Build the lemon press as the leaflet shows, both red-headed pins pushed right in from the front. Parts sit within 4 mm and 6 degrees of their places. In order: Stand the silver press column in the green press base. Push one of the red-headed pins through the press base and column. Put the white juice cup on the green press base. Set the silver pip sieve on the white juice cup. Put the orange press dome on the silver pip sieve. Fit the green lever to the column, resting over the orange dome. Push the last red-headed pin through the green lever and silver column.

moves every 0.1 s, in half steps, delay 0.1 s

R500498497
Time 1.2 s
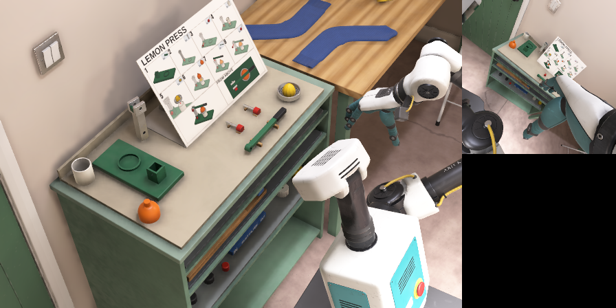C548 R566801535500600500415500552096t515488623i521606624m504606625r487607622l472604602e649800526

R500494497
R500486497e503492506
R501476496e507480507
R503466494501500501500e510468510
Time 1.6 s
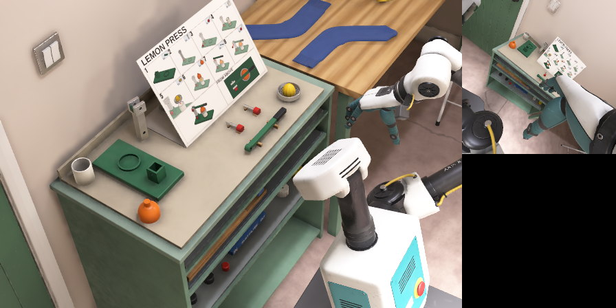C548 R566800535500600500415500552096t515488623i521606624m504606625r487607622l472604602e650800526

R501460496e512458511
R501452496e510450507
R498446496e508446500
R497448497e508446500
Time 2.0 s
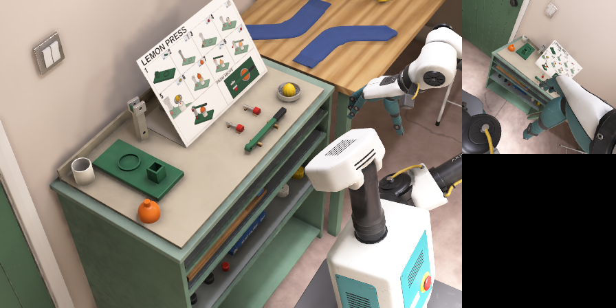C548 R567790535499600500415499552096t515488623i521606624m504606625r487607622l472604602e652790526

R497452497e507450504
R499456499e509454508
R497456500e509454508
R496460499e507456510
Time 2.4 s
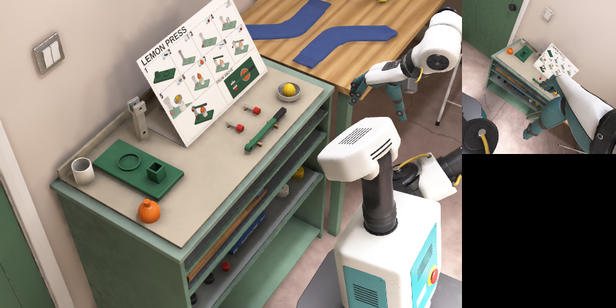C548 R567779535499600500415499552096t515488623i521606624m504606625r487607622l472604602e654775524

R497458497e507456507
R497458497e507456507
R496456499e507454507
R496458499e506456508
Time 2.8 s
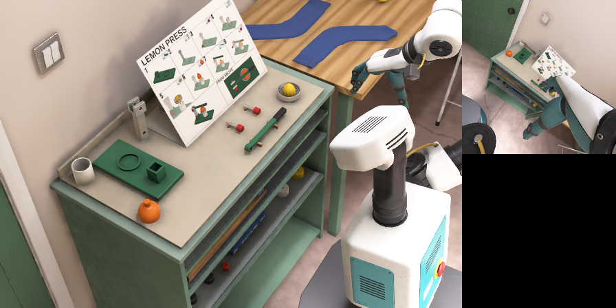C548 R567772535499600500415499552096t515488623i521606624m504606625r487607622l472604602e655767524

R496460499e506458508
R496458499e504456507
R494454500e504454507
R494454500e504454507
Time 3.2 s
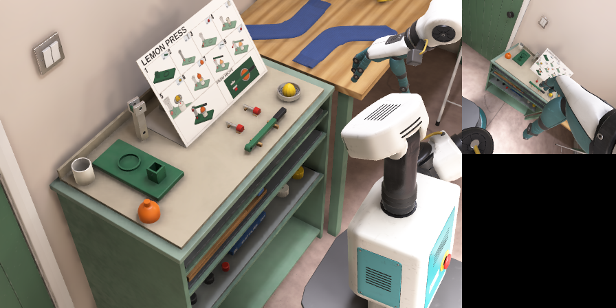C548 R567761535499600500415499552096t515488623i521606624m504606625r487607622l472604602e656753523

R496456499e504456507
R496458499e504458507
R494458500e503458508
R494458500e503458508
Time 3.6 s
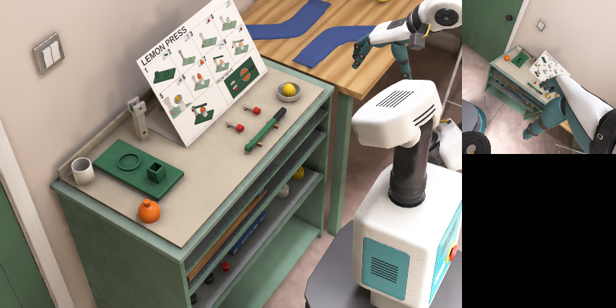C548 R567752535499600501415499552096t515488623i521606624m504606625r487607622l472604602e657742523

R494458500e503458508
R496458499e503458508
R496458499e503458508
R493460499e503460511
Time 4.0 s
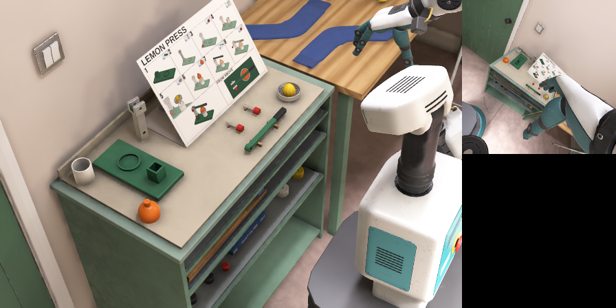C548 R567744535499600501415499552096t515488623i521606624m504606625r487607622l472604602e657732523

R493466499499500499500e503464517
R494474500e502474518
R494484500e502488515
hold
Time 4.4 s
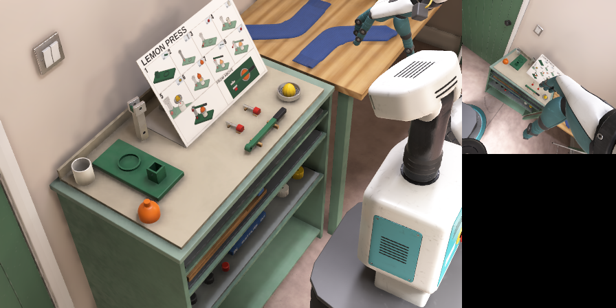C548 R566739535500600500415500552096t515488623i521606624m504606625r487607622l472604602e657726524

R496496499
hold
hold
hold
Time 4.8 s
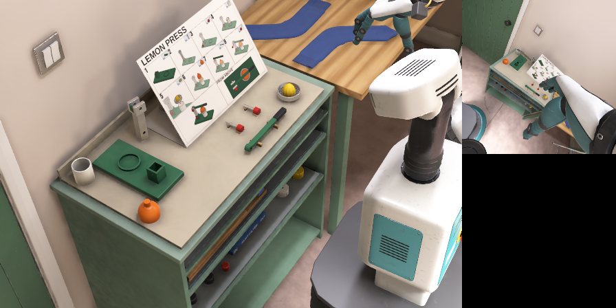C548 R566739535500600500415500552096t515488623i521606624m504606625r487607622l472604602e657725525

B501500500
B506501503
B514504507
B524506512
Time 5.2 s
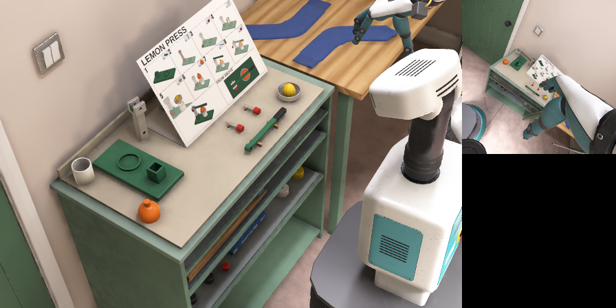C548 R565738536499600500415500552096t515488623i521606624m504606625r487607622l472604602e656725525

B533509517
B540511520
B545512523
B548512524
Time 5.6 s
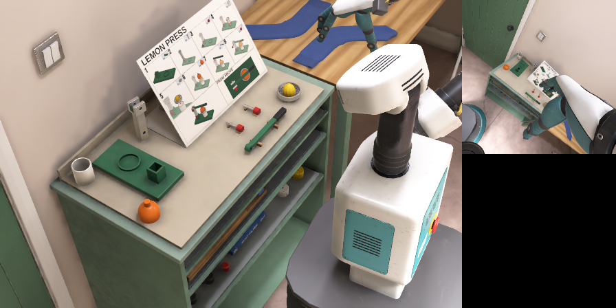C548 R545739540500600500412500547096t515488623i521606624m504606625r487607622l472604602e639724533

B550513525
B549513525
B546513524
B541511521
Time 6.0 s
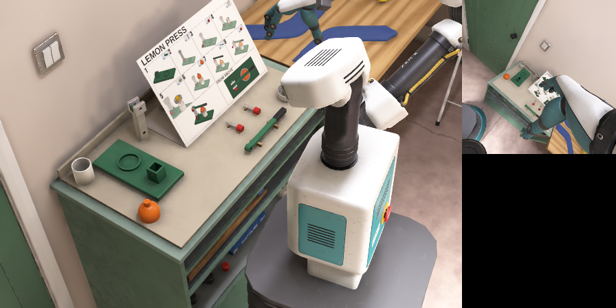C548 R514739544500600500408500540096t515488623i521606624m504606625r487607622l472604602e607725546

B536509518
B529507515
B520505511
B510503505
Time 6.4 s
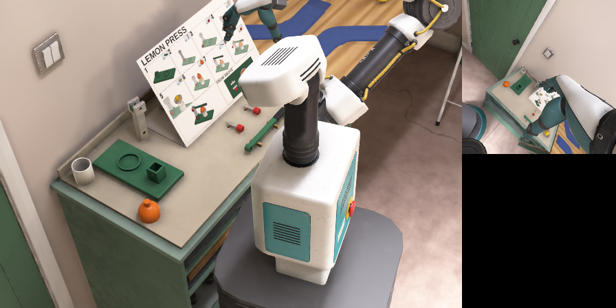C548 R497739545500600500406501535096t515488623i521606624m504606625r487607622l472604602e590725552

hold
hold
hold
hold
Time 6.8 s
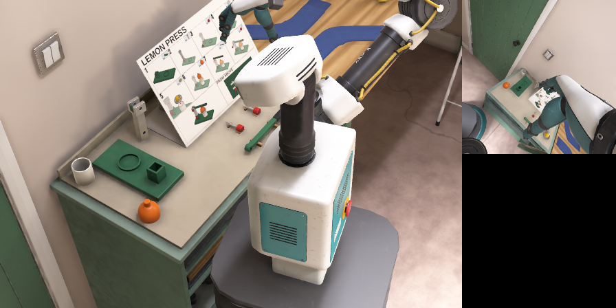C548 R498738545500600500406500535096t515488623i521606624m504606625r487607622l472604602e589725552

hold
hold
hold
hold
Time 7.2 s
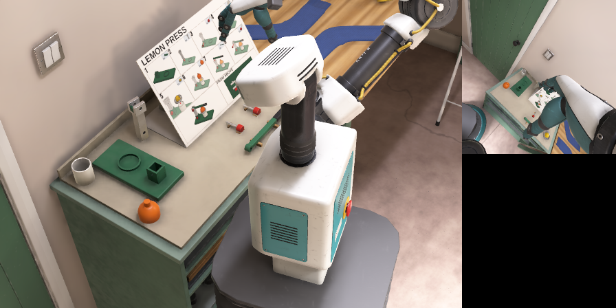C548 R497738545500600500406500535096t515488623i521606624m504606625r487607622l472604602e589725552

hold
R496498498 E490507
E464523
E431544
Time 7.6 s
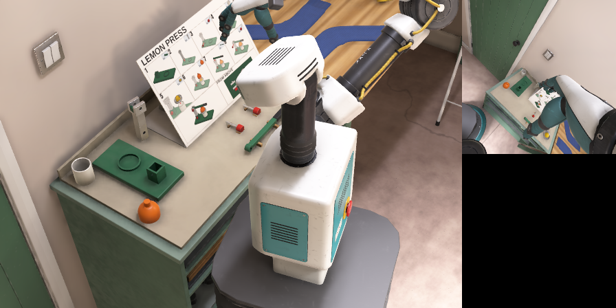C548 R497738545500600500406500535096t515488623i521606624m504606625r487607622l472604602e589725552

E405561
E398566
E412557
E443537
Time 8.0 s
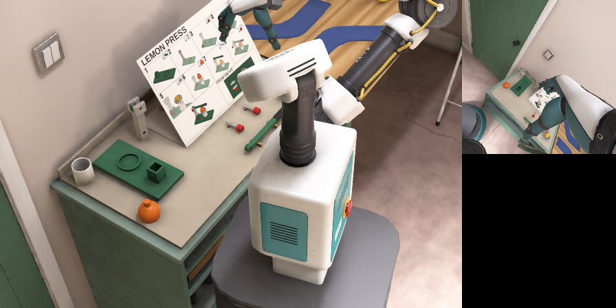C548 R497739545500600500406500535096t515488623i521606624m504606625r487607622l472604602e589725552

hold
hold
hold
hold
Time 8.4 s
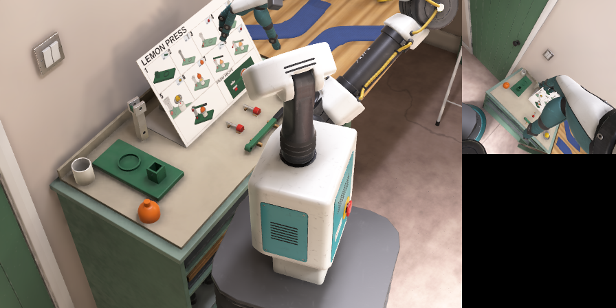C548 R497738545500600500406500535096t515488623i521606624m504606625r487607622l472604602e589725552

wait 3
Rr500499500
Ri501500500m501500500r500480501l501492504
Ri502500500m502500500r501448487l503463506
Rr502437457l507439486
Ri502500500r502457447l507445457
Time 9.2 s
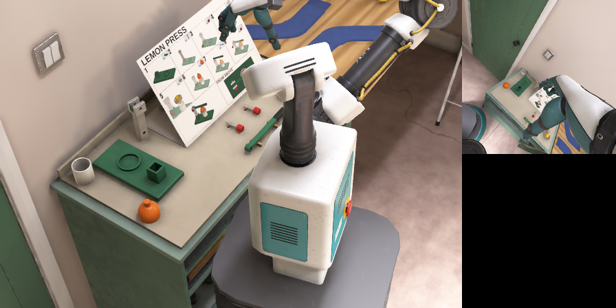C548 R497738545500600500406500535096t515488623i522605624m505606625r488569617l473581609e589725552

Rr502484459l505472453
Rr501498486
Rr500500498l500501493
Rr500500498l500500498
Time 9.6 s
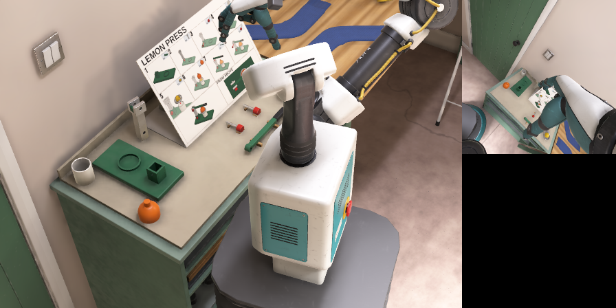C548 R497738545500600500406500535096t515488623i524605624m506606625r490540569l479538563e589725552

R498498499r500501497l500500498
R500500500r500500498l500500498
Rr500500498
Rr500500499
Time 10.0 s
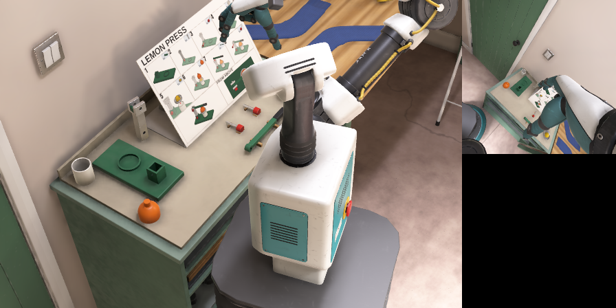C548 R498739545500600500406500535096t515488623i524605624m506606625r490540567l479539560e589725552

hold
hold
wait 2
R494496498
R493496497
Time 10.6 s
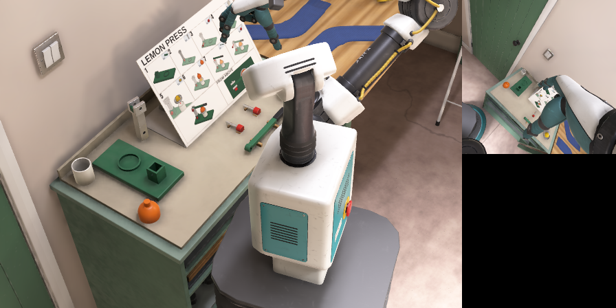C548 R498739545500600500406500535096t515488623i524605624m506606625r490540566l479539560e589725552

R493496495
R495496496
hold
hold
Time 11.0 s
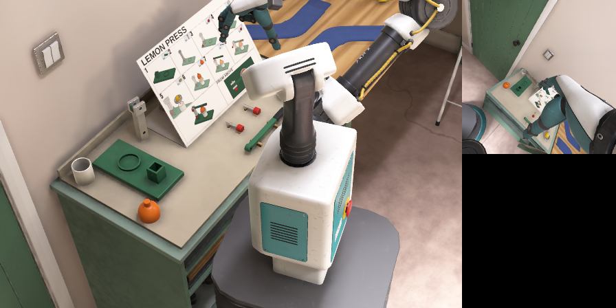C548 R497738545500600500406500535096t515488623i524605624m506606625r490540566l479539560e589725552

hold
R490498502499500502500
R478498511502498505500
R463498522503496508500
R446498532504496512500
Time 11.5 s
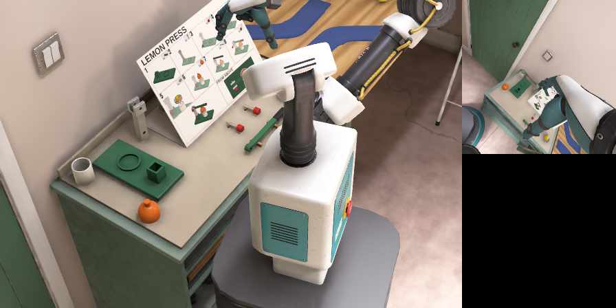C548 R495739547497600501406497534096t515488623i524605624m506606625r490540566l479539560e588725553

R431500541504496517500
R419502549506494522500
R409504553507492525500
R398508558507492529500
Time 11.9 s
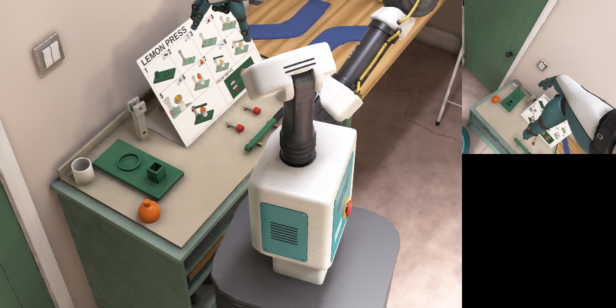C548 R479739557484599503406484530096t515488623i524605624m506606625r490540566l479539560e582726562

R391514561508492534500
R383522564507490535500
R383530564506490537500
R383538562506490539500
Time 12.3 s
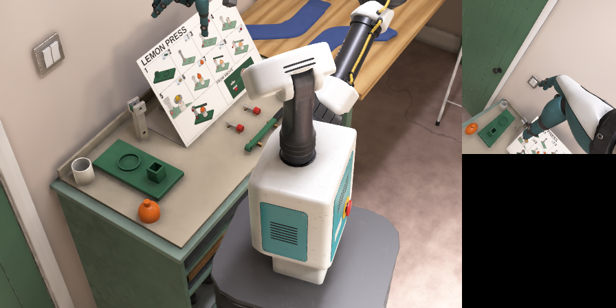C548 R456743571461592506411461522096t515488623i524605624m506606625r490540566l479539560e571731576

R390546556506490539500
R399556551507490540500
R412564541506492539500
R425574534506492539500
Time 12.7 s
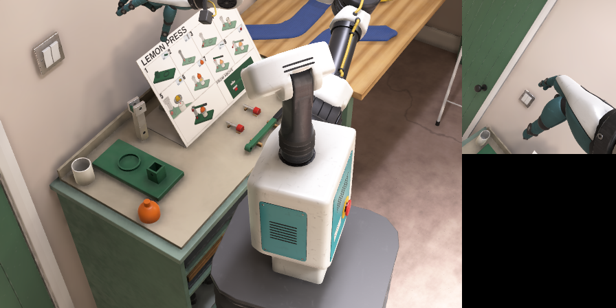C548 R433754583436577505424437514096t515488623i524605624m506606625r490540566l479539560e559746589

R439580527506492537500
R451588519505492535500
R468590509505492530500
R481588499505494526500
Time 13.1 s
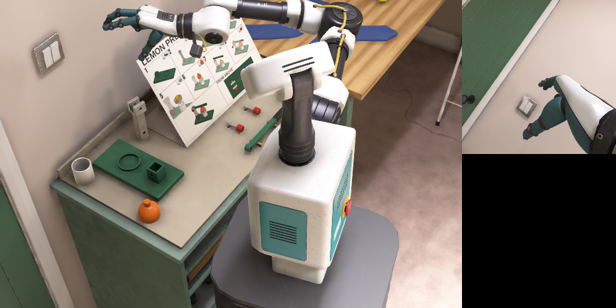C548 R420774589417555502445417506096t515488623i524605624m506606625r490540566l479539560e550775595

R492586492505494524500
R503582488505494519500
R509576484505494515500
R511564483504494512500
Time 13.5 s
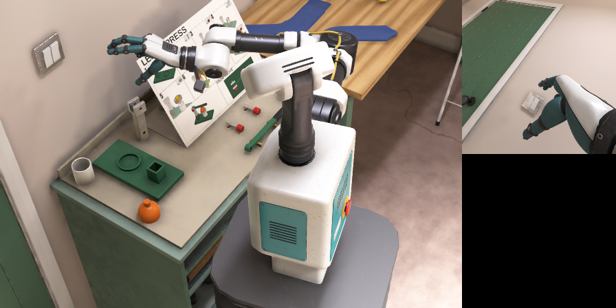C548 R419792588409542500458409501096t515488623i524605624m506606625r490540566l479539560e551792592

R513552484504496512500
R511540485503496508500
R507526488502498505500
R503512493
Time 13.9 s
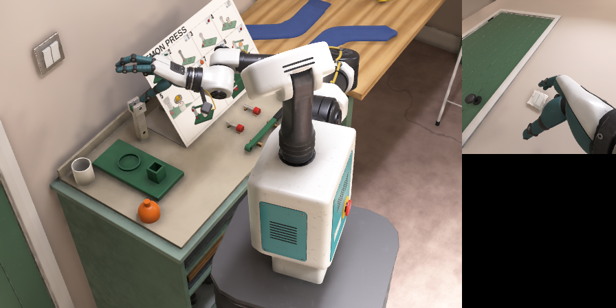C548 R421801585407536498464407498096t515488623i524605624m506606625r490540566l479539560e552799589

R502502496
hold
hold
hold
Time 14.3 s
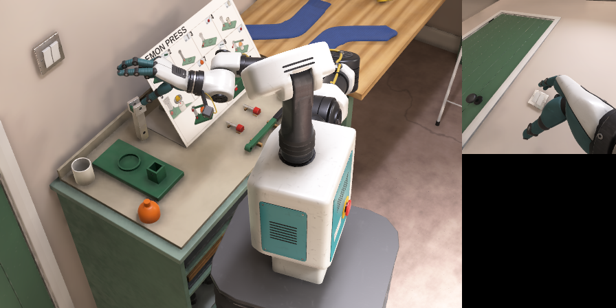C548 R422802585406535499465406498096t515488623i524605624m506606625r490540566l479539560e552800588

hold
hold
R502496496
hold
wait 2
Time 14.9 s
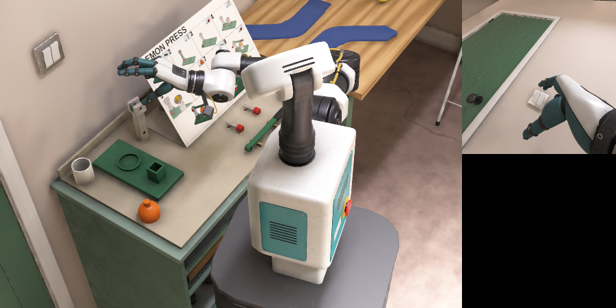C548 R422802585406535498465406498096t515488623i524605624m506606625r490540566l479539560e553800589

R499494497487500505500t500508501i500489501m500492500
R499490497471500514500t500512501i500485501m500488500
R499490497456498523500t500512501i500486500m500488500
R498488499447498528500t500512500i500489500m500488500
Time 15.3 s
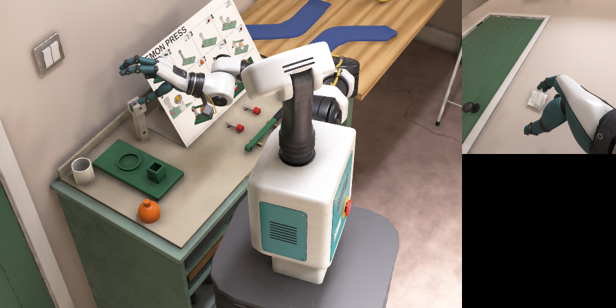C548 R422801584404528494471405512083t515497624i524593626m506597625r490540566l479539560e552804587

R497488503442498530500t500512500i500495500m500488500
R497490507443498533500t500506500i500494500m500489500
R499494508445498534500t500505500i500496500m500495500
R499496508444496535500t500504500i500498500
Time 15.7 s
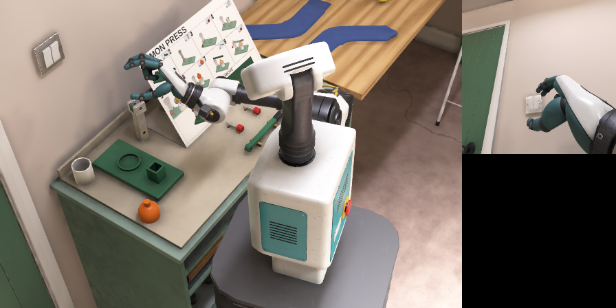C548 R422798586401497485495417555060t515508624i524584625m506583625r490540566l479539560e547825574

R501500509444494537500t501518499i499493500m500494499r500500498l500501498
R501502509447492539500t500504500i500497500m500497500r500500499l500500499
R499502508449492540500t501514498i499492499m500492498r500500498l500501498
R498504510449490540500t499492500i500503500m501502500r500500501l500500501
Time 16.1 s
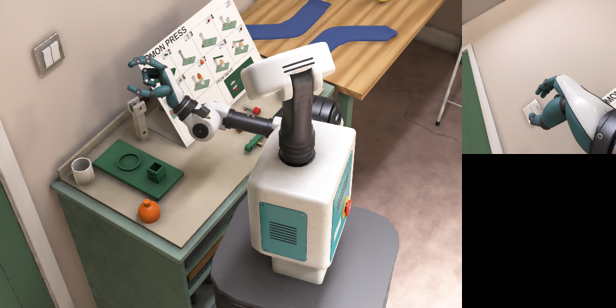C548 R422797588408463488511446584045t516519624i523578625m506579625r490540565l479539559e538838561

R498504510449488540500
R498504510451486540500
R497502512452486543500
R498500514454484544500
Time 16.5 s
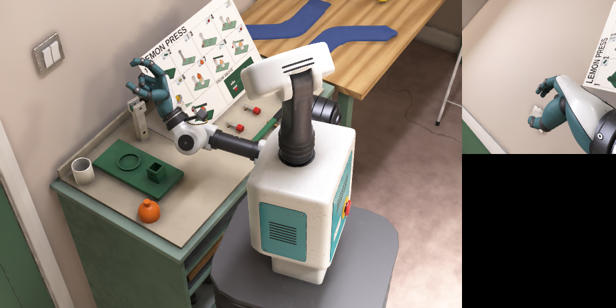C548 R422797592425434499512485598055t515512624i523582625m507581625r490540566l478539560e527845550

R497500518454482544500
R498496521456482544500
R500494522457484547500
R500494522457484547500
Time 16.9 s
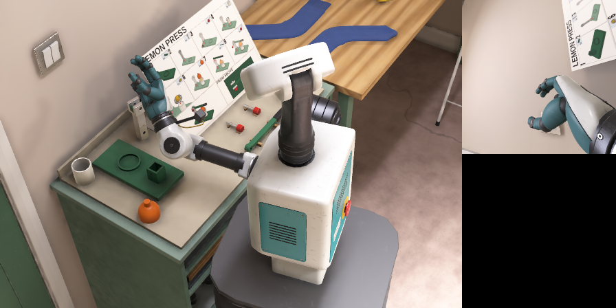C548 R423797596447417514500516599055t515512624i523582625m507581625r490540566l478539560e519846544

R499492523459484548500
R500490526460484550500
R502490527462484551500
R502490527461484553500
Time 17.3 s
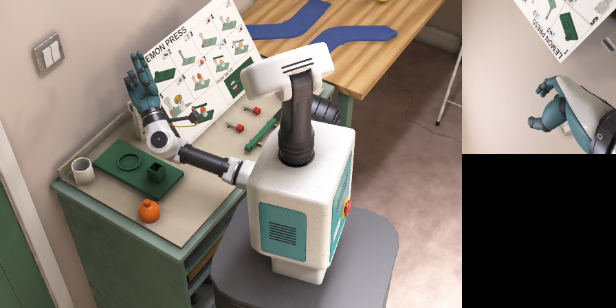C548 R424795603477410536477541588055t515512624i523582625m507581625r490540566l478539560e510846540

R500490526461486553500
R500490526463488554500
R499492523465490553500
R499494523465490555500
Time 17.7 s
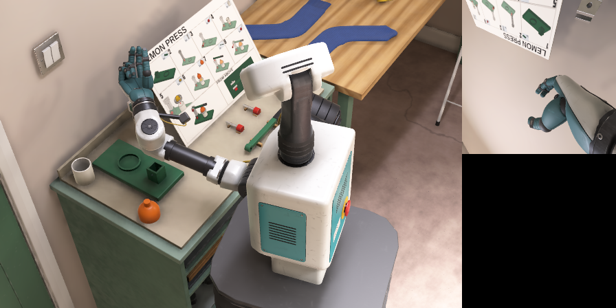C548 R425795610506420560450549571055t515512624i523582625m507581625r490540566l478539560e501844537

R497496523464490556500
R495496522464492556500
R492498518464494556500
R489500515465494555500
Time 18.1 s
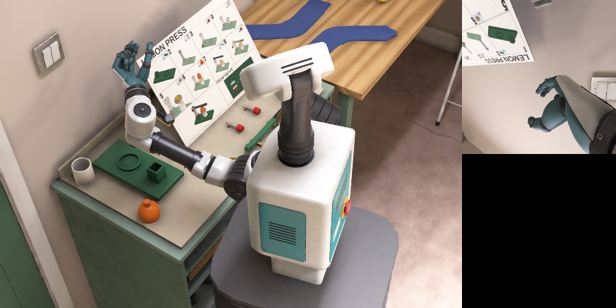C548 R425796617530447579427540555055t515512624i523582625m507581625r490540566l478539560e492840536

R488502513465496555500
R487504512463498554500
R481510509461498553500
R480512507461500553500
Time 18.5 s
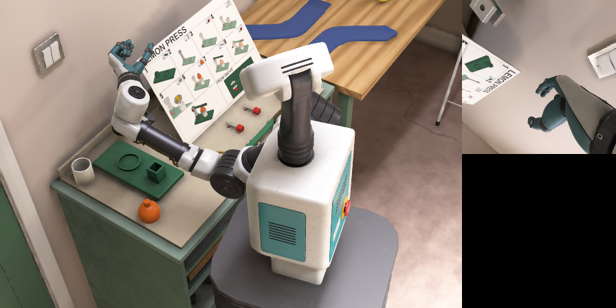C548 R422799621542486590413521544055t515512624i523582625m507581625r490540566l478539560e484835537

R477516503459502552500
R476520501458502550500
R474526500456506549500
R473532497452508547500
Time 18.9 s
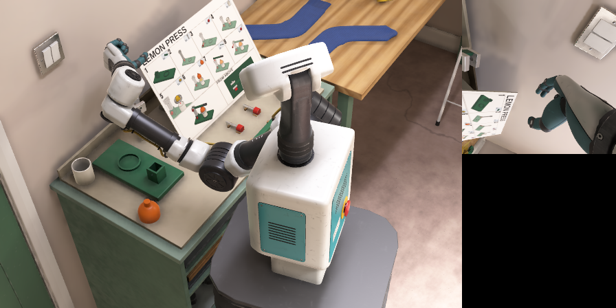C548 R416807622540536585410497543055t515512624i523582625m507581625r490540566l478539560e476829539

R474542496449512544500
R475550492449514540500
R480560492449518535500
R484570491448522533500
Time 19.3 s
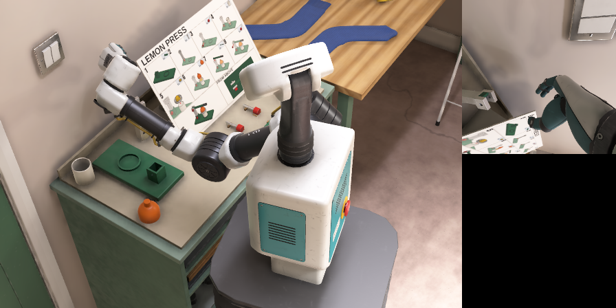C548 R410818620532570564416489553055t515512624i523582625m507581625r490540566l478539560e474825542

R492576492448526526500
R499578491453526520500
R506566496467520512500
R509548499484510507500
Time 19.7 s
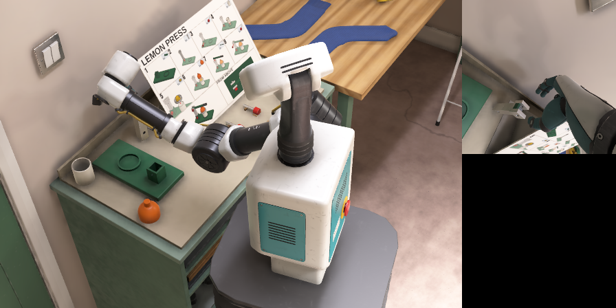C548 R408838618525593526430499571055t515512624i523582625m507581625r490540566l478539560e474822548

R506524500495504502500
hold
R501494498
hold
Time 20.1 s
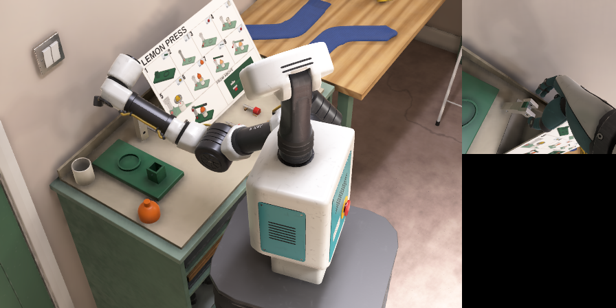C548 R409841618525594523431500573055t515512624i523582625m507581625r490540566l478539560e476823548

hold
hold
hold
R503494497
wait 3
R504514502
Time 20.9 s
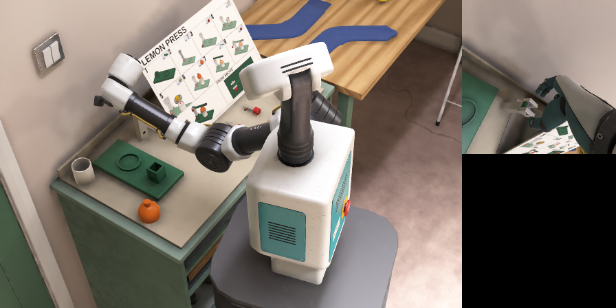C548 R409841618525594523431500572055t515512624i523582625m507581625r490540566l478539560e476823548

R508532506
R511542509499500502500
R511542509
R512536507
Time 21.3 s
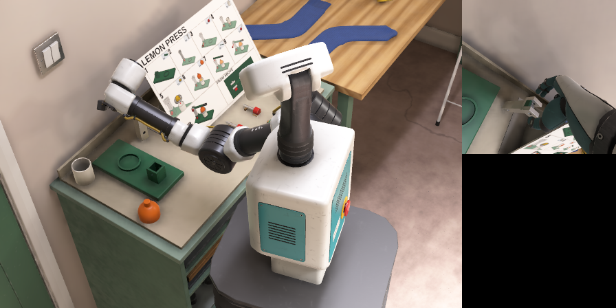C548 R411847620525594523431500572055t515512624i523582625m507581625r490540566l478539560e478825549

R509526504
R506512502
hold
hold
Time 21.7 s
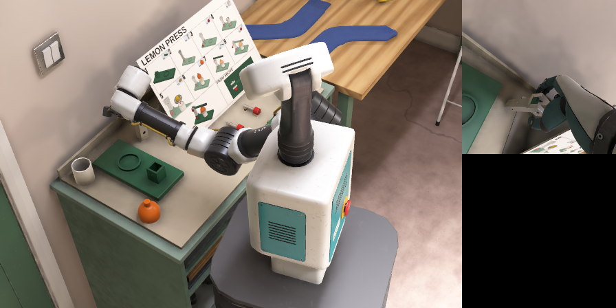C548 R412854622524594523431500572055t515512624i523582625m507581625r490540566l478539560e481828549

R502496496
Rt500507500i500494500m500495500
Rt500513500i500488500m500489500
Rt500513500i500488500m500488500
Rt500511500i500488500m500489500
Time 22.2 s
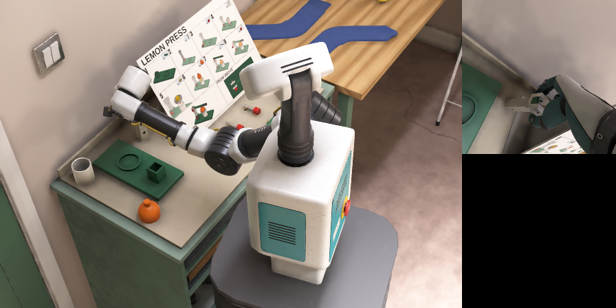C548 R412854621524594523431500572036t515522624i523572626m507572625r490540566l478539560e481828549

Rt500498500i500499500m499500500
Rt501507498i500497499m499498499r500500499l501500499
Rt502518495i499493497m499494497r500500497l501500497
Rt503525493i499489497m500490496
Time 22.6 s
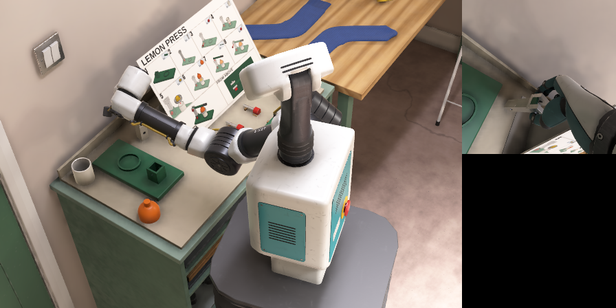C548 R412854621524594523431500572034t515522624i524571625m506571625r490540566l479539559e481828549

R501492498t502522494r500500497
R502472496t502523494i499487497m500489497r500500497l501500498
R498448495500496500500l501501498
R493430484498480499500r500500497l500500498
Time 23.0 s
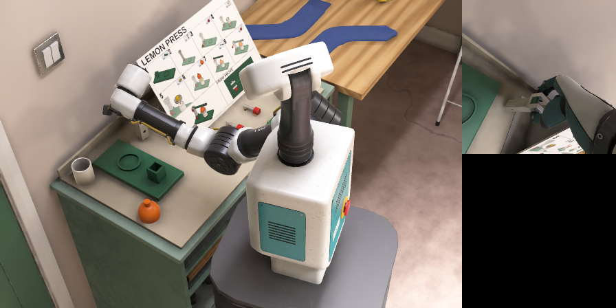C548 R412851621524594523431500572032t515523624i524570625m507570625r490540562l479539556e481827549

R490424472494464498500r500500497l500500498
R492436466493454497500
R498454469494448498500r500501497l500501498
R505472472496446498500
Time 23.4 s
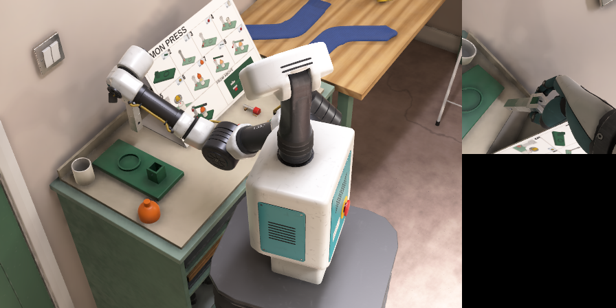C548 R410838616519595525414504551032t515523624i524570625m507570625r490540559l479540554e480825551

R511480472496444500500
R518486473497444503500r499501499l500501499
R520486473496444505500
R523484471495446507500
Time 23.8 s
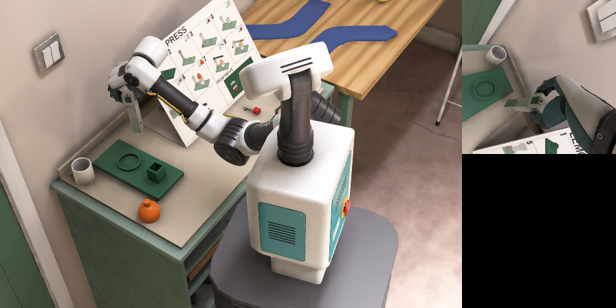C548 R412835611507595529401504511032t515523624i524570625m507570625r490541557l478541552e487827557

R527480466492446508500r500502499l500501499
R529476456492446508500
R531472446492446508500
R532476433495446507500
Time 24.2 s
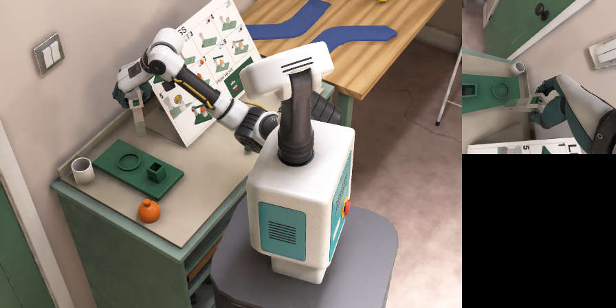C548 R417831603491596525404498471032t515523624i524570625m507570625r490543556l478542551e500827566

R533482425498446504500
R532492422504446502500
R532502422506448500500
R530512426508452501500
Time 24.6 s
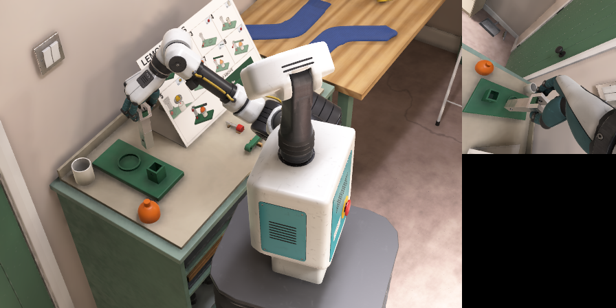C548 R424829585478595521427498432032t515523624i524570625m507570625r490543556l478542551e512827572

R527518435508458501500
R517524459504474502500
R508528482500488500500
R503518493
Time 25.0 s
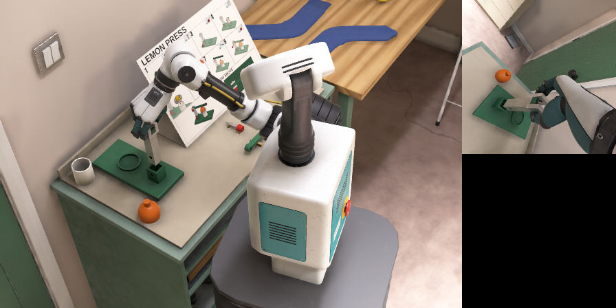C548 R428835576473594519443500418032t515523624i524570625m507570625r490543556l478542551e516830570

hold
hold
hold
R500498496501500503500
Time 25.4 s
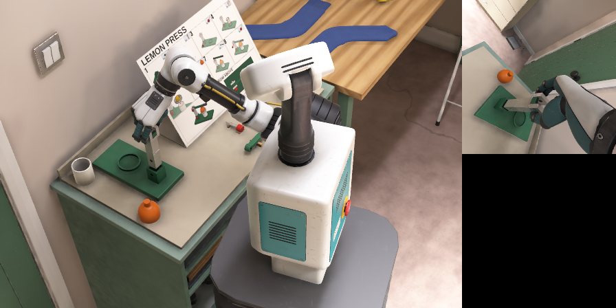C548 R428836576473594519443500418032t515523624i524570625m507570625r490543556l478542551e516831569

R500504496503502503500
R502508496503502503500
R502508496
R502508496
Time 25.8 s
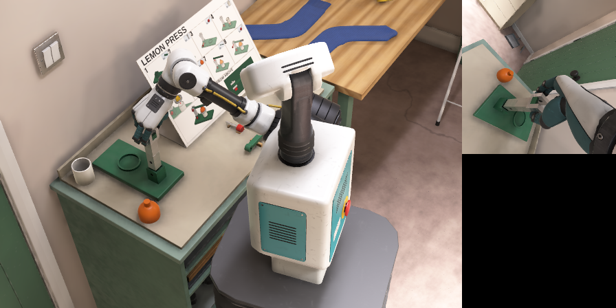C548 R428838576471593520443500418032t515523624i524570625m507570625r490543556l478542551e517832568

R502510496
R501506498
hold
hold
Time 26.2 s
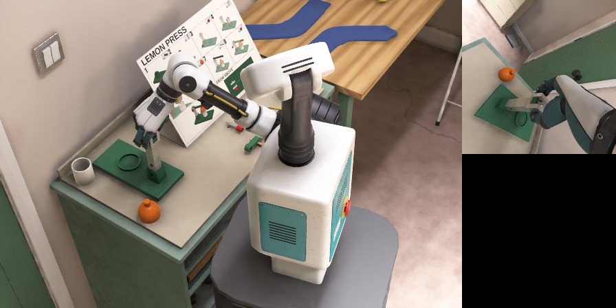C548 R428840576471593520443500418032t515523624i524570625m507570625r490543556l478542551e518833567

hold
R502508496
R502522496
R502530496
R502530496
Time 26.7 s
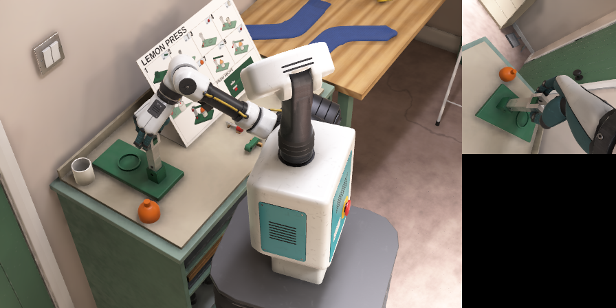C548 R428843576471593520443500418032t515523624i524570625m507570625r490543556l478542551e519834566

R500524496
R499514497
R501504498
hold
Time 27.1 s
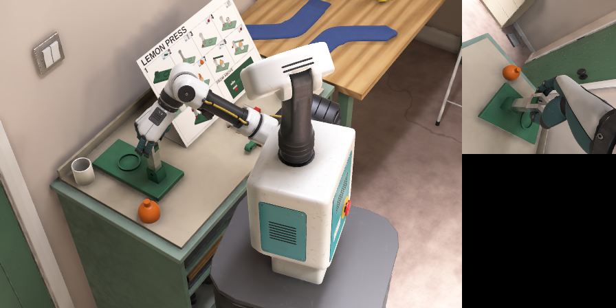C548 R428849576471593520443500418032t515523624i524570625m507570625r490543556l478542551e520836563

hold
hold
R501500498t501517496i498491498m500491497
Rt500506499i499497499m500497499
Rt500499500i500501500m500501500
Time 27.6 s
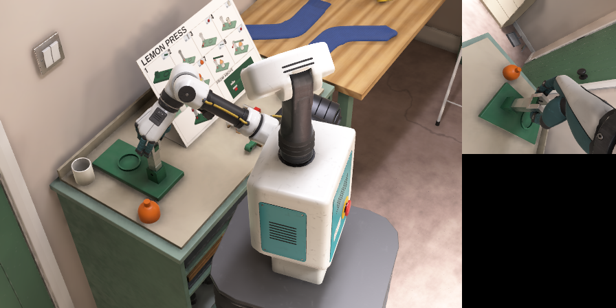C548 R428849576471593520443500418033t514522624i523570625m507571625r490543556l478542551e521836564

R499500497t500497500i501503500m500504500
Rt500496500i501505500m500505500
Rt501489500i500512500m500511500r500498504l501498502
Rt501491500i500509500m500508500r500499504l500499503
Rt501494500r500498507l500499504
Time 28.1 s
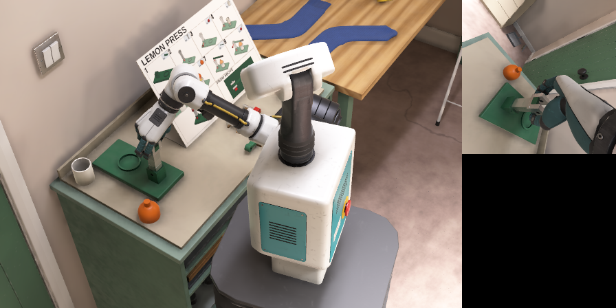C548 R428849576471593520443500418044t514517624i524576625m507576625r490542557l478542551e520836563

Rl500499503
Rr500500504l501497504
R501492498r500500502l501498503
R502474496r500500502l501500504
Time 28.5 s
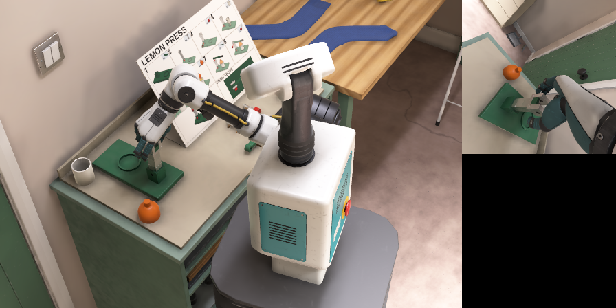C548 R428849576471593520443500418056t515511624i524582625m507582625r490541564l478539557e520836564

R500452496l500500502
R499442497r500500502l500500501
R501446498
R501466498
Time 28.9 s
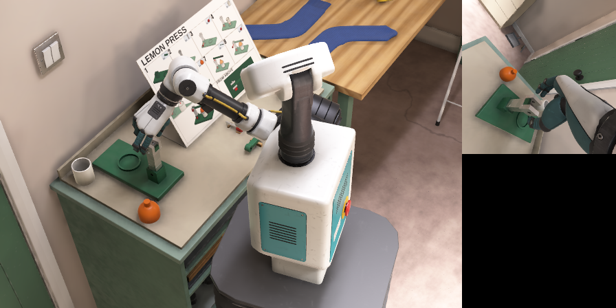C548 R428841576471593521443500418056t515511624i524582625m507582625r490541565l479539559e519834566

hold
hold
hold
hold
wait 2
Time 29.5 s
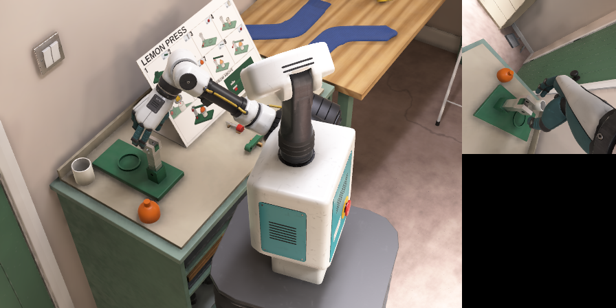C548 R428838576471593520443500418056t515511624i524582625m507582625r490541566l479539559e518832568

R500498496
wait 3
Ri499501500m499499500
Rt500495501i498507501m499490497
Rt500486501i495516501m498471480
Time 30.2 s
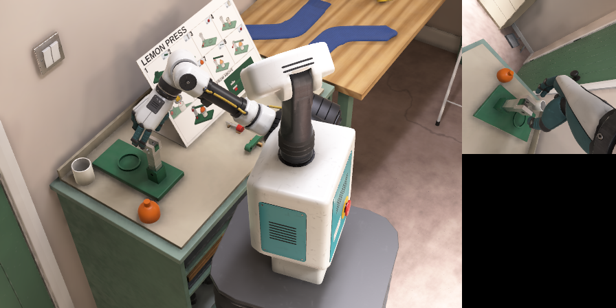C548 R428838576471593520443500418056t515511624i524582625m506581625r490541566l479539559e518832568

Rt500480499i494519499m499465461
Rt500482498i494516498m501475456
Ri496509498m501490470
hold
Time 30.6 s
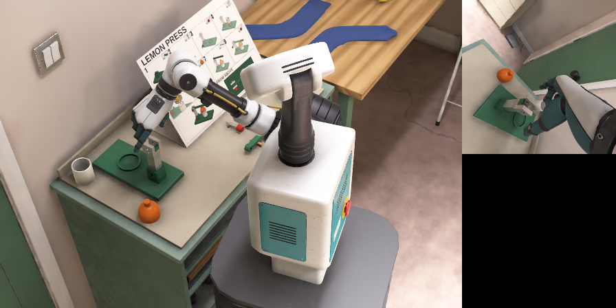C548 R428838576471593520443500418071t515489623i517605624m506544579r490541566l479539559e518832568

Ri499501500m500499496
hold
R499496497499506502500t500511501i499489501
R499496497496518500500
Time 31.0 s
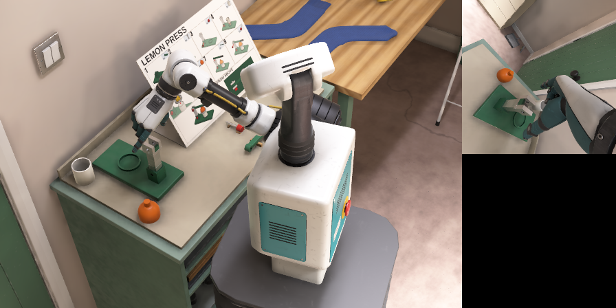C548 R427838576471593521441499419068t515490624i515603624m506543575r490541566l479539559e518832568

R499496497492530499500t500514501i500484501
R499494497489540500500t500512500i500487500
R502494501488546502500t500513500i500487500
R504494506488552504500t500513500i500488500
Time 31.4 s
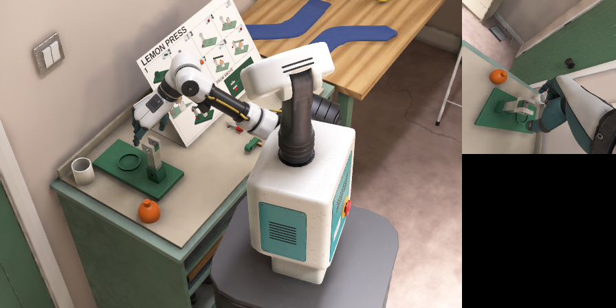C548 R428837576477595521421494439042t515507624i515584625m506543575r490541566l479539559e520835565

R506492511490552504500t500512500i500489500
R510490517490554504500t500509500i500495500
R513492525491554507500t500502500i500496500
R516492530492554510500t500502500
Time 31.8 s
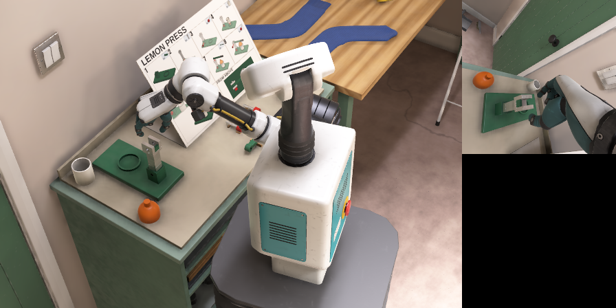C548 R430836580481596521404487475026t515519624i515575625m506543575r490541566l479539559e525837563

R520494534492552508500i500496500m500500499
R525494539492552508500t501512498i501487498m500500497r500500498l500501499
R528498542492554510500t500505499i500495499m500500499r500500499l500501500
R529500545494554510500t500499500i500503500m500500501
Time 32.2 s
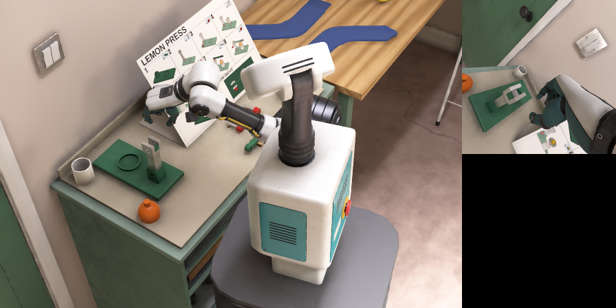C548 R434836588483596521402480510016t516524624i516567625m506543573r490541566l478539559e530837562

R531504545492552510500t499495501r500500501
R533508546489552511500i499505501
R537512548489552511500
R537516546488552513500
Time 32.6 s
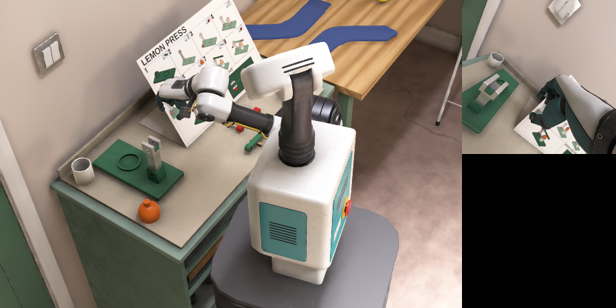C548 R443838600484597520419475553023t515521624i515573625m506543574r490541566l478540559e540835565

R538520544486552514500
R540524540484550513500
R543528537484550513500
R544530535484550513500
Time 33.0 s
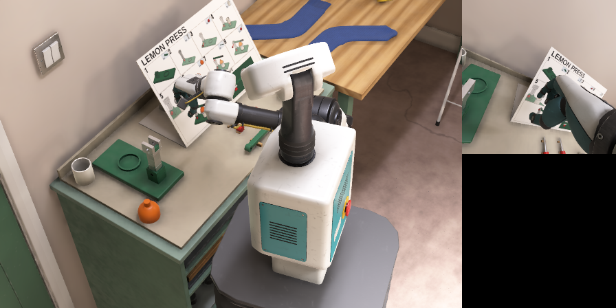C548 R452843609481597516447476581023t515521624i515573626m506543574r490541566l478540559e549829569

R547532532484550513500
R551534530483552515500
R550536525483552515500
R553536524484550513500
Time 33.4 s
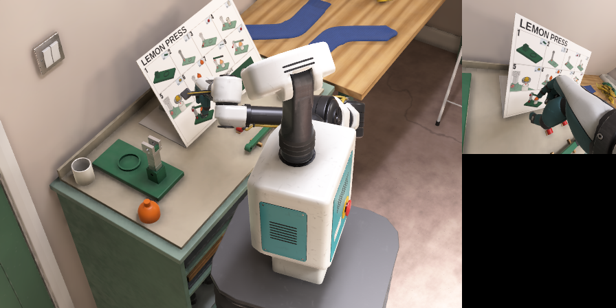C548 R462851616475596511484484597023t515521624i515573626m506543574r490541566l478540559e557823572

R559536520487552512500
R562536517487552512500
R566538514489552511500
R572536510492554510500
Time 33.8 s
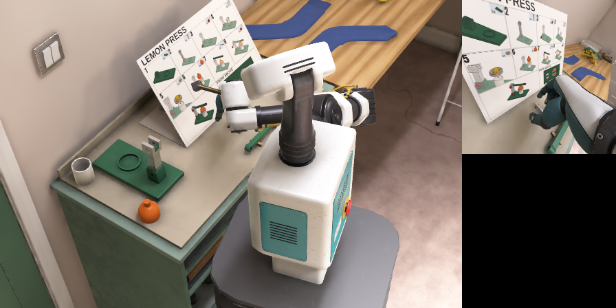C548 R476860620471595512523494597023t515521624i515573626m506543574r490541566l478540559e564815575

R569532505494552508500
R563528504496546505500
R548528505497536503500
R524530505499522502500
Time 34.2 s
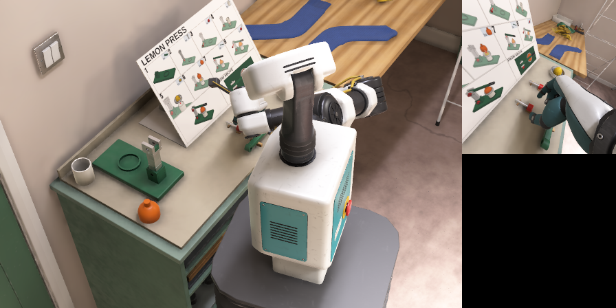C548 R490867622472594519554499584023t515521624i515573626m506543574r490541566l478540559e568811575

R505524504499510502500
R498510499
R496500498
hold
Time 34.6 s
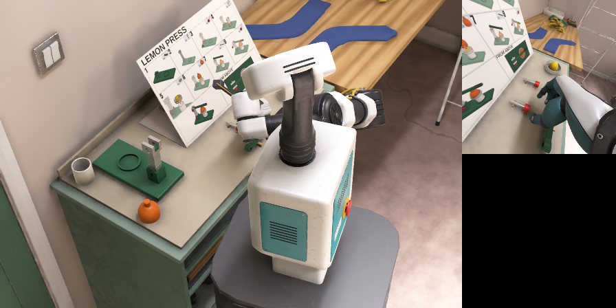C548 R491871623472594520557500582023t515521624i515573626m506543574r490541566l478540559e567817571

hold
R493510501
R488526504
R485536505
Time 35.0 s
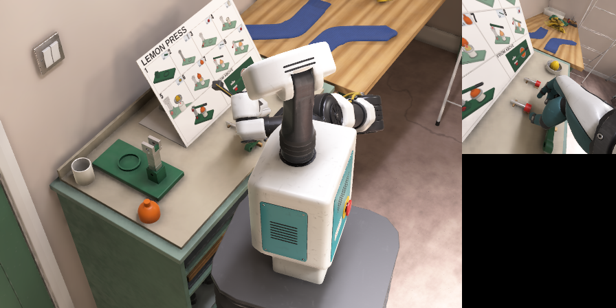C548 R489874623472594519557500582023t515521624i515573626m506543574r490541566l478540559e565823567

R486536507
R489530506
R490522502
R496510500
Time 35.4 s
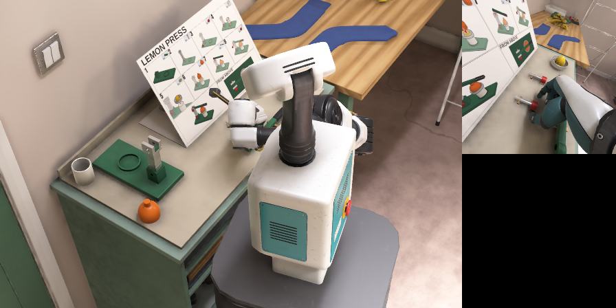C548 R487880625472594519557500582023t515521624i515573626m506543574r490541566l478540559e561830562

hold
hold
hold
Rt500513500i500487500
hold
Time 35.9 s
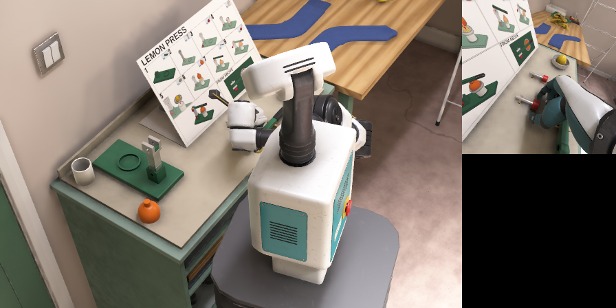C548 R487881625472594520557500582023t515521624i515573626m506543574r490541566l478540559e560832560

Rt500513500i501486500
Rt501505498i501493498
Rt502519493i504480492m500500498r500500498l501500499
Rt504533485i506468483m500500497r500500497l501500497
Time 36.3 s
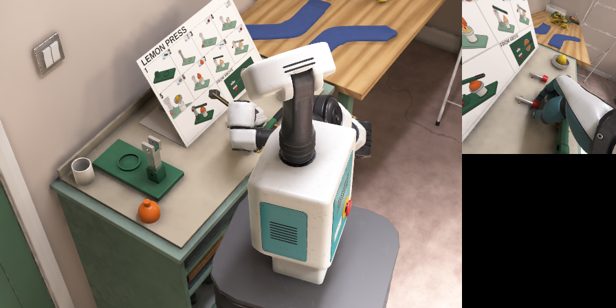C548 R487881625472594520557500582008t515530624i516562626m506543574r490541566l478540559e560832561

R496486498t505539481i507464480
R496464498t505539480m500500497r500500497
R487454490500488500500t506540480i507463479m500500497r500500497l500500498
R470462479500470500500m500500497l500500498
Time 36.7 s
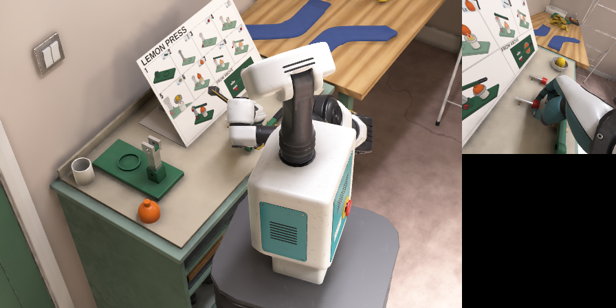C548 R486875624471594519554500584006t514532624i516561625m506543570r490541562l479540556e561828564

R454476470500456500500m500500497r500500497l500501498
R446486467500450500500
R444490464500446500500m500500497r500501497l500501498
R444490464500444500500
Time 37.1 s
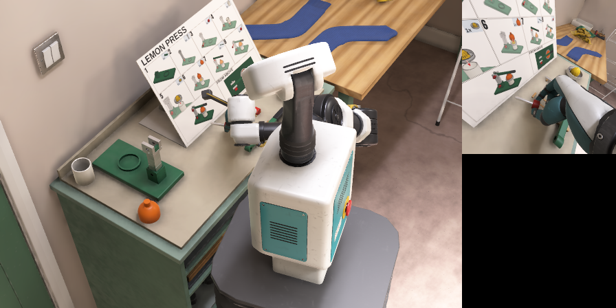C548 R477872618467594509527500596006t514531624i516561625m506543568r490540559l479541554e563826565

R443490466500444500500m500500497r500501498l500501498
R443490466500446500500
R441490465500446500500m500501498r499501498l500501498
R443490466500446500500
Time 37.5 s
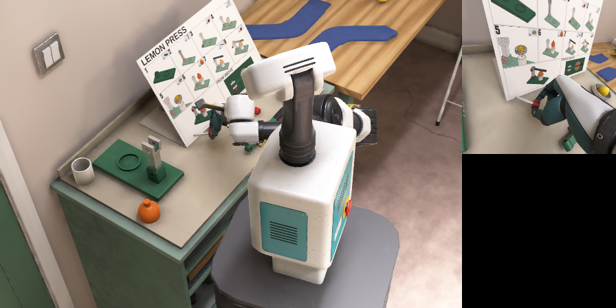C548 R463871610467594494481500598006t514531624i515561625m506544564r490542557l478542552e562827565

R441490465500444500500
R441490465500446500500
R441490465500446500500
R443490466500446500500
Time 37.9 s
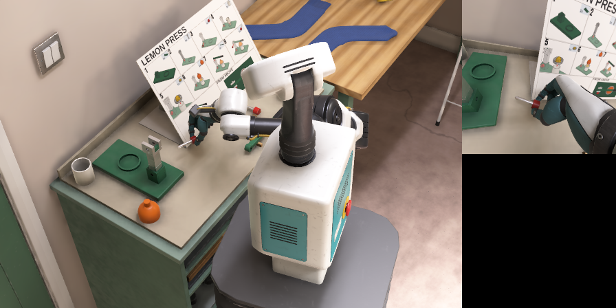C548 R452869603471594482448500585006t514531624i515561625m506545564r490542556l478542551e558829565

R445492465500448500500
R449494466499452502500
R459504472500464500500
R476518479500482500500
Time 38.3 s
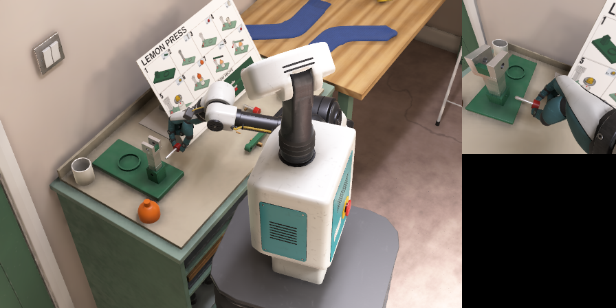C548 R441868595479594473421500561006t514531624i515561625m506545564r490542556l478542551e548833565

R490520487
R498508495t507540479m500501499r500501500
R499498497502500501500
hold
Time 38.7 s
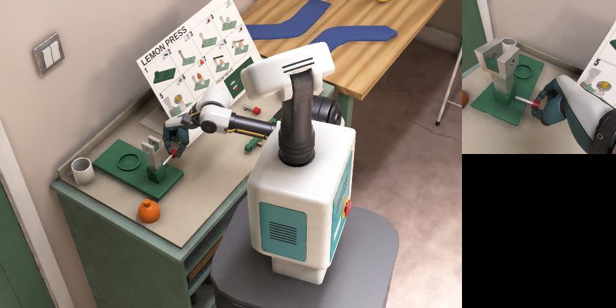C548 R439872593480594472418500557007t515532624i515561625m506545563r490543556l478542551e543836562

hold
R498498495494502504500
R497498492491502507500
R492498488493502506500
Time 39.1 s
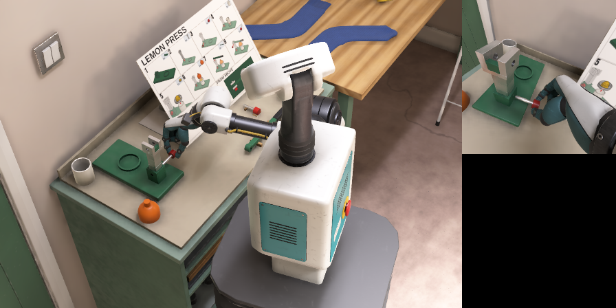C548 R439872593478593470418500558007t515532624i515561625m506545563r490543556l478542551e543836562

R488498482
R489496485
hold
hold
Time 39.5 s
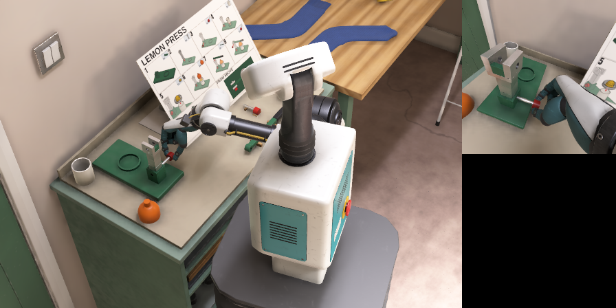C548 R437872591477592468419499558007t514532624i515562625m506545563r490543556l478542551e543838560

hold
R490496483
R480498470
R475496461
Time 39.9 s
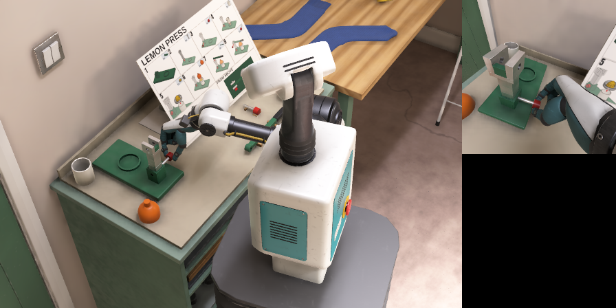C548 R437872590477592469419499558006t513533624i515562625m506545563r490543556l478542551e542838559

R474496459t509538480
R475496461
R479498467
R486498477
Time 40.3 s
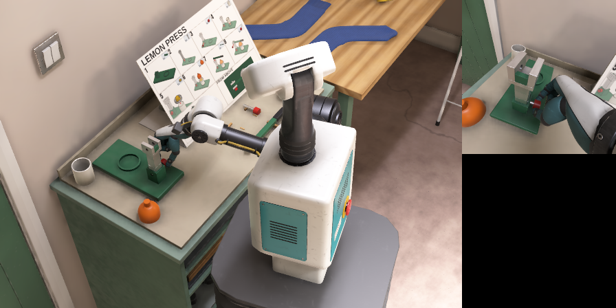C548 R432872583477592469419499558006t513533623i515562625m506545563r490543556l478542551e536843552

hold
R497500497
R501500503t511538480i508462479
hold
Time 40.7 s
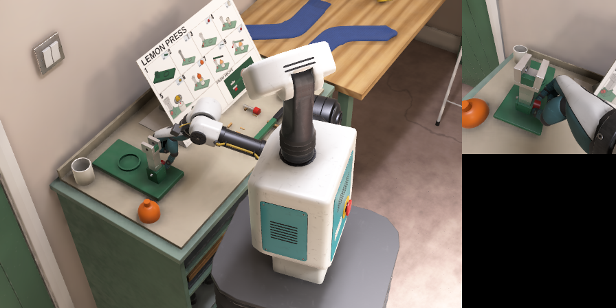C548 R432872582476592468419499558006t514532624i515562625m506545563r490543556l478542551e535844551

R500498500
hold
hold
Rt507530487i505470486
Rt502511497i501489497
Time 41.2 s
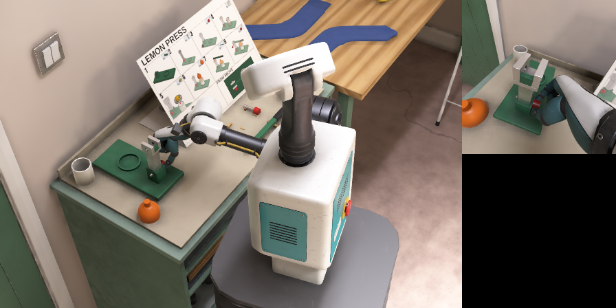C548 R432872583476592468419499558007t515532624i516562626m506545563r490543556l478542551e536844551

Rt500499500i500501500
Rt500497500i499503500
Rt500496500i500505500
Rt501488500i500512500m500498504r500498504l500498504
Ri500509500m500499504r500499504l500499503
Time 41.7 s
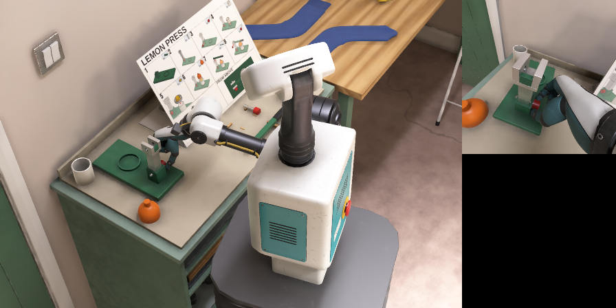C548 R432872583477592468419499558015t514526624i516568626m506545563r490542557l478542551e535844551

Rt500493500i499505500m500499508r500498507l501498506
Rt500499500m500499507
Rm500500506r500500504l500500503
R502498501m500500503r500500502l500500502
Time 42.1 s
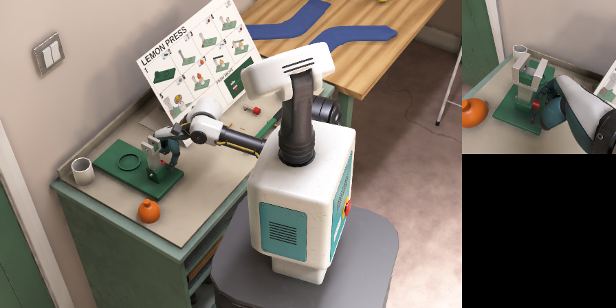C548 R432872583477592468419499558024t515520624i515574626m506543571r490540563l479540557e535844551

R511494515m500500502r500500502l500500502
R521488528l501499502
R521476528m500500501r500500502
R518466520
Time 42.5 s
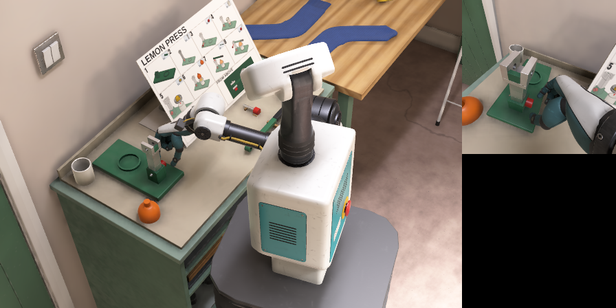C548 R435871587477592468419499558023t515520624i515574626m506543574r490541565l479539559e539841556

R508474508
hold
R499496497
hold
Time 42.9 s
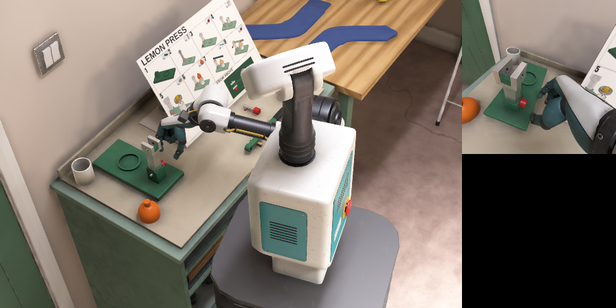C548 R436867589477592468419499558024t515520624i515574626m506543574r490541566l479539559e542837561

R497496501t500494500i500506500
R488484508503502499500t500483500i500517500
R475470518506504500500
R460456529509504499500
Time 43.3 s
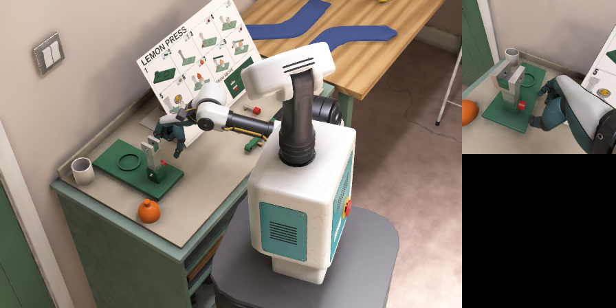C548 R434864591476592470419498559043t515507624i515587626m506543574r490541566l479539559e539837562

R451446536512506498500
R438442535512504496500
R426448532513502495500
R414460521514500493500
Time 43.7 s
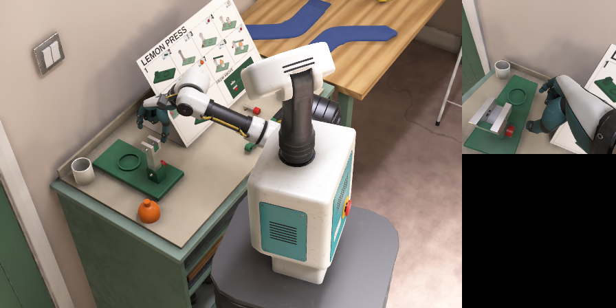C548 R421853600478595479421495561049t515503624i515590626m506543574r490541566l479539559e518838561

R405474504514496493500
R402486486515492491500
R404492471513488488500
R409500458513486488500
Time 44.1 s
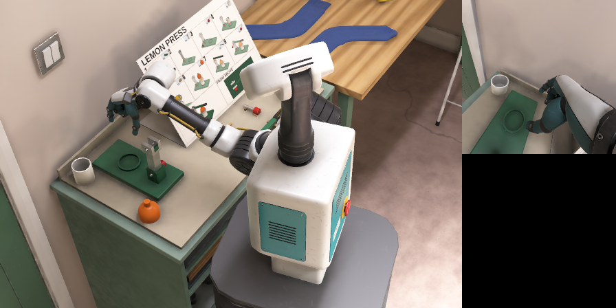C548 R403850599484598486418495557049t515503624i515590626m506543574r490541566l479539559e496835553

R413508453513482488500
R416518446513480490500
R424524443515480491500
R436526445515482491500
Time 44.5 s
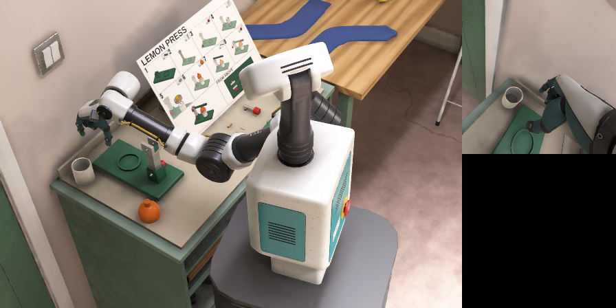C548 R382854588496600495410498543049t515503624i515591626m506543574r490541566l479539559e473825540

R447524455511484494500
R467526471506490496500
R486524486
R498514495
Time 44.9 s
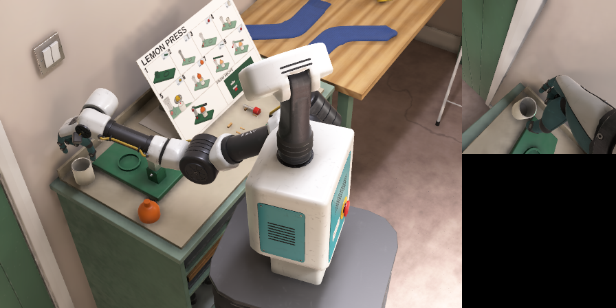C548 R374860582500600500407500536049t515503624i515591626m506543574r490541566l479539559e467820536

hold
hold
hold
hold
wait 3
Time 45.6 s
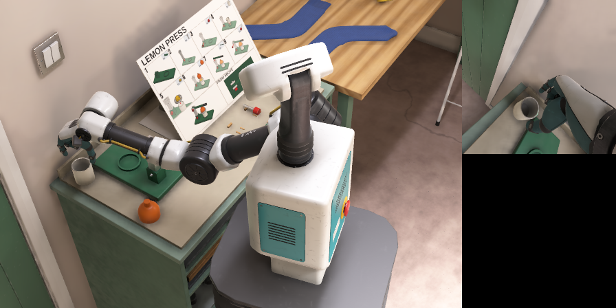C548 R374861582500600500407500536049t515503624i515591626m506543574r490541566l479539559e467820536

R503510497502498501500
R503526497
R501536498
R501536498
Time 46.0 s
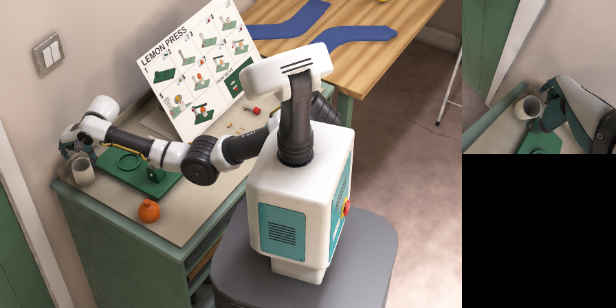C548 R375865582500600500406499535049t515503624i515591626m506543574r490541566l479539559e467821535

R501530498
R503522497
R502510496
hold
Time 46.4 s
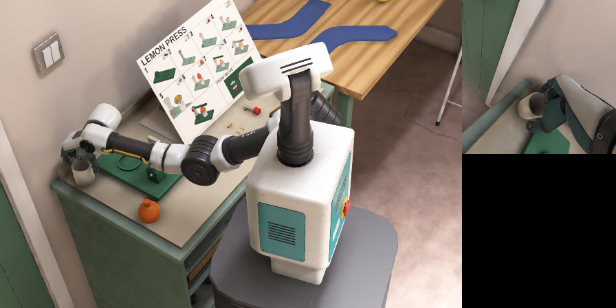C548 R375872582500600500406499535049t515503624i515591626m506543574r490541566l479539559e467821535

R501496498
hold
Rt500507500i500496499
Rt500513500i500490499
Rt500513500i500489500
Rt500501500i500496500
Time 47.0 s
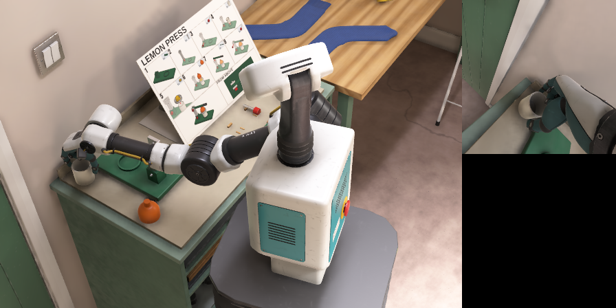C548 R374872582499600500406499535037t515511624i515584625m506543574r490541566l479539559e467821536

Rt500504500i500495500m500500499r500500499
Rt501511499i501488499m500500497r500500497l500500498
Rt501519497i502481497l501500497
Rm500500497r500500497
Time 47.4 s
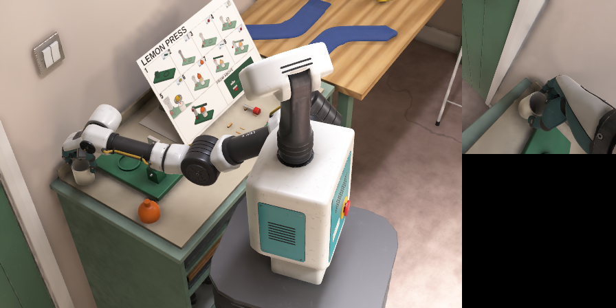C548 R374872582499600500406499535032t515514624i515580625m506543572r490541565l479539558e467821536

R502492496t501519497i502480497m500500497r500500497l501501497
R502476496t501519497m500500497r500500497
R505456498m500500497r500500497l500500498
R524442505500494500500m500500497r500500497l500500498
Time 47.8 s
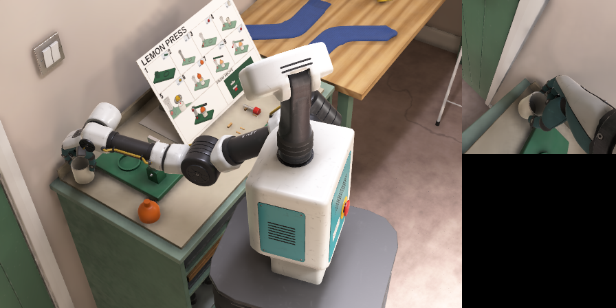C548 R375869582499600500406499535032t515515624i515579625m506543569r490540561l479540555e468821535

R547438513501488498500
R569444517501484498500m500500497r500501497l500501498
R584456522498482499500
R591474525498480499500
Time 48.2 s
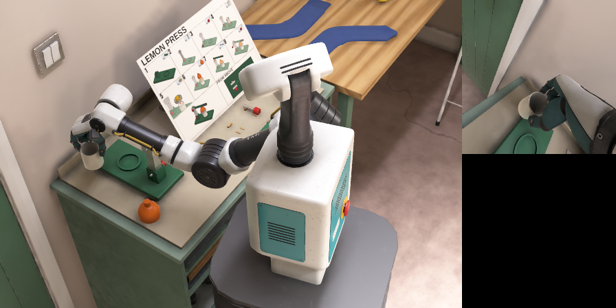C548 R388857586499600501403499525032t515515624i515579625m506544565r490541558l479540552e477829540

R591492527500478500500m500501498r500501499l500501499
R578512521500480500500
R562526517498484499500
R536530508m500501499r499501499l500501499
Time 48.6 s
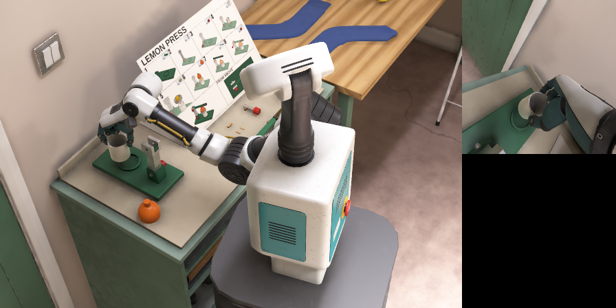C548 R403858590499600501401499513032t515515624i515579625m506544563r490542557l478541551e489835547

R514528502
R504516500501498498500
hold
hold
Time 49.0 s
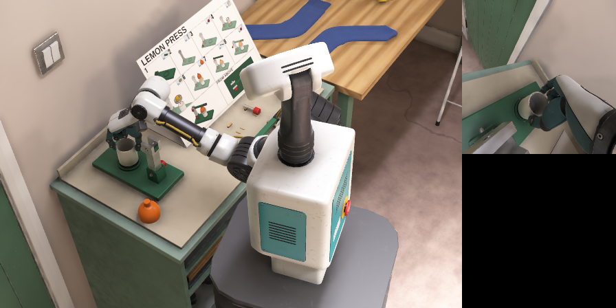C548 R406864591500600500400500510033t515515624i515579625m506545562r489543556l478542551e494837549

hold
R502498496499502502500
R502500496
R502504496
R501508498
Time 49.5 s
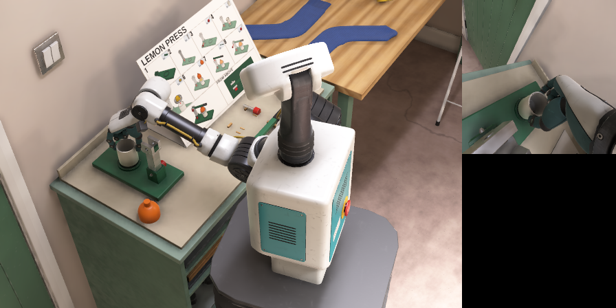C548 R406864591499600500401499510033t515515624i515579625m506545562r489543556l478542551e495837549

R501512498
R501512498
R502506496
hold
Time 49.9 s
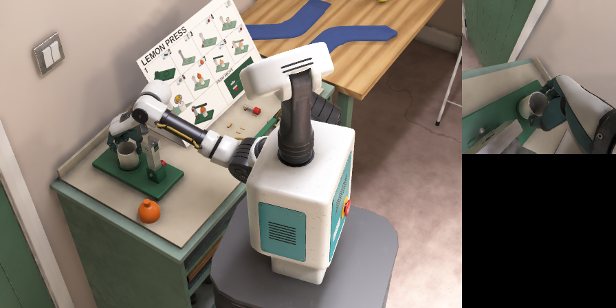C548 R406867591499600500401500510033t515515624i515579625m506545562r489543556l478542551e495837548

hold
Rt501510499i501490499
Rt501500500i500499500
Rt500498500i500502500
Rt500496500i500504500
Rt500490500i500510500m500499503r500499502l500499501
Rt500489500i500511500m500499506r501497503l501497503
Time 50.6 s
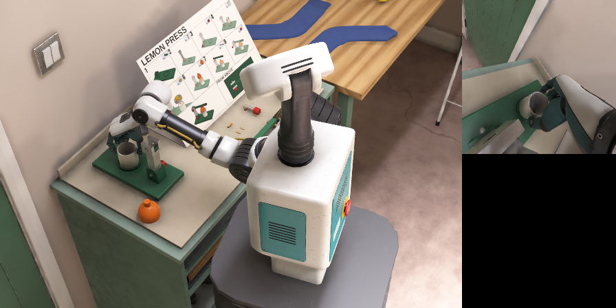C548 R406867591499600500401499510040t515510624i515584625m506545563r490542556l478542551e495837548

Rt500493500i500507500m500500507r500498506l501498506
Rm500500506r500499504l501499504
Rm500500505r500500503l500500502
Rm500499504r500500502l500500502
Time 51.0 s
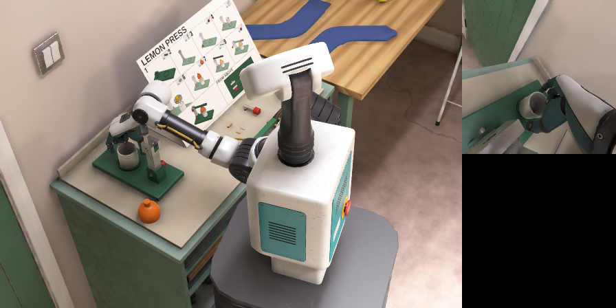C548 R406867591499600500401499510050t515503624i515591625m506544570r490540562l478540556e495837548

R501488498m500499503r500500502
R501470498r500500502
R501456498m500500501r500500502l500500502
R501456498r500500502
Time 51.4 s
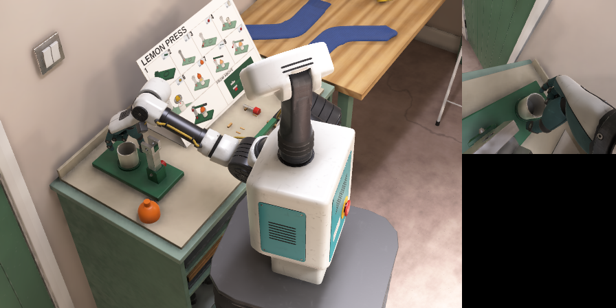C548 R406862591499600500401499510050t515503624i515591625m506543574r490540564l478540558e495837549

R502466496r500500502
R502482496
Rl501499501
hold
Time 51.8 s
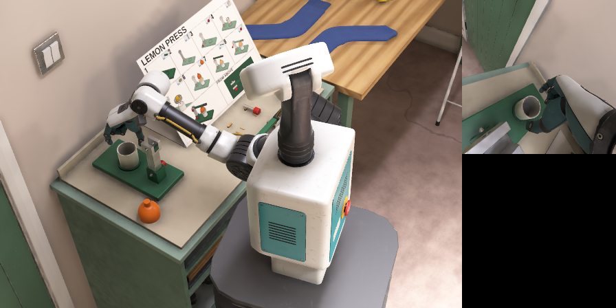C548 R406858591499600500401499510050t515503624i515591625m506544574r490540566l478539560e494836550

hold
R506474500502504501500t500491500i500509500
R512450503501510503500
R519428506502516505500
R528416510502520505500
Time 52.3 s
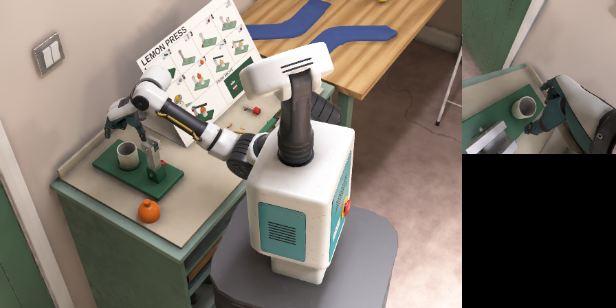C548 R408852592498600500401498515062t515495624i515600625m506544574r490540566l479539560e494836551

R540406512503524503500
R548408515503530503500
R557414524502536505500
R565426531500540504500
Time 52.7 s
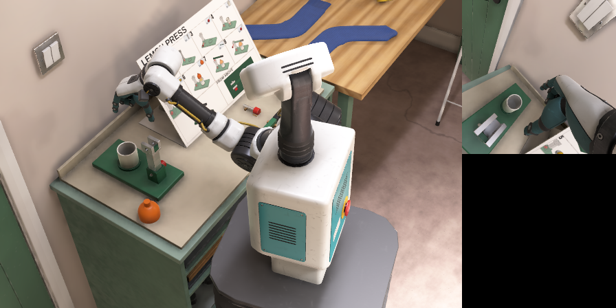C548 R417833596494600503407494535063t515494624i515600625m506544574r490540566l479539560e497834556

R573444539499544502500
R578460547498548499500
R577480555494550498500
R574498561491552496500
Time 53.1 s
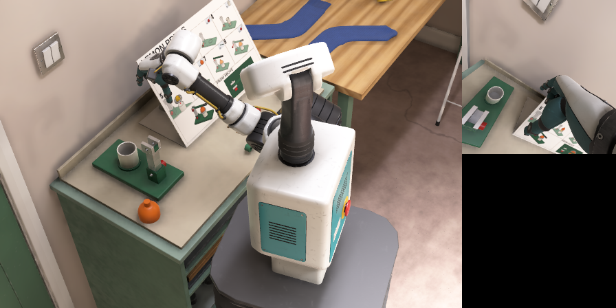C548 R435823607495600504427494568063t515494624i515600625m506544574r490540566l479539560e511830569

R572512562490552494500
R569520563490552494500
R567526562490552494500
R565528562489552495500
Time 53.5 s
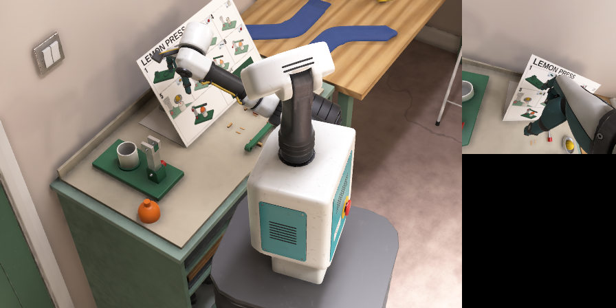C548 R450827621499600496458503591063t515494624i515600625m506544574r490540566l479539560e525823578

R566530560489552495500
R569532559492552494500
R570536557493554495500
R572536556493554495500
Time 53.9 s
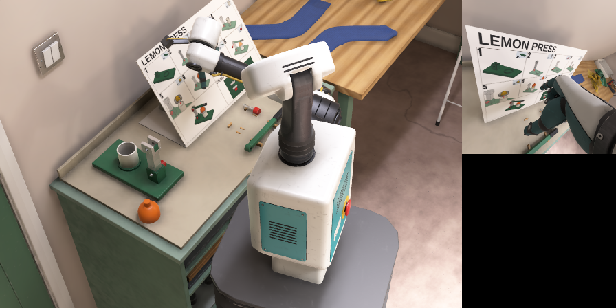C548 R465835634499599489497511599063t515494624i515600625m506544574r490540566l479539560e535816584

R575536555495554496500
R576536551497552497500
R580536548500552496500
R580536546502552496500
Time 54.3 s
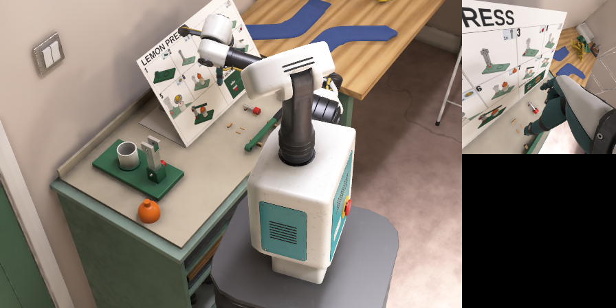C548 R481844646497599487536513592063t515494624i515600625m506544574r490540566l479539560e542810586

R584538543503552497500
R585536540504550495500
R587536536505546493500
R587536530507544494500
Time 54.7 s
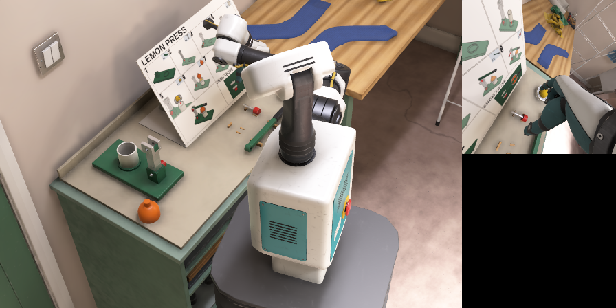C548 R500853656496599490568510573063t515494624i515600625m506544574r490540566l479539560e546806587

R591536527509544493500
R590536524509542493500
R581534518507536494500
R568532513507528494500
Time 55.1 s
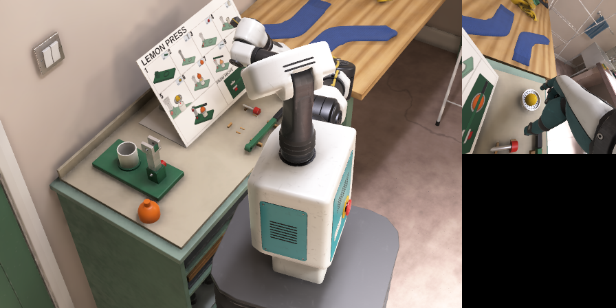C548 R519861662498600497587503549063t515494624i515600625m506544574r490540566l479539560e549805587

R545530506506518496500
R522526500503510497500
R505514498
hold
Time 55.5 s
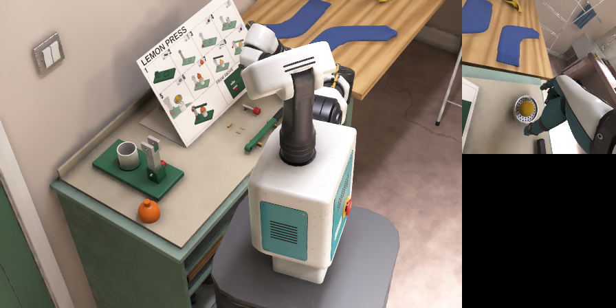C548 R525868664500600500591500541063t515494624i515600625m506544574r490540566l479539560e548809585

hold
R502496496
R502500496
R500512496
R499528497
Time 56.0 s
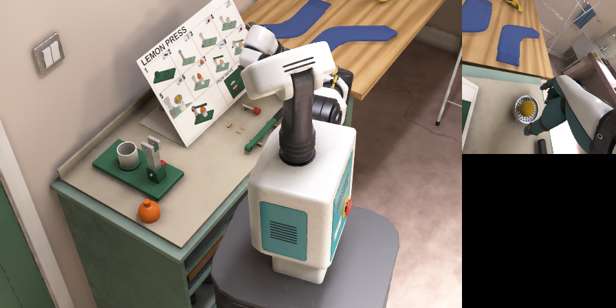C548 R525868664500600500591500541063t515494624i515600625m506544574r490540566l479539560e548810585

R499538497
R500542496
R500534496502500501500
R500526496
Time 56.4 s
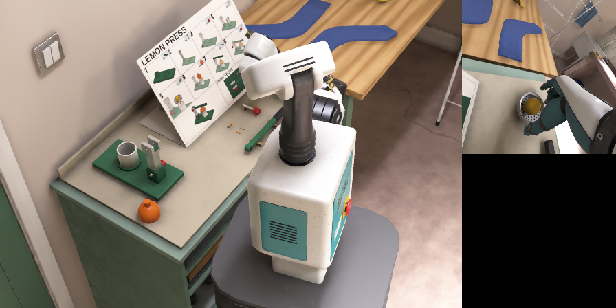C548 R525877664500600499591500541063t515494624i515600625m506544574r490540566l479539560e542817582

hold
R502500496
R501496498
hold
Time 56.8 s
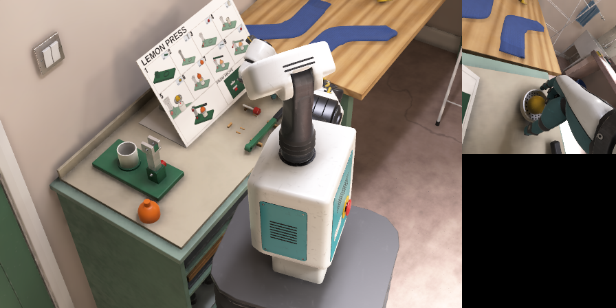C548 R525880664500600500591500541063t515494624i515600625m506544574r490540566l479539560e541818581

hold
Rt500506500i500494500
Rt500512500i500488500
Rt500512500i500489500
Rt500511500i500490500
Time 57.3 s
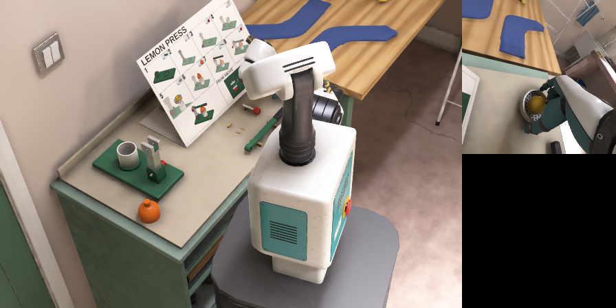C548 R525880664500600500591500541054t515499625i515594626m506544574r490540566l479539560e540818581

Rt500502500i500498500l500500499
Rt500509501i501490501m500500497r500500497l500500498
Rt501517500i502483500l501500497
Rt501519500i502482500m500500497r500500497
R502492496t501521499i501481499m500500497r500500497l501501497
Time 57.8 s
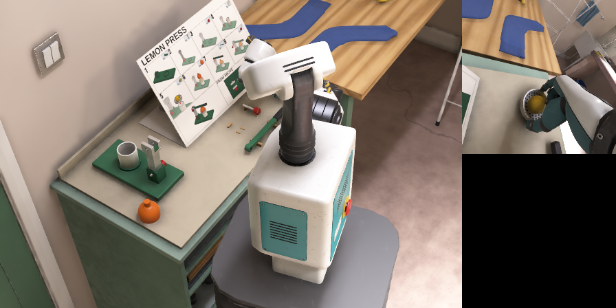C548 R525880664500600500591500541046t515505625i516588626m506544571r490540564l479539558e540818581

R500472494501498498500m500500497r500500497
R500452489500494494500i500480499m500500497r500500497l500500498
R496448472501480483500m500500497r500500497l500500498
R488454452503468473500
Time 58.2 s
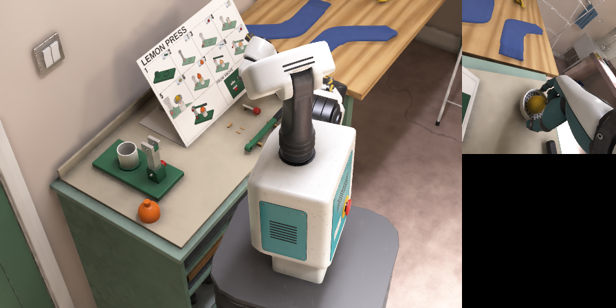C548 R525875663502600500590498543045t515505625i515588626m506544568r490540561l479540555e544815582

R472462437499458471500m500500497r500501497l500501498
R456470428493452475500
R442474426488448482500m500500497l500501498
R429478425484446487500
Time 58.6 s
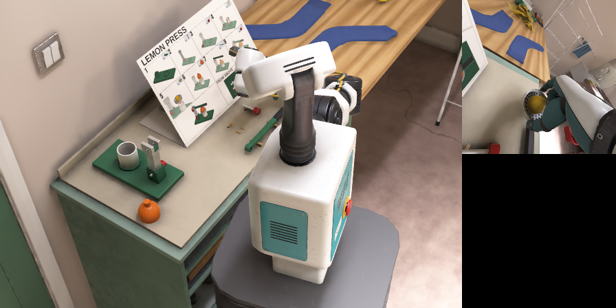C548 R520868651521598503572483567046t515505625i514588626m506544565r490540558l479540553e555813581

R421480429481446494500m500501498r500501499l500501499
R418480432479448498500
R415478434478448502500
R411476437479448504500r499501499
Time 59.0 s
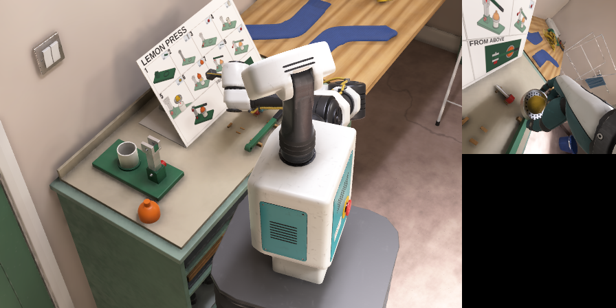C548 R502863634526597499534491594046t515505625i514588626m506545563r490541557l478541551e555818577

R409472443480448507500
R408470445480448507500
R405466448481446509500
R404464450482446512500
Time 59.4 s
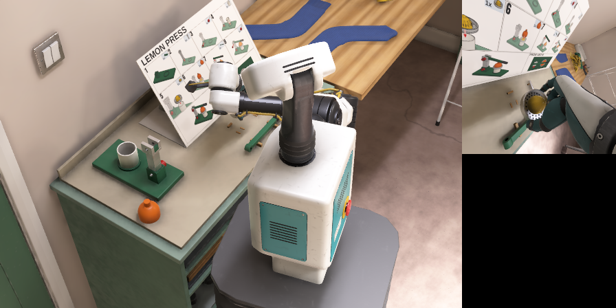C548 R485858623523597495501505600046t515505625i514588626m506545563r490542556l478541551e550823575

R404462454484448513500
R405462457488450513500
R407460457490450513500
R406458459491448516500
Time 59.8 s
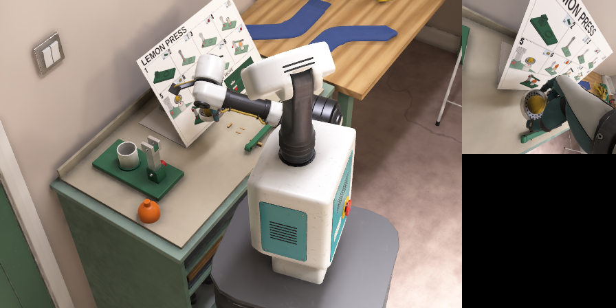C548 R462850612517598492457515589046t515505625i514588626m506545563r490542556l478541551e533831570

R406458461493448517500
R404460460495448517500
R404464460497450518500
R402468460497450518500
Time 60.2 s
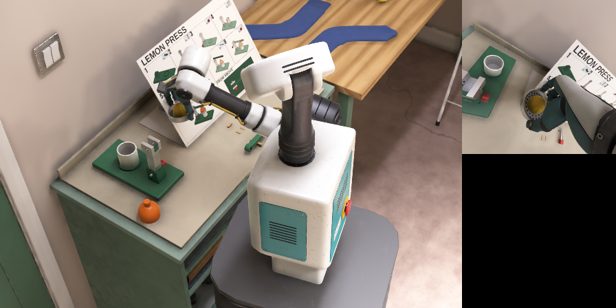C548 R444843605509599492428512569046t515505625i514588626m506545563r490542556l478541551e521833567

R399478461499450517500
R401492461502450516500
R407520464506452511500
R418546468508458508500
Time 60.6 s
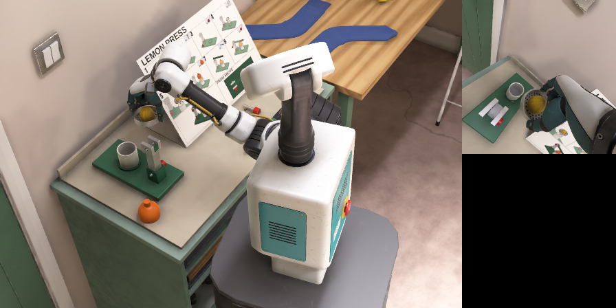C548 R422839597500600493407503537046t515505625i514588626m506545563r490542556l478541551e503833561

R441566476508468501500
R460572481509476499500
R480560490506488500500
R495542496504496500500
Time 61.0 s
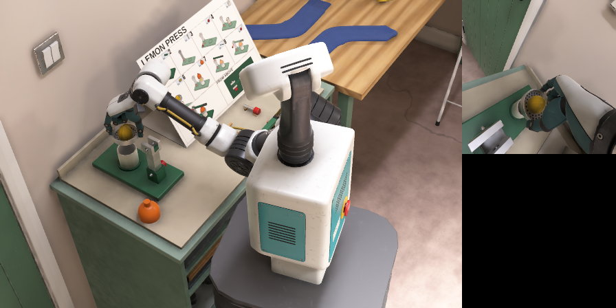C548 R406854591500600499401500511046t515505625i514588626m506545562r490542556l478541551e493835551

R501520498
R502506496500500500500
hold
hold
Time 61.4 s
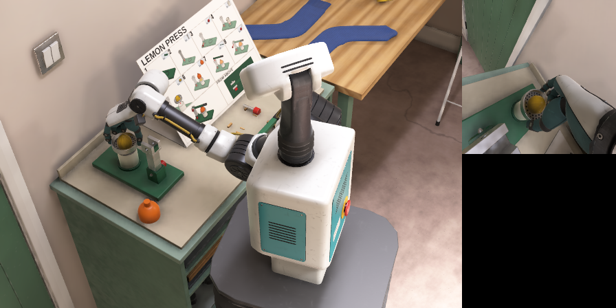C548 R406858591500600500401500510046t515505625i514588626m506545562r490542556l478541551e493835550

R503498499
R504502500
R504506500
R503508499
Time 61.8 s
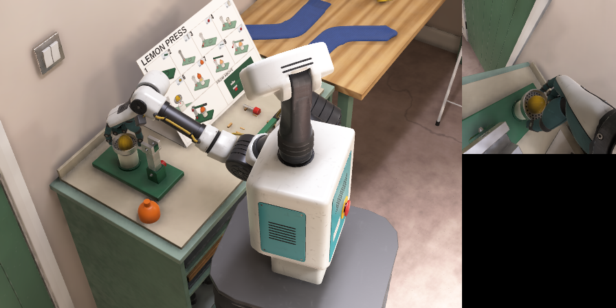C548 R407859592500600500401500510046t515505625i514588626m506545562r490542556l478541551e494836550

R501510498
R500512496
hold
R502500496
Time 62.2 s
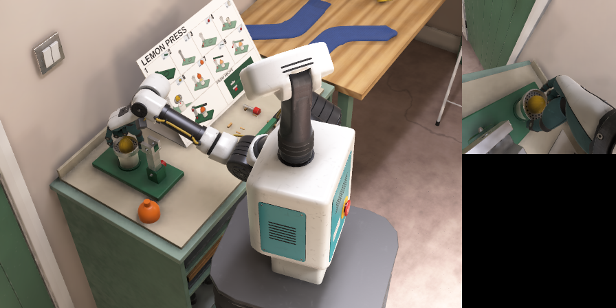C548 R406862592500600500401500510046t515505625i514588626m506545562r490542556l478541551e494836550

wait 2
Rt500515500i502485500r500501500
Rt500505500i501495500
Rt500499500i500501500r500499500
Rt500497500i499503500r500499500
Rt500495500i499505500
Rt500490500i500510500m500499505r500500503l500499501
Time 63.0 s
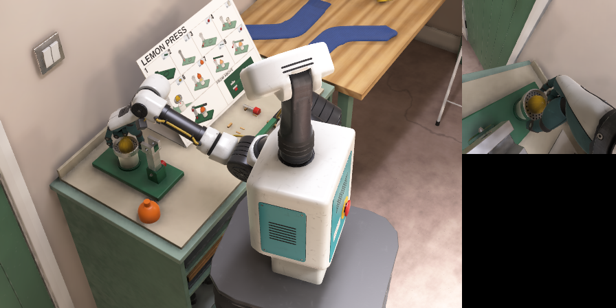C548 R406862592500600500401500510050t515503625i514591626m506545562r490541556l478541551e494836549

Rt500492500m500499506r500499504l501498505
Rm500500506r500499507l500499504
R501492498i501500500m500500506l500499503
R501480498m500500506r500500504l500500502
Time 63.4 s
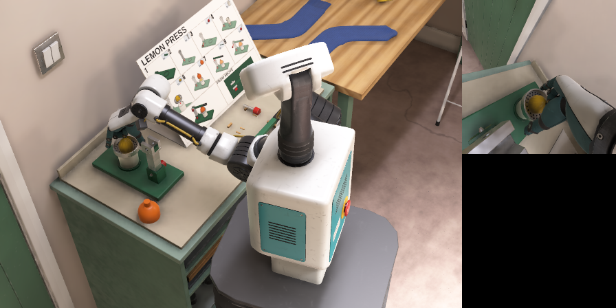C548 R407862592500600500401500510063t515494625i514600625m506544568r490541561l478540555e495836549

R501466498r500500502
R501454498r500500502l501500502
R501448498r500500502
R502452496l500500502
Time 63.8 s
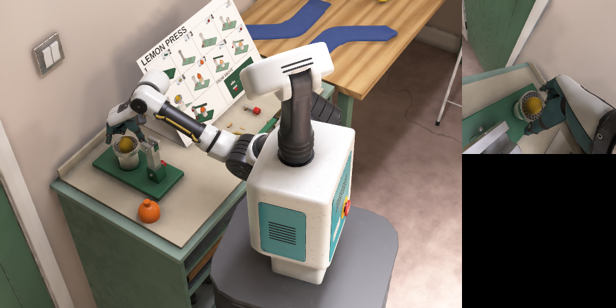C548 R406855592500600500401500510061t515494625i515597626m506544574r490540565l478539557e493835551

R502464496l500500502
R501476498
hold
hold
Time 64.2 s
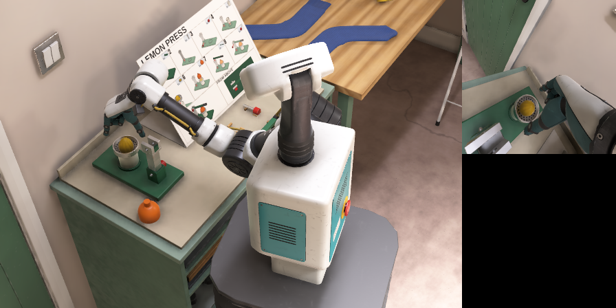C548 R406849592500600500401500510061t515494625i515597626m506544574r490540566l478539559e492833552

hold
R493484484498492506500t500510500i500494499
R484472470494484510500
R478468450495476513500t500509500i500494499
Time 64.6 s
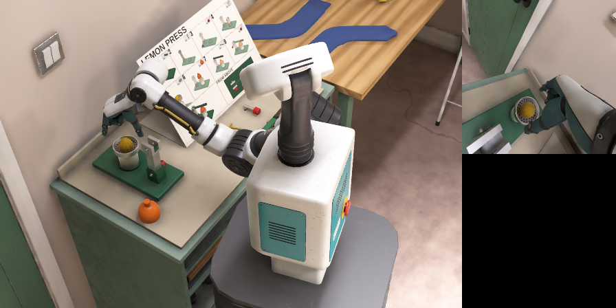C548 R405847589496600498400496504051t515502625i515591626m506544574r490540566l478539559e491833552

R474474431498472514500t500508499i500492499
R478482413502470512500t500509500i500489500
R486486403505472509500t500509500i500489500
R504494402505468504500t500510500i500488500
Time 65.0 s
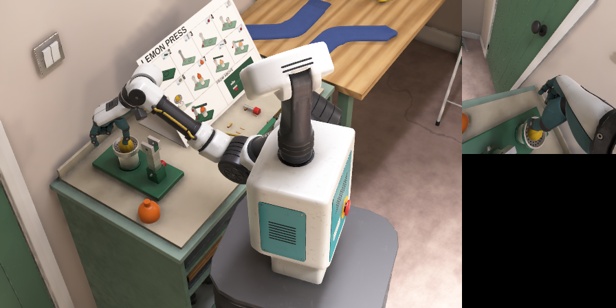C548 R400843574489599497402489486038t515510625i515582626m506544574r490540566l478539559e489834547

R523504408504464500500t500509500i500495500
R542516420504464495500t500508500i500494500
R556528432505464493500t500502499i500493499
R569536444504464491500t501515496i502479495m500500498r500500498l501500498
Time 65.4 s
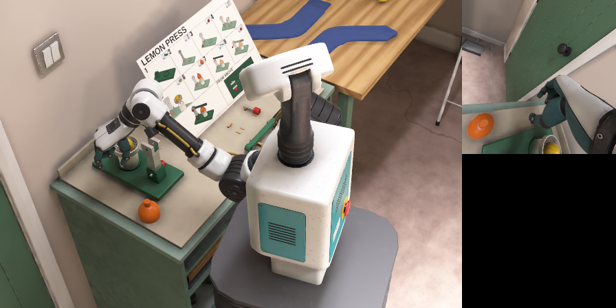C548 R408847554491600498410491458023t515521625i515572625m506544574r490540566l478539559e491841534

R572540456505466489500t501506499i501494499m500499500r500500499l501500500
R568540467502472490500t500499501i499505501m500500501r500500501
R557538476501478492500r500500501
R538534487500486494500i499507501l500500501
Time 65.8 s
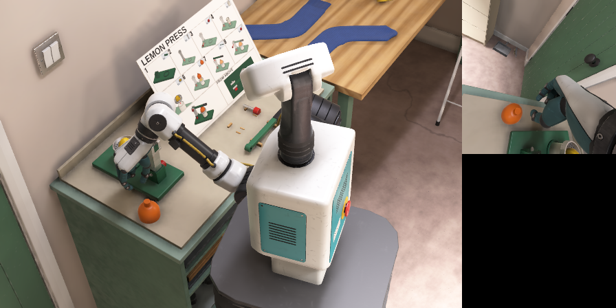C548 R421855548497600499420497441016t515525624i515567625m506543574r490540566l479539559e498845531

R516528492502494496500
R506516496501498498500
hold
hold
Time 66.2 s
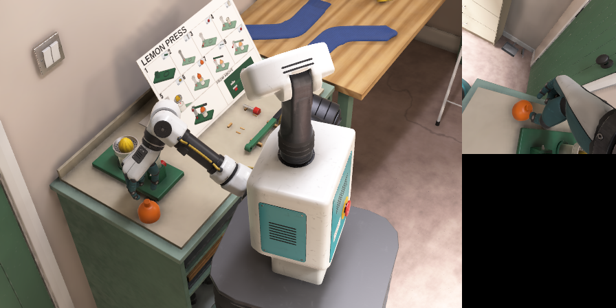C548 R424860546499600500423499437021t515522625i515571625m506544574r490540566l479539560e503847530

hold
R499510497
R499524497
R501534498
R501534498
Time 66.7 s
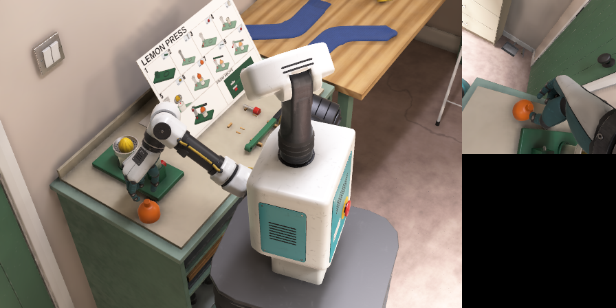C548 R424864547500600500422499437021t515521625i515572625m506544574r490540566l479539560e504847529

R501528498
R499520497
R501510498
hold
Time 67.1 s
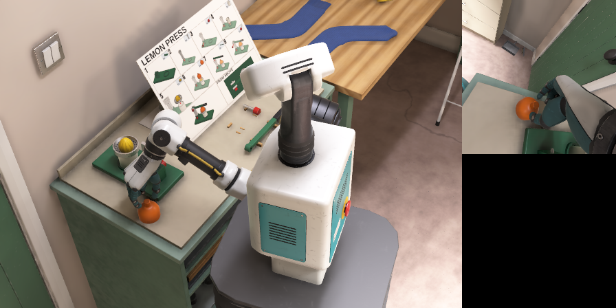C548 R424869547499600500422499437021t515521625i515572625m506544574r490540566l479539560e506848529

hold
hold
Rt500507500i500496500
hold
Rt500507499i500496500
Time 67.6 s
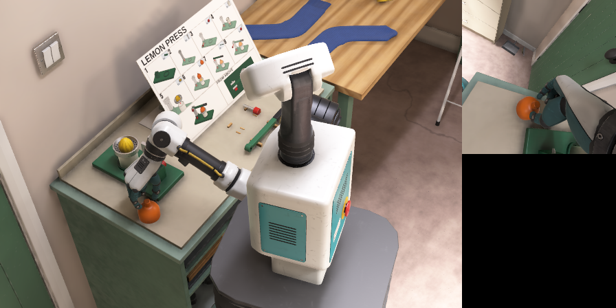C548 R424870547499600500422499437018t515524625i515570625m506544574r490540566l479539560e506848529

Rt500506499i500495500
Rt500505500
Rt500503500i500495500
Rt500503500i500495500
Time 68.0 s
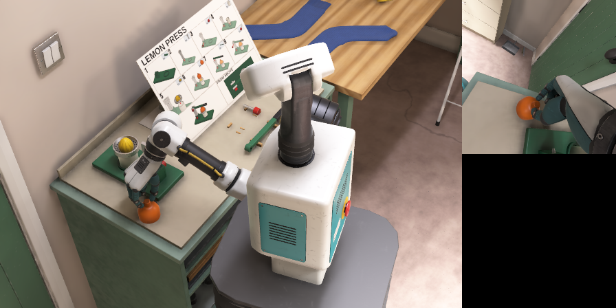C548 R424870547499600500422499437007t515532624i515564625m506544574r490540566l479539560e506848529

Rt500504500i500495500
Rt500500499i500499500
Rt501507498i501493498m500500499r500500499l500500499
Rt501514495i502486495m500500497r500500497l500500497
Rt502518494i503482493
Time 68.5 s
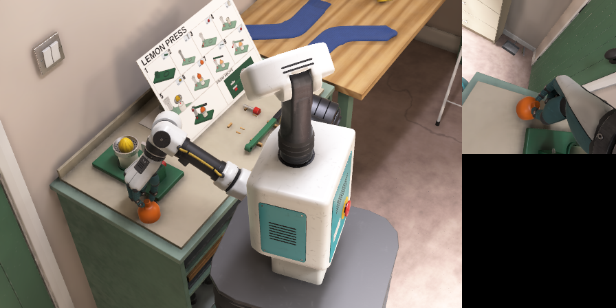C548 R424870547499600500422499437005t515533624i515561625m506544573r490540565l479539559e506848529

R501486498m500500497r500500497
R501466498t502518494m500500497r500500497l501501498
R492444508503504503500m500500497l501501498
R481432525505512509500m500500497r500500497l501501498
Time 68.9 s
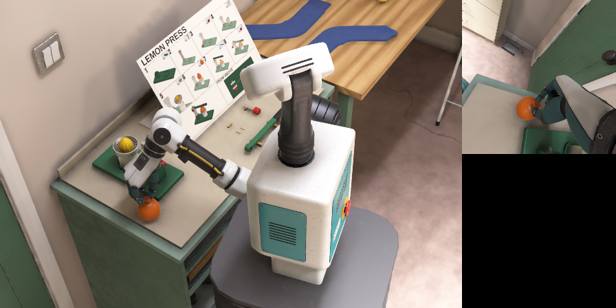C548 R424865547499600500422499437004t515533624i516560625m507544570r490540562l479540556e505848529

R472428541507516514500m500500497r500500497l500500498
R466426551510516517500
R460426555509514519500m500500497r500501497l500500498
R456430555507510516500
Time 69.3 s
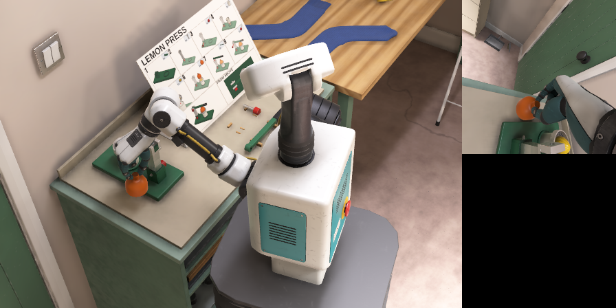C548 R416848558487599507416493447004t515534624i516561625m507544567r490540559l479540553e500843538

R453440561501512507500m500500497l500501498
R451450571497522497500
R458458582494532489500m500501498r500501499
R470462587490538483500
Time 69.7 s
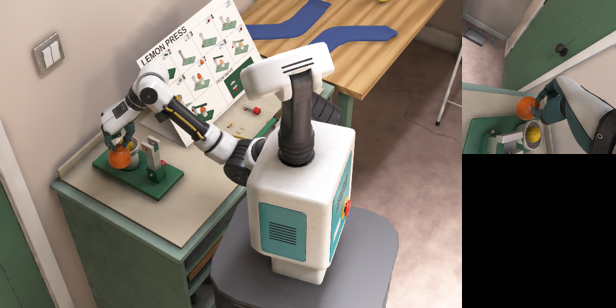C548 R406838574489599508408493461004t515534624i516561625m507545564r490541557l478541552e489834549

R489470584489538485500
R509484577489532489500r499501499l500501499
R517502554492520494500
R511518526
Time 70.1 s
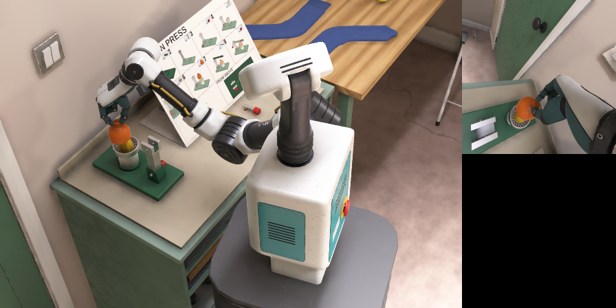C548 R406835591500600500401500483005t515534624i516561625m507545563r490542556l478542551e487825559

R504522502500502500500
hold
R500498496
hold
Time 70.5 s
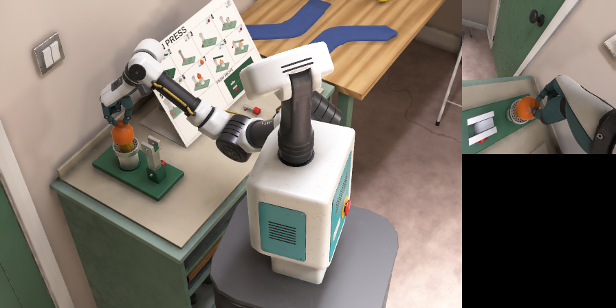C548 R406838591500600500401500484005t515534624i516561625m507545563r490543556l478542551e488827559

hold
R501506498
R501518498
R501528498501500498500
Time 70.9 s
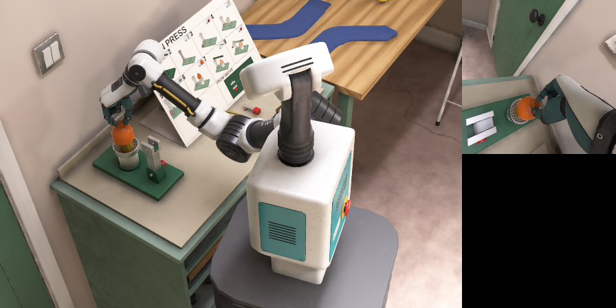C548 R406840592500600500401500484005t515534624i516561625m507545563r490543556l478542551e488827559

R501530498
R502528496
R502524496
R502518496
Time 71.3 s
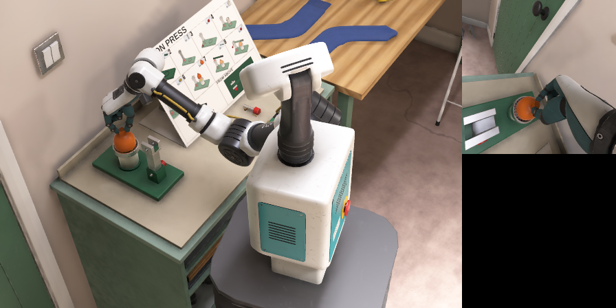C548 R406847592500600500401500484005t515534624i516561625m507545563r490543556l478542551e490829557

R501512498
R501504498
hold
hold
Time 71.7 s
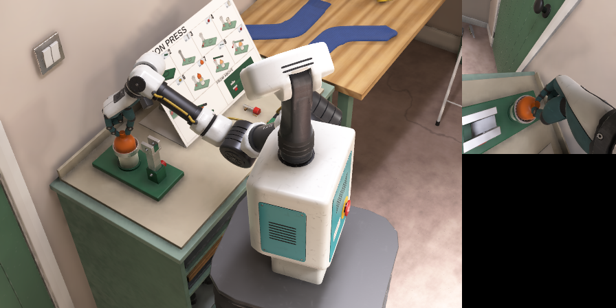C548 R406849592500600500401500484005t515534624i516561625m507545563r490543556l478542551e490830557

Rt501509497i501492497
Rt500499500i500499500
Rt500498500i500502500
R502500496t500496500i500504500
Rt500490500i500510500m500500502r500499502l500499501
Rt500490500i500510500m500498506r501497503l501497503
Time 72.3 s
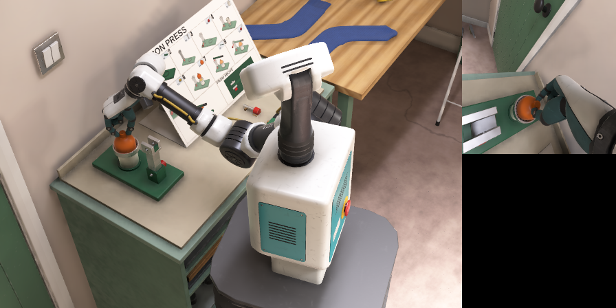C548 R406850592500600500401500484008t515531624i515563625m507545563r490543556l478542551e490830557

Rt500493500i500506500m500499506r500498506l501498506
Rm499500506r500499504l501499504
R501488498m499500506r500500503l500500502
R501472498r500500502l500500502
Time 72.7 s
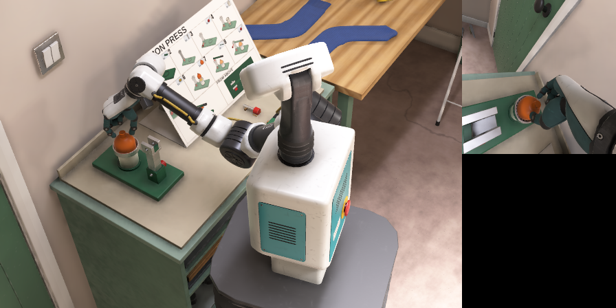C548 R406850592500600500401500484021t515522624i515572625m506544570r490540561l478540556e490830557

R501460498r500500502
R501460498r500500502
R501468498r500500502l500500502
R501482498r500500502
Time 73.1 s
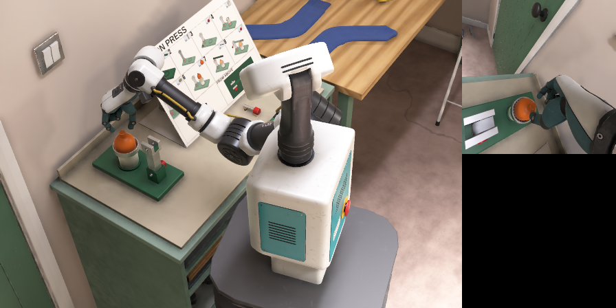C548 R406843592500600500401500484021t515522624i516572625m506544574r490540563l478540557e489828558

Rr500500502
hold
R502496496l501499501
Rt500499501i500502501m500500502
Rt500492502i501510502m500501510
Rt500480502i503520502m499512533
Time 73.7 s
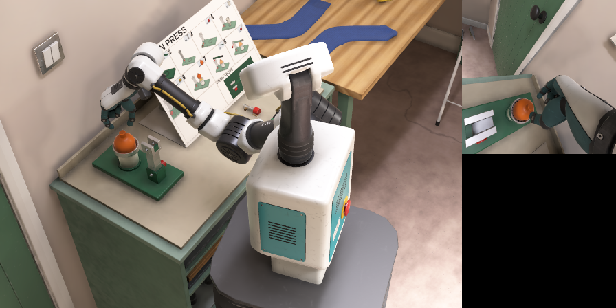C548 R406841592500600500401500484022t515521624i516572625m506543574r490540566l479539560e488827558

Rt500472499i505524500m498541547
Rt500474497i506520498m500555540
Ri506515497m502550519
Rm502528503
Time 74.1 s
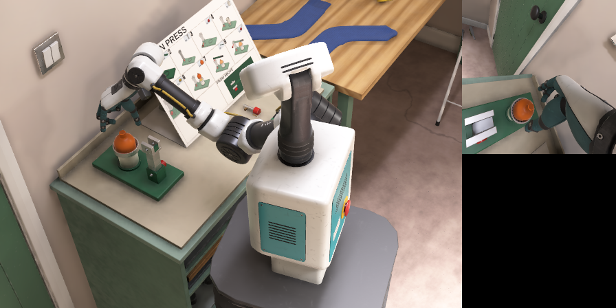C548 R406842592500600500401500484077t515495625i520598627m504577622r490540566l479539560e488827558

Rm501512499
Ri500501500
R512492496500504500500t500511501i500486501m500489499
R530486495499514502500i500488501m500488500
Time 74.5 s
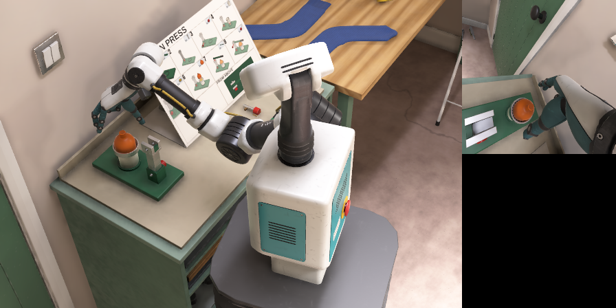C548 R406842592500600500401500484096t515488623i524606624m506606625r490540566l479539560e488827558

R554486494500524504500t500515501i500488500m500488500
R575488492500534504500t500512500i500490499m500488500
R589500489498540504500t500513500i500488500m500488500
R591516488498542506500t500513500i500487500m500488500
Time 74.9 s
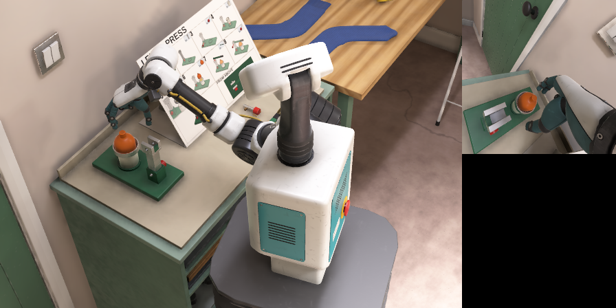C548 R419839591497600500400497505068t515505624i524588625m506589625r490540566l479539560e507835561

R585530488498540506500t500512500i500487500m500488500
R569536490498532504500t500510500i500493500m500489500
R551534491499524502500t500502500i500495500m500495500
R535526493499518502500t500502500i500497500m500496500
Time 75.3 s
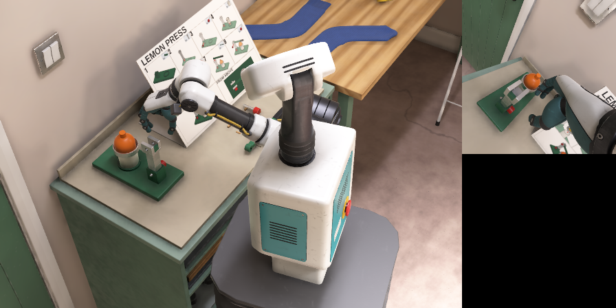C548 R436847589494600500405494531040t515519624i524574625m506574625r490540566l479539560e531838561

R519516497500510500500t500499500i500499500m500499500
R508506497500504500500t501510498i499496499m500494498r500500499l500500499
R501500498t500503500i500499500m500499500r500501500l500501500
Rt501510498i500495499m500495499r500500499l500500499
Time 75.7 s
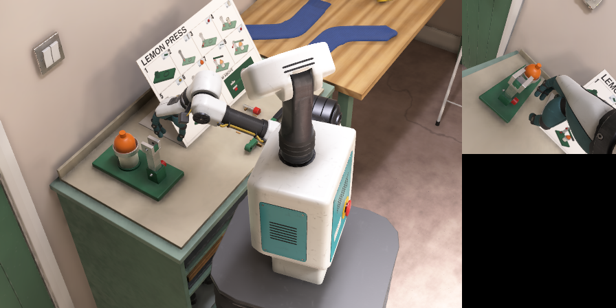C548 R440850588493600500408493538037t515520624i524572625m506572625r490540566l479539560e535838561

Rt500498501i500501501m500502501r500500501l500500501
hold
hold
R499498497
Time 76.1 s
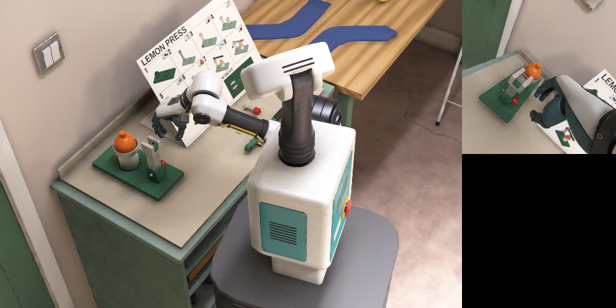C548 R440850588493600500408493538033t515523624i523571626m506571625r490540566l479539560e535838561

Rt500499500l500500499
R498498499
hold
hold
hold
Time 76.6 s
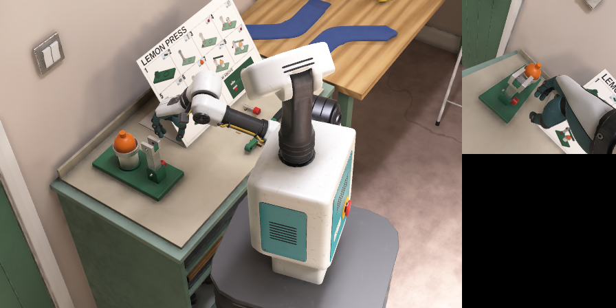C548 R439850589493600500408493538035t515522624i523571626m506571625r490540566l478539559e535838561

B498498502
B495493504
B492488507
R504498500 B489484510
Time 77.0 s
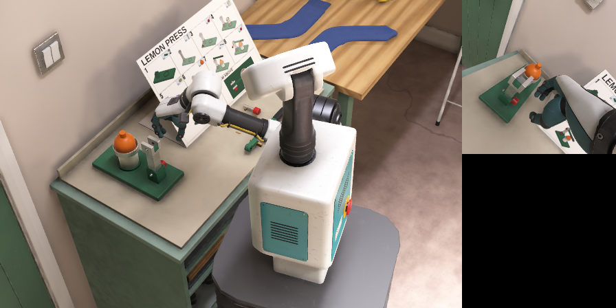C548 R440850589493600500407493537035t515522624i523571626m506571625r490540566l478539559e536838562

B486480513
B484476515
B481472517
B479469519
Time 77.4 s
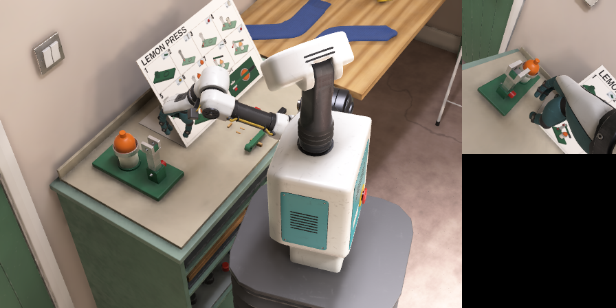C548 R445850593493600500406493532035t515522624i523571626m506571625r490540566l478539559e543838571

B478467520
B477465521
B476464522
B475463523
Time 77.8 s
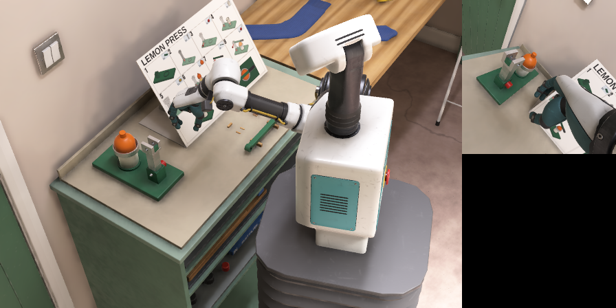C548 R452850598493600499404493527035t515522624i523571626m506571625r490540566l478539559e549838580

B476464523
B476465522
B477466521
B478467520
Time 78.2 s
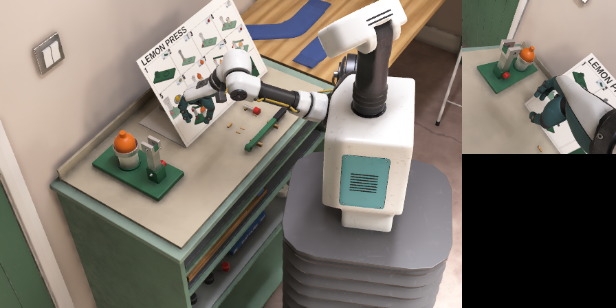C548 R459850605493600499402493520035t515522624i523571626m506571625r490540566l478539559e558839595

B480470518
B482474516
B484477514
B487481512
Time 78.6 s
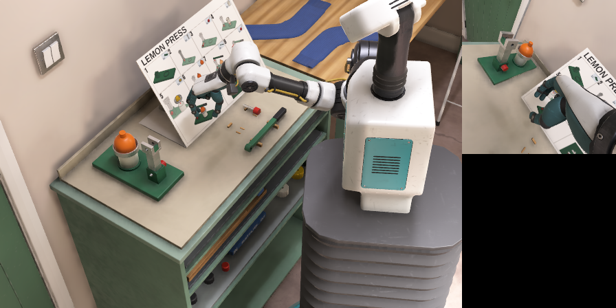C548 R464850611493600498401493515035t515522624i523571626m506571625r490540566l478539559e563839606

B490485509
B493490507
B497495504
hold
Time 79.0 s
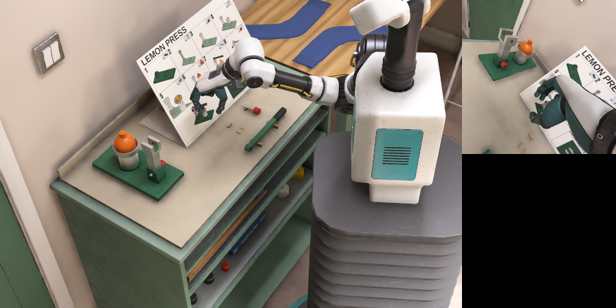C548 R466850613493600498401493513035t515522624i523571626m506571625r490540566l478539559e565839609

hold
hold
hold
hold
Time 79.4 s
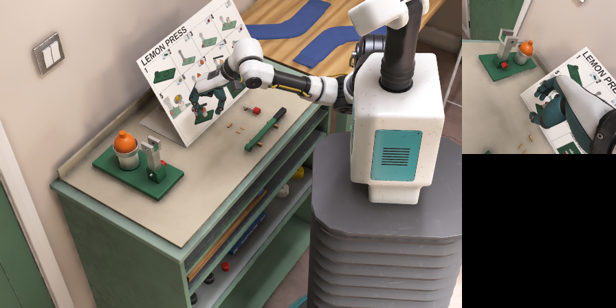C548 R465850612493600498401493512035t515522624i523571626m506571625r490540566l478539559e565839610

hold
hold
hold
hold
R517504501501506498500
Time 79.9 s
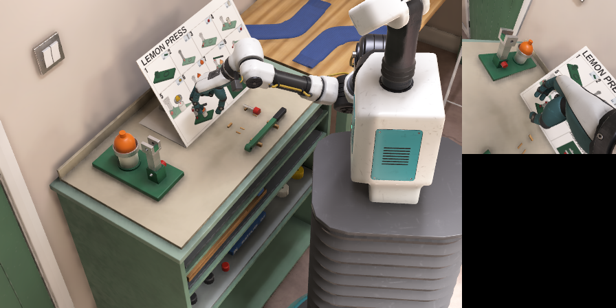C548 R466850613493600498401493512035t515522624i523571626m506571625r490540566l478539559e565839610

R538512503505514496500
R557518508508520493500
R571522509510526493500
R580528511510530493500
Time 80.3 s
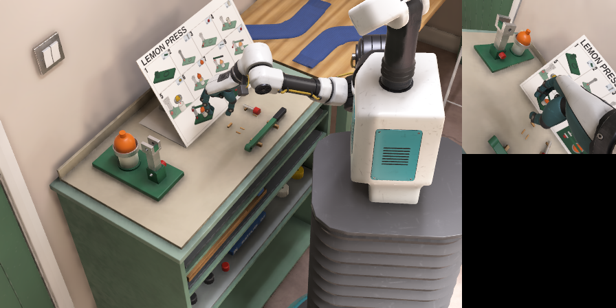C548 R477854615497600504404496526035t515522624i523572626m506571625r490540566l478539559e575839610

R584530511510532490500
R583530513510530490500
R582530512512530491500
R570528511512526491500
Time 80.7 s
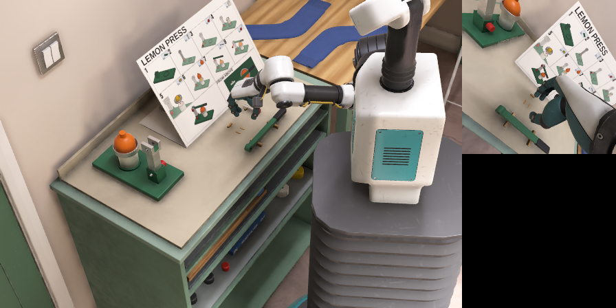C548 R496861618505599511412499548035t515522624i523572626m506571625r490540566l478539559e591838607

R557528508508522493500
R536528505505514494500
R518524503502506497500
R504514501501502498500
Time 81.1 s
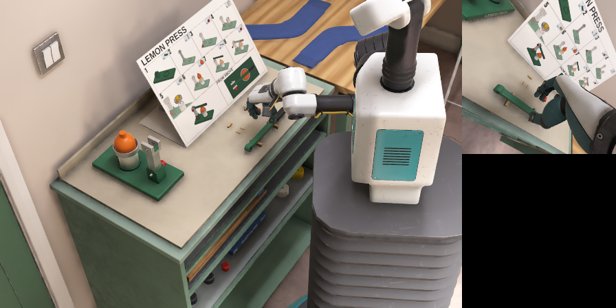C548 R504867620510599514418500557035t515522624i523572626m506571625r490540566l478539559e597838603

hold
hold
hold
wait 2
R497498498
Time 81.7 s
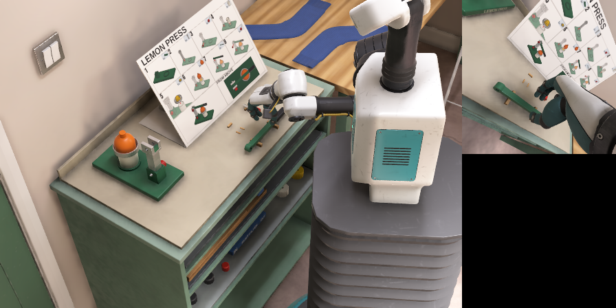C548 R505868620510598515418500557035t515522624i523572626m506571625r490540566l478539559e598838602

hold
hold
hold
R498514499
R500530500
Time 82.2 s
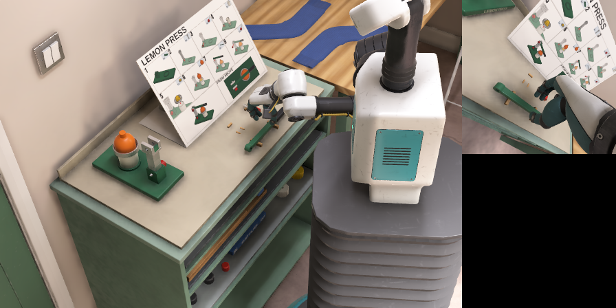C548 R505869620510598515418500557035t515522624i523572626m506571625r490540566l478539559e598839601

R503538502
R502536504
R502530504
R502522501
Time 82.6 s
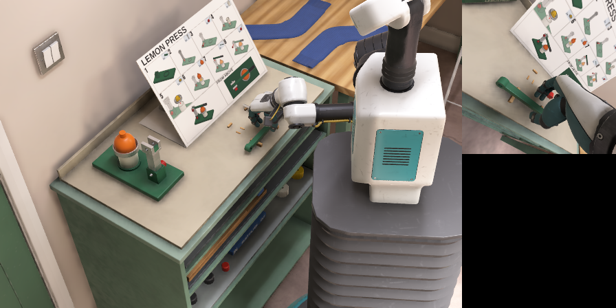C548 R505877622510598514418500557035t515522624i523572626m506571625r490540566l478539559e600840598

R501512498
hold
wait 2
Rt500505500i500494500m500495500
hold
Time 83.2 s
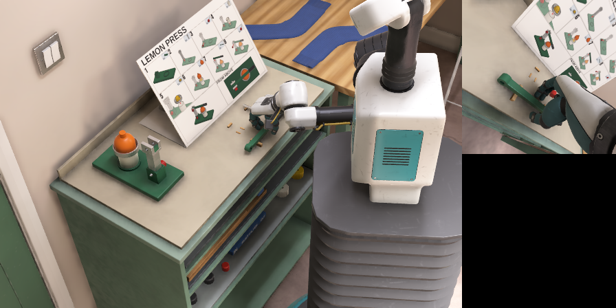C548 R506879622510598514418500557035t515522624i523571626m506571625r490540566l478539559e601840598

Rt500505500i500494500m500495500
Rt500505500i500494500m500495500
Rt500504500i500494500m500495500
Rt500504500i500494500m500495500
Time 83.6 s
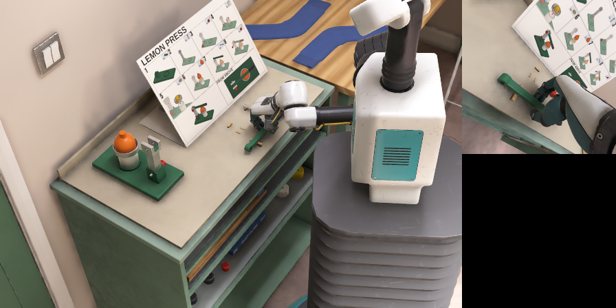C548 R506879622510598514418500557023t515528624i523565626m506566625r490540566l478539559e601840598

Rt500504500i500493500m500495500
Rt500505500i500493499m500495500
Rt499500500i500498499m500495500
Rt500502499i500498499m500499500
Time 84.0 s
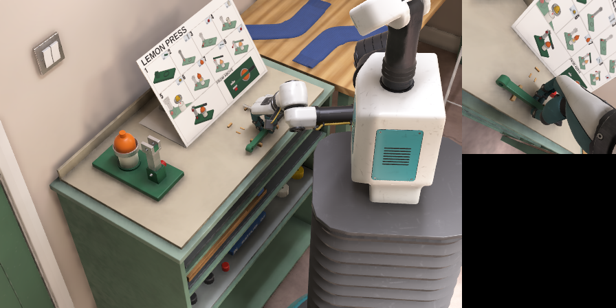C548 R506879622510598515418500557013t515530625i524558626m506559626r490540566l478539559e601840598

Rt501509497i499494498m500498498r500500499
Rt501516495i499492498m500496497r500500497l501501498
Rt502519494i498490497m500493496
Rr500500497l501501497
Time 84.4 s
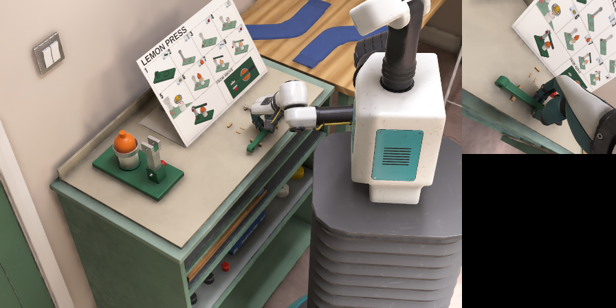C548 R506879622510598514418500557012t515531624i524557626m506559625r490540565l479539559e601840598

R497486498t502517495m499493497r500500497
R497464498r500500497l500500498
R484444488500490503500r500500497l500500498
R464434468498476506500
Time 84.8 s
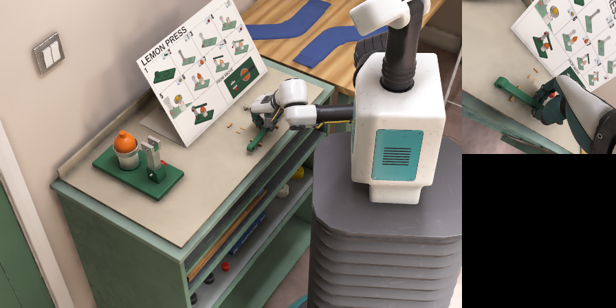C548 R506876622510598514418500557011t515532624i524557626m506559625r490540562l479540556e601839600

R446434452498464509500r500500497l500501498
R437436444499458512500
R430440444498454513500
R423442446498452513500t503517495r500501498l500501498
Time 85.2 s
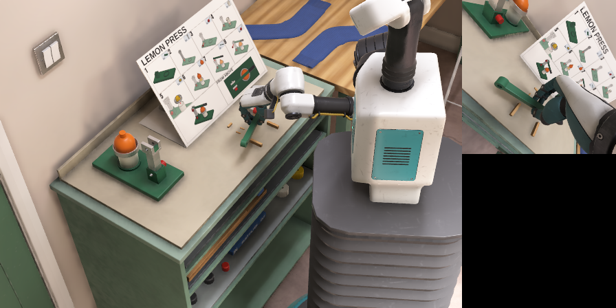C548 R494861612498599515406494532011t515532624i524557626m506559625r490540558l479541553e591842599

R418446453498454513500
R414450457498454513500
R411454462498454513500i498490496r499501499l500500499
R407456464498456513500
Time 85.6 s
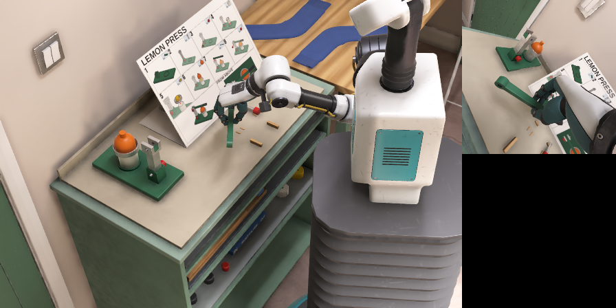C548 R475850602485598510401485498011t515532624i524557626m506559625r490541557l478542551e574845599

R404460467496456512500
R405464470497456510500r500502499
R401466475498458513500
R401470478498460513500
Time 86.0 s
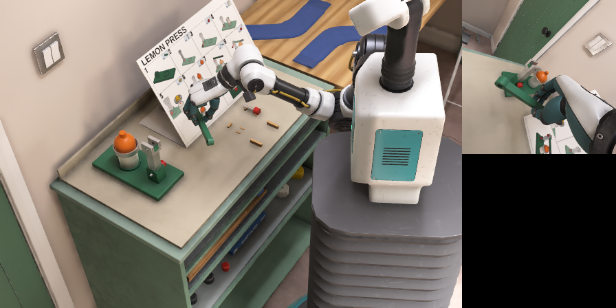C548 R457843596475597503407477470011t515532624i524557626m506558625r490542556l478542551e558844599

R401472482497460510500
R397474487497460510500
R396478491497462510500
R398482492499464512500
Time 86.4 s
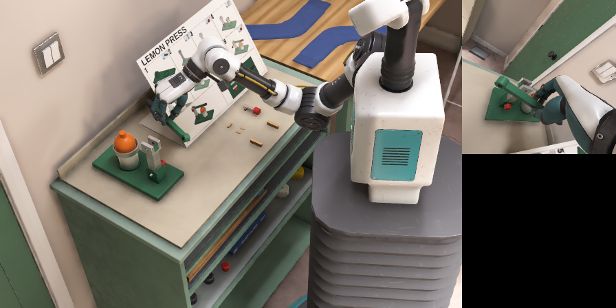C548 R432837592468594491425469441011t515532624i524557626m506558625r490543556l478542551e530834596

R402484493499466512500
R414488495498470509500
R435498496498478506500
R465514496499488504500
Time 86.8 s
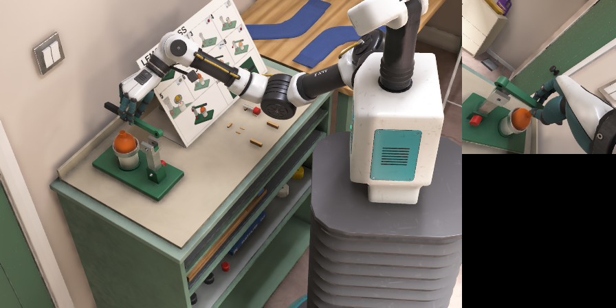C548 R411834590464592482444463426011t515532624i524557626m506558625r490543556l478542551e511818593

R488522499500496503500
hold
R503500500500500500500
hold
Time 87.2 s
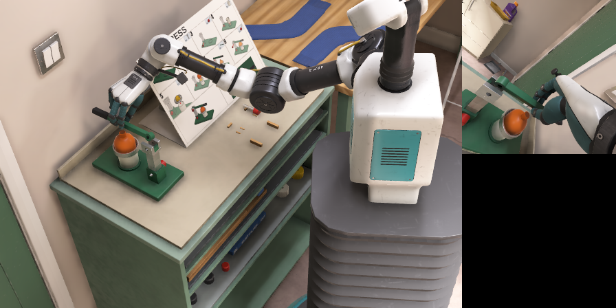C548 R408838590463591480448462424011t515532624i524557626m506558625r490543556l478542551e509817593

hold
hold
R504496498
R507494498
hold
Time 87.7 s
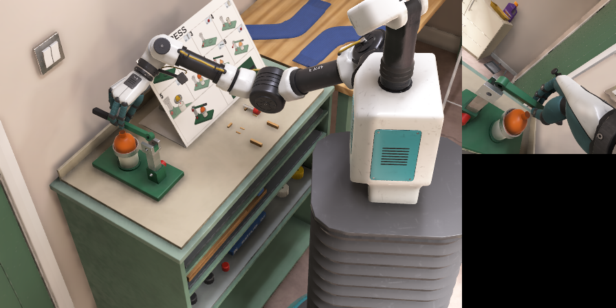C548 R408838590464591480447462424011t515532624i524557626m506558625r490543556l478542551e510817593

hold
hold
R502496497496504499500
R502496497491506498500
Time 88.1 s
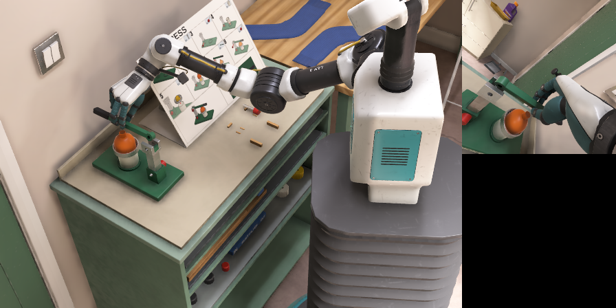C548 R409838590464591480447462424011t515532624i524557626m506558625r490543556l478542551e510817593

R502502497493506500500
R502508497
R506508502
R508502506501500498500
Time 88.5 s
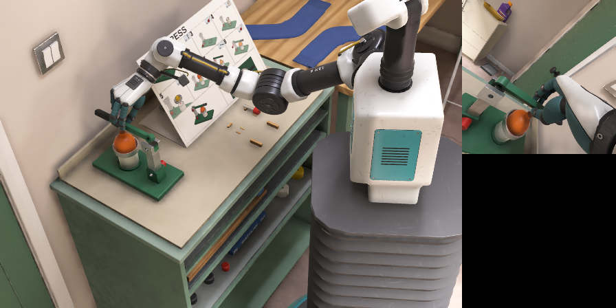C548 R409840590464590477444459428011t515532625i524557626m506558625r490543556l478542551e511819594

R506502502510500493500
R500504493520500487500
R495506486526500482500
R492508487527500481500
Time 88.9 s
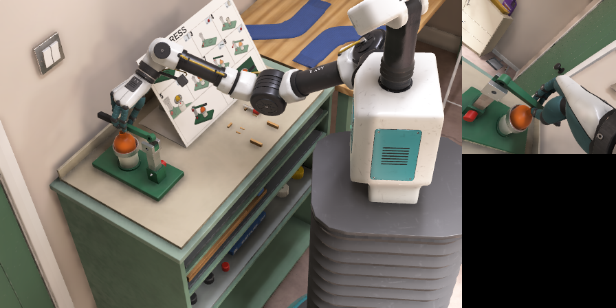C548 R409842590470594486442470424011t516532625i524557626m506558625r490543556l478542551e510818592

R497504490518500489500
R502498497508500496500
hold
R503494500
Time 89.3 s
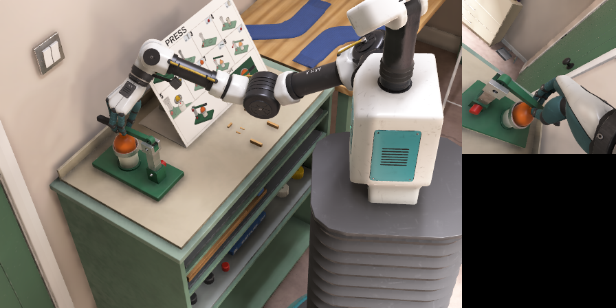C548 R409843590477597496440483422011t516532625i524557626m506558625r490543556l478542551e505815586

R501498498501500498500
R501510496510500490500
R500522493519498482500
R500520493518498483500
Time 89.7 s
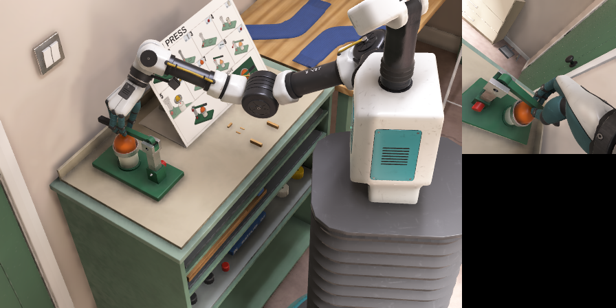C548 R409845590482598501439490421011t516532625i524557626m506558625r490543556l478542551e504813585

R502512497
R504512498504500498500m500495498
R506510499501500498500
R504510498
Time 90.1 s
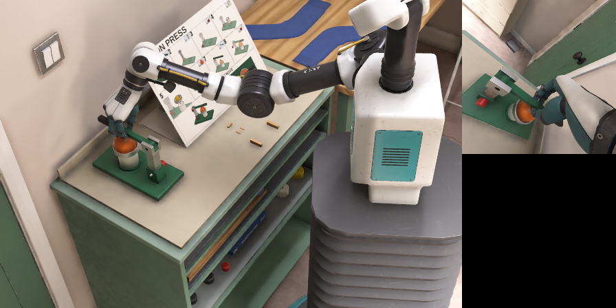C548 R409846590487599507440498420011t515532625i524557626m506558624r490543556l478542551e501810582

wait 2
Rt501514496i499492498m500496499
Rt500505499i500497499m500499500
Rt500499500i500501500m500501500
Rt500497500i499503500m500503500
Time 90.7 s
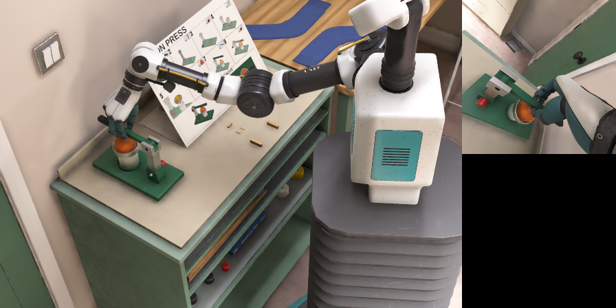C548 R409847590487599507440498420012t515531625i525557626m506558625r490543556l478542551e501809582

Rt500495500i500505500m500505500
Rt500489499i500515499m500514500r500498504l500498504
Rt500492499i500512499m500515500l500499503
Rt500496500m500509501r500498507l501498506
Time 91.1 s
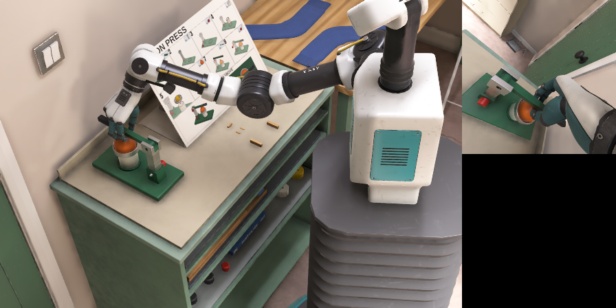C548 R409848590488599507440498420029t515523624i524567626m506568624r490542557l478541553e501810582

Rm500502501l501500503
Rm500498500r500500504l500500503
R501494498m500498500r500500502l500500502
R501478498r500500502
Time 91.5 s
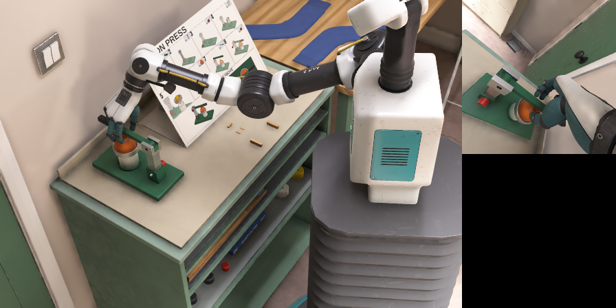C548 R409848590488599507440498420036t515521625i524572625m506573625r490541563l478540557e501810582

R500462497502500501500r500500502
R500454497l501500501
R502456497
R502472497
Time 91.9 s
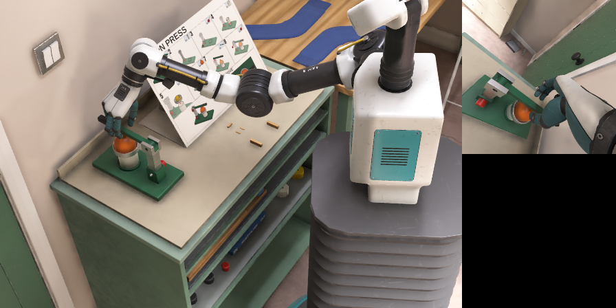C548 R408842590487599508440498420036t515521625i524572625m506572625r490541565l478540558e500809582

Rl500499501
hold
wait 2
Rt500497501i499505502m500496498
Rt500487501i497516502m499483487
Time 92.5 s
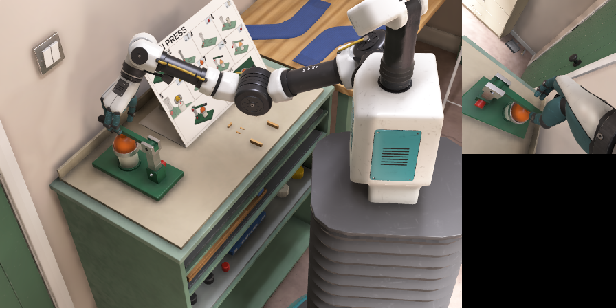C548 R408839590487599508440498420036t515521625i524572625m506572625r490541566l478539560e500808582

Rt500475500i496526500m499474469
Rt500471498i495527497m500477460
Rt500478497i494518496m501489468
Ri495509498m501497482
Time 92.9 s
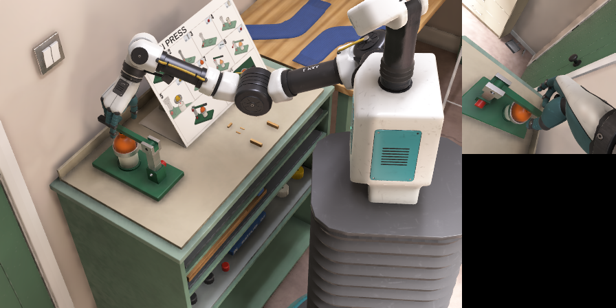C548 R408839590487599508440498420063t515495625i519601625m506544589r490541566l478539560e500808582

Rm500498492
Rm500500494
hold
R506494499499504502500t500512501i500487502
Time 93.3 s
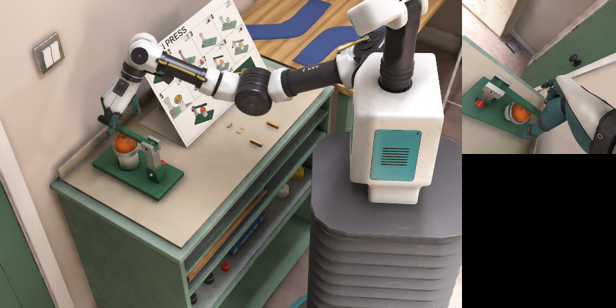C548 R408839590487599508440498420071t515488623i515606623m506542577r490541566l478539560e500808582

R516494505496512502500t500517502i500482502
R530494513494522505500t500515501i500484501
R544492521491536508500t500512500i500488500
R553492526488544509500t500511500i500488500
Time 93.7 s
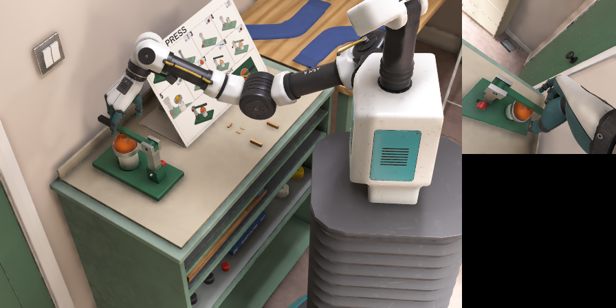C548 R411839591486599506433495426049t515503625i515590625m506544574r490541566l478539560e504814583

R559492528486548509500t500513500i500488500
R561490529486550509500t500512500i500490500
R561492526486550509500t501510499i501490499m500500499r500500499l500501499
R561494526486552509500t500501500i500497500m501500500r500499500l500501500
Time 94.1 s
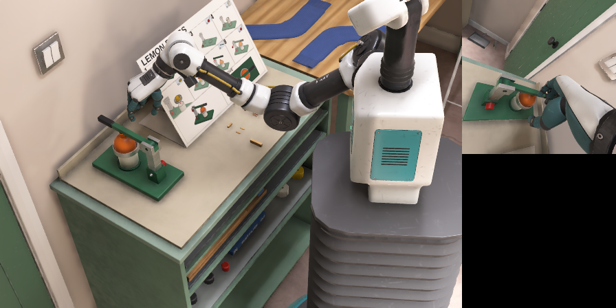C548 R423837597481598502412484455029t515516625i515576625m506544574r490541566l478539560e520830588

R561496526486550509500t500500499i500497500m500500501
R561500526486550509500t500514497i501485497m500500498r500500499l501500499
R561504529487550510500t500501500i500501500m499500500r500500501l501500500
R562506527486552512500
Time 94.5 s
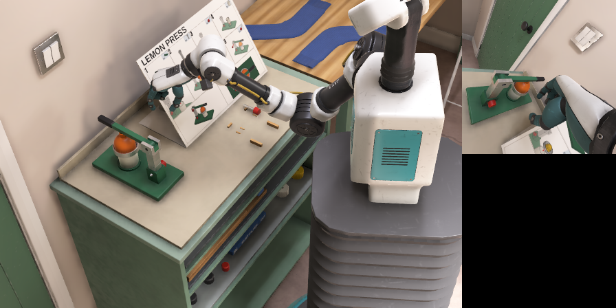C548 R438837604473596500404473498013t515526623i516564624m506543573r490540565l479539559e541842592

R561508526484550511500m500500501r500500501
R561510526486550509500
R559510528486550509500
R561512526486552509500
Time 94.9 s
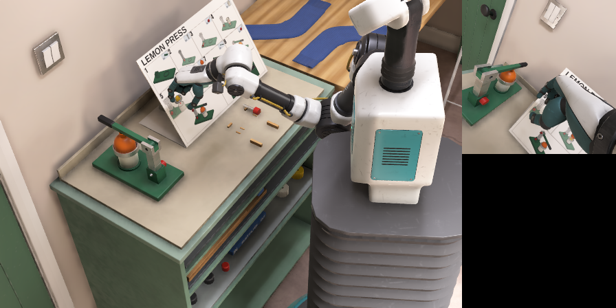C548 R451840611465594501413467536023t515521624i516573625m506543574r490540566l479539559e557847592

R561516526486552509500
R561518526486552509500
R559520528486552509500
R558522526486552509500
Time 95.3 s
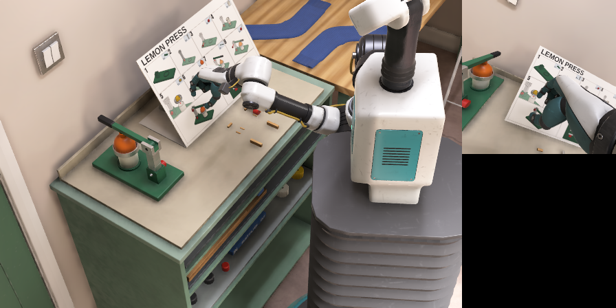C548 R462843616460591505432467566023t515521624i516573625m506543574r490540566l479539559e566849589

R559524525486552509500
R559524525486552509500
R558524526487550508500
R558528526487552508500
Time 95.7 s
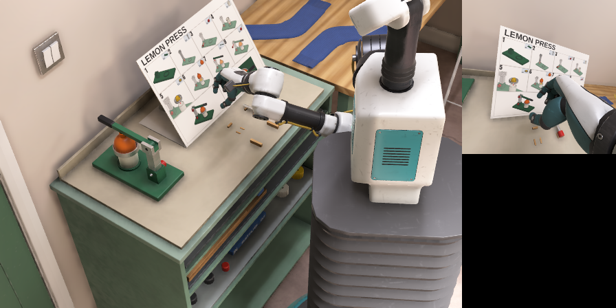C548 R475848623456589511465472589023t515521624i516573625m506543574r490540566l479539559e575850586

R558530526486552509500
R556534525486552509500
R558538526486552509500
R557538528486552509500
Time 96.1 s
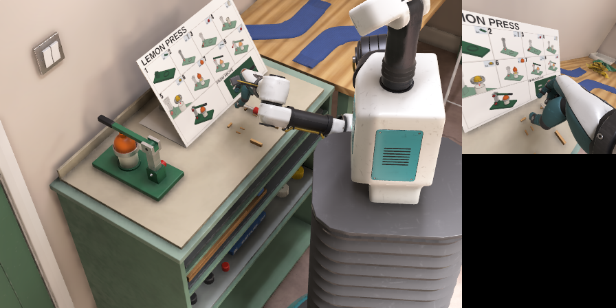C548 R487855629455588518503481598023t515521624i516573625m506543574r490540566l479539559e582849586

R558540526486552509500
R556538525486550509500
R550536523488546509500
R540532520490538507500
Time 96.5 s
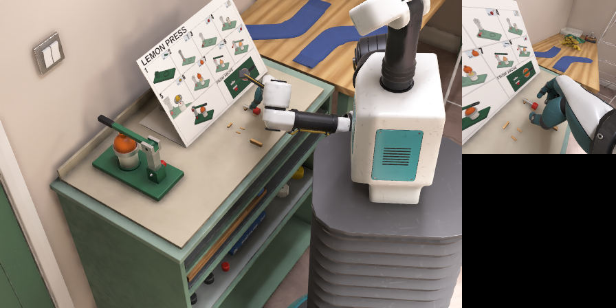C548 R501864636457586526544495589023t515521624i516573625m506543574r490540566l479539559e587847591

R521530516492526504500
R502526511496512502500
R495514504
R497504500
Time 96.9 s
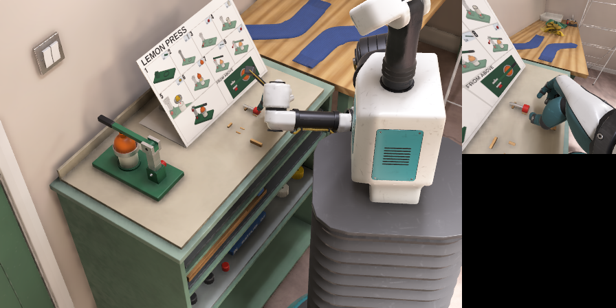C548 R505871640459586529558500581023t515521624i516573625m506543574r490540566l479539559e588846593

hold
hold
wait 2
R497496498
R495496496
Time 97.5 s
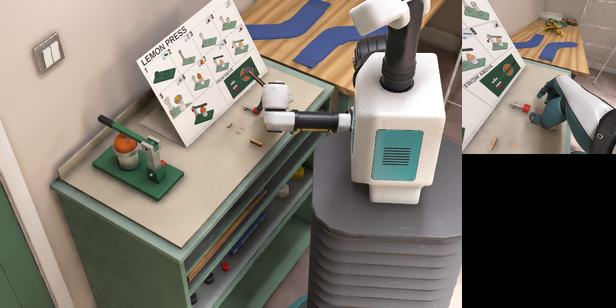C548 R505871640459587529558500581023t515521624i516573625m506543574r490540566l479539559e588846593

R497498498
hold
hold
R498500499
R492510501
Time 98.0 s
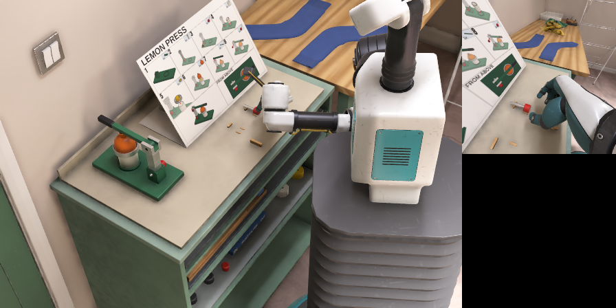C548 R505871640459586529558500581023t515521624i516573625m506543574r490540566l479539559e587846593

R485524506
R483532509
R483532509
R485526506
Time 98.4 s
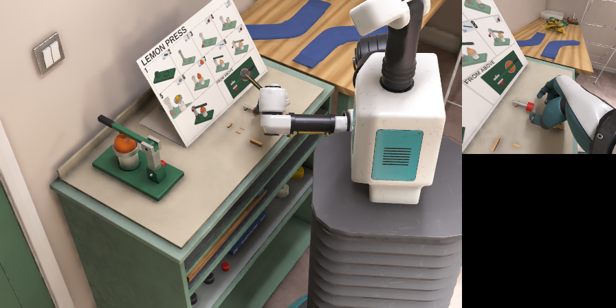C548 R503876642459587529558500581023t515521624i516573625m506543574r490540566l479539559e585847592

R489520504
R493510502
hold
hold
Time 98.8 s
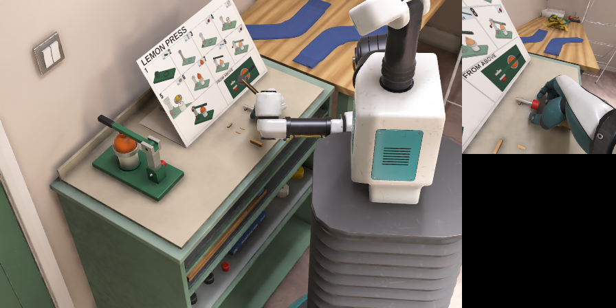C548 R500881643459587529558500581023t515521624i516573625m506543574r490540566l479539559e583847591

hold
Rt500513500i500489500
hold
Rt500512500i500488500
Rt500504499i500495499
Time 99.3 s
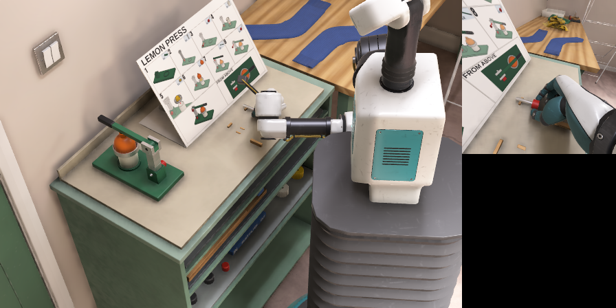C548 R500881643459586529558500581009t515530625i516564626m506543574r490540566l479539559e583847591

Rt502517493i503482493m500500498r500500498l500500498
Rt504532485i506469484m500500497r500500497
Rt505538481i507464480m500500497l500500497
Rm500500497r500500497
R500484497t505538481m500500497r500500497l501501498
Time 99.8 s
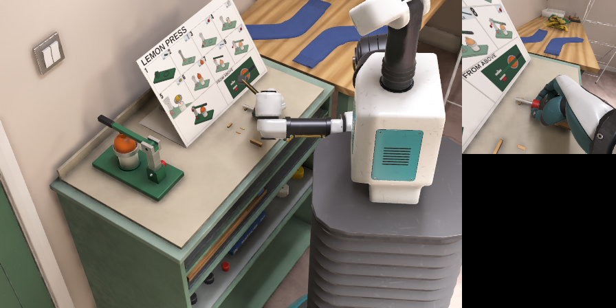C548 R500881643459587529558500581006t515532624i516562625m506544571r490540563l479540557e583847591

R498462496500498500500i507464480m500500497l501501498
R484450488498488499500m500500497r500500497l501501498
R462450471494470498500
R444454458492456497500m500500497r500501497l500500498
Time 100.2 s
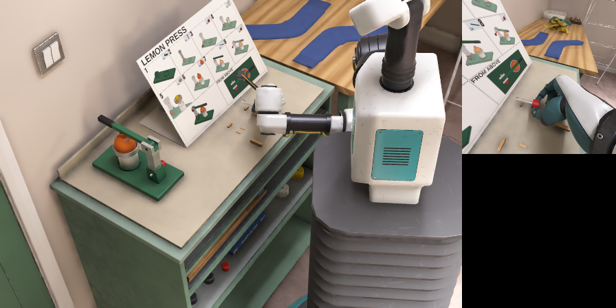C548 R499875642458587527555501583006t515532624i516562625m506544568r490540561l479541555e582847593

R433460449491450498500
R430464447490448500500m500500497r500501498l500500498
R430464447490446500500
R430464449491446498500
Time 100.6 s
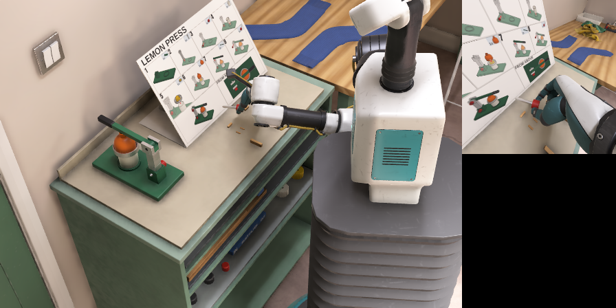C548 R484866630454589502518507598006t515532624i516562625m507544564r491541558l479541552e576848591

R427464447491444498500m500501499r499501499l500501499
R429466448488446499500
R427464447488444499500
R427464447491444498500r500501499
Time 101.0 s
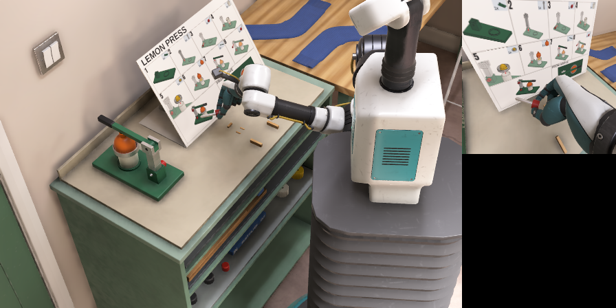C548 R470860620458589481483513598006t515532624i516562625m507545563r490542557l479541551e568848592

R428464445491446498500
R428464445488448499500
R427466447488446499500
R430466447490448500500
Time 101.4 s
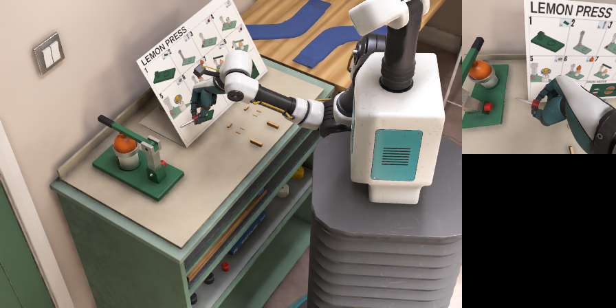C548 R453852606474586457442522578006t515532624i516562625m507545563r490542556l478542551e547844593

R438470450493456500500
R448476456496468499500
R466486462497484500500
R484494475
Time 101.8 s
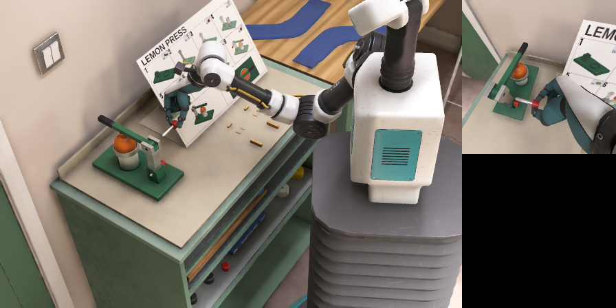C548 R442847597488584447423525558006t515532624i516562625m507545563r490542556l478542551e535840590

R495496486
hold
R501498498500500500500
hold
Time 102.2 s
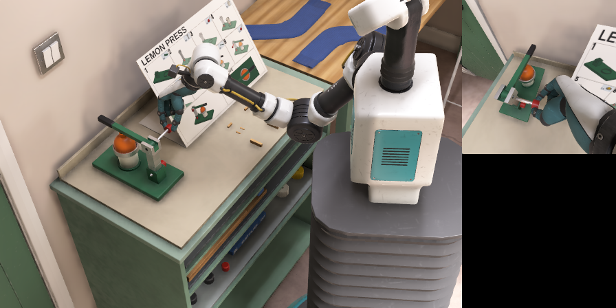C548 R439846593489584447422526557006t515532624i516562625m507545563r490542556l478542551e532839586

R501496498
hold
hold
R506494499
hold
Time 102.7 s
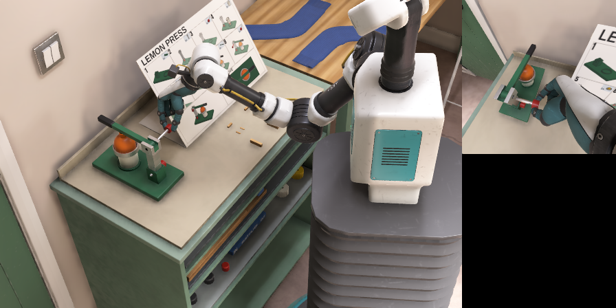C548 R439847593489584447422526556006t515532624i516562625m507545563r490542556l478542551e533839587

hold
hold
R500496493500504500500
R497496488501506498500
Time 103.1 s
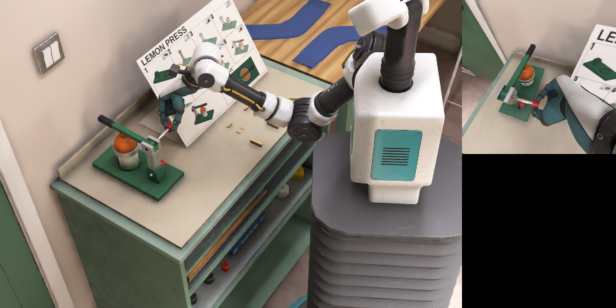C548 R440846594489584447422526556006t515532624i516562625m507545563r490542556l478542551e533839587

R492496481
R490496480
R492496487
hold
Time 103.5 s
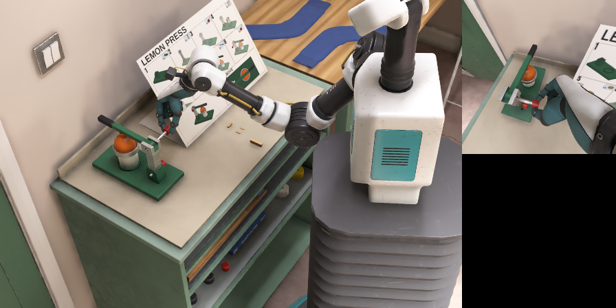C548 R438846590488584447423526559006t515532624i516562625m507545563r490542556l478542551e530839582

hold
hold
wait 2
R501500496
hold
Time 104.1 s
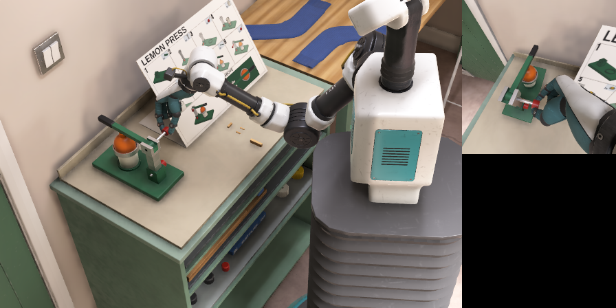C548 R437846590488584447423526559006t515532624i516562625m507545563r490542556l478542551e530839582

hold
hold
R492496484
R483496472
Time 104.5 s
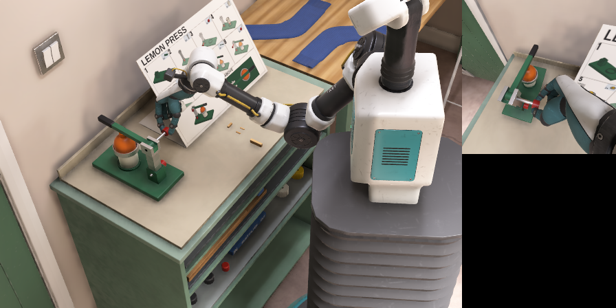C548 R437847590488584447423526559006t514532624i516562625m507545563r490542556l478542551e529839580

R479496464
R476496459
R477496460499500502500
R481496465
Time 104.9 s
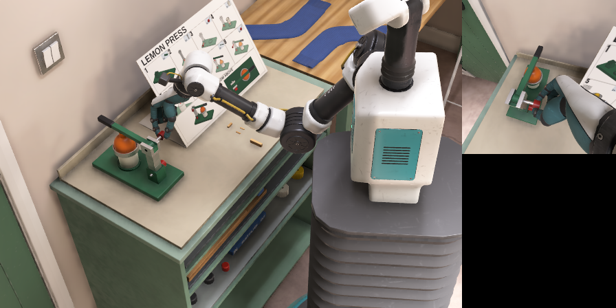C548 R434847586488584448424526559006t513532623i515562625m507545563r490542556l478542551e526838575

R488498476
hold
R502500494
R507500500t509538481i508464481r500501500
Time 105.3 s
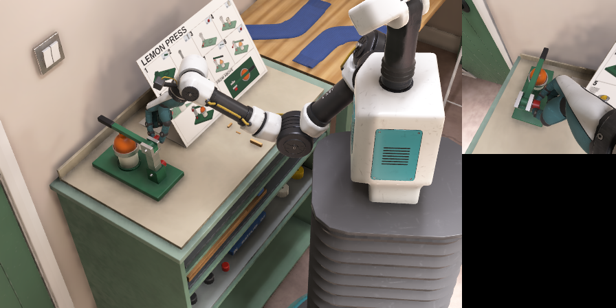C548 R431846582488584447424526559006t513532623i515562625m507545563r490542556l478542551e524837572

hold
hold
R503498500
hold
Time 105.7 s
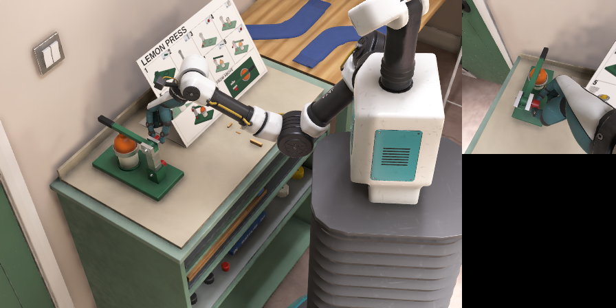C548 R432846582488584447423526559006t515532624i515562625m507545563r490543556l478542551e525838573

Rt504530487i505472487
Rt501511497i501490497
Rt500499500i500501500
Rt500497500i499503500
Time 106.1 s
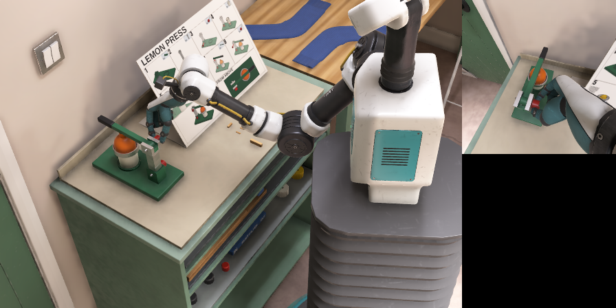C548 R432846583488584447423526559007t515532624i516562625m507545563r490543556l478542551e525838573

Rt500495500i500505500
Rt500488500i500511500m500498503r500498503l500499501
Rt500490500i500511500m500498507r500497504l501498505
Rt500494500i500505500m500499509r500498506l500499504
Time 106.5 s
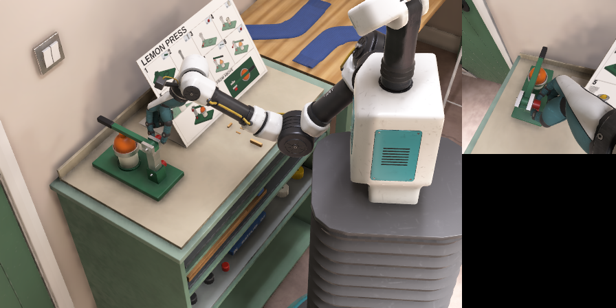C548 R432847583488584447423526559019t515523624i515571625m507544565r490542557l478541552e525838573

Rr500499504l500499503
Rm500501504l500500502
R503496500m500501502r500500502
R513492515r500500502l500500502
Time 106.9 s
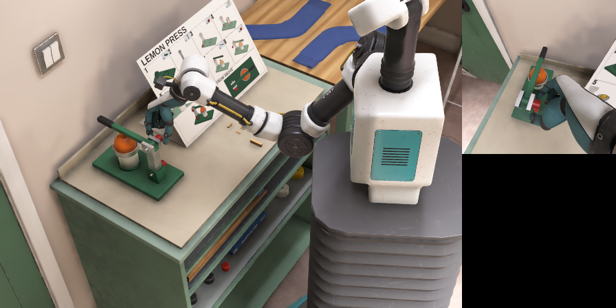C548 R432847583488584447423526559024t515520624i515573625m507543573r490540562l478540556e525838573

R524484531m500500501r500500502
R532460537r500500502l500500502
R536434532r500500502
R541420522
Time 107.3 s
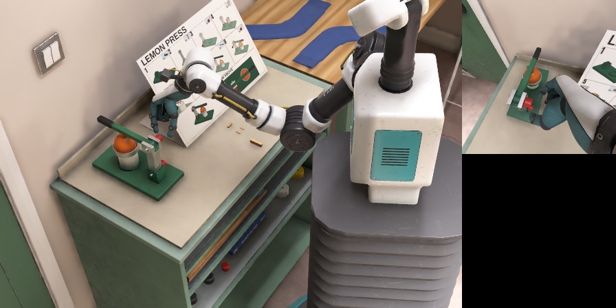C548 R436843588488584447423526559024t515520624i515573625m507544574r490540564l478540558e528838580

R546418512
R541432506l501499501
R530450503
R516472502
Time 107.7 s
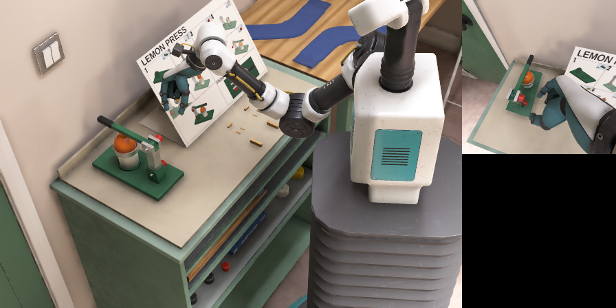C548 R445827592487584447423526559024t515520624i515573625m507544574r490540566l478540559e528836589

R506488499
hold
hold
hold
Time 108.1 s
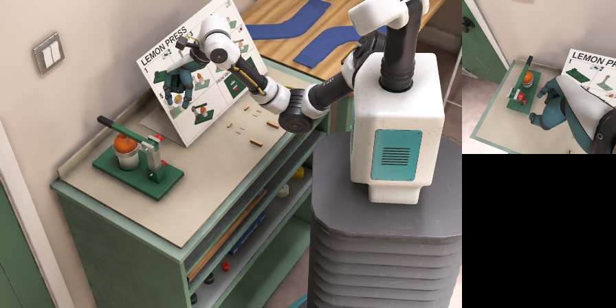C548 R447824593488584447423526559024t515520624i515573625m507544574r490540566l479539560e527835591

hold
hold
hold
hold
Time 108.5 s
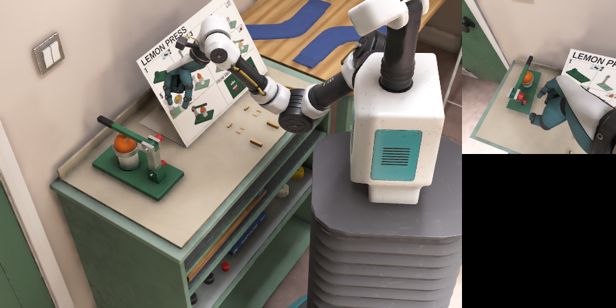C548 R447824593488584447423526559024t515520624i515573625m507544574r490540566l479539560e527835591

hold
hold
hold
hold
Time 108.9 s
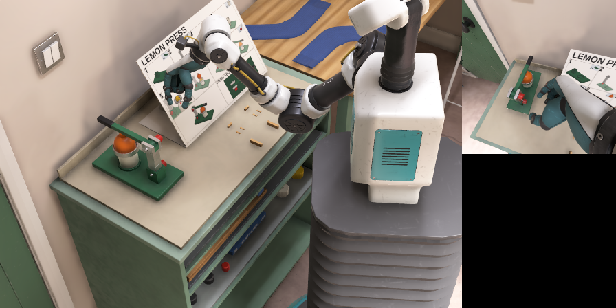C548 R447824593488584447423526559024t515520624i515573625m507544574r490540566l479539560e527835591

done
